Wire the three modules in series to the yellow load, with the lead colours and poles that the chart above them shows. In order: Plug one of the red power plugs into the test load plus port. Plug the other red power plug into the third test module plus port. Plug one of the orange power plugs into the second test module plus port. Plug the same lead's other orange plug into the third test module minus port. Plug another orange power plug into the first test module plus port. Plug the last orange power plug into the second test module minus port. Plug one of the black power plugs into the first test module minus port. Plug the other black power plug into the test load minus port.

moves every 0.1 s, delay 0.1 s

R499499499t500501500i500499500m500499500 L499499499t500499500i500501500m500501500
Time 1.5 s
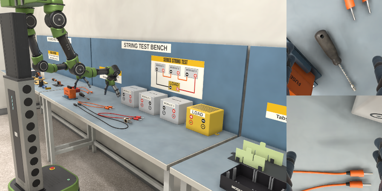C514 R432635808510599513587498450126t500425646i512574647m488574647e376569737 L350635882508599508600492500126t500575645i512426647m488426647e279573806

R500488500t500509500i500491500m500491500 L499488502501501500500t500491500i500509500m500509500
R501472502t500512500i500488500m500488500 L498470505503503501500t500488500i500512500m500512500
R501453503t500511500i500489500m500489500 L493455512508506503500t500489500i500511500m500511500
R500441501t500510499i500490499m500490499 L486450517513509506500t500489500i500511500m500511500
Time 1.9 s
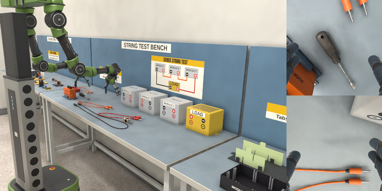C514 R433628809510599513587498450109t500436646i512562647m488562647e376569737 L349628884507599512600493497110t500564646i512437647m488437647e279573807

R504443497501498497500t500511500i500489500m500489500 L479454521517511508500t500489500i500511500m500511500
R512454492502496491500t500511500i500489500m500489500 L476462523518512510500t500489500i500511500m500511500
R520471489502493486500t500512500i500488500m500488500 L474469523519513511500t500489500i500511500m500511500
R525485487502490482500t500511500i500489500m500489500 L474475523519513512500t500489500i500511500m500511500
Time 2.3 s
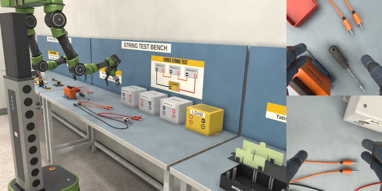C514 R436611807517597515588492454085t500448646i512550647m488550647e376569736 L342614893500595531598505483086t500552646i512449647m488449647e278573806

R527492487502488481500t500511500i500489500m500489500 L474478522518513512500t500489500i500511500m500511500
R527495486501488480500t500511500i500488500m500488500 L475480521518513513500t500489500i500511500m500511500
R526493485500488480500t500512500i500488500m500488500 L476481520517513513500t500489500i500512500m500512500
R525493484499487480500t500512500i500488500m500488500 L476481519517514514500t500488500i500512500m500512500
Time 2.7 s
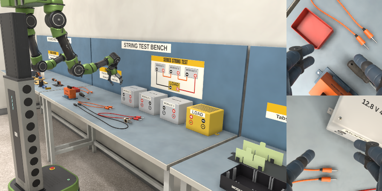C514 R446609803536591520590472466058t500462646i512537647m488537647e374570734 L333607901494586551592524471060t500539646i512462647m488462647e277574805

R524491484499487480500t500512500i500488500m500488500 L477482518516514514500t500488500i500512500m500512500
R523491483498486480500t500509500i500492500m500492500 L478483517516514514500t500488500i500512500m500512500
R521490483497486481500t500511497i500491498m500491498 L479484516515515515500t500493498i500505499m500505499
R519489482495486481500t500504500i500496500m500496500 L480484515514515515500t500481494i500515496m500515496
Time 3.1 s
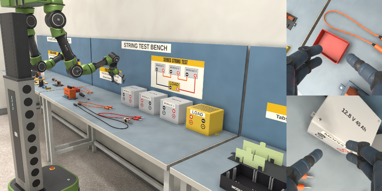C514 R455606797552581526585451481035t500474645i512526647m488526647e372572731 L326600907491573568581545462034t500526646i512475647m488475647e275574804

R518488482494486482500t500510497i500492498m500492498 L480484513513515516500t500495499i500504499m500504499
R516488481493486482500t500520492i500484495m500484495 L480484512513515516500t500485495i500512497m500512497
R514488481493485483500t500504499i500496499m500496499 L481484510512515517500t500504502i500498501m500498501
R513487481492485483500t500494503i500504502m500504502 L482484509512515517500t500506503i500497502m500497502
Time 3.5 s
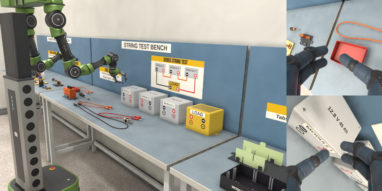C514 R461602791563571531575434499007t500489640i512514643m488514643e369573728 L319595912492560580563565458012t500513642i512484644m488484644e274574802

R512487480491485484500 L483484508511515517500i500494502m500494502
R511487480490485485500t500492503 L483485507510515517500t500506502
R509487479489485486500 L483485506509515518500
R507488479488485486500 L484485504509515519500
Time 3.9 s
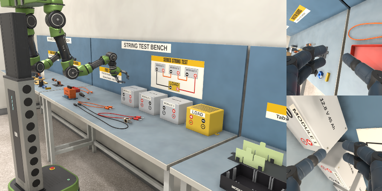C514 R465597785569563535560422520027t500477646i512522647m488522647e367574725 L314590915496548587540581457027t500523646i512478646m488478646e273575800

R505488478487485487500 L484486503508515519500
R504488478486486487500 L484487502507515519500
R503488477485486488500 L484488501506515519500
R502490477485486489500 L485489499505515520500
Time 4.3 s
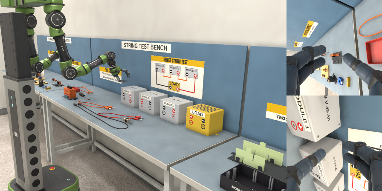C514 R467593778572558538542420542028t500477646i512522647m488522647e363574723 L309585917502540592513591460028t500523646i512478646m488478646e271575798

R501490475484486490500 L485490498504515520500
R500490475483486491500 L484491497503514521500
R499491474482487492500 L484491496503514521500
R498491473482487493500 L483493495502514521500
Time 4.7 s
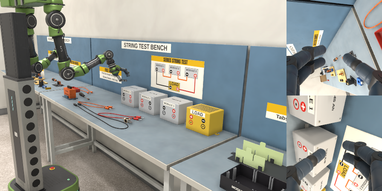C514 R468590770572558539525426563028t500477646i512522647m488522647e361575721 L304582916509538592484592464028t500523646i512478646m488478646e270575797

R496492472482487494500 L483494493501514521500
R495492471481488494500 L482495492500514521500
R494492470480488495500 L482496491499513521500
R494492469479489496500 L481496490498513521500
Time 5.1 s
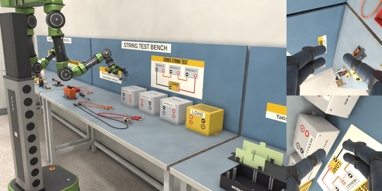C514 R466588760570561537509441580028t500477646i512522647m488522647e357575718 L298580914515540590456585470028t500523646i512478646m488478646e269576794

R493492468479489497500 L481498489496513521500
R492492468479490498500 L480498488495513522500
R491492467479491499500 L479499487494512522500
R490492465478492500500 L477499485494512522500
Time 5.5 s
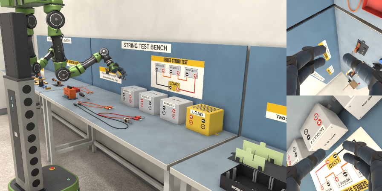C514 R464585749567568529497463593028t500477646i512522647m488522647e354576717 L292580910517549585432569475028t500523646i512478646m488478646e268576792

R489491464478492501500 L476500484493511521500
R488491464478492502500 L475501482492511521500
R487492465479493502500 L474501481491510521500
R487492468481495503500 L473501480490510521500
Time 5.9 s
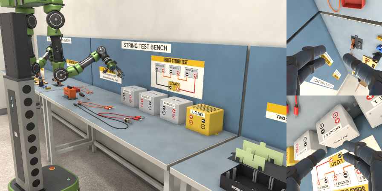C514 R460583737563575517488487598028t500477646i512522647m488522647e350576715 L284580904515560578414547480028t500523646i512478646m488478646e267576790

R490494475486497502500 L473500479489510520500
R494496486 L472501478488509520500
L472500477488508519500
R499499499499500500500 L474500477488507517500
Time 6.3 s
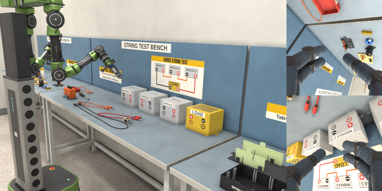C514 R457581730562578510486499599028t500477646i512522647m488522647e349576714 L274581897507573568404523486028t500523646i512478646m488478646e266576788

L480499482491505513500
hold
L495500496498501503500
hold
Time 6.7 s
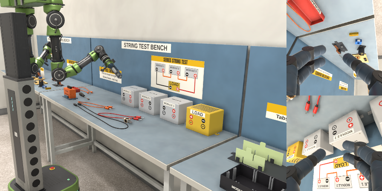C514 R457581730562578509486500599028t500477646i512522647m488522647e349576714 L269581892501579562401511489028t500523646i512478646m488478646e266576786

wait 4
R499499498 L499499499
hold
hold
hold
R499500499 L499500499
R499505499e500505500 L499505499e500505500
R499513499e500513500 L499513499e500513500
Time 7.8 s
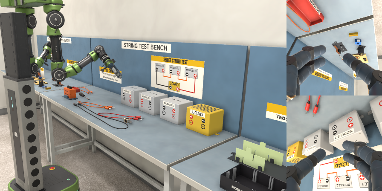C514 R457581730562578509486500599028t500477646i512522647m488522647e349576714 L269581892501579562401511489028t500523646i512478646m488478646e266576786

R499522499e500521500 L499522499e500521499
R499529499e498525499 L499529499e499525498
R500530500e498526499 L500530499e499526498
R499529500e499526499 L499529499e500526498
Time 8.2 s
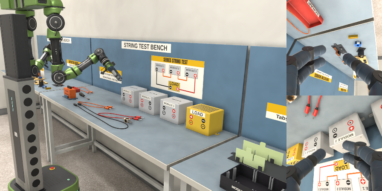C514 R457589730562578509486500599028t500477646i512522647m488522647e348584714 L269589892501579562401511489028t500523646i512478646m488478646e266584786

R499526499e500526500 L499526499e500526500
R499525499e500526500 L499525499e500526501
R499524499e501526500 L499524499e500526501
R499520499e503526501 L500520499e501526503
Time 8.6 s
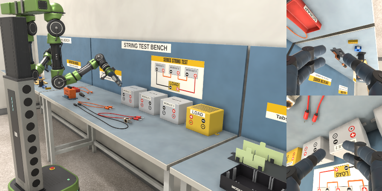C514 R457598730562578509486500599028t500477646i512522647m488522647e348592714 L269598892501579562401511489028t500523646i512478646m488478646e266592785

R500512499e504520501 L499512499e501520504
hold
hold
R499500499 L499500499
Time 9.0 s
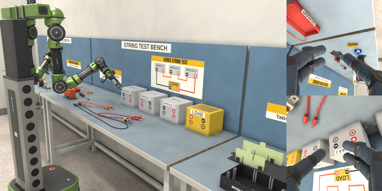C514 R458602730562578509486500599028t500477646i512522647m488522647e349598714 L269602892501579562401511489028t500523646i512478646m488478646e266598786

hold
hold
R507510493501503501500
R516520486503506503500
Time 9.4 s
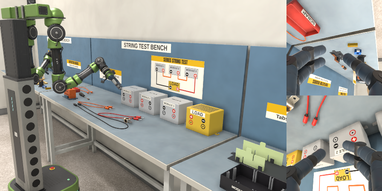C514 R457603730562578509486500599028t500477646i512522647m488522647e349597714 L269602892501579562401511489028t500523646i512478646m488478646e266597786

R527532478504510504500
R533538472504513505500
R537542469504516504500
R539544467504518505500
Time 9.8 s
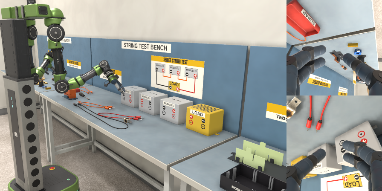C514 R466613723559581505497495600028t500477646i512522647m488522647e357597716 L269603892501579562401511489028t500523646i512478646m488478646e266597786

R538544467504519506500
R537542469504520509500
R531538474503519512500
R526532480502517515500
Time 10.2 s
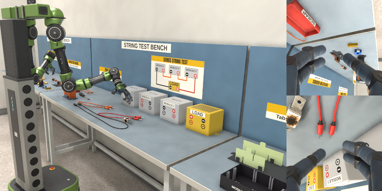C514 R480629712552585497520491598028t500477646i512522647m488522647e373594718 L269603892501579562401511489028t500523646i512478646m488478646e266597786

R518525486500514517500
R512519490499512517500
R507514494499509515500
R503510497499507512500
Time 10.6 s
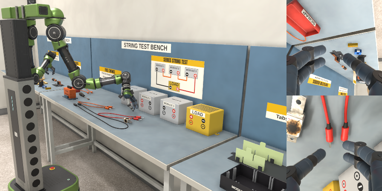C514 R486638707534594490538496593028t500477646i512522647m488522647e389588719 L269602892501579562401511489028t500523646i512478646m488478646e266597786

R501506499
R499502499500502503500
hold
hold
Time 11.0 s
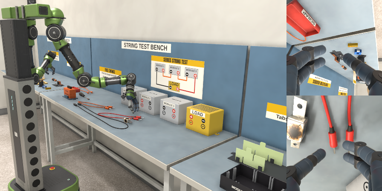C514 R486640706525596488542500591028t500477646i512522647m488522647e394586719 L269602892501579562401511489028t500523646i512478646m488478646e266597786

R499499500 L499500500
R500501500500500501500
R502508497502500505500
R504515494504500509500
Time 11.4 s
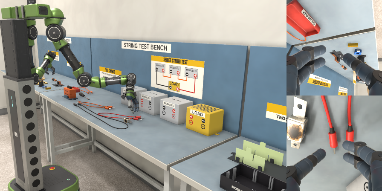C514 R487641706524597489542500591028t500477646i512522647m488522647e395585719 L269603892501579562401511489028t500523646i512478646m488478646e266597786

R505520493505500511500
R505521494505499510500
R503520496504499507500
R500517497
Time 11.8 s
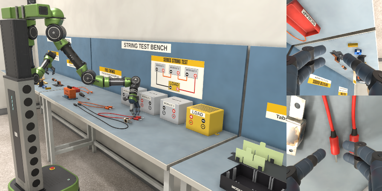C514 R488649704512599494542500591028t500477646i512522647m488522647e404580718 L269602892501579562401511489028t500523646i512478646m488478646e266597786

R499513499
R498509500
hold
hold
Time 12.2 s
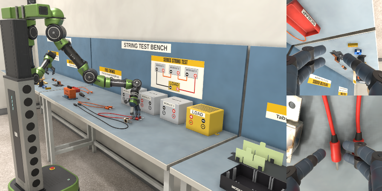C514 R488653704511599495541500591028t500477646i512522647m488522647e405579718 L269602892501579562401511489028t500523646i512478646m488478646e266597786

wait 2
R499499500
R499500500
R499503500
R499505500
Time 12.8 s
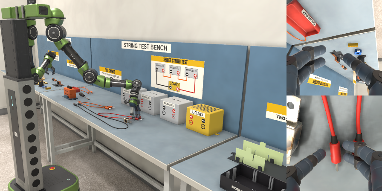C514 R488653704511599495541500591028t500477646i512522647m488522647e405579718 L269602892501579562401511489028t500523646i512478646m488478646e266597786

R499506500
R499506500
R499499499
hold
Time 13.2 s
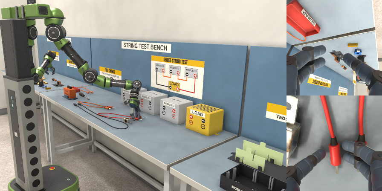C514 R488654704512599496541499591028t500477646i512521646m488522647e406579718 L269603892501579562401511489028t500523646i512478646m488478646e266597786

hold
R499499500
hold
hold
R499500500
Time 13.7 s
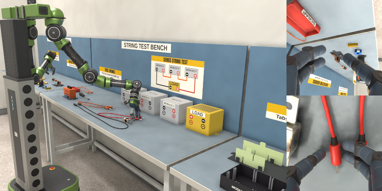C514 R488654704511599495541500591028t500477646i512522647m488522647e405579718 L269602892501579562401511489028t500523646i512478646m488478646e266597786

R499502500
R499504500
R499506499
R499509499
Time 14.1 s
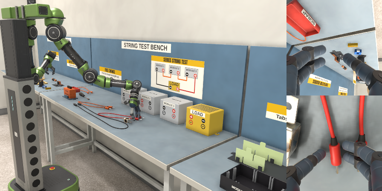C514 R488654704511599496541499591027t500477646i512521646m488522647e406578718 L269603892501579562401511489028t500523646i512478646m488478646e266597786

R500500500500500500500i500502501
R499500499
hold
R499500499
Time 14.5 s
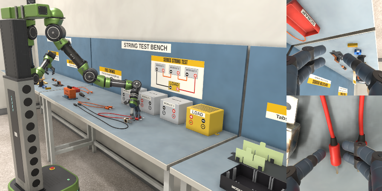C514 R488654704511599496541499591027t500477646i512521646m488522647e405579718 L269603892501579562401511489028t500523646i512478646m488478646e266597786

hold
Ri500503501
Rt500501500i500502501m500499500
R499500499499500500500t500503499i500499500m500497499
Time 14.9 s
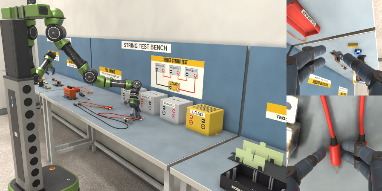C514 R488654704511599496541499591027t500477646i512521646m488522647e405579718 L269603892501579562401511489028t500523646i512478646m488478646e266597786

R499501499t500507498i500495499m500494498
Rt500516494i500488496m500487496
Rt500526487i500478492m500479492
Rt500531481i500474488m500474488
Rt500528483
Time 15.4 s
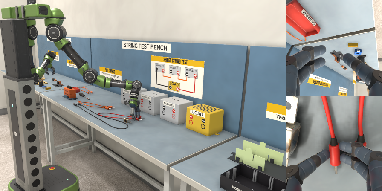C514 R488655704511599495541500591012t500486642i512516645m488515645e405579718 L269603892501579562401511489028t500523646i512478646m488478646e266597786

Ri500475489m500474488
Rt500527485
hold
hold
R499489500500499498500
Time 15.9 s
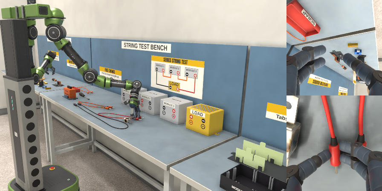C514 R488654704511599495541500591011t500487642i512515645m488515645e405579718 L269603892501579562401511489028t500523646i512478646m488478646e266597786

R498477501499497495500
R498465502499494490500
R496460504499491486500
R494456505498489483500
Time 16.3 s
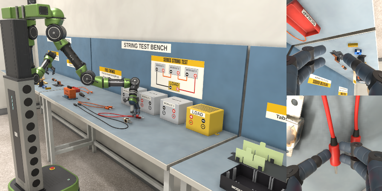C514 R489645705521598495536497593011t500487642i512515645m488515645e397584718 L269602892501579562401510489028t500523646i512478646m488478646e266597786

R493454507498487482500
R493451510497486482500
R493448512496485483500
R493444515495484484500
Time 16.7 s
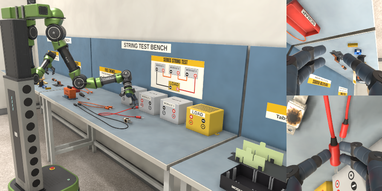C514 R487629708541591497519494598011t500487642i512515645m488515645e383591718 L269602892501579562401511489028t500523646i512478646m488478646e266597786

R492440516494484486500
R492438518494484487500
R491437519494484489500
R491437520494484489500
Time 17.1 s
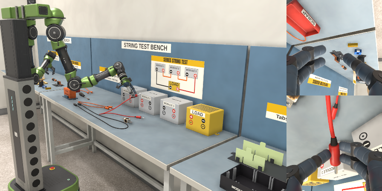C514 R485608714555584500500500600011t500487642i512515645m488515645e375594719 L269603892501579562401511489028t500523646i512478646m488478646e266597786

R491438520493485490500
R492438520493486490500
R492439519493487489500
R493442517494488490500
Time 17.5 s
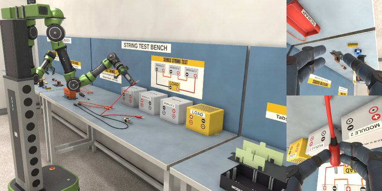C514 R482587721564577504483509598011t500487642i512515645m488515645e374594720 L269603892501579562401511489028t500523646i512478646m488478646e266597786

R493448515494490491500
R494455513495492493500t500526486i500475488m500474487
R495464510496494495500
R497477506
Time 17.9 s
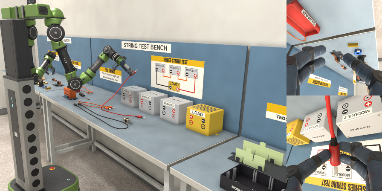C514 R481571726570571506474517595011t500486642i512515645m488515645e376593722 L269603892501579562401511489028t500523646i512478646m488478646e266597786

hold
hold
hold
hold
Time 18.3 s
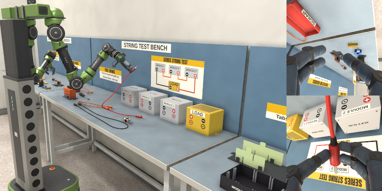C514 R481568727571570506473518595011t500486642i512515645m488515645e377593723 L269603892501579562401511489028t500523646i512478646m488478646e266597786

B500496499
B500489498
B501480496
B501471493
B502462491
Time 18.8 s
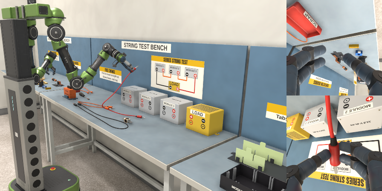C514 R484568723571570506474518595011t500486642i512515645m488515645e383593717 L273603890502579561401511489028t500523646i512478646m488478646e272597782

B502454490
B502448489
B501442487
B501438486
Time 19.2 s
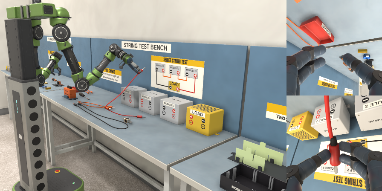C514 R499568704571570504477518596011t500486642i512515645m488514645e398593701 L294603877504579561401511493028t500523646i512478646m488478646e289597769

B502434485
B502432484
B502431484
R500500499 B502431485
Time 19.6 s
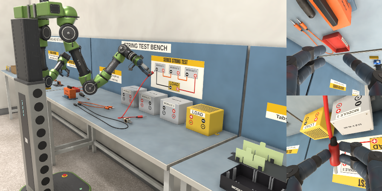C514 R518568677571570501481518597011t500486642i512515645m488514645e417593679 L321603859507579561401511497028t500523646i512478646m488478646e312597752

B502432485
R498498500499500500500 B502435485
B502439486
R497498500 B502443487
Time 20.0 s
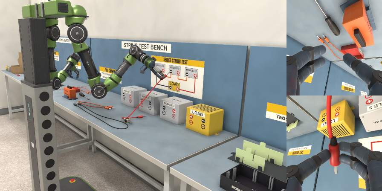C514 R537569650571570497485518597011t500486642i512515645m488514645e436593656 L348602840509579561401510501028t500523646i512478646m488478646e333597733

R497498501 B502449488
B501456490
B501463492
B501471494
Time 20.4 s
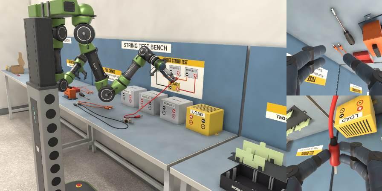C514 R550569629571571495488519598011t500486642i512515645m488514645e448593640 L367602825511579561401510504028t500523646i512478646m488478646e348597720

B501480495
Rt500526486i500475487m500474486 B501490497
hold
hold
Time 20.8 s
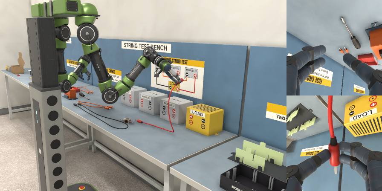C514 R554569621571571494490519598011t500486642i512515645m488514645e451593635 L373602819512579561401510506028t500523646i512478646m488478646e352597716

hold
hold
hold
hold
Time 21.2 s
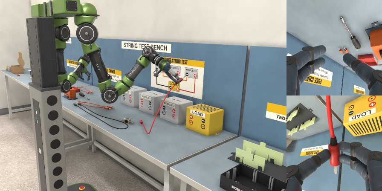C514 R553568622571570494490519598011t500486642i512515645m488514645e451593635 L373603821512579560401511506028t500523646i512478646m488478646e352597716

hold
hold
hold
hold
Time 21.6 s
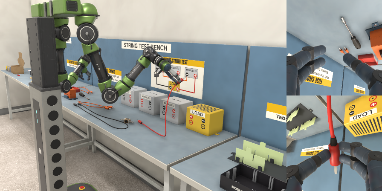C514 R554568622571570494490519598011t500486642i512515645m488514645e451593635 L373603820512579561401511506028t500523646i512478646m488478646e352597716

R500512503499499501500
R501527507498497503500
R502544512497494506500
R503553515497492508500
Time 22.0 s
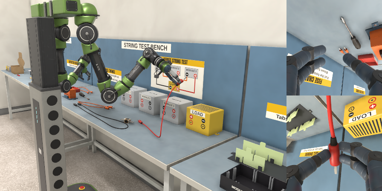C514 R554574623569572494487520597011t500486642i512515645m488514645e448594635 L373603820512579561401511506028t500523646i512478646m488478646e352597716

R502560517497490511500
R502563518497489512500
R501564518497488513500
R502565517498488514500
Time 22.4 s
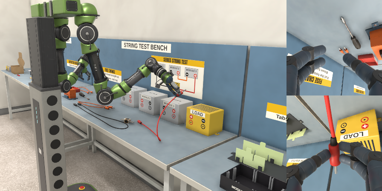C514 R555594629560580499474521594011t500486642i512515645m488514645e442595635 L373603820512579560401511506028t500523646i512478646m488478646e352597716

R503565517498487515500t500526487
R504564518499487516500
R506562518500486517500
R508559518501486518500
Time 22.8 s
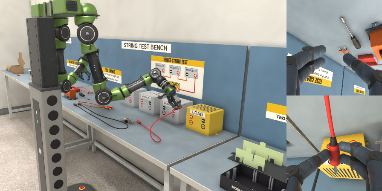C514 R556617636545589505457517588011t500486643i512515645m488514645e443595635 L373603820512579560401511506028t500523646i512478646m488478646e352597716

R510553516501487517500
R512546515502489516500
R512538513501491513500
R511531512501493511500
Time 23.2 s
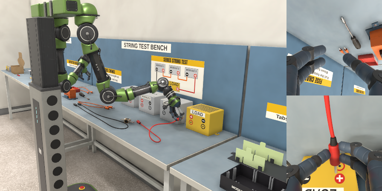C514 R560636641524596511442505581011t500486643i512515645m488514645e452592636 L373603820512579560401511506028t500523646i512478646m488478646e352597716

R507519508
R503508504501498503500
hold
R499499499
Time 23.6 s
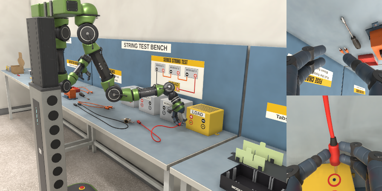C514 R562642644516598513437500578011t500486643i512515645m488514645e457591637 L373603820512579561401511506028t500523646i512478646m488478646e352597716

hold
R500500500
R507500503498499502500
R514500506496498505500
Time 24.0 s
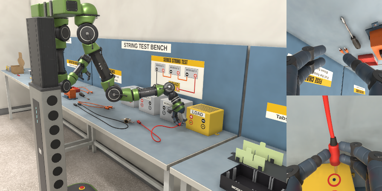C514 R562642644516598513437500578011t500486643i512515645m488514645e457590637 L373603820512579561401511506028t500523646i512478646m488478646e352597716

R520500509494498506500
R520500509494498506500
R515500507496499504500
R509499505
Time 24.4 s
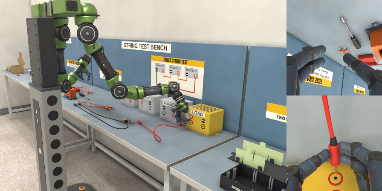C514 R569643647509599507436500577011t500486643i512515645m488514645e468585640 L373603820512579561401511506028t500523646i512478646m488478646e352597716

R504499503
R503498503
R503499503
R504499504
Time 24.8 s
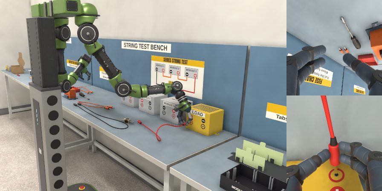C514 R571643648508599506436500577011t500486643i512515645m488514645e470584641 L373603820512579561401511506028t500523646i512478646m488478646e352597716

R504499504
R505499505
R506498505
R507499506
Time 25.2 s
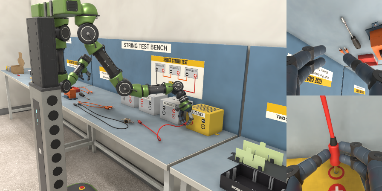C514 R573643650508599506436500577011t500486643i512514645m488514645e472582642 L373603820512579561401511506028t500523646i512478646m488478646e352597716

R508499507
R510498508
R511498509
R511499509
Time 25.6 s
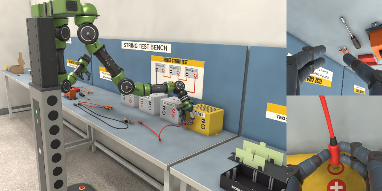C514 R575643652508600506436500576011t500486643i512514645m488514645e476580643 L373602820512579561401511506028t500523646i512478646m488478646e352597716

R511498509
R510498508
hold
hold
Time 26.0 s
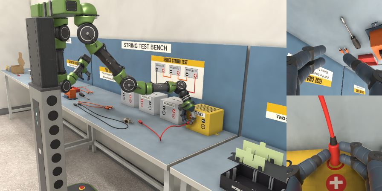C514 R577643653507600506436500577011t500486643i512515645m488514645e479577645 L373602820512579561401511506028t500523646i512478646m488478646e352597716

Rt500529482i500476488m500476488
hold
hold
R500498501
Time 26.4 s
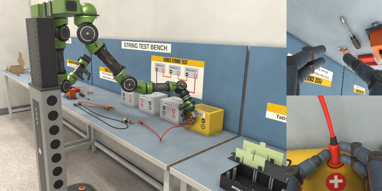C514 R577643653507600506436500577011t500487642i512515645m488515645e479577645 L373602820512579561401511506028t500523646i512478646m488478646e352597716

R497498498
R496498498
hold
R497498499
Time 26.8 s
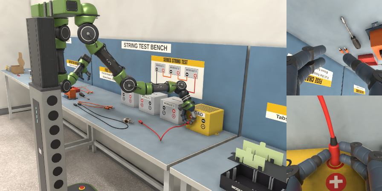C514 R577643653508599506435500576011t500487642i512515645m488515645e477579644 L373603820512579561401510505028t500523646i512478646m488478646e352597716

hold
hold
Rt500522489i500481492m500481492
Rt500508497i500493498m500493498
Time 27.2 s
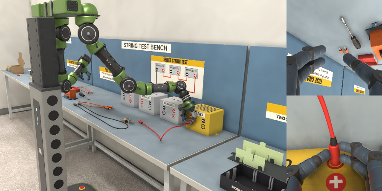C514 R577643653508599507436500576012t500486643i512515645m488515645e477579644 L373603820512579561401511505028t500523646i512478646m488478646e352597716

Rt500499500i500501500m500501500
Rt500498500i500502500m500502500
Rt500498500i500502500m500502500
hold
R498498498
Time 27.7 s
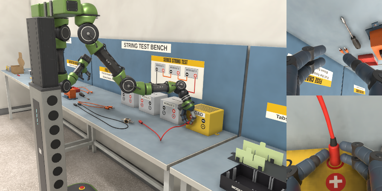C514 R577643653508599507436500577017t500483643i512517646m488517645e477579644 L373603820512579561401511506028t500523646i512478646m488478646e352597716

R495489496500499499500
R490479493500498496500
R481474490500496491500i500502500m500502500
R473475488499494485500t500497501i500503500m500503500
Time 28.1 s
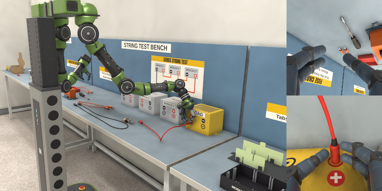C514 R575638651512599507434503575017t500483643i512518646m488517645e471583642 L373603820512579561401510506028t500523646i512478646m488478646e352597716

R465478488499492481500t500495502i500503501m500504501
R462480490498490480500t500495502i500503501
R459481495497489479500
R457484500496488480500t500498501
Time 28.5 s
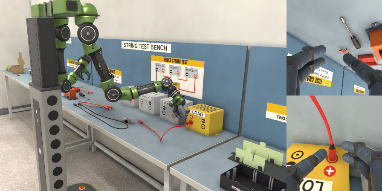C514 R563630648533594507429520568025t500478645i512521646m488521646e449593637 L373602820512579561401511505028t500523646i512478646m488478646e352597716

R454486506496487480500m500501500
R451488510496486481500
R447490516495484483500
R444493521495483485500
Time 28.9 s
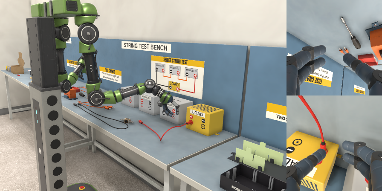C514 R548626651552585509426539555027t500477645i512521646m488522646e423597632 L373603820512579561401511505028t500523646i512478646m488478646e352597716

R442496527494481489500
R442500532495480492500
R443503535495479497500
R446506535495479502500
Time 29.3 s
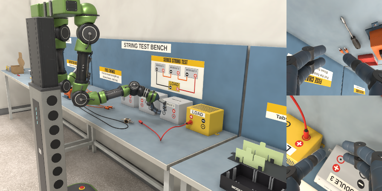C514 R528625661558580516421551534027t500477645i512521646m488522646e403595623 L373603820512579561401511505028t500523646i512478646m488478646e352597716

R452507534495480508500
R458508531495481512500
R464510529495482515500
R468511527495483516500
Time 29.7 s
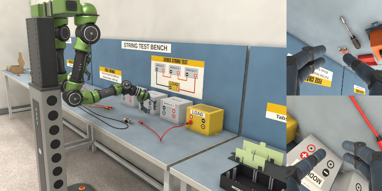C514 R513628672544587522410543512027t500477645i512521646m488522646e399594618 L373603820512579561401511506028t500523646i512478646m488478646e352597716

R473512525495483516500
R476513523496484517500
R480515520496484518500
R483515517496485518500
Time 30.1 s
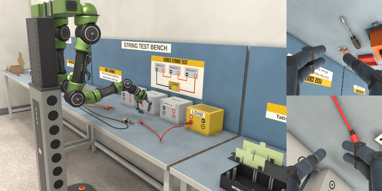C514 R504633681522595523403525492027t500477645i512521646m488522646e403595619 L373603820512579560401511506028t500523646i512478646m488478646e352597716

R487515513497486517500
R491514510497487515500
R494513506498489513500
R497511503498492511500
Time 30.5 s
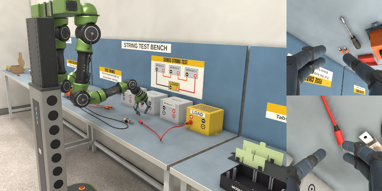C514 R500638685501598521403506476027t500477645i512521646m488522646e410596624 L373603820512579560401511506028t500523646i512478646m488478646e352597716

R499506501499495507500
hold
R499500499
hold
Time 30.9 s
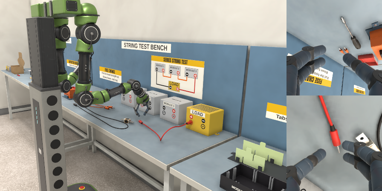C514 R500640685494598520404500472027t500477645i512521646m488522646e412597626 L373603820512579560401511506028t500523646i512478646m488478646e352597716

hold
R499509500497495498500
R498518501494490497500
R498526502493487497500
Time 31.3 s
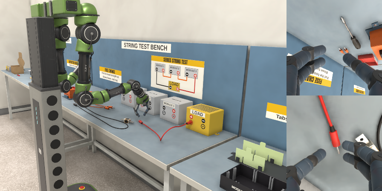C514 R499643685494598517405500468027t500477645i512521646m488522646e412597626 L373603820512579560401511506028t500523646i512478646m488478646e352597716

R498527502494489498500
R498525500497493499500
R499522499
R499517499500499499500
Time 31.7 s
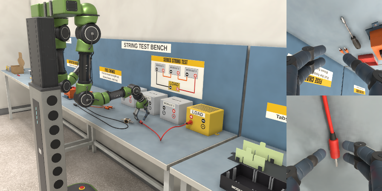C514 R499652686495599511409500458027t500477645i512521646m488522646e413597626 L373603820512579560401511506028t500523646i512478646m488478646e352597716

R499512499
hold
R500503499
hold
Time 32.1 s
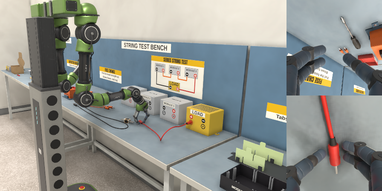C514 R499654686495599511409500458027t500477645i512521646m488522646e413597626 L373603820512579560401511506028t500523646i512478646m488478646e352597716

Ri500501501
hold
Rt500504500i500497501m500496500
Rt500505500
Rt500505500i500496501m500496500
Rt500505500i500496500m500495500
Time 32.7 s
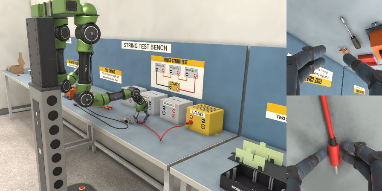C514 R499654686495599511409500458022t500481645i512521646m488519646e413597626 L373603820512579560401511506028t500523646i512478646m488478646e352597716

Rt500505500i500495500
Rt500505500m500496500
Rt500499500m500501500
Ri500495500
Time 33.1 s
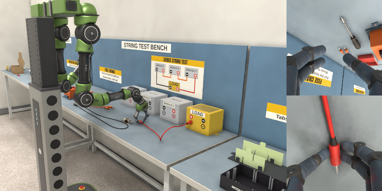C514 R499654686495599510409500458017t500484646i512521647m488517647e413597626 L373603820512579560401511506028t500523646i512478646m488478646e352597716

hold
Rt500502499i500499499m500498499
Rt500516493i500488496m500488496
Rt500529485i500478491m500477491
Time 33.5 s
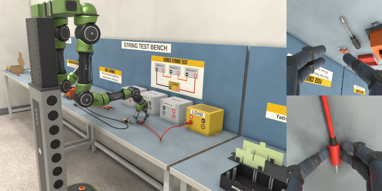C514 R499654686495599510409500458019t500483645i512521646m488517646e413597626 L373603820512579560401511506028t500523646i512478646m488478646e352597716

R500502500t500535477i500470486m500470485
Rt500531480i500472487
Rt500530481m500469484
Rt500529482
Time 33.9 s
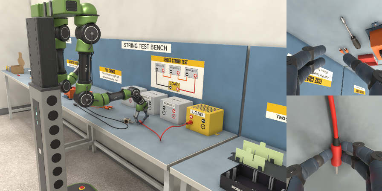C514 R499654686495599511409500458011t500489643i512518645m488517646e413597626 L373603820512579560401511506028t500523646i512478646m488478646e352597716

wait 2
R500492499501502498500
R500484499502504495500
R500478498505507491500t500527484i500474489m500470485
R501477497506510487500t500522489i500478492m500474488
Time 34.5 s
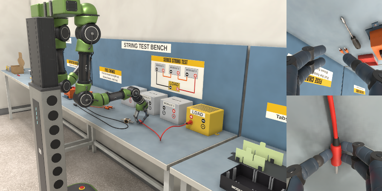C514 R499652686499599512408503461010t500489643i512517645m488516646e411597624 L373603820512579560401511506028t500523646i512478646m488478646e352597716

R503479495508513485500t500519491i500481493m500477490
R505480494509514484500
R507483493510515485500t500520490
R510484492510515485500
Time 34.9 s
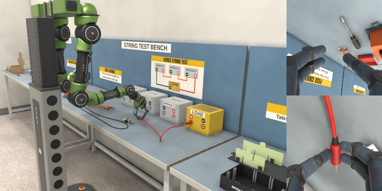C514 R501645685518596520406522476011t500488643i512517646m488516646e403595618 L373603820512579560401511506028t500523646i512478646m488478646e352597716

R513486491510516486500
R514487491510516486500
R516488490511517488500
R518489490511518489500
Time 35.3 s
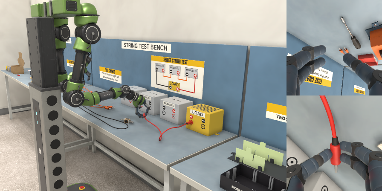C514 R506640682537589525408539497011t500488643i512517646m488516646e400593615 L373603820512579560401511506028t500523646i512478646m488478646e352597716

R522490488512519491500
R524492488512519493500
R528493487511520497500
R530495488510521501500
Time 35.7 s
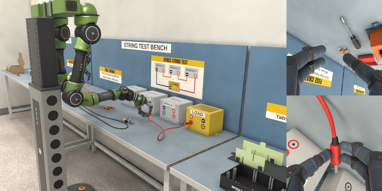C514 R513636678551581528414547522011t500488643i512517646m488516646e401594616 L373603820512579560401511506028t500523646i512478646m488478646e352597716

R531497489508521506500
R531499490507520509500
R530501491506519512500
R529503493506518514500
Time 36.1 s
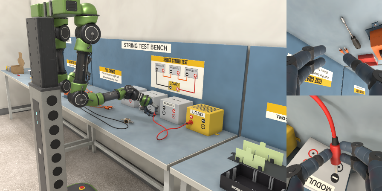C514 R524636675552582523420538546011t500488643i512517646m488516646e410596624 L373603820512579560401511506028t500523646i512478646m488478646e352597716

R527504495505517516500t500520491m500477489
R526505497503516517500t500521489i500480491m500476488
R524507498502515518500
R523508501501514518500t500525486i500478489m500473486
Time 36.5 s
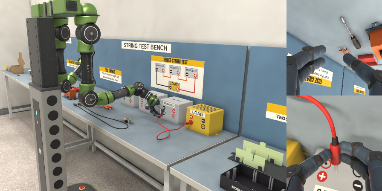C514 R533638673540590519426520564011t500488644i512517646m488515646e425597633 L373603820512579560401511506028t500523646i512478646m488478646e352597716

R520509502501513518500t500522489i500480491m500476488
R517508504500511517500t500525487i500478490m500473487
R513508505500509514500t500528484i500475488m500471484
R510507505500507511500t500529482i500474487m500470483
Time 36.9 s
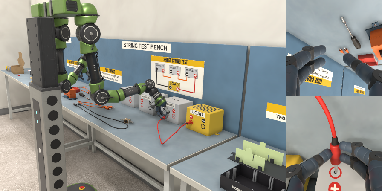C514 R540641674523596515433505574010t500488644i512516645m488515646e440595641 L373603820512579560401511506028t500523646i512478646m488478646e352597716

R505504503500505507500t500527484i500476488m500471484
Rt500522489i500480491m500476488
Rt500519491i500482492m500477489
hold
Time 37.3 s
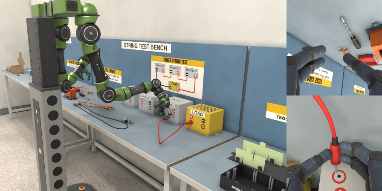C514 R542643675516598514437500578010t500488644i512516645m488515646e444594643 L373603820512579560401511506028t500523646i512478646m488478646e352597716

hold
hold
R503500503498498502500
R506499506496497504500
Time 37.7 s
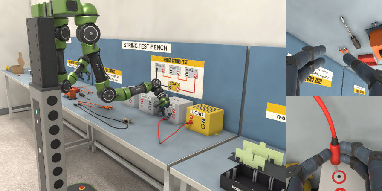C514 R542643675516598514437500578011t500488644i512516645m488515646e444594643 L373603820512579560401511506028t500523646i512478646m488478646e352597716

R507499508495496505500
R507499508496497505500
R507499507497498503500
R507498507
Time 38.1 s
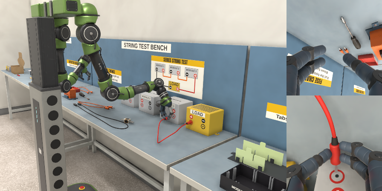C514 R545643678510599509434500575011t500488644i512516645m488515646e451592647 L373603820512579560401511506028t500523646i512478646m488478646e352597716

R506499506
R507499506
R509499508
R510499509
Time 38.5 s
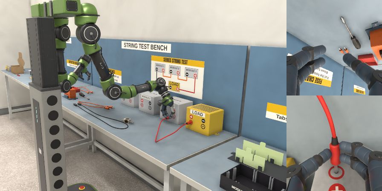C514 R548643680510599508434500575011t500488644i512516645m488515646e454590648 L373603820512579561401511506028t500523646i512478646m488478646e352597716

R511499509
R511499509t500522490i500481492m500476488
R513499511t500525487i500478490m500473486
R512500510t500528484i500476488m500471484
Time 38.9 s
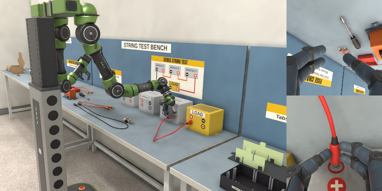C514 R550643682509599507434500575011t500488644i512516645m488515646e458588651 L373602820512579561401511506028t500523646i512478646m488478646e352597716

R513500511t500532479i500475488m500473486
R513500510
hold
R507500506
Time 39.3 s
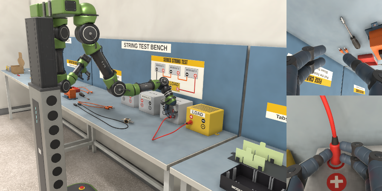C514 R552643684509599507434500575010t500489643i512517645m488516646e460587652 L373602820512579561401511506028t500523646i512478646m488478646e352597716

hold
hold
R501500501
R497500498
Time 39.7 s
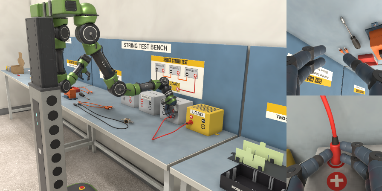C514 R552643684509599507434500575010t500489643i512517645m488516646e460587652 L372602820512579561401511506028t500523646i512478646m488478646e352597716

R496500498
hold
hold
hold
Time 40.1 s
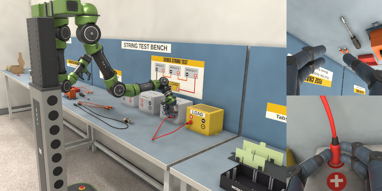C514 R552642684510599508434500575010t500489643i512516645m488515646e459588651 L373603820512579560401510505028t500523646i512478646m488478646e352597716

R498498499
hold
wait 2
Rt500526484i500478490m500476489
Rt500512495i500490497m500489497
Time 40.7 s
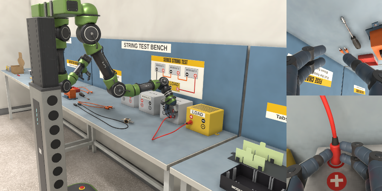C514 R552642684510599508434500575010t500489643i512517646m488516646e459588651 L373603820512579560401511506028t500523646i512478646m488478646e352597716

Rt500499500i500501500m500501500
Rt500498500i500502500m500502500
Rt500497500i500503500m500503500
Rt500497500i500503500m500503500
R499500499
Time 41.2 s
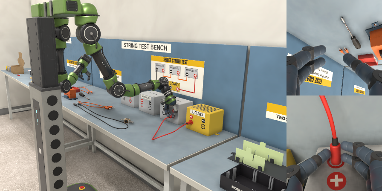C514 R552642684510599508434500575017t500485644i512520646m488519647e458588651 L373603820512579560401511506028t500523646i512478646m488478646e352597716

Rt500497500i500501500
Rt500495501m500502500
Rt500495501
Rt500495502i500501501
R496492496501501499500 L504503495500503502500
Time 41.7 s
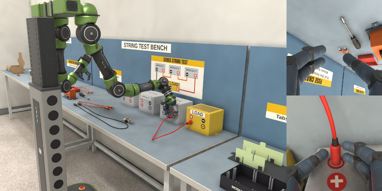C514 R552642684510599508434500575024t500480644i512521646m488521647e458588651 L373603820512579560401511506028t500523646i512478646m488478646e352597716

R491483493501501497500t500498501 L510507489500507505500
R485477487503504492500 L516511483499513508500
R479477483505506487500t500499500 L521513479498517509500
R477478479507508483500 L523513477497519510500
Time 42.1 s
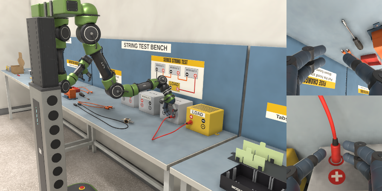C514 R549637681515598510436502577027t500478646i512522647m488522647e451591647 L377605817512580559401504515028t500523646i512478646m488478646e350597712

R477480477507510481500 L524514476497520510500
R479480476508511480500 L524514476497521509500
R480481475508512481500 L525514476497522508500
R481480472509513482500 L525514476497523508500
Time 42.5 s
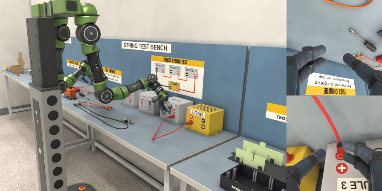C514 R542630674538591515446508584028t500477646i512522647m488522647e435596639 L385610809516584553407494538028t500523646i512478646m488478646e345597707

R481479469509515484500 L524513477498523507500
R482478464510517488500 L523513477499523507500
R483476461510519492500 L523512477500523506500
R484475457509521497500 L523512477502523506500
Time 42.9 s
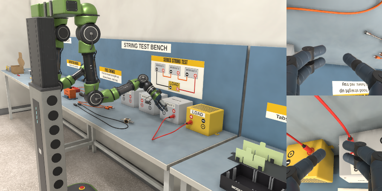C514 R536623663556581516464507593028t500477646i512522647m488522647e422597632 L394615801521586546422487561028t500523646i512478646m488478646e339595703

R486475456508522501500 L523512477502523506500
R488475454506522503500 L523512478503523506500
R489475454506523503500 L522512479503523506500
R488474454505522502500 L521512479503523506500
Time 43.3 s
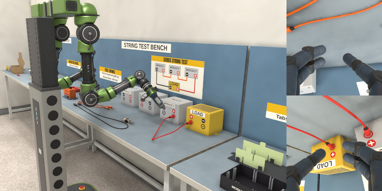C514 R532614648559580509488498599028t500477646i512522647m488522647e421597631 L402619793526587541442480579028t500523646i512478646m488478646e333594701

R487475455505520500500 L520513479503523506500
R487477460504516498500 L520512480503523506500
R488480466504513498500 L519512481502523506500
R491486478503508498500 L518512482501523506500
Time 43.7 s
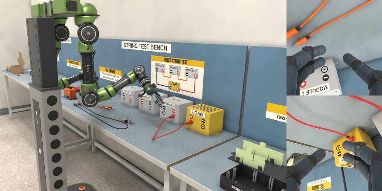C514 R528606633561580501510491599028t500477646i512522647m488522647e420597631 L409624786530588537467473591028t500523646i512478646m488478646e328593701

R495492488 L518512483500523506500
L517513484499523506500
L516512485498523507500
R499500500 L515512487496522507500
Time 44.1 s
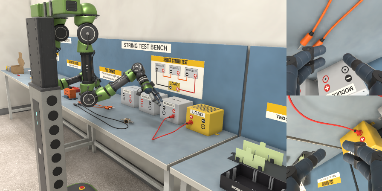C514 R526603629562579499515489598028t500477646i512522647m488522647e420597631 L416628780532590528495472596028t500523646i512478646m488478646e327592701

L514512488495522506500
L512512489493522505500
L511512490492522505500
L509512492491521505500
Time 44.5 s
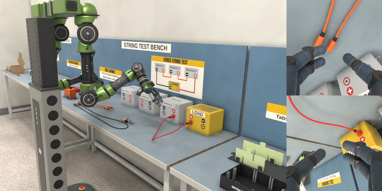C514 R526604629561579499515489598028t500477646i512522647m488522647e420597631 L421632776531594514522478595028t500523646i512478646m488478646e330593701

L508513494490521505500
L506513496489519504500
L504512497490518503500
L503510498491515502500
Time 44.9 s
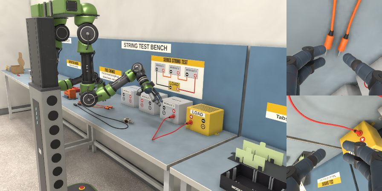C514 R526604629561579499515489598028t500477646i512522647m488522647e420597631 L423637773526596496545491589028t500523646i512478646m488478646e337595704

L501509499493513502500
L500506499495509501500
hold
hold
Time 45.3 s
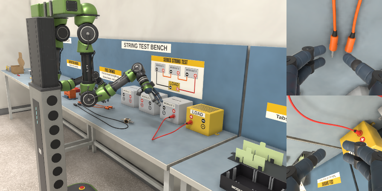C514 R526604629561579499515489598028t500477646i512522647m488522647e420597631 L424640773523596485557499582028t500523646i512478646m488478646e341596706

hold
hold
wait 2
R500499501
hold
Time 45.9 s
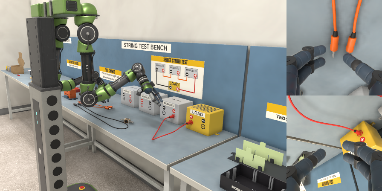C514 R526604629561579499515489598028t500477646i512522647m488522647e420597631 L424640773523596484558500582028t500523646i512478646m488478646e341596706

hold
hold
L502509497503499505500
L504518495506499510500
L506525494507499511500
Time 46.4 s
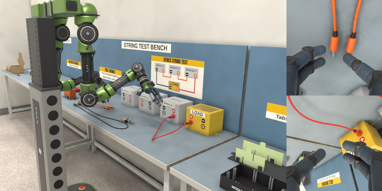C514 R527603629561579499515489598028t500477646i512522647m488522647e420597631 L424642772520597486557500582028t500523646i512478646m488478646e341596707

L505526495507499509500
L503524497504499505500
L500521498
L499516499
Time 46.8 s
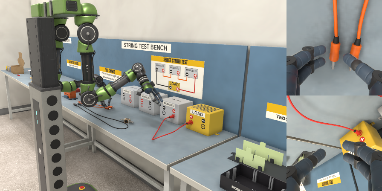C514 R527604629561579499515489598028t500477646i512522647m488522647e420597631 L426651771510599493556500583028t500523646i512478646m488478646e341596709

L498512499
hold
hold
hold
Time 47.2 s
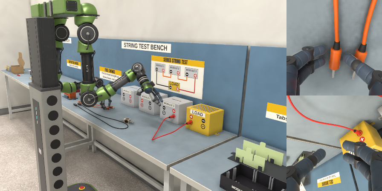C514 R526603629561579499515489598028t500477646i512522647m488522647e420597631 L426654771510599493556500583028t500523646i512478646m488478646e341596709

hold
Lt500496500i500502501m500503500
Lt500495500i500504501m500505500
Lt500495500
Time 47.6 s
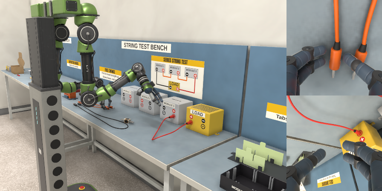C514 R527604629561579499515489598028t500477646i512522647m488522647e420597631 L426654771510599493556500583026t500522646i512478646m488479646e341596709

Lt500495500i500505500m500505500
Lt500495500i500506500m500505500
R499500500 L500502501t500499500m500505500
Lm500500501
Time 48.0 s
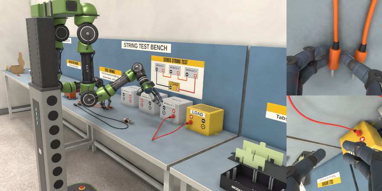C514 R526603629561579499515489598028t500477646i512522647m488522647e420597631 L426654771510599493556500583018t500517646i512479647m488484647e341596709

Li500507500m500499500
Li500507499
Lm500500499
Li500508499
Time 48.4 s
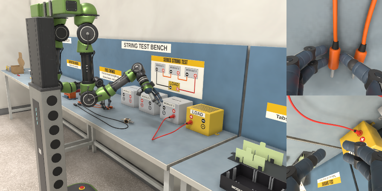C514 R526604629562579499515489598028t500477646i512522647m488522647e420597631 L426654771510599493556501583019t500518646i512480648m488483647e341596709

hold
hold
Li500508499
hold
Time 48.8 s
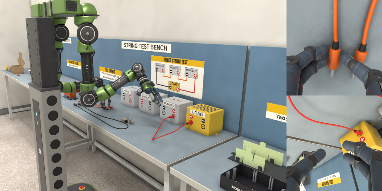C514 R526604629562579499515489598028t500477646i512522647m488522647e420597631 L426654770510599493556501583019t500518646i512480648m488483647e341596709

Li500509499
Lt500487495i500513495m500509497
Lt500474487i500524490m500520492
Lt500464477i500530484m500529485
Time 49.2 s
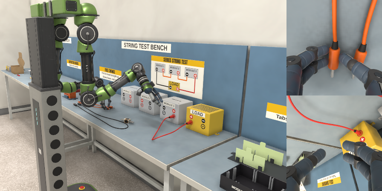C514 R526604629561579499515489598028t500477646i512522647m488522647e420597631 L426654771510599493556501583013t500514645i512484647m488484646e341596709

Lt500467479i500528486m500529485
Lm500530485
Lt500470481
hold
hold
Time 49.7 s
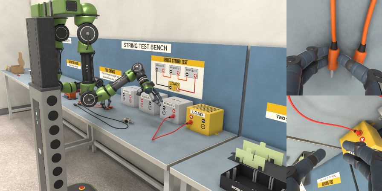C514 R526604629561579499515489598028t500477646i512522647m488522647e420597631 L426654771510599493556500583011t500512643i512484646m488484646e341596709

L500489499503498497500
L501476499506495494500
L503463498509492490500t500472483i500527487m500529485
L505458497510490488500t500477488i500523490m500524489
L509455495510488486500t500479490i500520491m500522490
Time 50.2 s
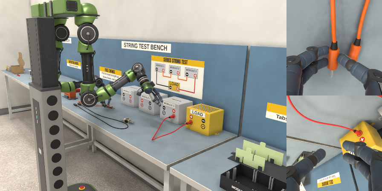C514 R527604629561579499515489598028t500477646i512522647m488522647e420597631 L427646771517599500551491586011t500512643i512484646m488484646e336595706

L512454495509487485500t500476487i500523489m500525488
L517451495507485484500t500472484i500526487m500528486
L520449495505485483500t500469481i500528486m500530484
L525447494503484483500
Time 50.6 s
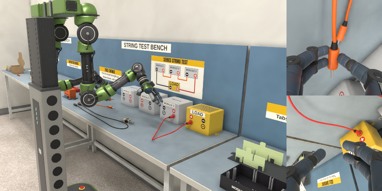C514 R526604629561579499515489598028t500477646i512522647m488522647e420597631 L432630769533593514533474591011t500513644i512484647m488484646e331594707

L527446493500484483500
L530447491498484484500
L532450491496484484500
L535456489494484485500
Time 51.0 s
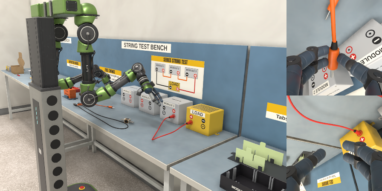C514 R526604629561579499515489598028t500477646i512522647m488522647e420597631 L442612767547585522510470595011t500512643i512484647m488484646e337596713

L537464487493484486500
L538478483490484489500
L537494480487485491500t500472484i500527487m500529485
L534511477484486494500t500477488i500522490m500525488
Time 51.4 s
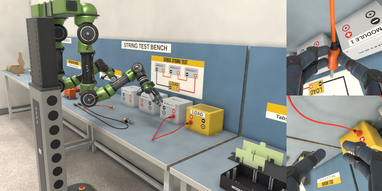C514 R527604629561579499515489598028t500477646i512522647m488522647e420597631 L455601763555580524488479597011t500512643i512484647m488484646e351597717

L529523475482487496500t500479490i500520491m500523489
L526533474481487498500t500477488i500522490m500524488
L523538474480488498500
L522542476480488499500t500474486i500524489m500527486
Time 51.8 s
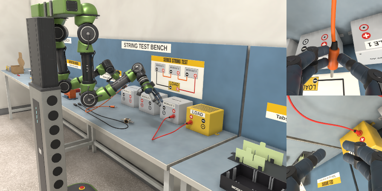C514 R527604629561579499515489598028t500477646i512522647m488522647e420597631 L465609754556581517471500596011t500513644i512484647m488484646e361597719

L521543478480489500500t500471483i500527487m500530484
L520543482480489502500t500470482i500528486m500531483
L520542486480490503500
L519540492479491505500
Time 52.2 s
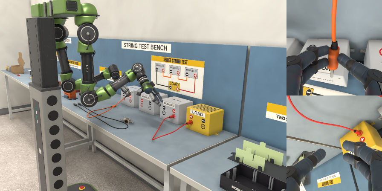C514 R527604629561579499515489598028t500477646i512522647m488522647e420597631 L473624747554584505459521588011t500513644i512485646m488485646e368596719

L520537496479493506500
L519532500481494507500
L517528504483495508500
L515523506486496507500
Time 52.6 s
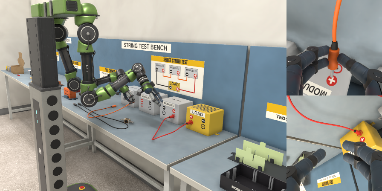C514 R527604629561579499515489598028t500477646i512522647m488522647e420597631 L480637745548587490449538577011t500513644i512485646m488485646e379594723

L512518507489497506500
L507510505493498503500
Lt500472484i500526487m500529484
Lt500475487i500523489m500527486
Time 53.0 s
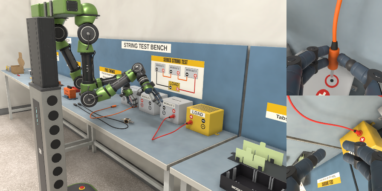C514 R527604629561579499515489598028t500477646i512522647m488522647e420597631 L484643747543588480444543570011t500513644i512485646m488485646e386591725

L499499500t500479490i500520491m500523488
hold
hold
L502500503498502502500
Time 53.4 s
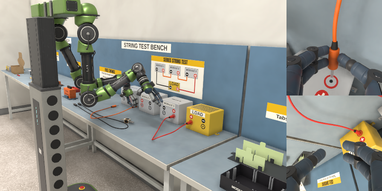C514 R526604629561579499515489598028t500477646i512522647m488522647e420597631 L484643747543588480444544570011t500513644i512485647m488485646e386591725

L505499506497503504500
L508499508496504505500
L508499508496504505500
L507499507497503503500
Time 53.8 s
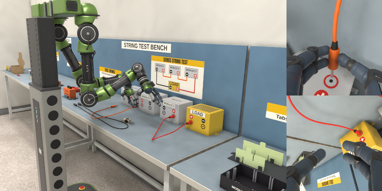C514 R527604629561579499515489598028t500477646i512522647m488522647e420597631 L486643748539589476444543571011t500513644i512485647m488485646e392588728

L506498507
L506499506
L507499506
L509499507
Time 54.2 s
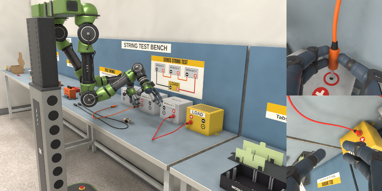C514 R527604629561579499515489598028t500477646i512522647m488522647e420597631 L489643751536589473445544571011t500513644i512485647m488485646e395586730

L510499509
L511498510
L510499510
L511499510t500476487i500522490m500526486
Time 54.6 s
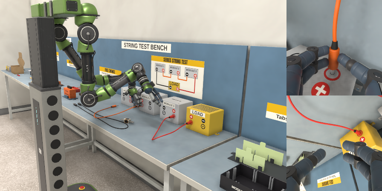C514 R526604629561579499515489598028t500477646i512522647m488522647e420597631 L492643753536589473445544571011t500513644i512485647m488485646e399584732

L511499510t500472484i500525488m500529484
L511498511t500470482i500528486m500531482
L511499510t500468479i500529485m500527486
L508499507
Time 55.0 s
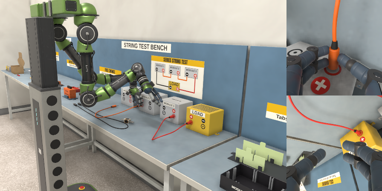C514 R526604629562579499515489598028t500477646i512522647m488522647e420597631 L494643755535589472445544571011t500513644i512485646m488485645e402582733

hold
hold
hold
hold
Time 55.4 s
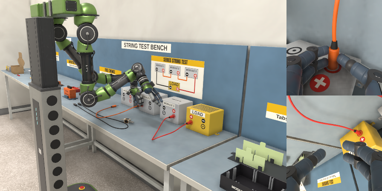C514 R526603629562579499515489598028t500477646i512522647m488522647e420597631 L495643756535589472445544571011t500512643i512484646m488484646e403581733

L501498501
L497498499
L496499498
L497499498
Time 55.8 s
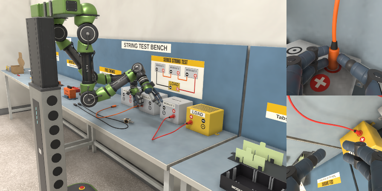C514 R527604629561579499515489598028t500477646i512522647m488522647e420597631 L495643756536589473445544571011t500512643i512484646m488484646e401583733

hold
Lt500471482i500527486m500526487
Lt500476487i500523490m500522491
Lt500482491i500517493m500516494
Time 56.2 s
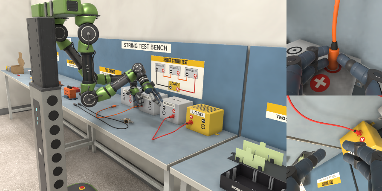C514 R527604629561579499515489598028t500477646i512522647m488522647e420597631 L494643756536589473445544571011t500513643i512484647m488484646e401583732

Lt500493497i500506498m500506498
Lt500501500i500499500m500499500
Lt500502500i500498500m500498500
Lt500502500i500497500m500497500
Lt500503500i500496500m500496500
hold
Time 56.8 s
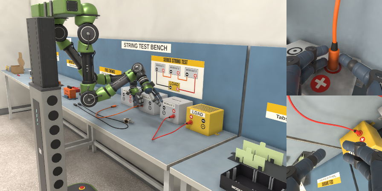C514 R526604629561579499515489598028t500477646i512522647m488522647e420597631 L494643755536589473445544571018t500516644i512481647m488481646e401583732

Lm500499500
Lt500503501i500498500m500499500
Lt500504501
L497497500m500499500
L491489499501500499500t500503501
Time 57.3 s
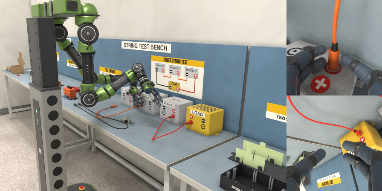C514 R527604629561579499515489598028t500477646i512522647m488522647e420597631 L494643755536589473445544571025t500521645i512478647m488479646e401583732

L484479498504499498500t500502501
L474474493509498495500
L466474489514496492500
L459477489518495490500
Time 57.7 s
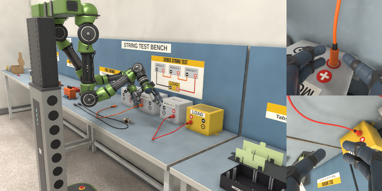C514 R527604629561579499515489598028t500477646i512522647m488522647e420597631 L487636754541589482445540573027t500523645i512478647m488479646e391589728

L455478494520495490500
L449482504521495491500
L444485514521495492500
L441491524519495495500
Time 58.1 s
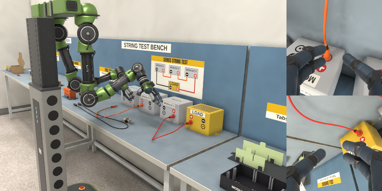C514 R526604629561579499515489598028t500477646i512522647m488522647e420597631 L471629754551586505444528578027t500523646i512478647m488478646e370596721

L441495531517496498500
L443501538513496502500
L446506541509497507500
L450512544505497512500
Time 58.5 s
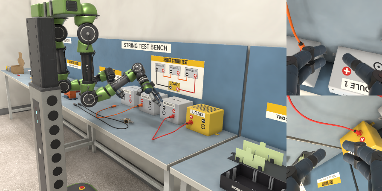C514 R526604629561579499515489598028t500477646i512522647m488522647e420597631 L452629767550584522441515579027t500523646i512478647m488478646e353597718

L455517544502498516500
L464521538498499518500
L473521531496499518500
L483520520495499516500
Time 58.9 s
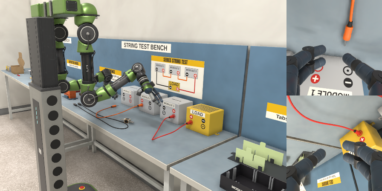C514 R527604629561579499515489598028t500477646i512522647m488522647e420597631 L439635780533592522438504579027t500523646i512478647m488478646e354597718

L490517511495499513500
L495511504496500508500
L498505501
hold
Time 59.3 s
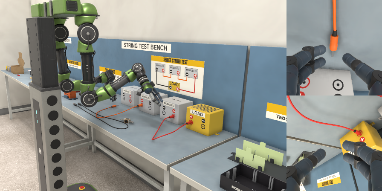C514 R527604629561579499515489598028t500477646i512522647m488522647e420597631 L436640783522596517438500578027t500523646i512478647m488478646e359597721

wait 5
L499499500
hold
hold
L502510502496500504500
L506519504493499509500
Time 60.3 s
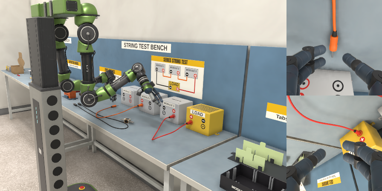C514 R526604629561579499515489598028t500477646i512522647m488522647e420597631 L436640783521596517438500578027t500523646i512478647m488478646e359597721

L507526505492499510500
L506527504493499509500
L502525502
L500520500
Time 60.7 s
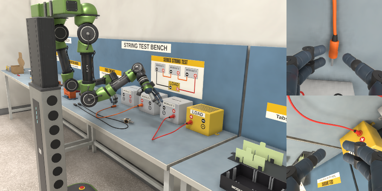C514 R527604629561579499515489598028t500477646i512522647m488522647e420597631 L438649785511599509437500578027t500523646i512478647m488478646e368596726

L499515499
L499511499
hold
hold
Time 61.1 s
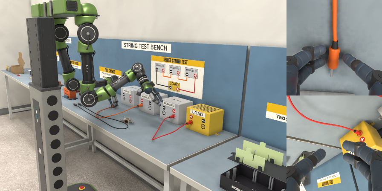C514 R526604629562579499515489598028t500477646i512522647m488522647e420597631 L438654785510599508437500578027t500523646i512478647m488478646e368596726

hold
L499502501
hold
Lt500496500i500503500m500504500
Lt500495500i500504500
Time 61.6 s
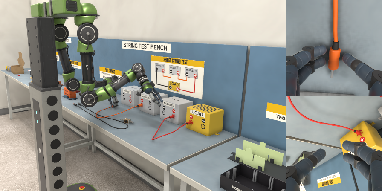C514 R526604629561579499515489598028t500477646i512522647m488522647e420597631 L438654784510599507437501578026t500522646i512478646m488479646e368596726

Lt500495500m500504500
Lt500495500m500504500
Lt500495500i500504500m500504500
Lt500497500m500504500
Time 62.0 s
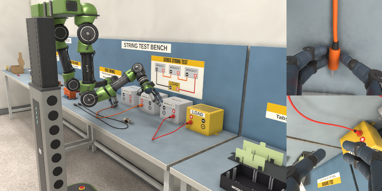C514 R527604629561579499515489598028t500477646i512522647m488522647e420597631 L438654784510599507437501578018t500517646i512479646m488483647e368596726

Lt500494497i500504499m500504498
Lt500480490i500515495m500515494
Lt500469481i500526489m500525487
Lt500468479i500528487m500529485
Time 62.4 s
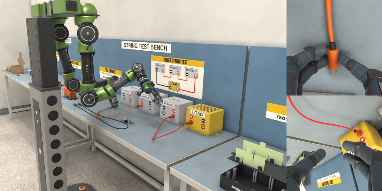C514 R527604629561579499515489598028t500477646i512522647m488522647e420597631 L439654785510599507437501578013t500513644i512481645m488483646e368596726

Lt500470481m500530485
hold
Lt500471482m500531484
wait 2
L498486500502501498500
L498471499504502496500
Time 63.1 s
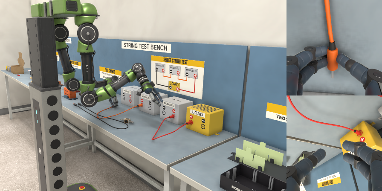C514 R527604629561579499515489598028t500477646i512522647m488522647e420597631 L439654785510599507437500578011t500511643i512482645m488484646e368596726

L501453498508505491500t500473484i500525489m500529485
L504445497511506487500t500478489i500521492m500525488
L508440496513508484500t500479490i500520492
L512438495514509483500t500476487i500523490m500527487
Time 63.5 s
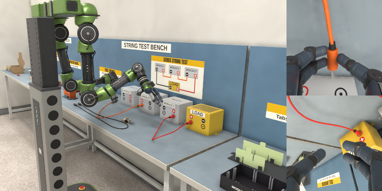C514 R526604629561579499515489598028t500477646i512522647m488522647e420597631 L440639784521596516441500581012t500512643i512482645m488484646e361597722

L517436494514510484500t500472483i500525488m500529485
L521435494513510485500t500470482i500526488m500530484
L525435494511510488500
L527436494509510491500
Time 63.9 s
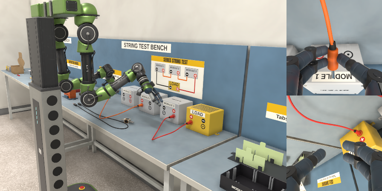C514 R526604629561579499515489598028t500477646i512522647m488522647e420597631 L446618783541587527450496587012t500512643i512482645m488484646e358597720

L530437493508510492500
L531438493508510493500
L532439492508510493500
L532439493508510493500
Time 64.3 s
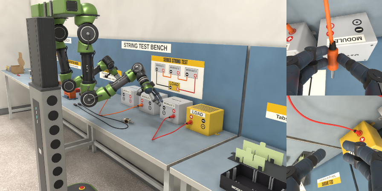C514 R527604629561579499515489598028t500477646i512522647m488522647e420597631 L457596781552580530460492591012t500512643i512482645m488484646e367596723

L533439493508509492500
L533440494509508491500
L530443494509507491500
L525447494508506492500
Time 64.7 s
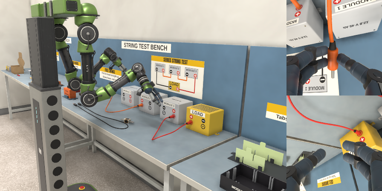C514 R527604629561579499515489598028t500477646i512522647m488522647e420597631 L469575778562572531469486594012t500512643i512482645m488484646e379594725

L518454494506505494500
L513462495505504496500
L507475496
hold
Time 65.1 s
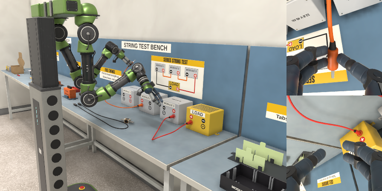C514 R527604629561579499515489598028t500477646i512522647m488522647e420597631 L476560777568566533473481594012t500512643i512482645m488484646e387591727

Lt500471483i500527487m500531483
hold
hold
hold
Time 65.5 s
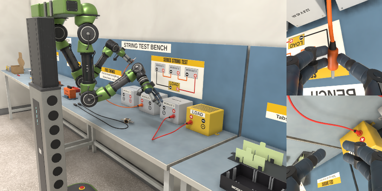C514 R527604629561579499515489598028t500477646i512522647m488522647e420597631 L476558776568565533474480594011t500512643i512483645m488484646e388590727

hold
hold
L498500501
hold
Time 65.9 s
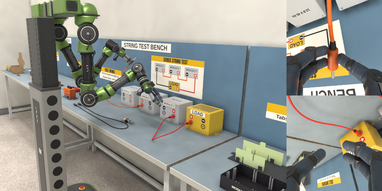C514 R527604629561579499515489598028t500477646i512522647m488522647e420597631 L476559776568565533474480594011t500512643i512483645m488484646e387590727

hold
hold
hold
B501494491
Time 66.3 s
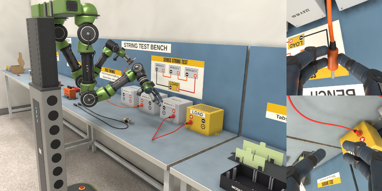C514 R527604629561579499515489598028t500477646i512522647m488522647e420597631 L476559777568565533474480594011t500512643i512483645m488484646e387590727

B502482475
B503469456
B503460443
L505498491501500501500t500476487i500523489m500528485 B503456437
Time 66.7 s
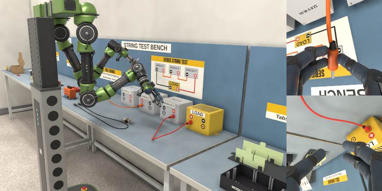C514 R528603612561579493524490597028t500477646i512522647m488522647e424597619 L490559763571565526482481596011t500512643i512483645m488484646e402590717

Lt500481491i500519492m500524488 B503457440
B503465450
B502477466
hold
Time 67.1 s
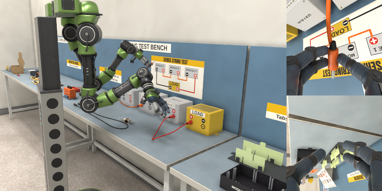C514 R531605572559579485539489592028t500477646i512522647m488522647e426597600 L518558727574566516498479598012t500513644i512483645m488485646e419590701

hold
hold
hold
hold
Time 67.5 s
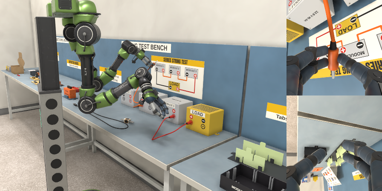C514 R528603572559579483540489591028t500477646i512522647m488522647e426597600 L517559728574565514498480598012t500513644i512483645m488485646e419590701

hold
hold
hold
hold
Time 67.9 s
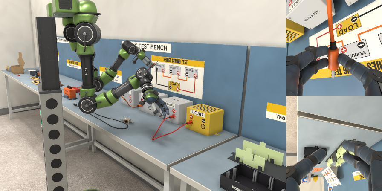C514 R529604570559579484540489591028t500477646i512522647m488522647e426597600 L518559726574565515499480598012t500513644i512483645m488485646e420590701

hold
hold
hold
hold
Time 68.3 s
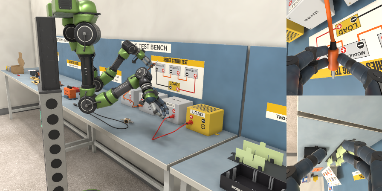C514 R529604571559579484540489591028t500477646i512522647m488522647e426597600 L518559727574565514499480598012t500513644i512483645m488485646e419590701

L499511494498499500500
L499524489495497501500
L499539482491495503500
L499546477488494504500
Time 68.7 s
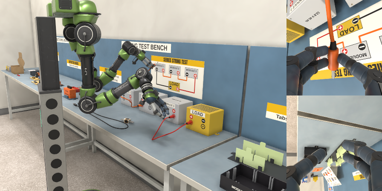C514 R529604571559579484540489591028t500477646i512522647m488522647e426597600 L518563724574566514497483598012t500513644i512483645m488485646e417591700

L498551472485493506500
L497553469484492508500
L496554468483491508500t500479490i500519492m500524488
L495554468483490506500t500475488i500522490m500527486
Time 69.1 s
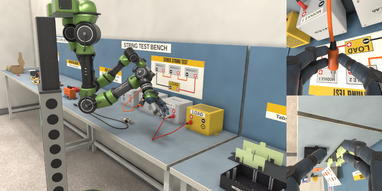C514 R529604571559579484540489591028t500477646i512522647m488522647e426597600 L518581715568573508489499599012t500513644i512483645m488485646e413593698

L495555468483490505500t500472485i500525488m500529484
L495554468482489504500t500470483i500526487m500530483
L496555469482489504500
L497556471482489505500i500525488
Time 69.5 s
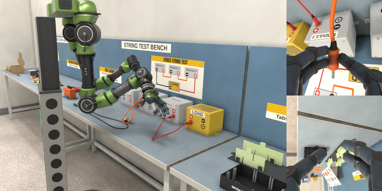C514 R529604571559579484540489591028t500477646i512522647m488522647e426597600 L516600703563578501476518595012t500513644i512484645m488485645e410594697

L500556474482489506500
L502556478482489508500
L505554483483489510500
L506552489484490511500
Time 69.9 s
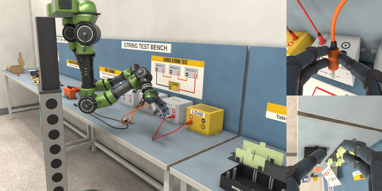C514 R529604571559579484540489591028t500477646i512522647m488522647e426597600 L517620694557582492462535586012t500513644i512484645m488485645e411593696

L508547495485491511500
L510542500487493511500
L511536504489494509500
L510530507491496508500
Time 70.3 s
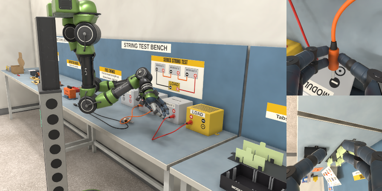C514 R529604571559579484540489591028t500477646i512522647m488522647e426597600 L520636692547587484448542574012t500513644i512484645m488485645e418591697

L506519505
hold
Lt500472485i500523489m500528485
L499499501500499500500t500477489i500519492m500524488
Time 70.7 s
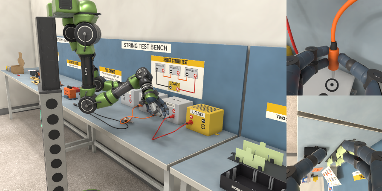C514 R529604571559579484540489591028t500477646i512522647m488522647e426597600 L522643693543588479444544570012t500513644i512484645m488485645e422589698

Lt500480491i500517493m500522489
hold
L500499501500500500500t500479490
L505500506499504502500
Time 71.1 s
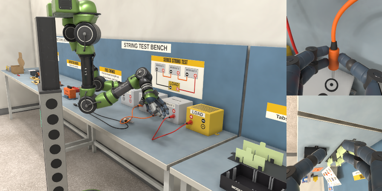C514 R529604571559579484540489591028t500477646i512522647m488522647e426597600 L522643694543588480443544570012t500514645i512484645m488485645e422589698

L510500512497507503500
L515500516496509504500
L515500516496509504500
L513499513498506503500
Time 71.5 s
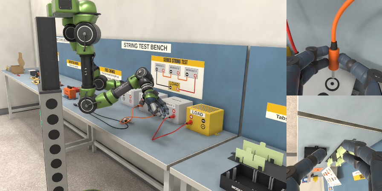C514 R529604571559579484540489591028t500477646i512522647m488522647e426597600 L526643697538589474447544573012t500514645i512484645m488485645e429586700

L510499510
L507499508
L507499507500500500500
L508499508
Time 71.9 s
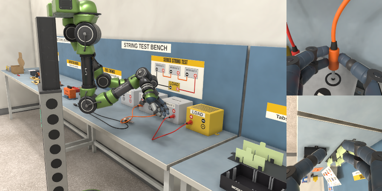C514 R529604571559579484540489591028t500477646i512522647m488522647e426597600 L530643700535589471449544574012t500514645i512484645m488485645e432584702

L510499509
L511499510t500477488i500518492m500523488
L510499510t500479490i500516493m500522490
L511498511t500475487i500519491m500524488
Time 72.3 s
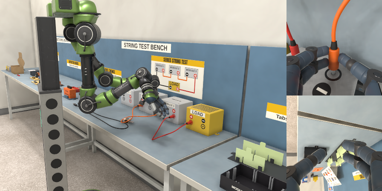C514 R529604571559579484540489591028t500477646i512522647m488522647e426597600 L533643703534589471449544574012t500514645i512484645m488485645e437581703

L511498511t500472485i500522490m500527486
L511498511t500469482i500524488m500529484
L510499509
L507499507
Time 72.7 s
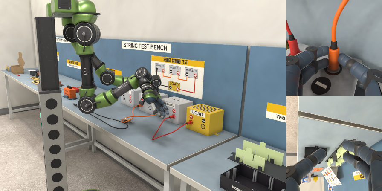C514 R529604570559579484540489591028t500477646i512522647m488522647e427597600 L536643705534589471449544574012t500514645i512484645m488486645e440578704

hold
Lt500467478i500524489m500526487
hold
hold
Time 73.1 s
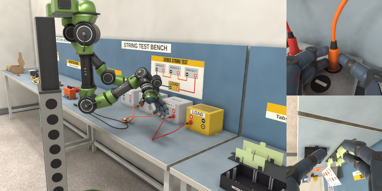C514 R529604570559579484540489591028t500477646i512522647m488522647e427597600 L536644705534589470449544574011t500513644i512484645m488485645e440578704

L501498502
L497498499
L496498498
hold
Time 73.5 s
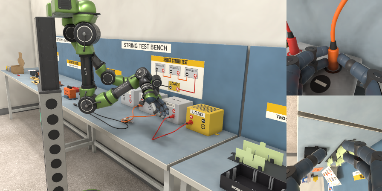C514 R529604571559579484540489591028t500477646i512522647m488522647e427597600 L536644705535589471449544574011t500513644i512483645m488485645e439579704

Lt500470481i500523489m500526488
Lt500475486i500519492m500521491
Lt500476487i500518493
L498499500t500473483i500521491m500524489
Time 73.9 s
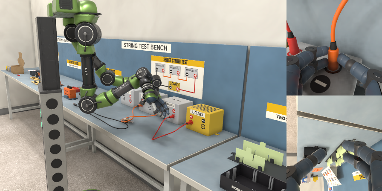C514 R529604571559579484540489591028t500477646i512522647m488522647e426597600 L535643705535589471449544574012t500513644i512483645m488484646e438580704

hold
Lt500473484
hold
Lt500476487i500518493m500521491
Lt500490495i500508497m500509497
Lt500501500i500499500m500499500
Lt500502500i500498500m500498500
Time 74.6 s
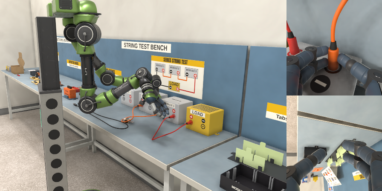C514 R529604571559579484540489591028t500477646i512522647m488522647e426597600 L535643705535589471449544574015t500515644i512482645m488483646e438580704

Lt500502500i500497500m500497500
Lt500502500i500497500m500497500
Lt500502500
L499499500i500499500m500499500
L499498500t500504500m500499500
L493490499501499499500t500504501i500500501m500499500
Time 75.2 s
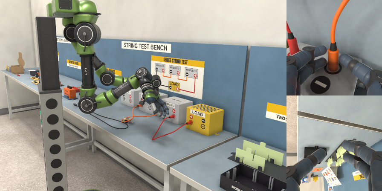C514 R529604571559579484540489591028t500477646i512522647m488522647e426597600 L535643705535589471449544574021t500517644i512479646m488480646e438580703

L484479498503499497500t500504501m500498500
L474473493506497493500t500503501i500499501
L467472489510495489500
L461475490513493486500
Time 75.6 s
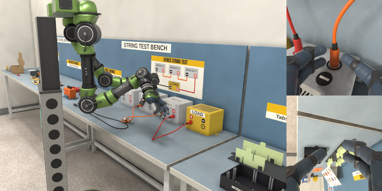C514 R529604571559579484540489591028t500477646i512522647m488522647e426597600 L530637704539589476450543575026t500522645i512479646m488479646e428586701

L457477496515491484500t500501500
L452481509515491485500
L448484523513490487500
L448488537511491492500
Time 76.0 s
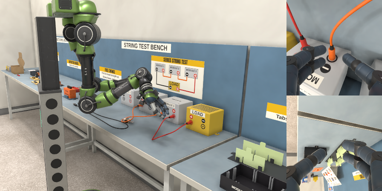C514 R529604571559579484540489591028t500477646i512522647m488522647e426597600 L516629704556583495449539577027t500523645i512478647m488478646e407595699

L449492546509491496500
L452496552508492500500
L453498553508492502500
L456498550507493502500
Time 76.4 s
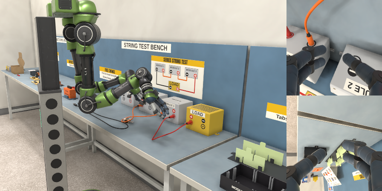C514 R529604571559579484540489591028t500477646i512522647m488522647e427597600 L499627720560580509443533575027t500523645i512478647m488478646e391597701

L458497545507493501500
L463496537506494500500
L467495529505496499500
L477496518
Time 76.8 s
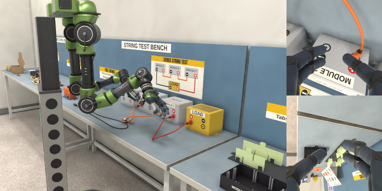C514 R529604571559579484540489591028t500477646i512522647m488522647e427597600 L486626735558579520438527573027t500523645i512478647m488478646e380597700

hold
hold
L499500500500499500500
hold
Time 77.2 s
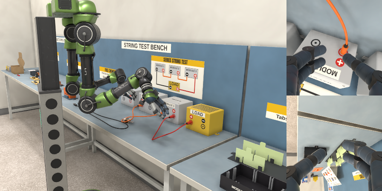C514 R529604571559579484540489591028t500477646i512522647m488522647e427597600 L482625738558579522437526573027t500523645i512478647m488478646e378597700

L499499500
hold
B499504500
B497513500
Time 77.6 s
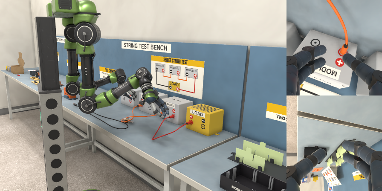C514 R529604571559579484540489591028t500477646i512522647m488522647e426597600 L482625738558579522437526573027t500523645i512478647m488478646e378597700

B494524500
B491535500
B488544500
B486553500
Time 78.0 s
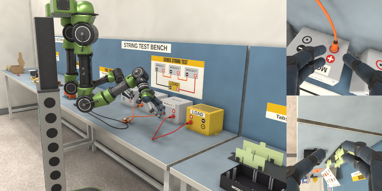C514 R521604581559579484540489591028t500477646i512522647m488522647e418597611 L473625749558579522436526573027t500523645i512478647m488478646e369597710

B484559500
B483564500
B482567500
B482568500
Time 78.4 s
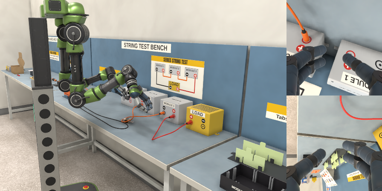C514 R504604602559579484540489591028t500477646i512522647m488522647e401597631 L456625769558579522437526573027t500523645i512478647m488478646e352597731

B482568500
B482565500
B483561499
B485554499
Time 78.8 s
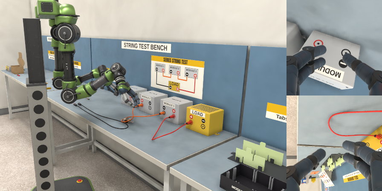C514 R486603624559579483540489591028t500477646i512522647m488522647e383597653 L438625792558579522437527573027t500523645i512478647m488478646e335597753

B488547500
B490537500
B493527500
B496516500
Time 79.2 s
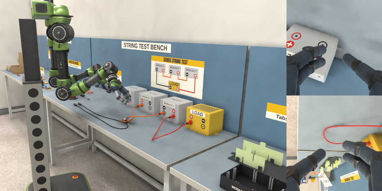C514 R475603638559579483540489591028t500477646i512522647m488522647e373597666 L428625805558579521437527573027t500523645i512478647m488478646e324597766

hold
hold
hold
hold
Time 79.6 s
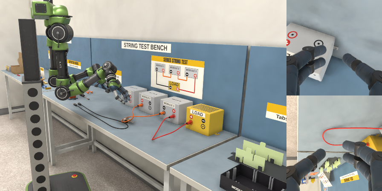C514 R475604638559579483540489591028t500477646i512522647m488522647e372597667 L427625805558579522437526573027t500523645i512478647m488478646e323597767

hold
hold
L494501508498496497500
L491502515496492495500
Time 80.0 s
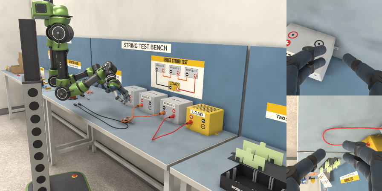C514 R474603638559579483540489591028t500477646i512522647m488522647e372597667 L427625806558578522436527572027t500523645i512478647m488478646e323597767

L487503523494487492500
L486503527493484490500
L487504530493482489500
L488504532492480489500
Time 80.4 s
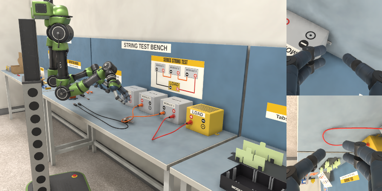C514 R474604638559579484540489591028t500477646i512522647m488522647e372597667 L423626815562574526429539558027t500523645i512478647m488478646e320597766

L491504534492480489500
L492503534492479489500
L494503534493479489500
L494503534493479489500
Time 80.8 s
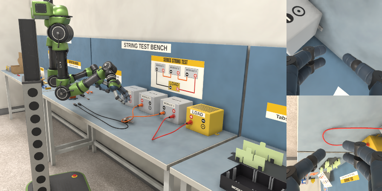C514 R474604638559579483540489591028t500477646i512522647m488522647e372597667 L420628826564569535423553535027t500523645i512478647m488478646e322597765

L495503535493479489500
L495503536493479489500
L496502536493479490500
L495503536493479490500
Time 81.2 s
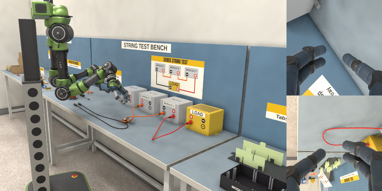C514 R474604638559579483540489591028t500477646i512522647m488522647e372597667 L419629839563564545425565511027t500523645i512478647m488478646e326597766

L495502536493479491500
L494503536493479491500
L494503537493479491500
L493503537493479491500
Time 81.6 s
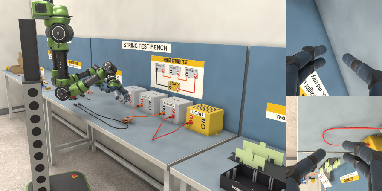C514 R474604638559579483540489591028t500477646i512522647m488522647e372597667 L418630852557562554433573488027t500523645i512478647m488478646e331597770

L492502537493478491500
L490503536493478491500
L489503535493478491500
L489502535493478492500
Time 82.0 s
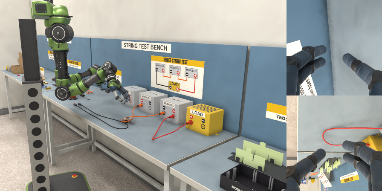C514 R474604638559579483540489591028t500477646i512522647m488522647e372597667 L415631865548561563447578466027t500523645i512478647m488478646e336597776

L488502534493478492500
L487502533493478492500
L485503532493478492500
L484503531493478492500
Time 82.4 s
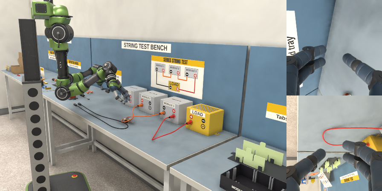C514 R474604638559579483540489591028t500477646i512522647m488522647e372597667 L410632876537562569466578447027t500523645i512478647m488478646e340596782

L482503531493478493500
L481503529493478493500
L481503528493478493500
L481503527493478493500
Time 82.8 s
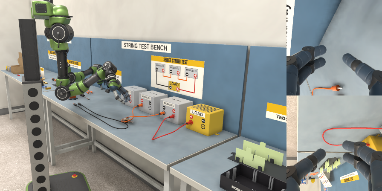C514 R474604638559579483540489591028t500477646i512522647m488522647e372597667 L404634887524566571488575435027t500523645i512478647m488478646e343594788

L479503525493478493500
L480502523493479493500
L485501515495485495500
hold
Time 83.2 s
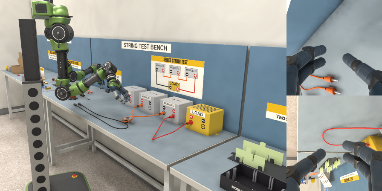C514 R474604638559579483540489591028t500477646i512522647m488522647e372597667 L398635895512570570510570429027t500523645i512478647m488478646e345592795

hold
hold
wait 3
L500499498
hold
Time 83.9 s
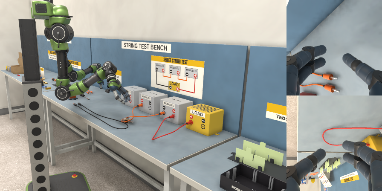C514 R474604638559579483540489591028t500477646i512522647m488522647e372597667 L397635895511571570512569429027t500523645i512478647m488478646e345592795

hold
hold
L492500506497493498500
L485501512495486496500
L479502518493480494500
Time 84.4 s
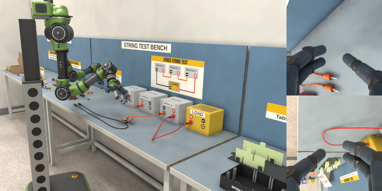C514 R474604638559579483540489591028t500477646i512522647m488522647e372597667 L396635896509572569515568428027t500523645i512478647m488478646e345592796

L477502518492478493500
L477502517492478493500
L477501515492478493500
L477501514492478494500
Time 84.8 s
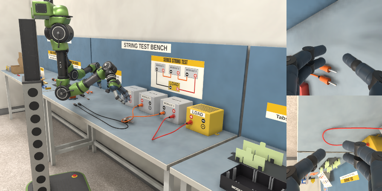C514 R474604639559579483540489591028t500477646i512522647m488522647e372597667 L389636902498577563539559429027t500523645i512478647m488478646e345590802

L477501513492478494500
L477501511491478494500
L478501510491478493500
L478500509491478493500
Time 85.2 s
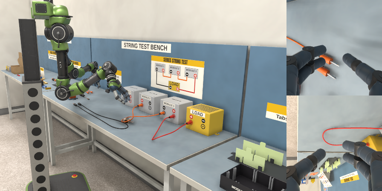C514 R474604638559579483540489591028t500477646i512522647m488522647e372597667 L381637906488584553560549437027t500523645i512478647m488478646e344587808

L479500508491478494500
L479499507491479494500
L480499506491479494500
L481499505491479493500
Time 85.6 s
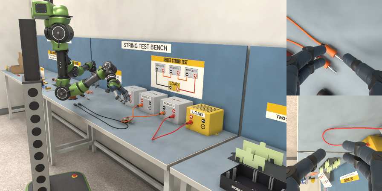C514 R474604639559579483540489591028t500477646i512522647m488522647e372597667 L374638909483590540578537450027t500523645i512478647m488478646e343584814

L482499505491478493500
L482499504491478494500
L483498504491479494500
L484498503490479494500
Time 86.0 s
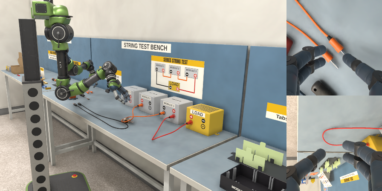C514 R474603639559579483540489591028t500477646i512522647m488522647e372597667 L367638911482595525591526469027t500523645i512478647m488478646e341582819

L485498502490479493500
L486498502490479493500
L486499502490479493500
L487498503490479493500
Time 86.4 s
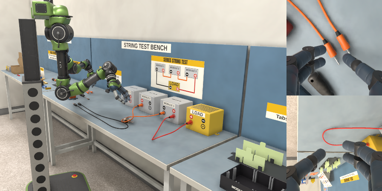C514 R474603639559579483540489591028t500477646i512522647m488522647e372597667 L363638912485598509598516490027t500523645i512478647m488478646e338579824

L488499502490479493500
L489500502490480492500
L490501502490480492500
L491501501489480492500
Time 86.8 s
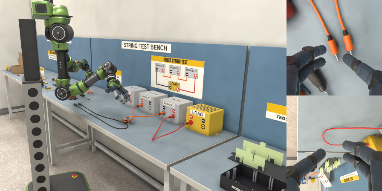C514 R474603639559579483540489591028t500477646i512522647m488522647e372597667 L359638912493600494599508513027t500523645i512478647m488478646e335576828

L493502502489480492500
L494503501490481493500
L496504501491483493500
L496505500492485494500
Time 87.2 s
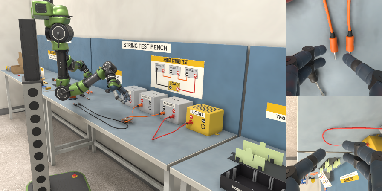C514 R474603639559579483540489591028t500477646i512522647m488522647e372597667 L357639913505598481594502535027t500523645i512478647m488478646e332572832

L497504500494488495500
hold
hold
L500499498500499499500
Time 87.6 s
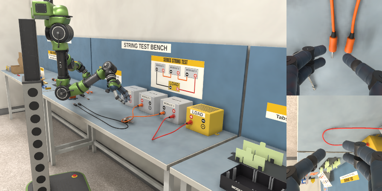C514 R474603639559579483540489591028t500477646i512522647m488522647e372597667 L356641913513596475589500546027t500523645i512478647m488478646e331571834

hold
hold
L500508495505500503500
L500517491510499506500
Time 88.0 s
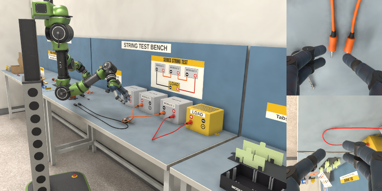C514 R474603639559579483540489591028t500477646i512522647m488522647e372597667 L357641913514596476588500547027t500523645i512478647m488478646e331572833

L500524488512499507500
L500524490511499506500
L500523494
L500521497
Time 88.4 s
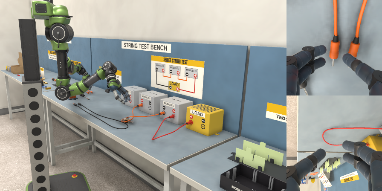C514 R474604638559579483540489591028t500477646i512522647m488522647e372597667 L357649910507599488588500548027t500523645i512478647m488478646e332580823

L499516499
L499511499
hold
hold
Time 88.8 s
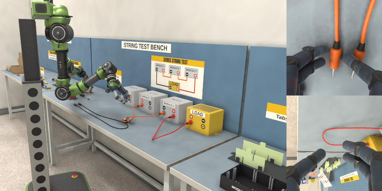C514 R474603639559579483540489591028t500477646i512522647m488522647e372597667 L356654910506599489588500548027t500523645i512478646m488478646e332579824

L500501498
hold
Li500499501
Lt500497501i500503501m500503501
Lt500496500i500504500m500504500
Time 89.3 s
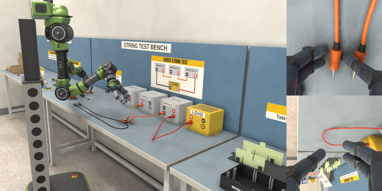C514 R474604638559579483540489591028t500477646i512522647m488522647e372597667 L356654910506599489588500548027t500523645i512478646m488478646e332579824

Lt500496500
Lt500495500i500505500m500505500
Lt500495500i500505500m500504500
Lt500495500m500504500
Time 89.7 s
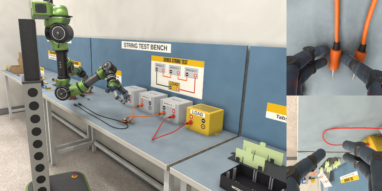C514 R474604638559579483540489591028t500477646i512522647m488522647e372597667 L356654910505599489588500548020t500518645i512479647m488483646e332579824

Lt500501500i500506500m500502500
Lm500500499
hold
Li500507499
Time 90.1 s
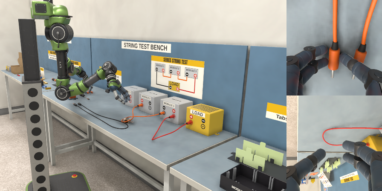C514 R474604638559579483540489591028t500477646i512522647m488522647e372597667 L356654910505599489588501548019t500518646i512480648m488484646e332579824

Li500508499m500499500
hold
Lm500499501
Li500508499
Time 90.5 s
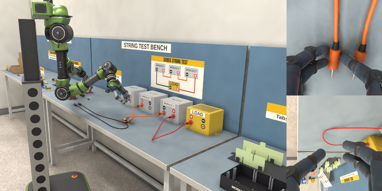C514 R474604638559579483540489591028t500477646i512522647m488522647e372597667 L356654910505599489588501548019t500518646i512482648m488483646e332579824

hold
Li500508499
Li500508499
Li500508499
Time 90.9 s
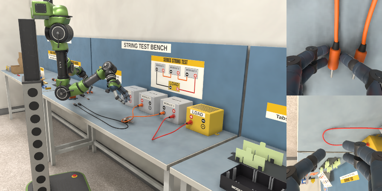C514 R474604638559579483540489591028t500477646i512522647m488522647e372597667 L356654910505599489588501548018t500518646i512483648m488482647e332579824

hold
Li500509499
Li500509499
hold
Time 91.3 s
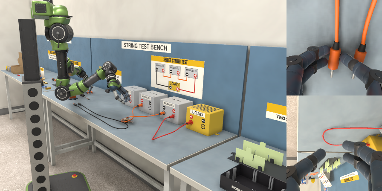C514 R474604638559579483540489591028t500477646i512522647m488522647e372597667 L356654910505599489588501548018t500518646i512484648m488482647e332579824

Li500510498
Li500511498
Lt500499500i500506498m500501500
Lt500485494i500516493m500512496
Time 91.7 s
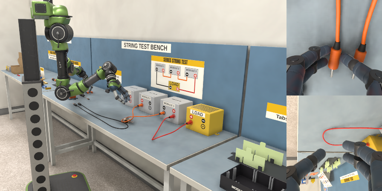C514 R474604638559579483540489591028t500477646i512522647m488522647e372597667 L356654910505599490588501548017t500519646i512486649m488482647e332579824

Lt500472485i500526486m500522490
Lt500465477i500533481m500528485
Lt500467479m500526487
Lt500468481m500526487
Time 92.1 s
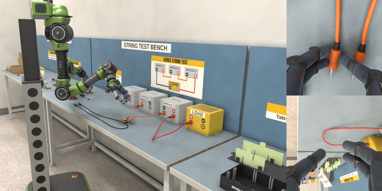C514 R474604638559579483540489591028t500477646i512522647m488522647e372597667 L356654910505599489588501548011t500514643i512487647m488486646e332579824

Li500533482
Lt500469481
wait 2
L501492498502504501500
L501481498505508504500
L501472498509513506500t500471484i500532483m500525488
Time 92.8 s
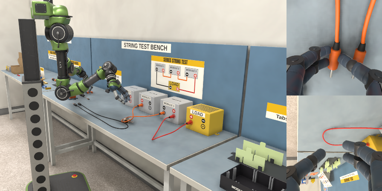C514 R474604639559579483540489591028t500477646i512522647m488522647e372597667 L357652910503600491589501545010t500514643i512487647m488486646e333580822

L501469498511515508500t500476488i500528486m500521490
L501471498512517509500t500479490i500526488m500519492
L502473499512518509500t500477488i500527487m500520491
L503476500512519509500t500473485i500529484m500523489
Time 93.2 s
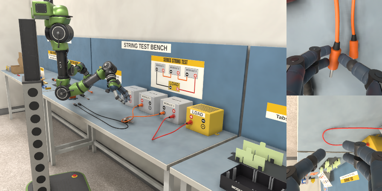C514 R474603638559579483540489591028t500477646i512522647m488522647e372597667 L357642911493600505596505528011t500515644i512487648m488486646e334584817

L503478500512519510500t500470482i500532482m500525487
L504479501512519510500t500469481i500533481m500527486
L504479501512518510500t500473485i500529484m500523489
L505480501512518510500t500478490i500525488m500519492
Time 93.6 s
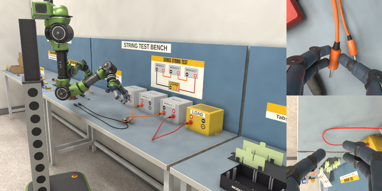C514 R474603639559579483540489591028t500477646i512522647m488522647e372597667 L358635912485596522599514507011t500514644i512487648m488486646e336586813

L505480501512518510500
L506480502512519510500
L507481502511519509500
L507481503511519509500
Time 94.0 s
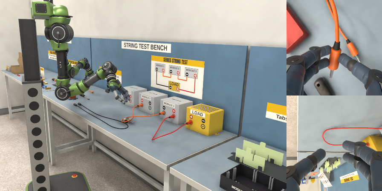C514 R474603639559579483540489591028t500477646i512522647m488522647e372597667 L360629913481590539596526488011t500515644i512488648m488486646e337588809

L508481502511519510500
L509481502512519510500
L510482502512519510500
L511482502511519510500
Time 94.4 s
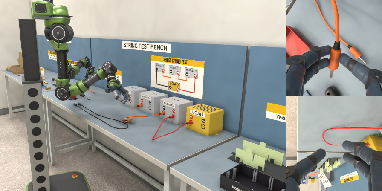C514 R474603639559579483540489591028t500477646i512522647m488522647e372597667 L363623914481581555588539472011t500515644i512488648m488486646e338589807

L512481502511519510500
L513481501511519510500
L513481500511519510500
L514481500511519510500
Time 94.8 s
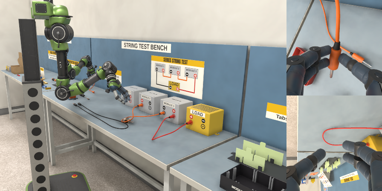C514 R474603639559579483540489591028t500477646i512522647m488522647e372597667 L368616916486572569574553459011t500515644i512488648m488486646e339590804

L514481499511519510500
L515481498511519510500
L517481497511519510500
L517482496511519511500
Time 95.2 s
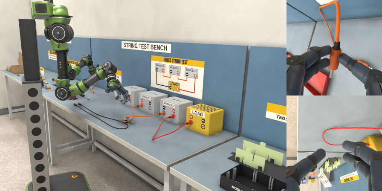C514 R474603639559579483540489591028t500477646i512522647m488522647e372597667 L373610916495561579557567452011t500515644i512488648m488486646e340591802

L517482495510519511500
L518482494510519511500
L518482493510519511500
L519483492510519511500
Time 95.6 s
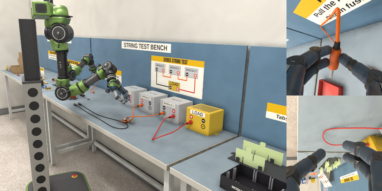C514 R474604639559579483540489591028t500477646i512522647m488522647e372597667 L380604914507551586536579450011t500515644i512488648m488486646e341591800

L518483490510519511500
L518483489510519511500
L518483487510519511500
L519484486510519512500
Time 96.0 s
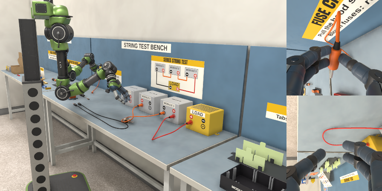C514 R474604639559579483540489591028t500477646i512522647m488522647e372597667 L387598911520542588514588455011t500515644i512488648m488486646e341592797

L518485485510519512500
L518486484510519512500
L517486482510518512500
L517486481510518512500
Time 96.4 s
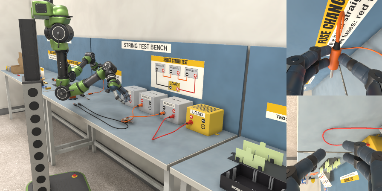C514 R474604638559579483540489591028t500477646i512522647m488522647e372597667 L393593906534536587492593465011t500515644i512488648m488486646e341593794

L517487479510518513500
L516488478509518513500
L515489477509518513500
L513490477509518513500
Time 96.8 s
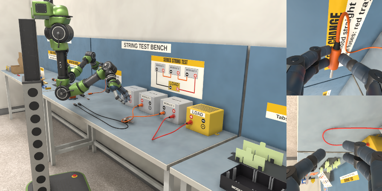C514 R474604638559579483540489591028t500477646i512522647m488522647e372597667 L400589899547533582471593479011t500515644i512488648m488486646e341594790

L512491477509517513500
L508494483506512509500
hold
L500498497501502501500
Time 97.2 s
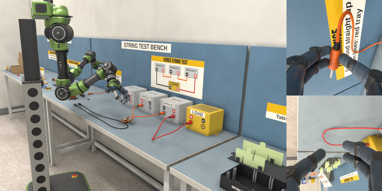C514 R474604638559579483540489591028t500477646i512522647m488522647e372597667 L403587893555533577458590492011t500515644i512488648m488486646e340595787

hold
hold
hold
hold
L503497490503506505500
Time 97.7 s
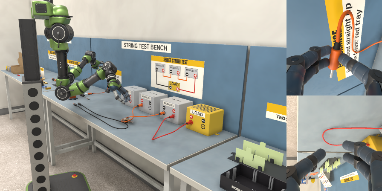C514 R474604638559579483540489591028t500477646i512522647m488522647e372597667 L403587893556532577458590492011t500515644i512488648m488486646e340595787

L506495482506511510500
L508494474508516513500
L507493472509517514500
L506494472509517515500
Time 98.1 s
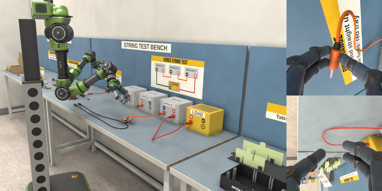C514 R474604638559579483540489591028t500477646i512522647m488522647e372597667 L406586886562534570446584506011t500515644i512488648m488486646e339596784

L505495472509517515500
L504496472509516515500
L503496471509516515500
L501497471509516516500
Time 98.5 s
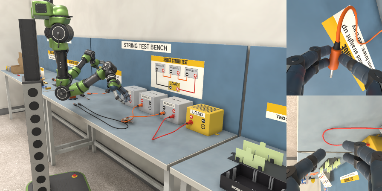C514 R474604638559579483540489591028t500477646i512522647m488522647e372597667 L408584876568539561435571526011t500515644i512488648m488486646e337596779

L500497472509516516500
L499498472509516516500
L499498472509516516500
L498498472508515517500
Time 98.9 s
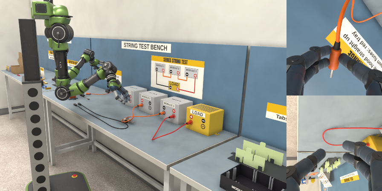C514 R474604638559579483540489591028t500477646i512522647m488522647e372597667 L408584866571547553430554546011t500515644i512488648m488486646e334597775

L497498473508514517500
L496498474508514517500
L496499474509514518500
L496499475509514518500
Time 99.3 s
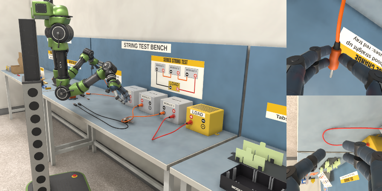C514 R474604638559579483540489591028t500477646i512522647m488522647e372597667 L407584857569556546430534563011t500515644i512488648m488486646e332597771

L497499475509514518500
L498498476508513518500
L499498476508513519500
L500498477508512519500
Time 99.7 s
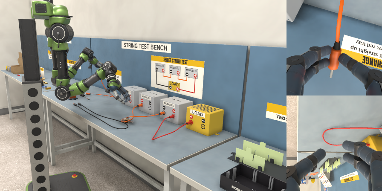C514 R474604638559579483540489591028t500477646i512522647m488522647e372597667 L406584849562566542436512576011t500515644i512488648m488486646e330597769

L502499477508512519500
L507499474507512519500
L513500469505511518500
L521501458501508512500
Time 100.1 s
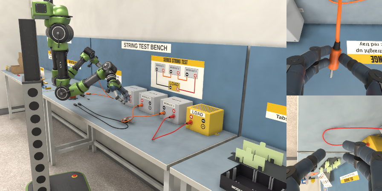C514 R474604638559579483540489591028t500477646i512522647m488522647e372597667 L408584840552576540447492584011t500515644i512488648m488486646e331597769

L527505449495504506500
L528509442490502500500
L527513439487501496500t500475487i500528485m500522489
L525516438486501494500t500471484i500531483m500524487
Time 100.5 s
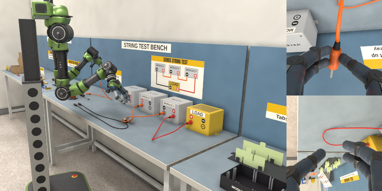C514 R474604638559579483540489591028t500477646i512522647m488522647e372597667 L418587822550580532450496587011t500515644i512488648m488486646e334597770

L524520439486500493500t500469482i500533481m500527486
L523524440486500493500
L523527442486500493500
L524530444486500495500m500526486
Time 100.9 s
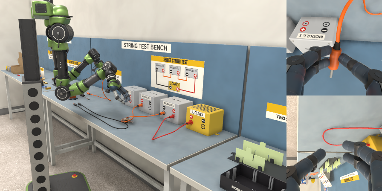C514 R474604638559579483540489591028t500477646i512522647m488522647e372597667 L426594801556580520450513586010t500515644i512488647m488487645e333597769

L525534447486500496500
L527538451486499498500
L529542455485499500500
L531546463485499503500
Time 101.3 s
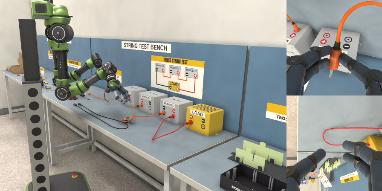C514 R474604638559579483540489591028t500477646i512522647m488522647e372597667 L436607783559581508450528582010t500515644i512488647m488487645e335597768

L533550470484500505500
L535553481484501507500
L535555490484501508500
L533552500486501508500
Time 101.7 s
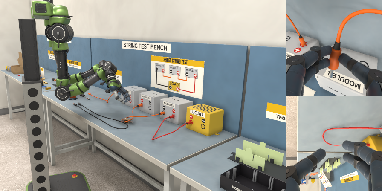C514 R474604638559579483540489591028t500477646i512522647m488522647e372597667 L448625774552585493448539576010t500515644i512488647m488487645e345596768

L530548506487501508500
L525540510490500507500
L520531511492500505500
L512519508495500503500
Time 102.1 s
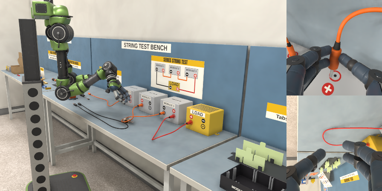C514 R474604638559579483540489591028t500477646i512522647m488522647e372597667 L457640776545588481444543571010t500515644i512488647m488487645e356593770

hold
Lt500471483i500531482m500524487
Lt500476488i500527486m500520490
Lt500478490i500525487m500518491
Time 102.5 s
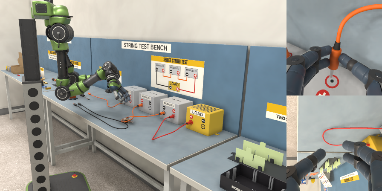C514 R474604638559579483540489591028t500477646i512522647m488522647e372597667 L459642777543588479444544570011t500515644i512488647m488487645e358593770

hold
hold
L499500500
L499500501
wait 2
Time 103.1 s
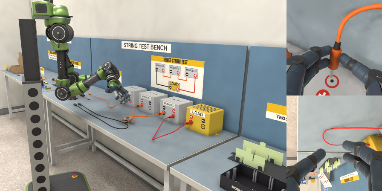C514 R474604638559579483540489591028t500477646i512522647m488522647e372597667 L459643778544588479444544570011t500516644i512488647m488487645e358593770

hold
L503500502499499502500
L506500505497498504500
L509500507496497506500
L509499508496497506500
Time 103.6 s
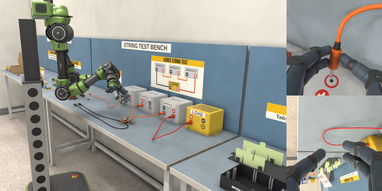C514 R474604638559579484540489591028t500477646i512522647m488522647e372597667 L460643778541588478442544569011t500516644i512488647m488487645e362591771

L508499507497498504500
L507499507
L506499506
L507499506
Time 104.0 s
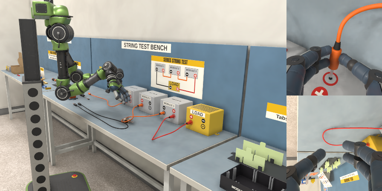C514 R475604638559579483540489591028t500477646i512522647m488522647e372597668 L463643781538589476439543566011t500516644i512488647m488487645e367589773

L508499508
L510499509
L511499510
L511499510
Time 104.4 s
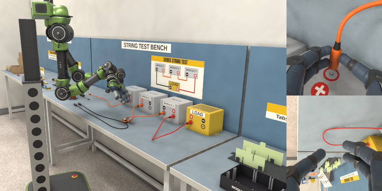C514 R474604638559579484540489591028t500477646i512522647m488522647e372597667 L466643783537590476439543566011t500516644i512488647m488487645e371588774

L512498511t500474487i500527485m500521490
L512499511t500471484i500530483m500523488
L512499511t500468481i500532481m500526486
L512499511t500467479i500531482m500525487
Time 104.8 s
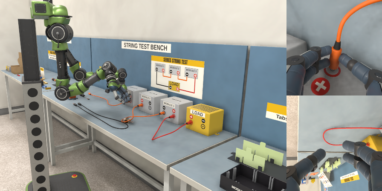C514 R474604638559579484540489591028t500477646i512522647m488522647e372597667 L468643785537590476439543566011t500515644i512488647m488487645e374585775

L508500507
hold
hold
hold
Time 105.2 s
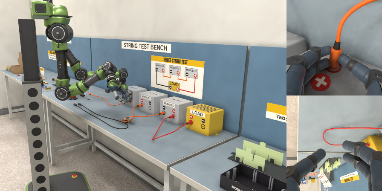C514 R474604638559579484540489591028t500477646i512522647m488522647e372597667 L470643786537590475439543566010t500515644i512488647m488487645e375585775

hold
L501499501
L497499498
L496499498
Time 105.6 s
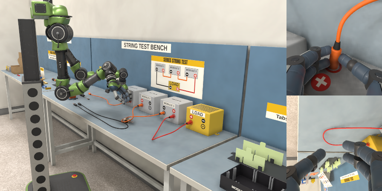C514 R474604638559579484540489591028t500477646i512522647m488522647e372597667 L470643786537590476439543566010t500515644i512488647m488487645e374586775

hold
Lt500470482i500530484m500523489
Lt500474486i500526487m500519491
Lt500475487i500525488m500519492
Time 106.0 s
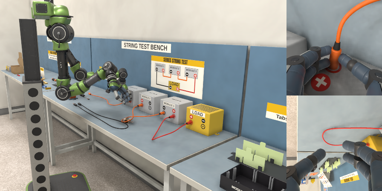C514 R475604638559579483540489591028t500477646i512522647m488522647e372597668 L469643786538589476439544566010t500515644i512488647m488487645e373586775

L498499500t500472484i500528485m500521490
hold
Lm500522489
hold
Lt500476487i500524488m500519491
L498499499t500489496i500511496m500508497
Lt500501500i500499500m500499500
Lt500502500i500498500m500498500
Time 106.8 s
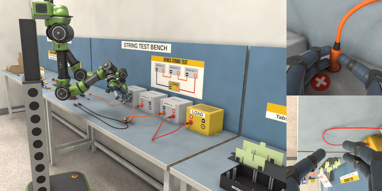C514 R474604638559579483540489591028t500477646i512522647m488522647e372597667 L469643786538589476439544566014t500517644i512487648m488485646e373586775

Lt500503500i500497500m500497500
Lt500503500i500497500m500496500
Lt500506500i500491499m500495500
Lt500506501i500492499
Lt500503501i500494499m500497501
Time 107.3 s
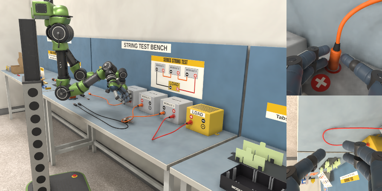C514 R474604638559579484540489591028t500477646i512522647m488522647e372597667 L469643786538589476439544566023t500521644i512481647m488481646e373586775

Li500498500
R499499501 L498498500
R497501508499497501500 L492490499
R496504517497493502500 L484481496502500499500
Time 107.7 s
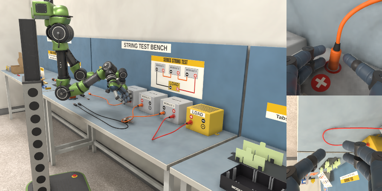C514 R474604638559579484540489591028t500477646i512522647m488522647e372597667 L469642786538589476439544566028t500523645i512477647m488478647e373586775

R494508527495488503500 L472472492506498496500
R493509532495484504500 L460468488511497493500
R492509535495481505500 L451467493515495490500
R492509535495480505500 L447468501518494489500
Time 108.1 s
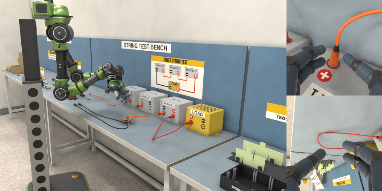C514 R473607647558581488527495596028t500477646i512522647m488522647e366597667 L460633783543589484439541568028t500523645i512478647m488478647e359592771

R493510536494479504500 L445471514518492489500
R493511536494479503500 L445474524517492490500
R493510536494479501500 L446478534514491492500
R493510535495479500500 L447480541511491494500
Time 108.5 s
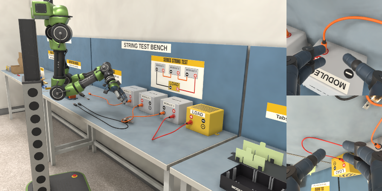C514 R471610660556583496503503600028t500477646i512522647m488522647e361596665 L442624788554584506438535570028t500523645i512478647m488478647e338597769

R493509534496480498500 L450482545508490498500
R493510533496482497500 L451484547506490501500
R494509530496485496500 L454486548505489504500
R495508526497488496500 L455487550504489506500
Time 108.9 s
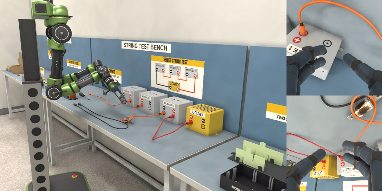C514 R469614672557582504481509598028t500477646i512522647m488522647e355595661 L425618804555581520431530566028t500523645i512478647m488478647e326597768

R496505518498492497500 L456488551504487507500
R497502509499496498500 L457488552504487507500
L457488551504486507500
R499500500 L457488552505485506500
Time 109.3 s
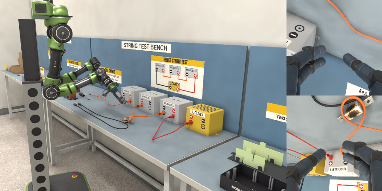C514 R468615677560580507472513595028t500477646i512522647m488522647e353595658 L410614822545584530421522557028t500523645i512478647m488478647e325597767

L457488551506485505500
L457489551507485504500
L456488551508486503500
L456487550508487501500
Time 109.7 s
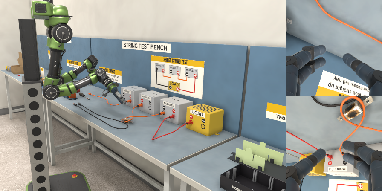C514 R468615678560580507472513595028t500477646i512522647m488522647e353595658 L395610840534584542411514544028t500523645i512478647m488478647e326597766

L457487546508489500500
L459487542507491500500
L464488535505494500500
L470489528503496500500
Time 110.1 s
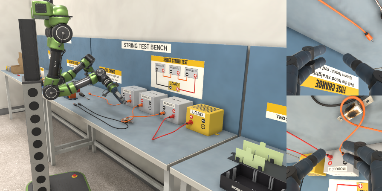C514 R468615678560580507472513595028t500477646i512522647m488522647e353595659 L381605856528580553406511533028t500523645i512478647m488478647e327597766

L479492517
L489496508
hold
L499499500
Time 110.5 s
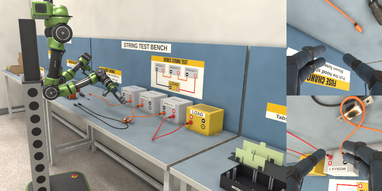C514 R468615678560580507472513595028t500477646i512522647m488522647e353595659 L375603862527579555406511531028t500523645i512478647m488478647e328597767

hold
hold
B500501504
B500504512
B499507522
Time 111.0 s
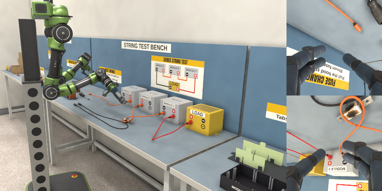C514 R468616680560580508471513595028t500477646i512522647m488522647e353595659 L372603863526579556405510530028t500523645i512478647m488478647e327597767

B498510532
B498512542
B497515551
B496517559
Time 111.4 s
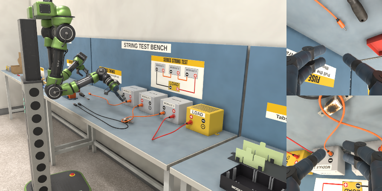C514 R468615699558580514461513591028t500477646i512522647m488522647e356595666 L352603870520579558402510519028t500523645i512478647m488478647e318597770

B495519566
B495521572
B495523577
B495524581
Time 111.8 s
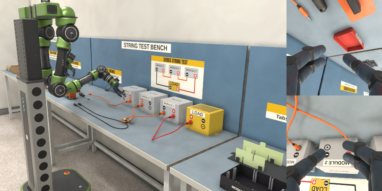C514 R462615733554580526443513581028t500477646i512522647m488522647e358595678 L314603877508579561401510499028t500523645i512478647m488478647e300597772

B494524584
B494525585
B494525585
B494524584
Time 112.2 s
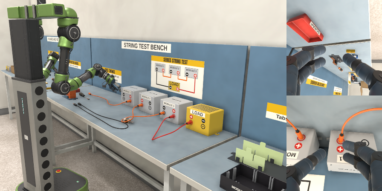C514 R445615772547580538425513565028t500477646i512522647m488522647e359595693 L267603876493579561404511475028t500523645i512478647m488478647e279597771

B494523581
B494523577
B495522572
B495519567
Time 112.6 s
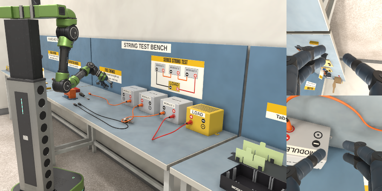C514 R422615802537580547413513547028t500477646i512522647m488522647e355595706 L225603864480579558412511454028t500523645i512478647m488478647e261597764

B496517559
B497515551
B498512542
B498509533
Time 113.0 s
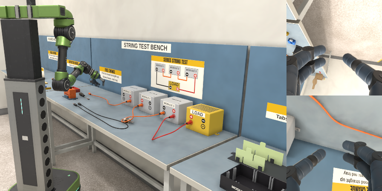C514 R403615820530580552407513533028t500477646i512522647m488522647e352595715 L199603851471579554420511441028t500523645i512478647m488478647e249597758

B499507523
B499504512
hold
hold
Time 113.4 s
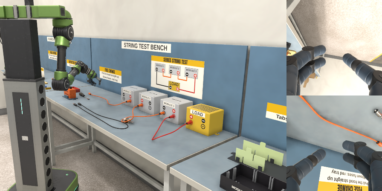C514 R397615824527580554405513529028t500477646i512522647m488522647e351595717 L192603847469579553422511438028t500523645i512478647m488478647e246597756

hold
hold
hold
hold
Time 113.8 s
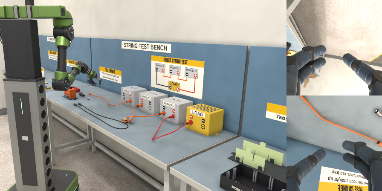C514 R398615824527580554405513529028t500477646i512522647m488522647e351595717 L193603847469579553422510438028t500523645i512478647m488478647e246597756

R494503512499497499500
R488507525498495499500
R481511541497491499500
R477512551498489499500
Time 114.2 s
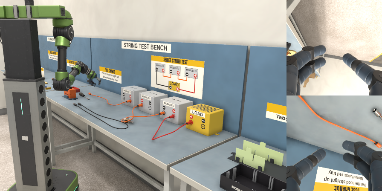C514 R395617831525581553404514524028t500477646i512522647m488522647e353596723 L192603847469579553422511438028t500523645i512478647m488478647e246597756

R474513557500486499500
R473512560502485499500
R472512560503484498500
R472512560504484497500
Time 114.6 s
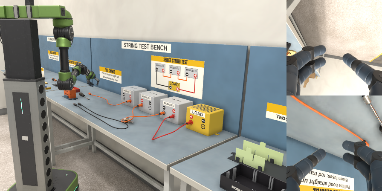C514 R386622852518580557402516508028t500477646i512522647m488522647e355597736 L192603847469579553422510438028t500523645i512478647m488478647e246597756

R472512560504484496500
R472513560502483496500
R472514561499483496500
R473516559495482496500
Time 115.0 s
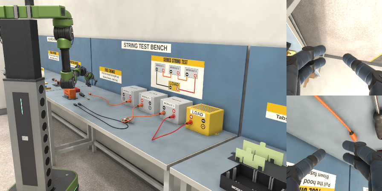C514 R376627873510578561403521489028t500477646i512522647m488522647e355597751 L192603847469579553422511438028t500523645i512478647m488478647e246597756

R477516553490483498500
R481516545486483500500
R486515535482485502500
R490515526481486504500
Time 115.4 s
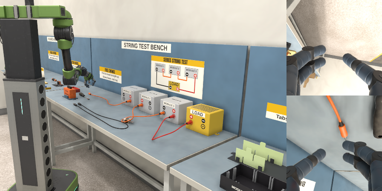C514 R368633889500586550407519468028t500477646i512522647m488522647e354593769 L192603847469579553422511438028t500523645i512478647m488478647e246597756

R493515518482488505500
R496514512483490505500
R498513507486492505500
R499510504488493504500
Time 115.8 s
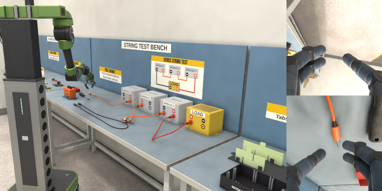C514 R366638894489595531412505454028t500477646i512522647m488522647e355587783 L192603847469579553422511438028t500523645i512478647m488478647e246597756

hold
R500502500
hold
R500500499500500500500
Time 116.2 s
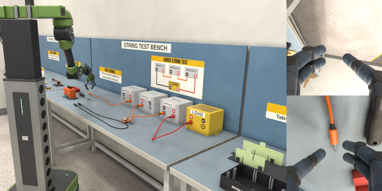C514 R366640895486596524413500450028t500477646i512522647m488522647e356585786 L192603847469579553422511438028t500523645i512478647m488478647e246597755

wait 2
R501499499
hold
R501504499497500498500
R500513501492500496500
R499521502489500494500
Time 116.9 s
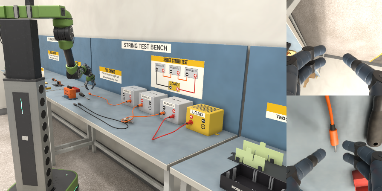C514 R366642895488597521413500450028t500477646i512522647m488522647e356584788 L192603847469579553422511438028t500523645i512478647m488478647e246597755

R499525502489500494500
R499525501492500495500
R500522500
R500518499
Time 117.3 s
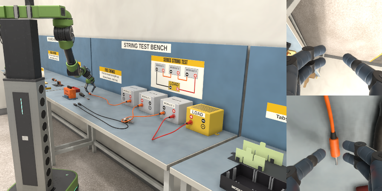C514 R366651896494599510413500450028t500477646i512522647m488522647e354579796 L192603847469579553422510438028t500523645i512478647m488478647e246597756

R501514498
R500509498
hold
R500502499
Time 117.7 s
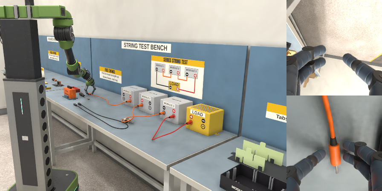C514 R366654896494599510413500450028t500477646i512522646m488522647e354578797 L192603847469579553422511438028t500523645i512478647m488478647e246597755

hold
hold
Rt500505500i500496500m500495500
hold
Rt500505500m500495500
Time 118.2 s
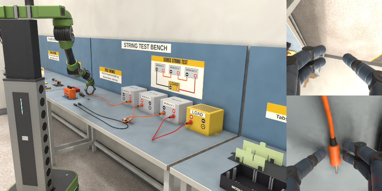C514 R366654895494599510413500450023t500480646i512521646m488519647e354578797 L192603847469579553422511438028t500523645i512478647m488478647e246597756

Rt500505500i500496500m500495500
Rt500505500i500496500m500495500
Rt500501500i500500501m500498500
Rt500513494i500489497m500489496
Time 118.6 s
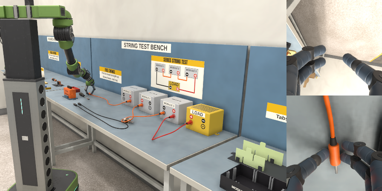C514 R366654895494599510413500450018t500484646i512521647m488516647e354578797 L192603847469579553422511438028t500523645i512478647m488478647e246597756

Rt500526486i500479492m500478490
Rt500534478i500470486m500470484
Rt500531480i500474488m500469483
Rt500530481i500473488m500468483
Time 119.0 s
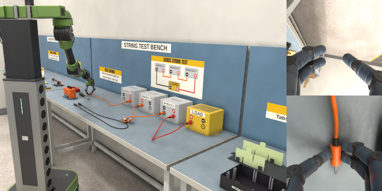C514 R366654896494599510413500450011t500488643i512518645m488516647e354578797 L192603847469579553422511438028t500523645i512478647m488478647e246597756

Rt500529482m500468482
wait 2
R502486498504501499500
R503471496508503499500
R506454493514505498500t500527485i500475489m500469484
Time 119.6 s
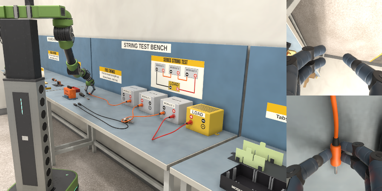C514 R366653896495599512413501450011t500488643i512517645m488516647e354581794 L192603847469579553422511438028t500523645i512478647m488478647e246597756

R509447488518506497500t500522489i500479492m500473487
R514444483521507496500t500525487i500477490m500471485
R518445479522508495500t500528484i500475489m500469483
R524446475522510495500t500530482i500474487m500468482
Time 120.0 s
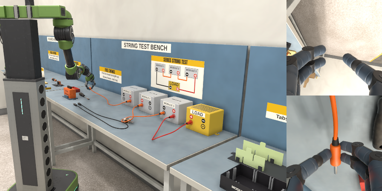C514 R369635892500595532410514458012t500488643i512517646m488516647e354589778 L192603847469579553422511438028t500523645i512478647m488478647e246597755

R530448471521510496500
R535450467518511496500
R539453463516510497500
R542456461512511497500
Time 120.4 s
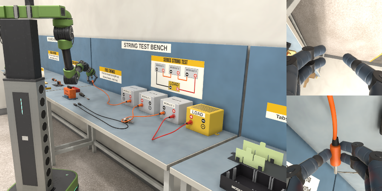C514 R379617883509584553407527474011t500488643i512517646m488516647e356595763 L192603847469579553422511438028t500523645i512478647m488478647e246597756

R543460459509510498500
R545463459506511498500
R545467458503511498500
R547469457500511498500
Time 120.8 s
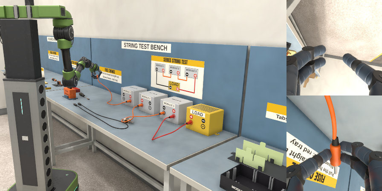C514 R394604870518578560406531488011t500488643i512517646m488516647e357596753 L192603847469579553422511438028t500523645i512478647m488478647e246597756

R547472456498511498500
R548474455497511498500
R548476455496512497500
R548478454496512497500t500529483m500467481
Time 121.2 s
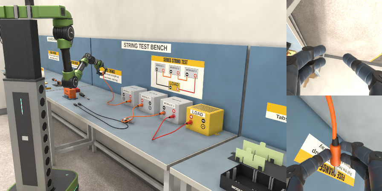C514 R411594855527579556405533500011t500488643i512517646m488516647e358597750 L192603847469579553422511438028t500523645i512478647m488478647e246597756

R548479454496512496500
R548482453496512496500
R548484452497513496500
R548486451498513496500
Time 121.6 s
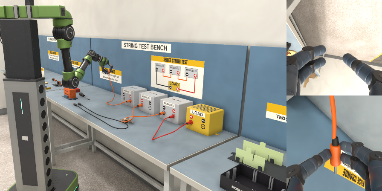C514 R427588839537580548408537511011t500488643i512517646m488515647e359597749 L192603847469579553422511438028t500523645i512478647m488478647e246597756

R548488450500512496500
R546492447501512497500
R541495448502511499500
R528497462502508500500t500524488i500478490m500471484
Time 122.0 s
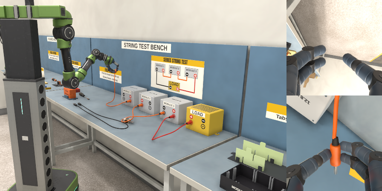C514 R444584822546578542411540524011t500488643i512517646m488515647e360597746 L192603847469579553422511438028t500523645i512478647m488478647e246597756

R514498480t500521490i500480492m500473486
hold
Rt500520491i500482492m500475487
hold
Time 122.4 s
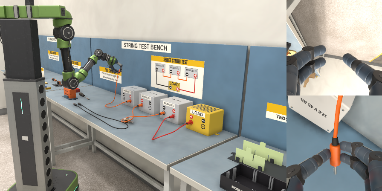C514 R449584815548578541413539529012t500487644i512517646m488515646e360597745 L193603847469579553422510438028t500523645i512478647m488478647e246597756

R501500496500501500500
R510502478500504501500
R520504458499507502500
R526507442498510501500
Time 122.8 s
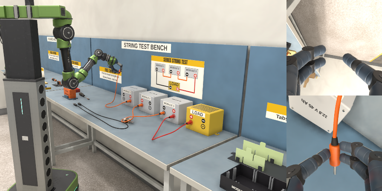C514 R451584812549578539413538531012t500486645i512516645m488514646e359597744 L192603847469579553422510438028t500523645i512478647m488478647e246597756

R526509436497512501500
R523512435495512499500t500523488i500482492m500475487
R521514435494513498500t500527486i500479491m500472485
R520516435494513497500t500530483i500476489m500470483
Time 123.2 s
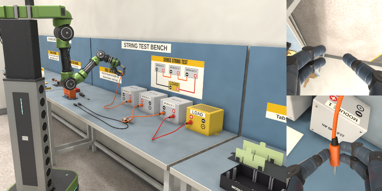C514 R460588790552580530417539541012t500486644i512516645m488514646e355597740 L193603847469579553422511438028t500523645i512478647m488478647e246597756

R520517435494513497500t500531482i500475488m500469482
R520519436494512497500
R520521436494512497500
R521523437495512498500
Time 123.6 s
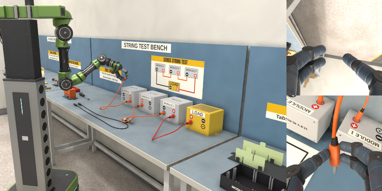C514 R467594768558580517425545549012t500486644i512516645m488514646e350597738 L192603847469579553422511438028t500523645i512478647m488478647e246597756

R522526438497512499500
R523529440498512501500
R524531442499511503500
R526534445501511506500
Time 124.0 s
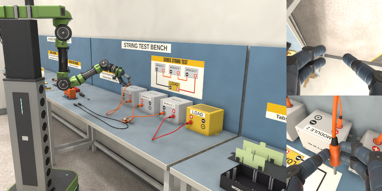C514 R474603747560580506433547557012t500486644i512516645m488514646e350597739 L192603847469579553422511438028t500523645i512478647m488478647e246597756

R528537449503510509500
R531542454505510513500
R533545460507509516500
R534547470508509519500
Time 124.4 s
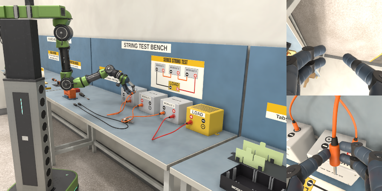C514 R484617730551586503435536567012t500486644i512516645m488514646e363597740 L192603847469579553422511438028t500523645i512478647m488478647e246597756

R534547480509508520500
R532545491508506520500
R529541498507505519500
R525535504506504516500
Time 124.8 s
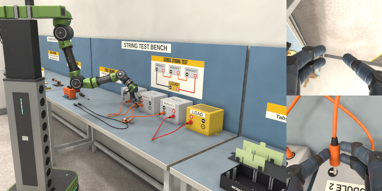C514 R495633724530595508435514575012t500486644i512516645m488514646e384593738 L193603847469579553422511438028t500523645i512478647m488478647e246597756

R520529506505503513500
R512518505504502508500
hold
hold
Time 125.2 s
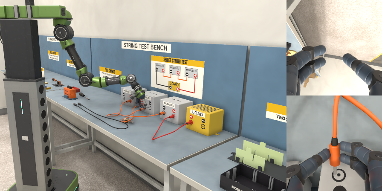C514 R502643726516598513437500578012t500486644i512516645m488514646e396588737 L193603847469579553422510438028t500523645i512478647m488478647e246597756

Rt500526486i500480491m500472485
Rt500521490i500484493m500476487
hold
hold
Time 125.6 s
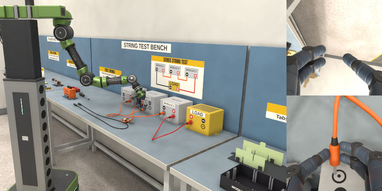C514 R502643726516598514437500578012t500486644i512516645m488514646e395588737 L193603847469579553422510438028t500523645i512478647m488478647e246597756

hold
hold
hold
R500499502497498503500
R502499505495495505500
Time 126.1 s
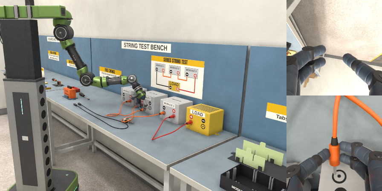C514 R502643726515598513437500577012t500486645i512516645m488514646e396588737 L193603847469579553422510438028t500523645i512478647m488478647e246597756

R504499507493494507500
R505498507493494507500
R506498507495496505500
R506498506
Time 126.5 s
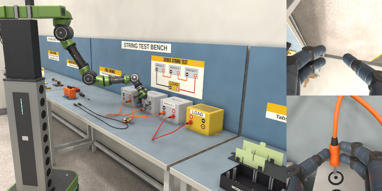C514 R503643728507600506432500573012t500486645i512516645m488514646e401585739 L193603847469579553422510438028t500523645i512478647m488478647e246597756

R506499506
R507498506
R509498507
R510499508
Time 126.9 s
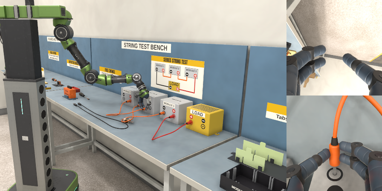C514 R506643731506600506431500573012t500486645i512516645m488514646e404583740 L193603847469579553422510438028t500523645i512478647m488478647e246597756

R511499509
R510499509
R511498510t500525487i500481492m500473486
R512498509t500528484i500478490m500471484
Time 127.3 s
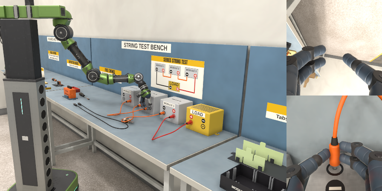C514 R509643733505600505432500573012t500486645i512516645m488514646e408581741 L192603847469579553422511438028t500523645i512478647m488478647e246597756

R511498509t500531481i500476488m500469482
R512498509t500533478i500475488m500472486
R511498509
Rt500532479
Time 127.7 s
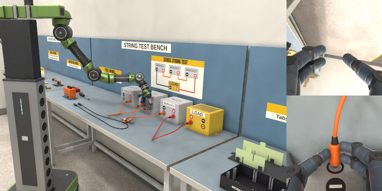C514 R511643734505600505431500573011t500487644i512516645m488515646e410579742 L192603846469579553422511438028t500523645i512478647m488478647e246597756

hold
hold
hold
R499498501
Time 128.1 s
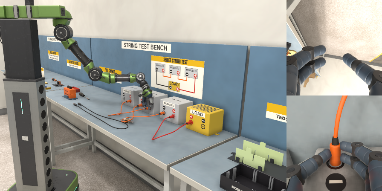C514 R511643735505600505432500573011t500488643i512517645m488515646e411579742 L192603847469579553422511438028t500523645i512478647m488478647e246597756

R496499498
R495499498
hold
hold
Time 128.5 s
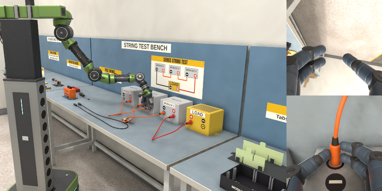C514 R511643735506600505431500573011t500487643i512516645m488515646e409580742 L193603847468579553422510438028t500523645i512478647m488478647e246597756

hold
hold
R498498499
hold
Rt500531481m500470485
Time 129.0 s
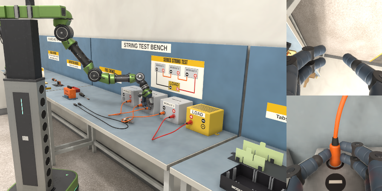C514 R511643735506600505432500573011t500487643i512517645m488515646e409580742 L193603847469579553422510438028t500523645i512478647m488478647e246597756

hold
Rt500520490i500484494m500481492
Rt500504499i500497499m500497499
Rt500499500i500501500m500501500
Rt500498500i500502500m500502500
Rt500497500i500503500m500503500
Ri500503500m500503500
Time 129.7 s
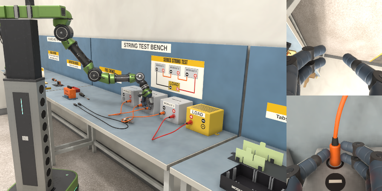C514 R511643734506600505431500573017t500484644i512519646m488518647e409580742 L193603847469579553422510438028t500523645i512478647m488478647e246597756

Rt500498500
Rt500497500i500501500m500503500
Rt500496500
Rt500496501
R497494497t500496501i500501501
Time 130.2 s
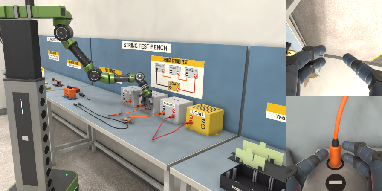C514 R511643734506600506431500573024t500480644i512521646m488521647e409580741 L193603847469579553422510438028t500523645i512478647m488478647e246597756

R491484493
R481474488
R467467484
R453466483
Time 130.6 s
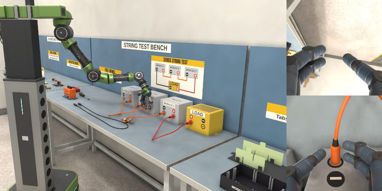C514 R508638732506600506431500573027t500477645i512522647m488522647e404584740 L193603847469579553422510438028t500523645i512478647m488478647e246597756

R443468487
R437471496
R434476505500499501500
R433481514
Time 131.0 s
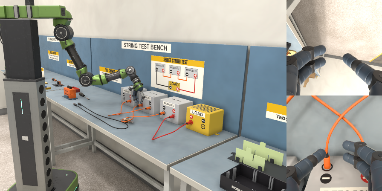C514 R489627729507600505431501573028t500477645i512522647m488522647e387592740 L193603847469579553422510438028t500523645i512478647m488478647e246597756

R434485522500498501500
R436489529501497500500
R438493534501497500500
R440497539501496500500
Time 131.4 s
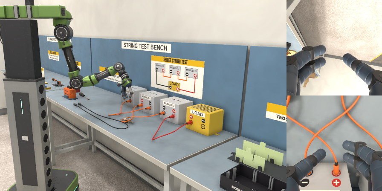C514 R467622737507600506430501571028t500477645i512522647m488522647e368597741 L193603847469579553422510438028t500523645i512478647m488478647e246597756

R444500543501495501500
R447503546501494501500
R450505549501493500500
R452507550501492500500
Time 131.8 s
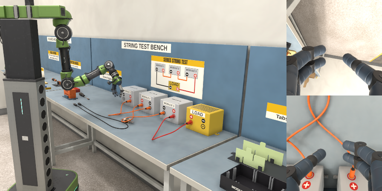C514 R448622751507600507426501567028t500477645i512522647m488522647e352597739 L192603847469579553422510438028t500523645i512478647m488478647e246597756

R453508552501491500500
R454509552502491500500
R454511553502490500500
R455511552502489500500
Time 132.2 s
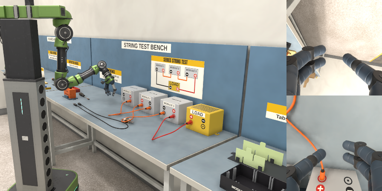C514 R432624769507599508419501559028t500477645i512522647m488522647e343596733 L192603847469579553422510438028t500523645i512478647m488478647e246597756

R454512552502487500500
R453512550503486500500
R451512549503485500500
R448512546503483500500
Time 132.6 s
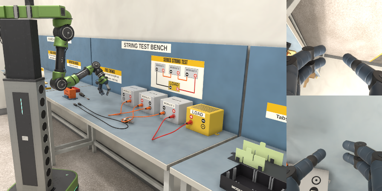C514 R417628787507599511411501547028t500477645i512522647m488522647e343596726 L192603847469579553422510438028t500523645i512478647m488478647e246597756

R445512542503481500500
R443511537503479500500
R442510529504478500500
R443508521504476500500
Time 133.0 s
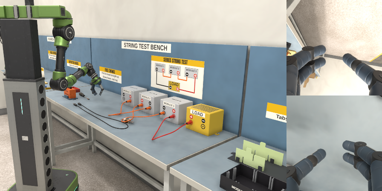C514 R398632801505599514403501526028t500477645i512522647m488522647e347595719 L192603847469579553422510438028t500523645i512478647m488478647e246597756

R447507511504476500500
R451505503504475501500
R457503496504475501500
R462501490504475502500
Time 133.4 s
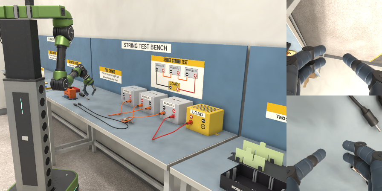C514 R382634805501598518400501502028t500477645i512522647m488522647e350593711 L192603847469579553422510438028t500523645i512478647m488478647e246597756

R468500487504476502500
R473501484504476502500
R477502483504476502500
R481503484503476501500
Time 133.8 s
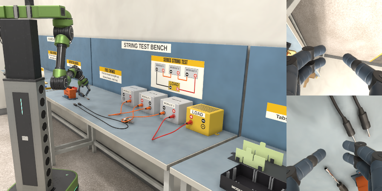C514 R369635801493597522405500470028t500477645i512522647m488522647e353587696 L192603847469579553422511438028t500523645i512478647m488478647e246597756

R485504487503478501500
R488508491503480501500
R492512494502484502500
R494514497502488502500
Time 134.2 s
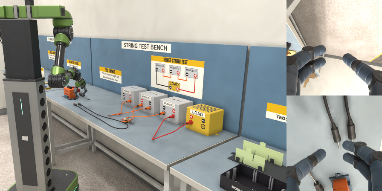C514 R364636797486596523416501447028t500477645i512522647m488522647e352582689 L192603847469579553422511438028t500523645i512478647m488478647e246597756

R497510499
hold
hold
hold
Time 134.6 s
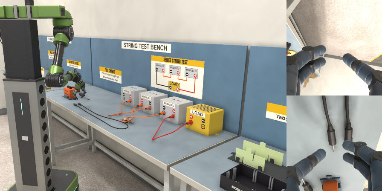C514 R363640797483596523420500440028t500477645i512522647m488522647e350582688 L192603847469579553422511438028t500523645i512478647m488478647e246597756

hold
hold
hold
R501501500
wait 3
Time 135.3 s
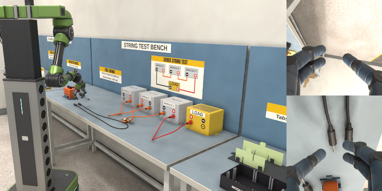C514 R363640797483596523420500440028t500477645i512522647m488522647e350582688 L192603847469579553422511438028t500523645i512478647m488478647e246597756

R500509503495499496500
R500519506490499493500
R500526508489499491500
R501527507491499493500
R501525504494499495500
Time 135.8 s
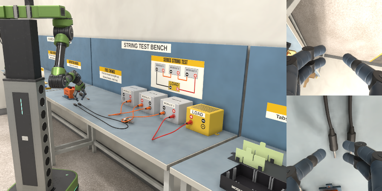C514 R363646799490599513421500439028t500477645i512522647m488522647e355586696 L192603847469579553422511438028t500523645i512478647m488478647e246597756

R500522501
R499517499
R500512499
R500506499
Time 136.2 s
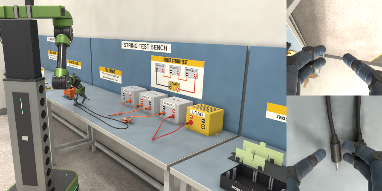C514 R363653799493599509421500439028t500477645i512522647m488522647e356588698 L192603847469579553422511438028t500523645i512478647m488478647e246597756

hold
R500502499
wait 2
Rt500504500i500496500m500494499
hold
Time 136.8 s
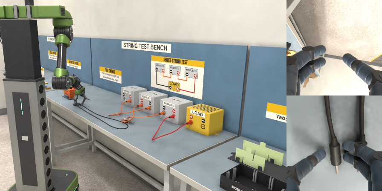C514 R363654799493599509421500439027t500477645i512522646m488522647e356588698 L192603847469579553422511438028t500523645i512478647m488478647e246597756

Rt500504500
Rt500504500i500495500m500495500
Rt500504500m500496500
Rt500504500i500499500m500496500
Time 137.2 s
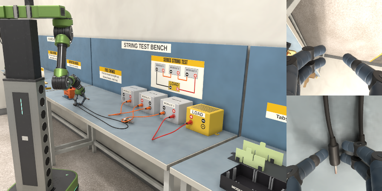C514 R363654799493599509421500439019t500482645i512521647m488516646e356588698 L192603847469579553422511438028t500523645i512478647m488478647e246597756

Rt500506498i500495498m500495498
Rt500519491i500483494m500484493
Rt500530482i500473489m500474487
Rt500532479i500476489m500471484
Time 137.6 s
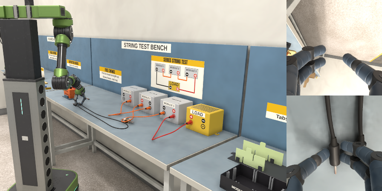C514 R363654799493599509421500439013t500485644i512516645m488515646e356588698 L192603847469579553422511438028t500523645i512478647m488478647e246597756

Rt500532480i500476489m500470484
Rt500531481
Rm500469484
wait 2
R501490499501503501500
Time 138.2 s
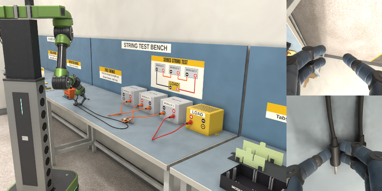C514 R363654799493599509421500439011t500487643i512516645m488515646e356588698 L192603847469579553422511438028t500523645i512478647m488478647e246597756

R501480499501507501500
R502473500501513502500
R502472501500518503500
R504475502500522504500
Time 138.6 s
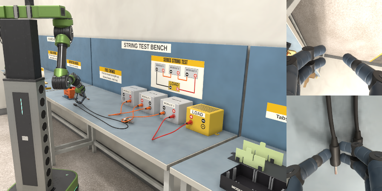C514 R364648799492599511416499446011t500487643i512516645m488515646e357588698 L192603847469579553422511438028t500523645i512478647m488478647e246597756

R506477503500523504500
R509479504501524504500
R511481504501524504500
R514482504501524504500
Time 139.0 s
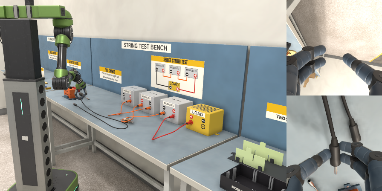C514 R366641801491599514404495471011t500487643i512516645m488515646e355590702 L192603847469579553422511438028t500523645i512478647m488478647e246597756

R517484504501524504500t500530482m500469483
R520485503501524504500
R524486502501524503500
R528487500501524503500
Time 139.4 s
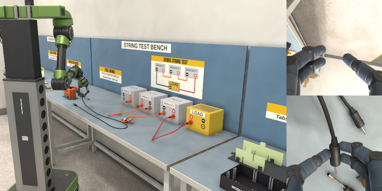C514 R372635802490598518401490499011t500487643i512516645m488515646e351592708 L192603847469579553422511438028t500523645i512478647m488478647e246597756

R532488498502524503500
R537490495502524503500
R542491493502524503500
R548492489502524503500
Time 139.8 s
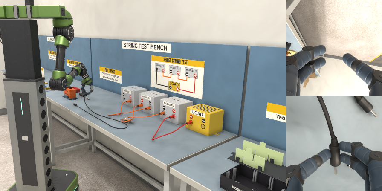C514 R383631802492597523405486527011t500487643i512516645m488515646e346593714 L192603847469579553422511438028t500523645i512478647m488478647e246597756

R553494486502524503500
R559496483502524502500
R563499481502523502500m500468482
R566502481502521501500
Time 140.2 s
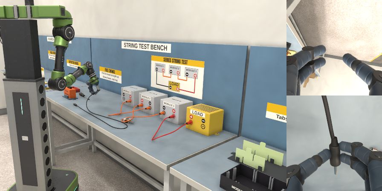C514 R401629798495596527417481552011t500487643i512516645m488515646e343595724 L192603847469579553422511438028t500523645i512478647m488478647e246597756

R567506482501520501500
R567512486501518501500
R566517490501516501500
R560521497501512501500
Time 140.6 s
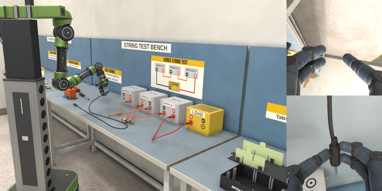C514 R424632792499595530431478569011t500487643i512516645m488515646e349597736 L192603847469579553422511438028t500523645i512478647m488478647e246597756

R552524504501509500500
R541524509
R530522511500503499500
R518514508
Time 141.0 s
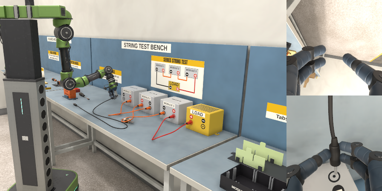C514 R441640793502595531439477575011t500487643i512516645m488515646e360597743 L193603847469579553422510438028t500523645i512478647m488478647e246597756

hold
Rt500529483m500468481
hold
hold
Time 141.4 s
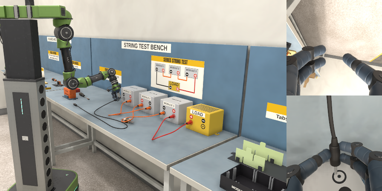C514 R445643795502595531439477576011t500487643i512516645m488515646e361597744 L193603847469579553422510438028t500523645i512478647m488478647e246597756

hold
hold
R499499500
hold
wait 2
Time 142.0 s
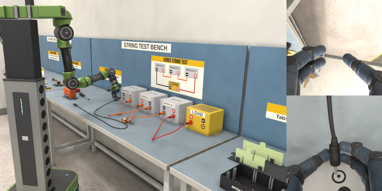C514 R445643795503595531439477576011t500487643i512516645m488515646e361597744 L193603847469579553422510438028t500523645i512478647m488478647e246597756

R502500502498497503500
R505500505495495505500
R508500508494493507500
R508500508494493507500
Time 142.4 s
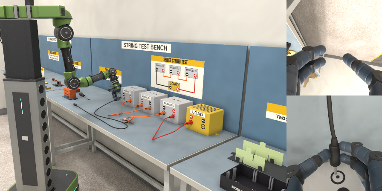C514 R446643797497596527437478574011t500487643i512516645m488515646e366597747 L192603847469579553422511438028t500523645i512478647m488478647e246597756

R508499507496495505500
R507499506
R507499505
R507499505
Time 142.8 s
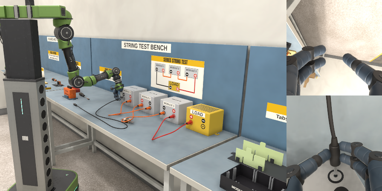C514 R448643799491597523434477572011t500487643i512516645m488515646e371595751 L193603847469579553422510438028t500523645i512478647m488478647e246597756

R509499507
R511499509
R511499509
R511499509
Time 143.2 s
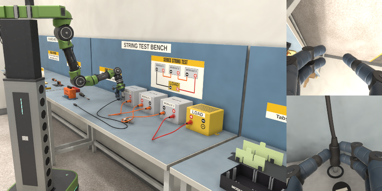C514 R451643802491597522435477572011t500487643i512516645m488515646e374594753 L193603847469579553422511438028t500523645i512478647m488478647e246597756

R512498509t500529484i500477490m500467481
R512499509500500500500
R512498509
R512499509t500531480i500475488m500472486
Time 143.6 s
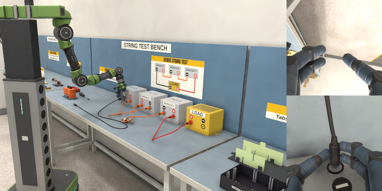C514 R454643804491597522435477572011t500486643i512515645m488514646e377593756 L192603846469579553422511438028t500523645i512478647m488478647e246597756

R510500507
hold
hold
hold
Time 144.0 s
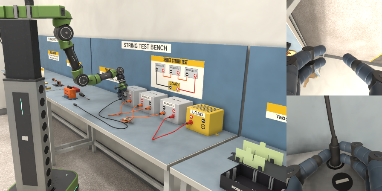C514 R455643804490597522435477572011t500487643i512516645m488515646e379593756 L192603847469579553422511438028t500523645i512478647m488478647e246597756

hold
R501499500
R497499498
R497499497
hold
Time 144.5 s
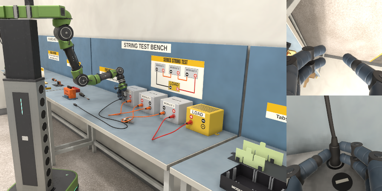C514 R455643804491597522435477572011t500487643i512515645m488515646e377593756 L193603847469579553422510438028t500523645i512478647m488478647e246597756

R497499498
hold
hold
R499499499
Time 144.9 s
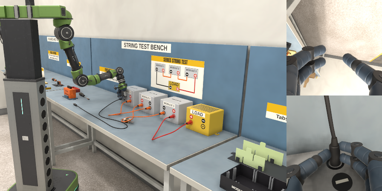C514 R455643804491597523435477572011t500487643i512516645m488515646e377593755 L193603847469579553422510438028t500523645i512478647m488478647e246597756

hold
hold
hold
R499499499
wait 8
Rt500518491i500485494m500483493
Rt500502500i500498500m500498500
Rt500499500i500501500m500501500
Rt500498500i500503500m500503500
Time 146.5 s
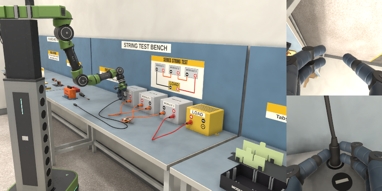C514 R455643804491597523435477572015t500485644i512517646m488517647e377593756 L193603847469579553422510438028t500523645i512478647m488478647e246597756

Rt500497499i500503499m500503499
hold
Ri500502500
Rt500498501m500503501
R498494497t500497502i500501501
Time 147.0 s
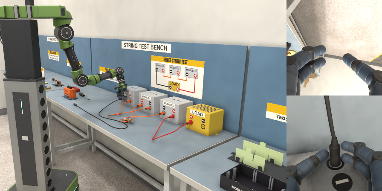C514 R455643804491597522435477572020t500482643i512520645m488519646e377593756 L193603847469579553422510438028t500523645i512478647m488478647e246597756

R493483491t500496502i500502501
R483473484
R469469478t500497501m500501500
R454470476500499500500
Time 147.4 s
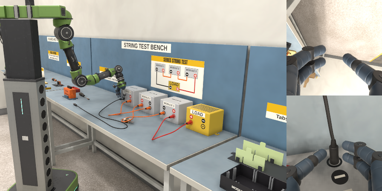C514 R452638801491597523435477572025t500479645i512521646m488521647e376594754 L193603847469579553422510438028t500523645i512478647m488478647e246597756

R443474478500498500500
R436479483500496499500
R433485489500493499500
R431492496500491499500
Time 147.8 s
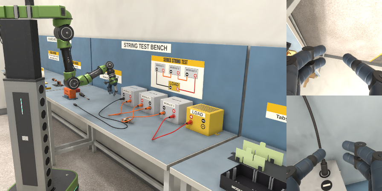C514 R430629794492597522431478570027t500477646i512522646m488522647e358597743 L192603847469579553422510438028t500523645i512478647m488478647e246597756

R431497502500488498500
R431502507500486498500
R431506510501483497500
R432509511501481497500
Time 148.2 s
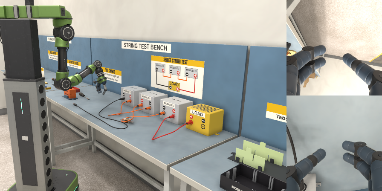C514 R406628796492598521421481558028t500477646i512522646m488522647e347597730 L192603847469579553422510438028t500523645i512478647m488478647e246597756

R434511511502479496500
R438511510502477496500
R443510507502476496500
R449509503502476497500
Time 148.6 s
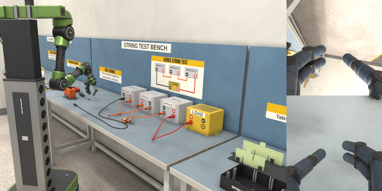C514 R385632800492598520408486536028t500477646i512522646m488522647e347594715 L192603847469579553422510438028t500523645i512478647m488478647e246597756

R455507500503476497500
R460506497503476497500
R465504494504476497500
R469503491503476497500
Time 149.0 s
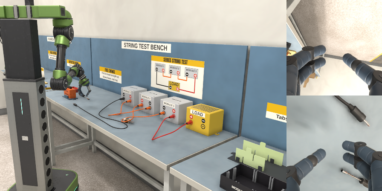C514 R370634799491598520401489508028t500477646i512522646m488522647e353590704 L192603847469579553422511438028t500523645i512478647m488478647e246597756

R474502489503476497500
R478501488503476497500
R481501487504476497500
R484501487504476498500
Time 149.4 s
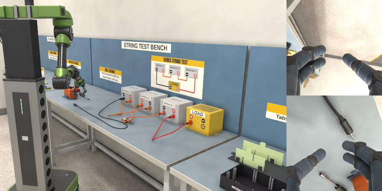C514 R362635796489597521402494480028t500477646i512522646m488522647e359586695 L192603847469579553422511438028t500523645i512478647m488478647e246597756

R486502488504476498500
R488503490504477498500
R490506491504479498500
R491509493504481499500
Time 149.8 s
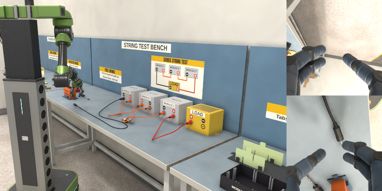C514 R358636792486597522411498454028t500477646i512522646m488522647e363581687 L192603847469579553422511438028t500523645i512478647m488478647e246597756

R493513495503485499500
R494513497502489499500
R497509499
hold
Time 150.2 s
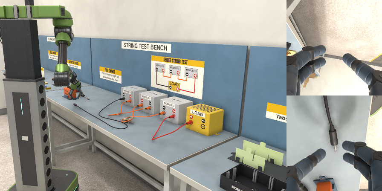C514 R355640791484596522419500441028t500477646i512522646m488522647e364578684 L192603847469579553422511438028t500523645i512478647m488478647e246597756

hold
hold
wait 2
R499510503495499497500
R498519505491499494500
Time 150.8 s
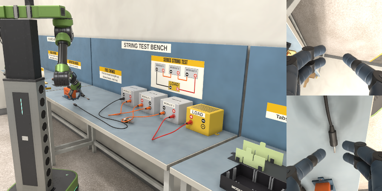C514 R355641791485597521419500441028t500477646i512522646m488522647e364579684 L192603847469579553422511438028t500523645i512478647m488478647e246597756

R497526507490499492500
R497527506491500493500
R498525503
R499521501
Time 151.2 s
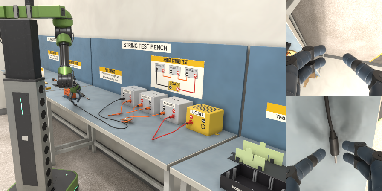C514 R355650793492599510420500440028t500477646i512522646m488522647e367585694 L192603847469579553422510438028t500523645i512478647m488478647e246597756

R500516499
R500511499
R500506499
hold
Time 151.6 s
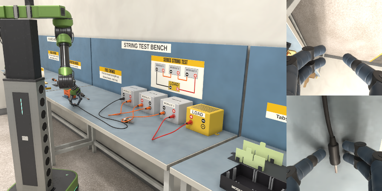C514 R355654793493599510420500440027t500477646i512521646m488522647e367585695 L192603847469579553422511438028t500523645i512478647m488478647e246597756

hold
Rt500504500i500498501m500495500
Rt500505500i500497501
Rt500505500m500494500
Rt500505500i500496501m500494500
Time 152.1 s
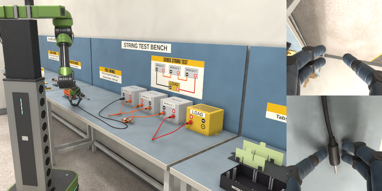C514 R354654793492599510420500440021t500481646i512521646m488517647e367585695 L192603847469579553422511438028t500523645i512478647m488478647e246597756

R501502500t500505500i500496500m500494500
Rt500501500i500495500m500497500
Rm500499499
hold
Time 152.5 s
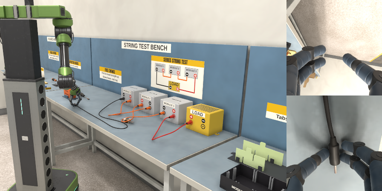C514 R354654793492599510420499440018t500482646i512520647m488516648e367585695 L192603847469579553422511438028t500523645i512478647m488478647e246597756

Ri500494500
hold
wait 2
Ri500493500
hold
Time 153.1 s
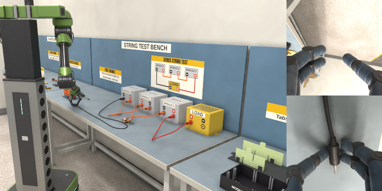C514 R354654793492599509420499441018t500482646i512519648m488516647e367585695 L192603847469579553422511438028t500523645i512478647m488478647e246597756

hold
Ri500492499
hold
Ri500492499
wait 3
Ri500491499
Rt500508497i500491497m500494498
Rt500522490i500480492m500483493
Rt500533480i500470485m500473487
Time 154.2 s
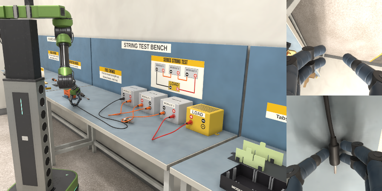C514 R354654793492599509420499441014t500485645i512516647m488515647e367585695 L192603847469579553422511438028t500523645i512478647m488478647e246597756

Rt500533479i500469485m500470484
Rm500469484
Rt500530481i500469484m500469483
Rt500530482
hold
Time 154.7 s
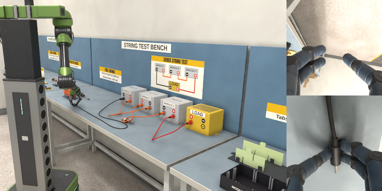C514 R354654793492599510420499441011t500488643i512516647m488516647e367585695 L192603847469579553422511438028t500523645i512478647m488478647e246597756

hold
R502490501501501499500
R503478502503503499500
R506465505507506498500t500528484i500471486m500470484
R510459507510509497500t500523488i500475489m500474487
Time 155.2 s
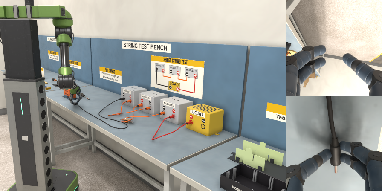C514 R355648794494599513418502443011t500487643i512516647m488515646e368585694 L192603847469579553422510438028t500523645i512478647m488478647e246597756

R514456510513511495500t500520490i500477490m500476489
R518454513514512495500t500522489i500476489m500475488
R520453516515513495500t500526486i500474488m500472486
R522454518515512496500t500529483i500471486m500470484
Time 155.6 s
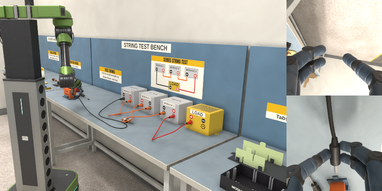C514 R360635798500597526412513454012t500487643i512516647m488515647e369583693 L192603847469579553422511438028t500523645i512478647m488478647e246597756

R521457517513511497500t500530482i500470485m500469483
R519461515511509497500
R516466512508507498500
R513472510506505499500
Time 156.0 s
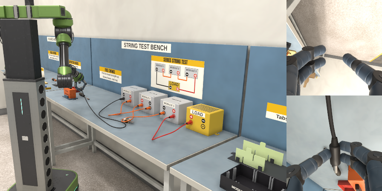C514 R367620804508591540408522468011t500487643i512516647m488515646e366584692 L192603847469579553422511438028t500523645i512478647m488478647e246597756

R508482506
hold
R501498500
hold
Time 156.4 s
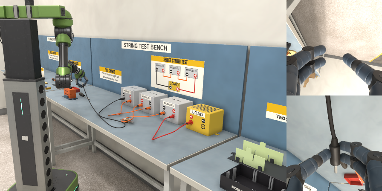C514 R370615806510590543407523472011t500487643i512516647m488515646e363585694 L192603847469579553422511438028t500523645i512478647m488478647e246597756

hold
hold
Rt500530483m500468482
hold
R500500499
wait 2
R500500499 B499498498
B496491492
B491480482
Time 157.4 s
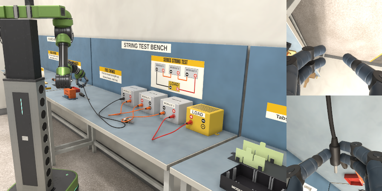C514 R371615805510590543407524473011t500487643i512516647m488515646e364585692 L194603847469579553422511439028t500523645i512478647m488478647e248597755

B485468473
B480458464
Rt500525487i500474487m500471484 B476451457
Rt500520491i500478490m500475487 B473445451
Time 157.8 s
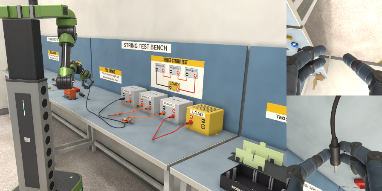C514 R393615787514590542405524482011t500487643i512516647m488515646e374584675 L220603846474579556416511446028t500523645i512478647m488478647e265597750

B470441447
B469438445
B469438445
B470440446
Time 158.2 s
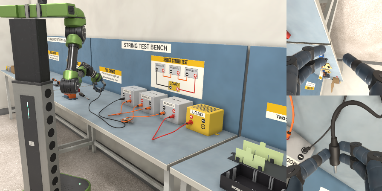C514 R423615754520590539403523497012t500486644i512515647m488514646e387585647 L262603840483579559409510460028t500523645i512478647m488478647e291597738

B471443449
B474448454
B478455460
B483464468
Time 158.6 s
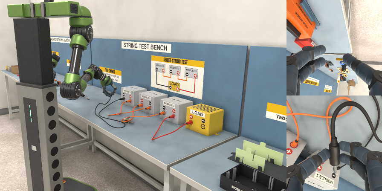C514 R445615722525590536403523510012t500486644i512515647m488514646e395585621 L297602828491579561404510473028t500523645i512478647m488478647e311597724

B488474476
B493485486
B497493494
B500492494
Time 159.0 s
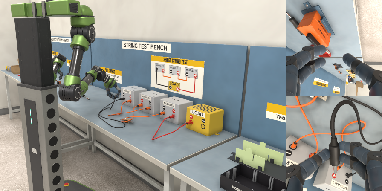C514 R452615710527590535404523514012t500486644i512515647m488514646e397585612 L308603823494579561403510477028t500523645i512478647m488478647e318597719

B501482486
B500470476
B499459468
B498450461
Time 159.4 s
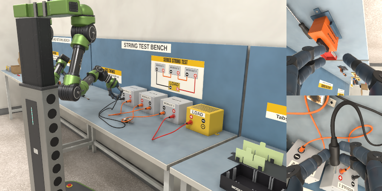C514 R461615700529590533405524520012t500486644i512515647m488514646e401585604 L325604821498579561402511483028t500523645i512478647m488478647e329597714

B498442455
B498437451
B498434448
B497433447
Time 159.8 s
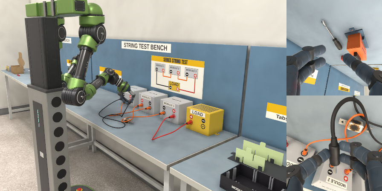C514 R485615668533590529409523533012t500486644i512515647m488514646e412585582 L367603807506579561401511497028t500523645i512478647m488478647e355597702

B497434447
B497437449
B498441453
B499448458
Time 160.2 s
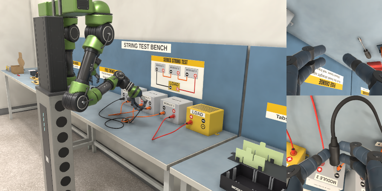C514 R503615632537590524414523546012t500486644i512515647m488514646e418585558 L407603787515579560401510511028t500523645i512478647m488478647e380597685

B499456465
B499466472
B500476481
B500488490
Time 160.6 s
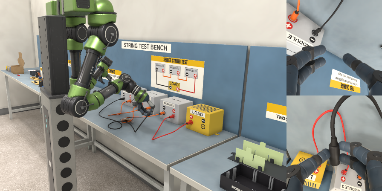C514 R512615610539590521418523553012t500486644i512515647m488514646e421585544 L429603773520579558402510519028t500523645i512478647m488478647e393597674

hold
hold
hold
hold
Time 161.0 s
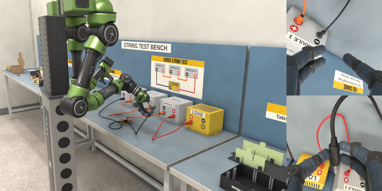C514 R511615610539590520419524553012t500486644i512515647m488514646e421585543 L429603773520579558403511520028t500523645i512478647m488478647e394597673

hold
R503501498
R513504500500501502500
R525508503500503503500
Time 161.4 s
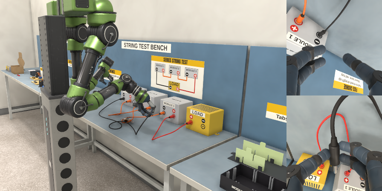C514 R513615610539590520419523553012t500486644i512515647m488514646e421585544 L429603772520579558403510520028t500523645i512478647m488478647e394597673

R539512505500505502500
R549515505501507499500
R557516504502508494500t500523489i500478490m500475487
R560516502504509490500t500526486i500475488m500472484
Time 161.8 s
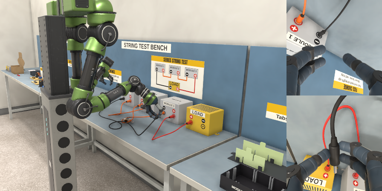C514 R528620611540590518423522559012t500486644i512515647m488514646e426592559 L429603773520579558403511520028t500523645i512478647m488478647e394597673

R561516501506509486500t500529483i500472486m500470482
R561516501507510485500t500531482i500471485m500468481
R561517503506510491500m500469482
R560519506505509499500
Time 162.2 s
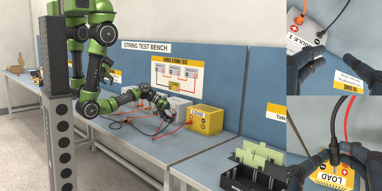C514 R549626612554582519434528569011t500486644i512515646m488514646e434595569 L429603772520579558403511520028t500523645i512478647m488478647e394597673

R557520509503508509500
R553521510502507516500
R546520511500505520500
R538520512499504521500
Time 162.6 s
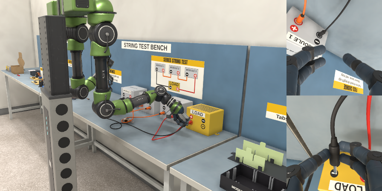C514 R568634615543589517437517576011t500486644i512515646m488514646e456597581 L430603773520579558403511520028t500523645i512478647m488478647e394597673

R530518512499503520500
R524516512498503518500
R519514511498502516500
R515512509498502513500
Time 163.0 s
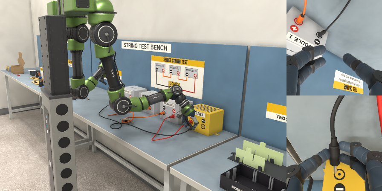C514 R577640620523596514437504578011t500486644i512515646m488514646e475594590 L429603772520579558403511520028t500523645i512478647m488478647e394597673

R509508506
Rt500528485i500473487m500470483
R500500500500500501500t500525487i500476488m500472485
Rt500521491i500479491m500476488
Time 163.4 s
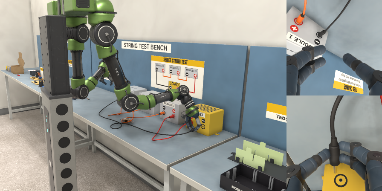C514 R580642621516598513438500578012t500486644i512515646m488514646e481592592 L430603773520579558403510520028t500523645i512478647m488478647e394597672

hold
R500499500
R503500504499499501500
R507500508498498503500
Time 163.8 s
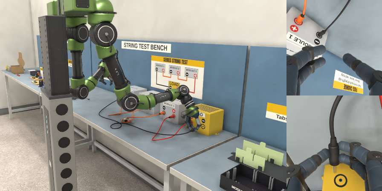C514 R580642621516598513437500578012t500485645i512514646m488513646e481592593 L429603772520579558403511520028t500523645i512478647m488478647e394597673

R510500512496496505500
R511499513495496505500
R510499513495496505500
R509499512496497504500
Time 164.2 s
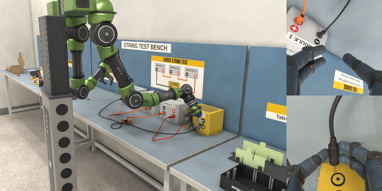C514 R583643626509599508434500575012t500485645i512514646m488513645e488588597 L429603773520579558403510520028t500523645i512478647m488478647e394597673

R507499508498498503500
R505499505t500523489i500481491
R504499503
R504499503
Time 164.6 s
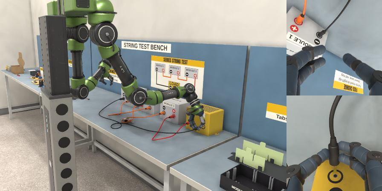C514 R586643628507600507433500574012t500485645i512514646m488513645e492586599 L429603773520579558403511520028t500523645i512478647m488478647e394597672

R504499503
R504499503
R504499504
R505499504
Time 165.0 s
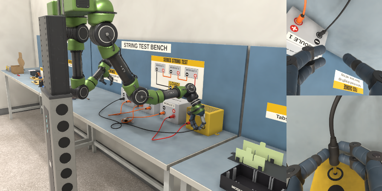C514 R587643629507600507433500574012t500485645i512514646m488513645e494584600 L429603772520579558403511520028t500523645i512478647m488478647e394597672

R506499505
R507499506
R509498507
R510498508
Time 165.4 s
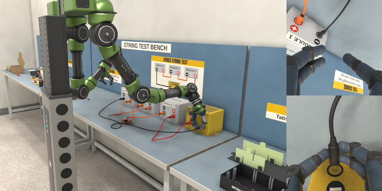C514 R589643631506600506433500574012t500485645i512514646m488513645e497583602 L429603772520579558403511520028t500523645i512478647m488478647e394597672

R511498510t500526486i500478490m500474486
R511499510t500530483i500476488m500472484
R511498509t500532480i500473486m500470482
R511498509t500534478i500472485m500473486
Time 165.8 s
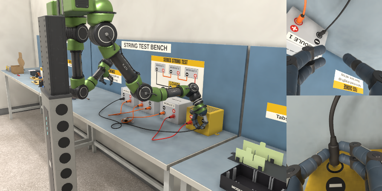C514 R592643633506600506433499574012t500485645i512514646m488514645e500580604 L429603772521579558403511520028t500523645i512478647m488478647e394597673

hold
Rt500533479
R504497504
hold
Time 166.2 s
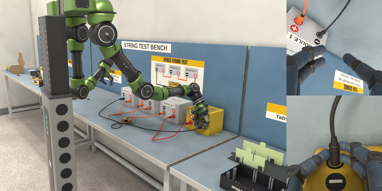C514 R593643634506600506433499574011t500486644i512515646m488514645e502579605 L429603772520579558403511520028t500523645i512478647m488478647e394597673

hold
R500497501
R496497498
hold
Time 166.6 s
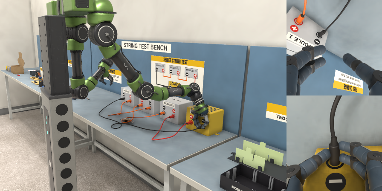C514 R593643634506600506433500574011t500486644i512515646m488514646e501579604 L429603772520579558403510520028t500523645i512478647m488478647e394597673

hold
hold
hold
R497498499t500518492i500484494m500485494
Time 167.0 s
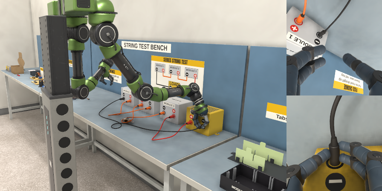C514 R593643634507600507433500574011t500486644i512515646m488514646e500580604 L430603773520579558403510520028t500523645i512478647m488478647e394597672

Rt500500499i500499500m500499500
Rt500499500i500501500m500501500
Rt500498500i500503500m500503500
Rt500498500i500504500m500504500
Rt500496500i500506499m500505500
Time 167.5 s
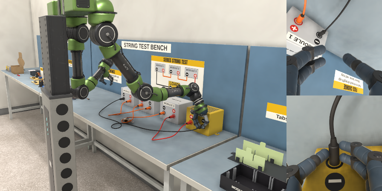C514 R592642634507600507433500574017t500483644i512517647m488516646e500580604 L429603773520579558403511520028t500523645i512478647m488478647e394597672

Rt500494500i500504499
Rt500496501i500503500
Rm500502500
Rt500499501
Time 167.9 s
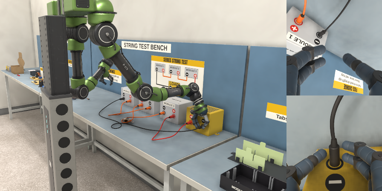C514 R592643634507600507433500574026t500478645i512522646m488520646e500580604 L429603772520579558403510520028t500523645i512478647m488478647e394597672

R497493498500500499500
R493483494501500498500
R487475490502501494500
R480474484503502489500
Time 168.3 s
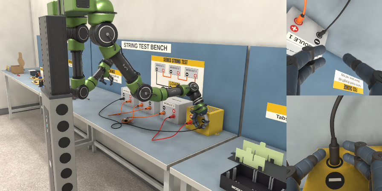C514 R591640633508599507433500574028t500477646i512522647m488521646e496583602 L429603773520579558403510520028t500523645i512478647m488478647e394597672

R475475481505503483500t500492500i500508500m500509501
R472476478506503480500t500486500i500513500m500514501
R470474477506503479500
R468472475506504479500m500508500
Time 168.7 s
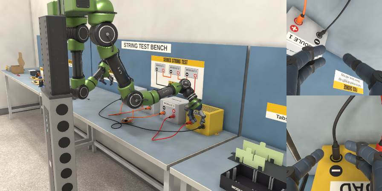C514 R584631627527596512436508576045t500468646i512530647m488530647e479592593 L429603772520579558403511520028t500523645i512478647m488478647e394597672

R465468473506505480500
R462464470505506482500
R462462470505506485500
R464464471504506487500
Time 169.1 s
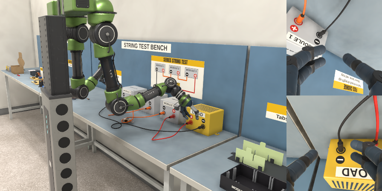C514 R573620618549586516444517581055t500463646i512535647m488535647e459597583 L429603773520579558403511520028t500523645i512478647m488478647e394597673

R469469475503505490500
R474475479502503494500
R482481485501502497500
R490489491
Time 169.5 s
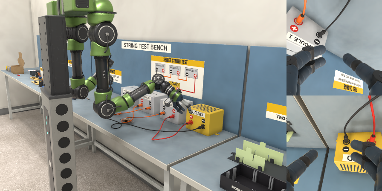C514 R563609610559579516450520584055t500463646i512535647m488535647e448597578 L429603772520579558403511520028t500523645i512478647m488478647e394597673

R495496496
hold
hold
hold
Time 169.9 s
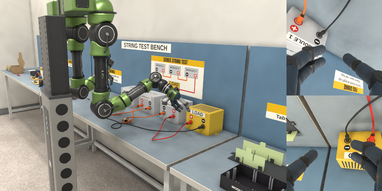C514 R561608608559579516451520585055t500463646i512535647m488535647e447597577 L429603773520579558403510520028t500523645i512478647m488478647e394597673

hold
hold
hold
hold
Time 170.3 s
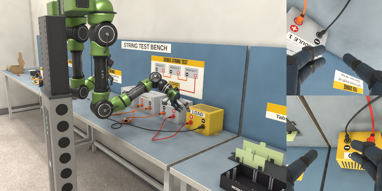C514 R561608608559579516451520585055t500463646i512535647m488535647e447597577 L429603773520579558403511520028t500523645i512478647m488478647e394597673

hold
hold
hold
hold
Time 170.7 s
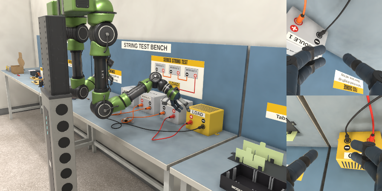C514 R561608608559579516451520585055t500463646i512535647m488535647e447597577 L429603773520579558403511520028t500523645i512478647m488478647e394597673

done
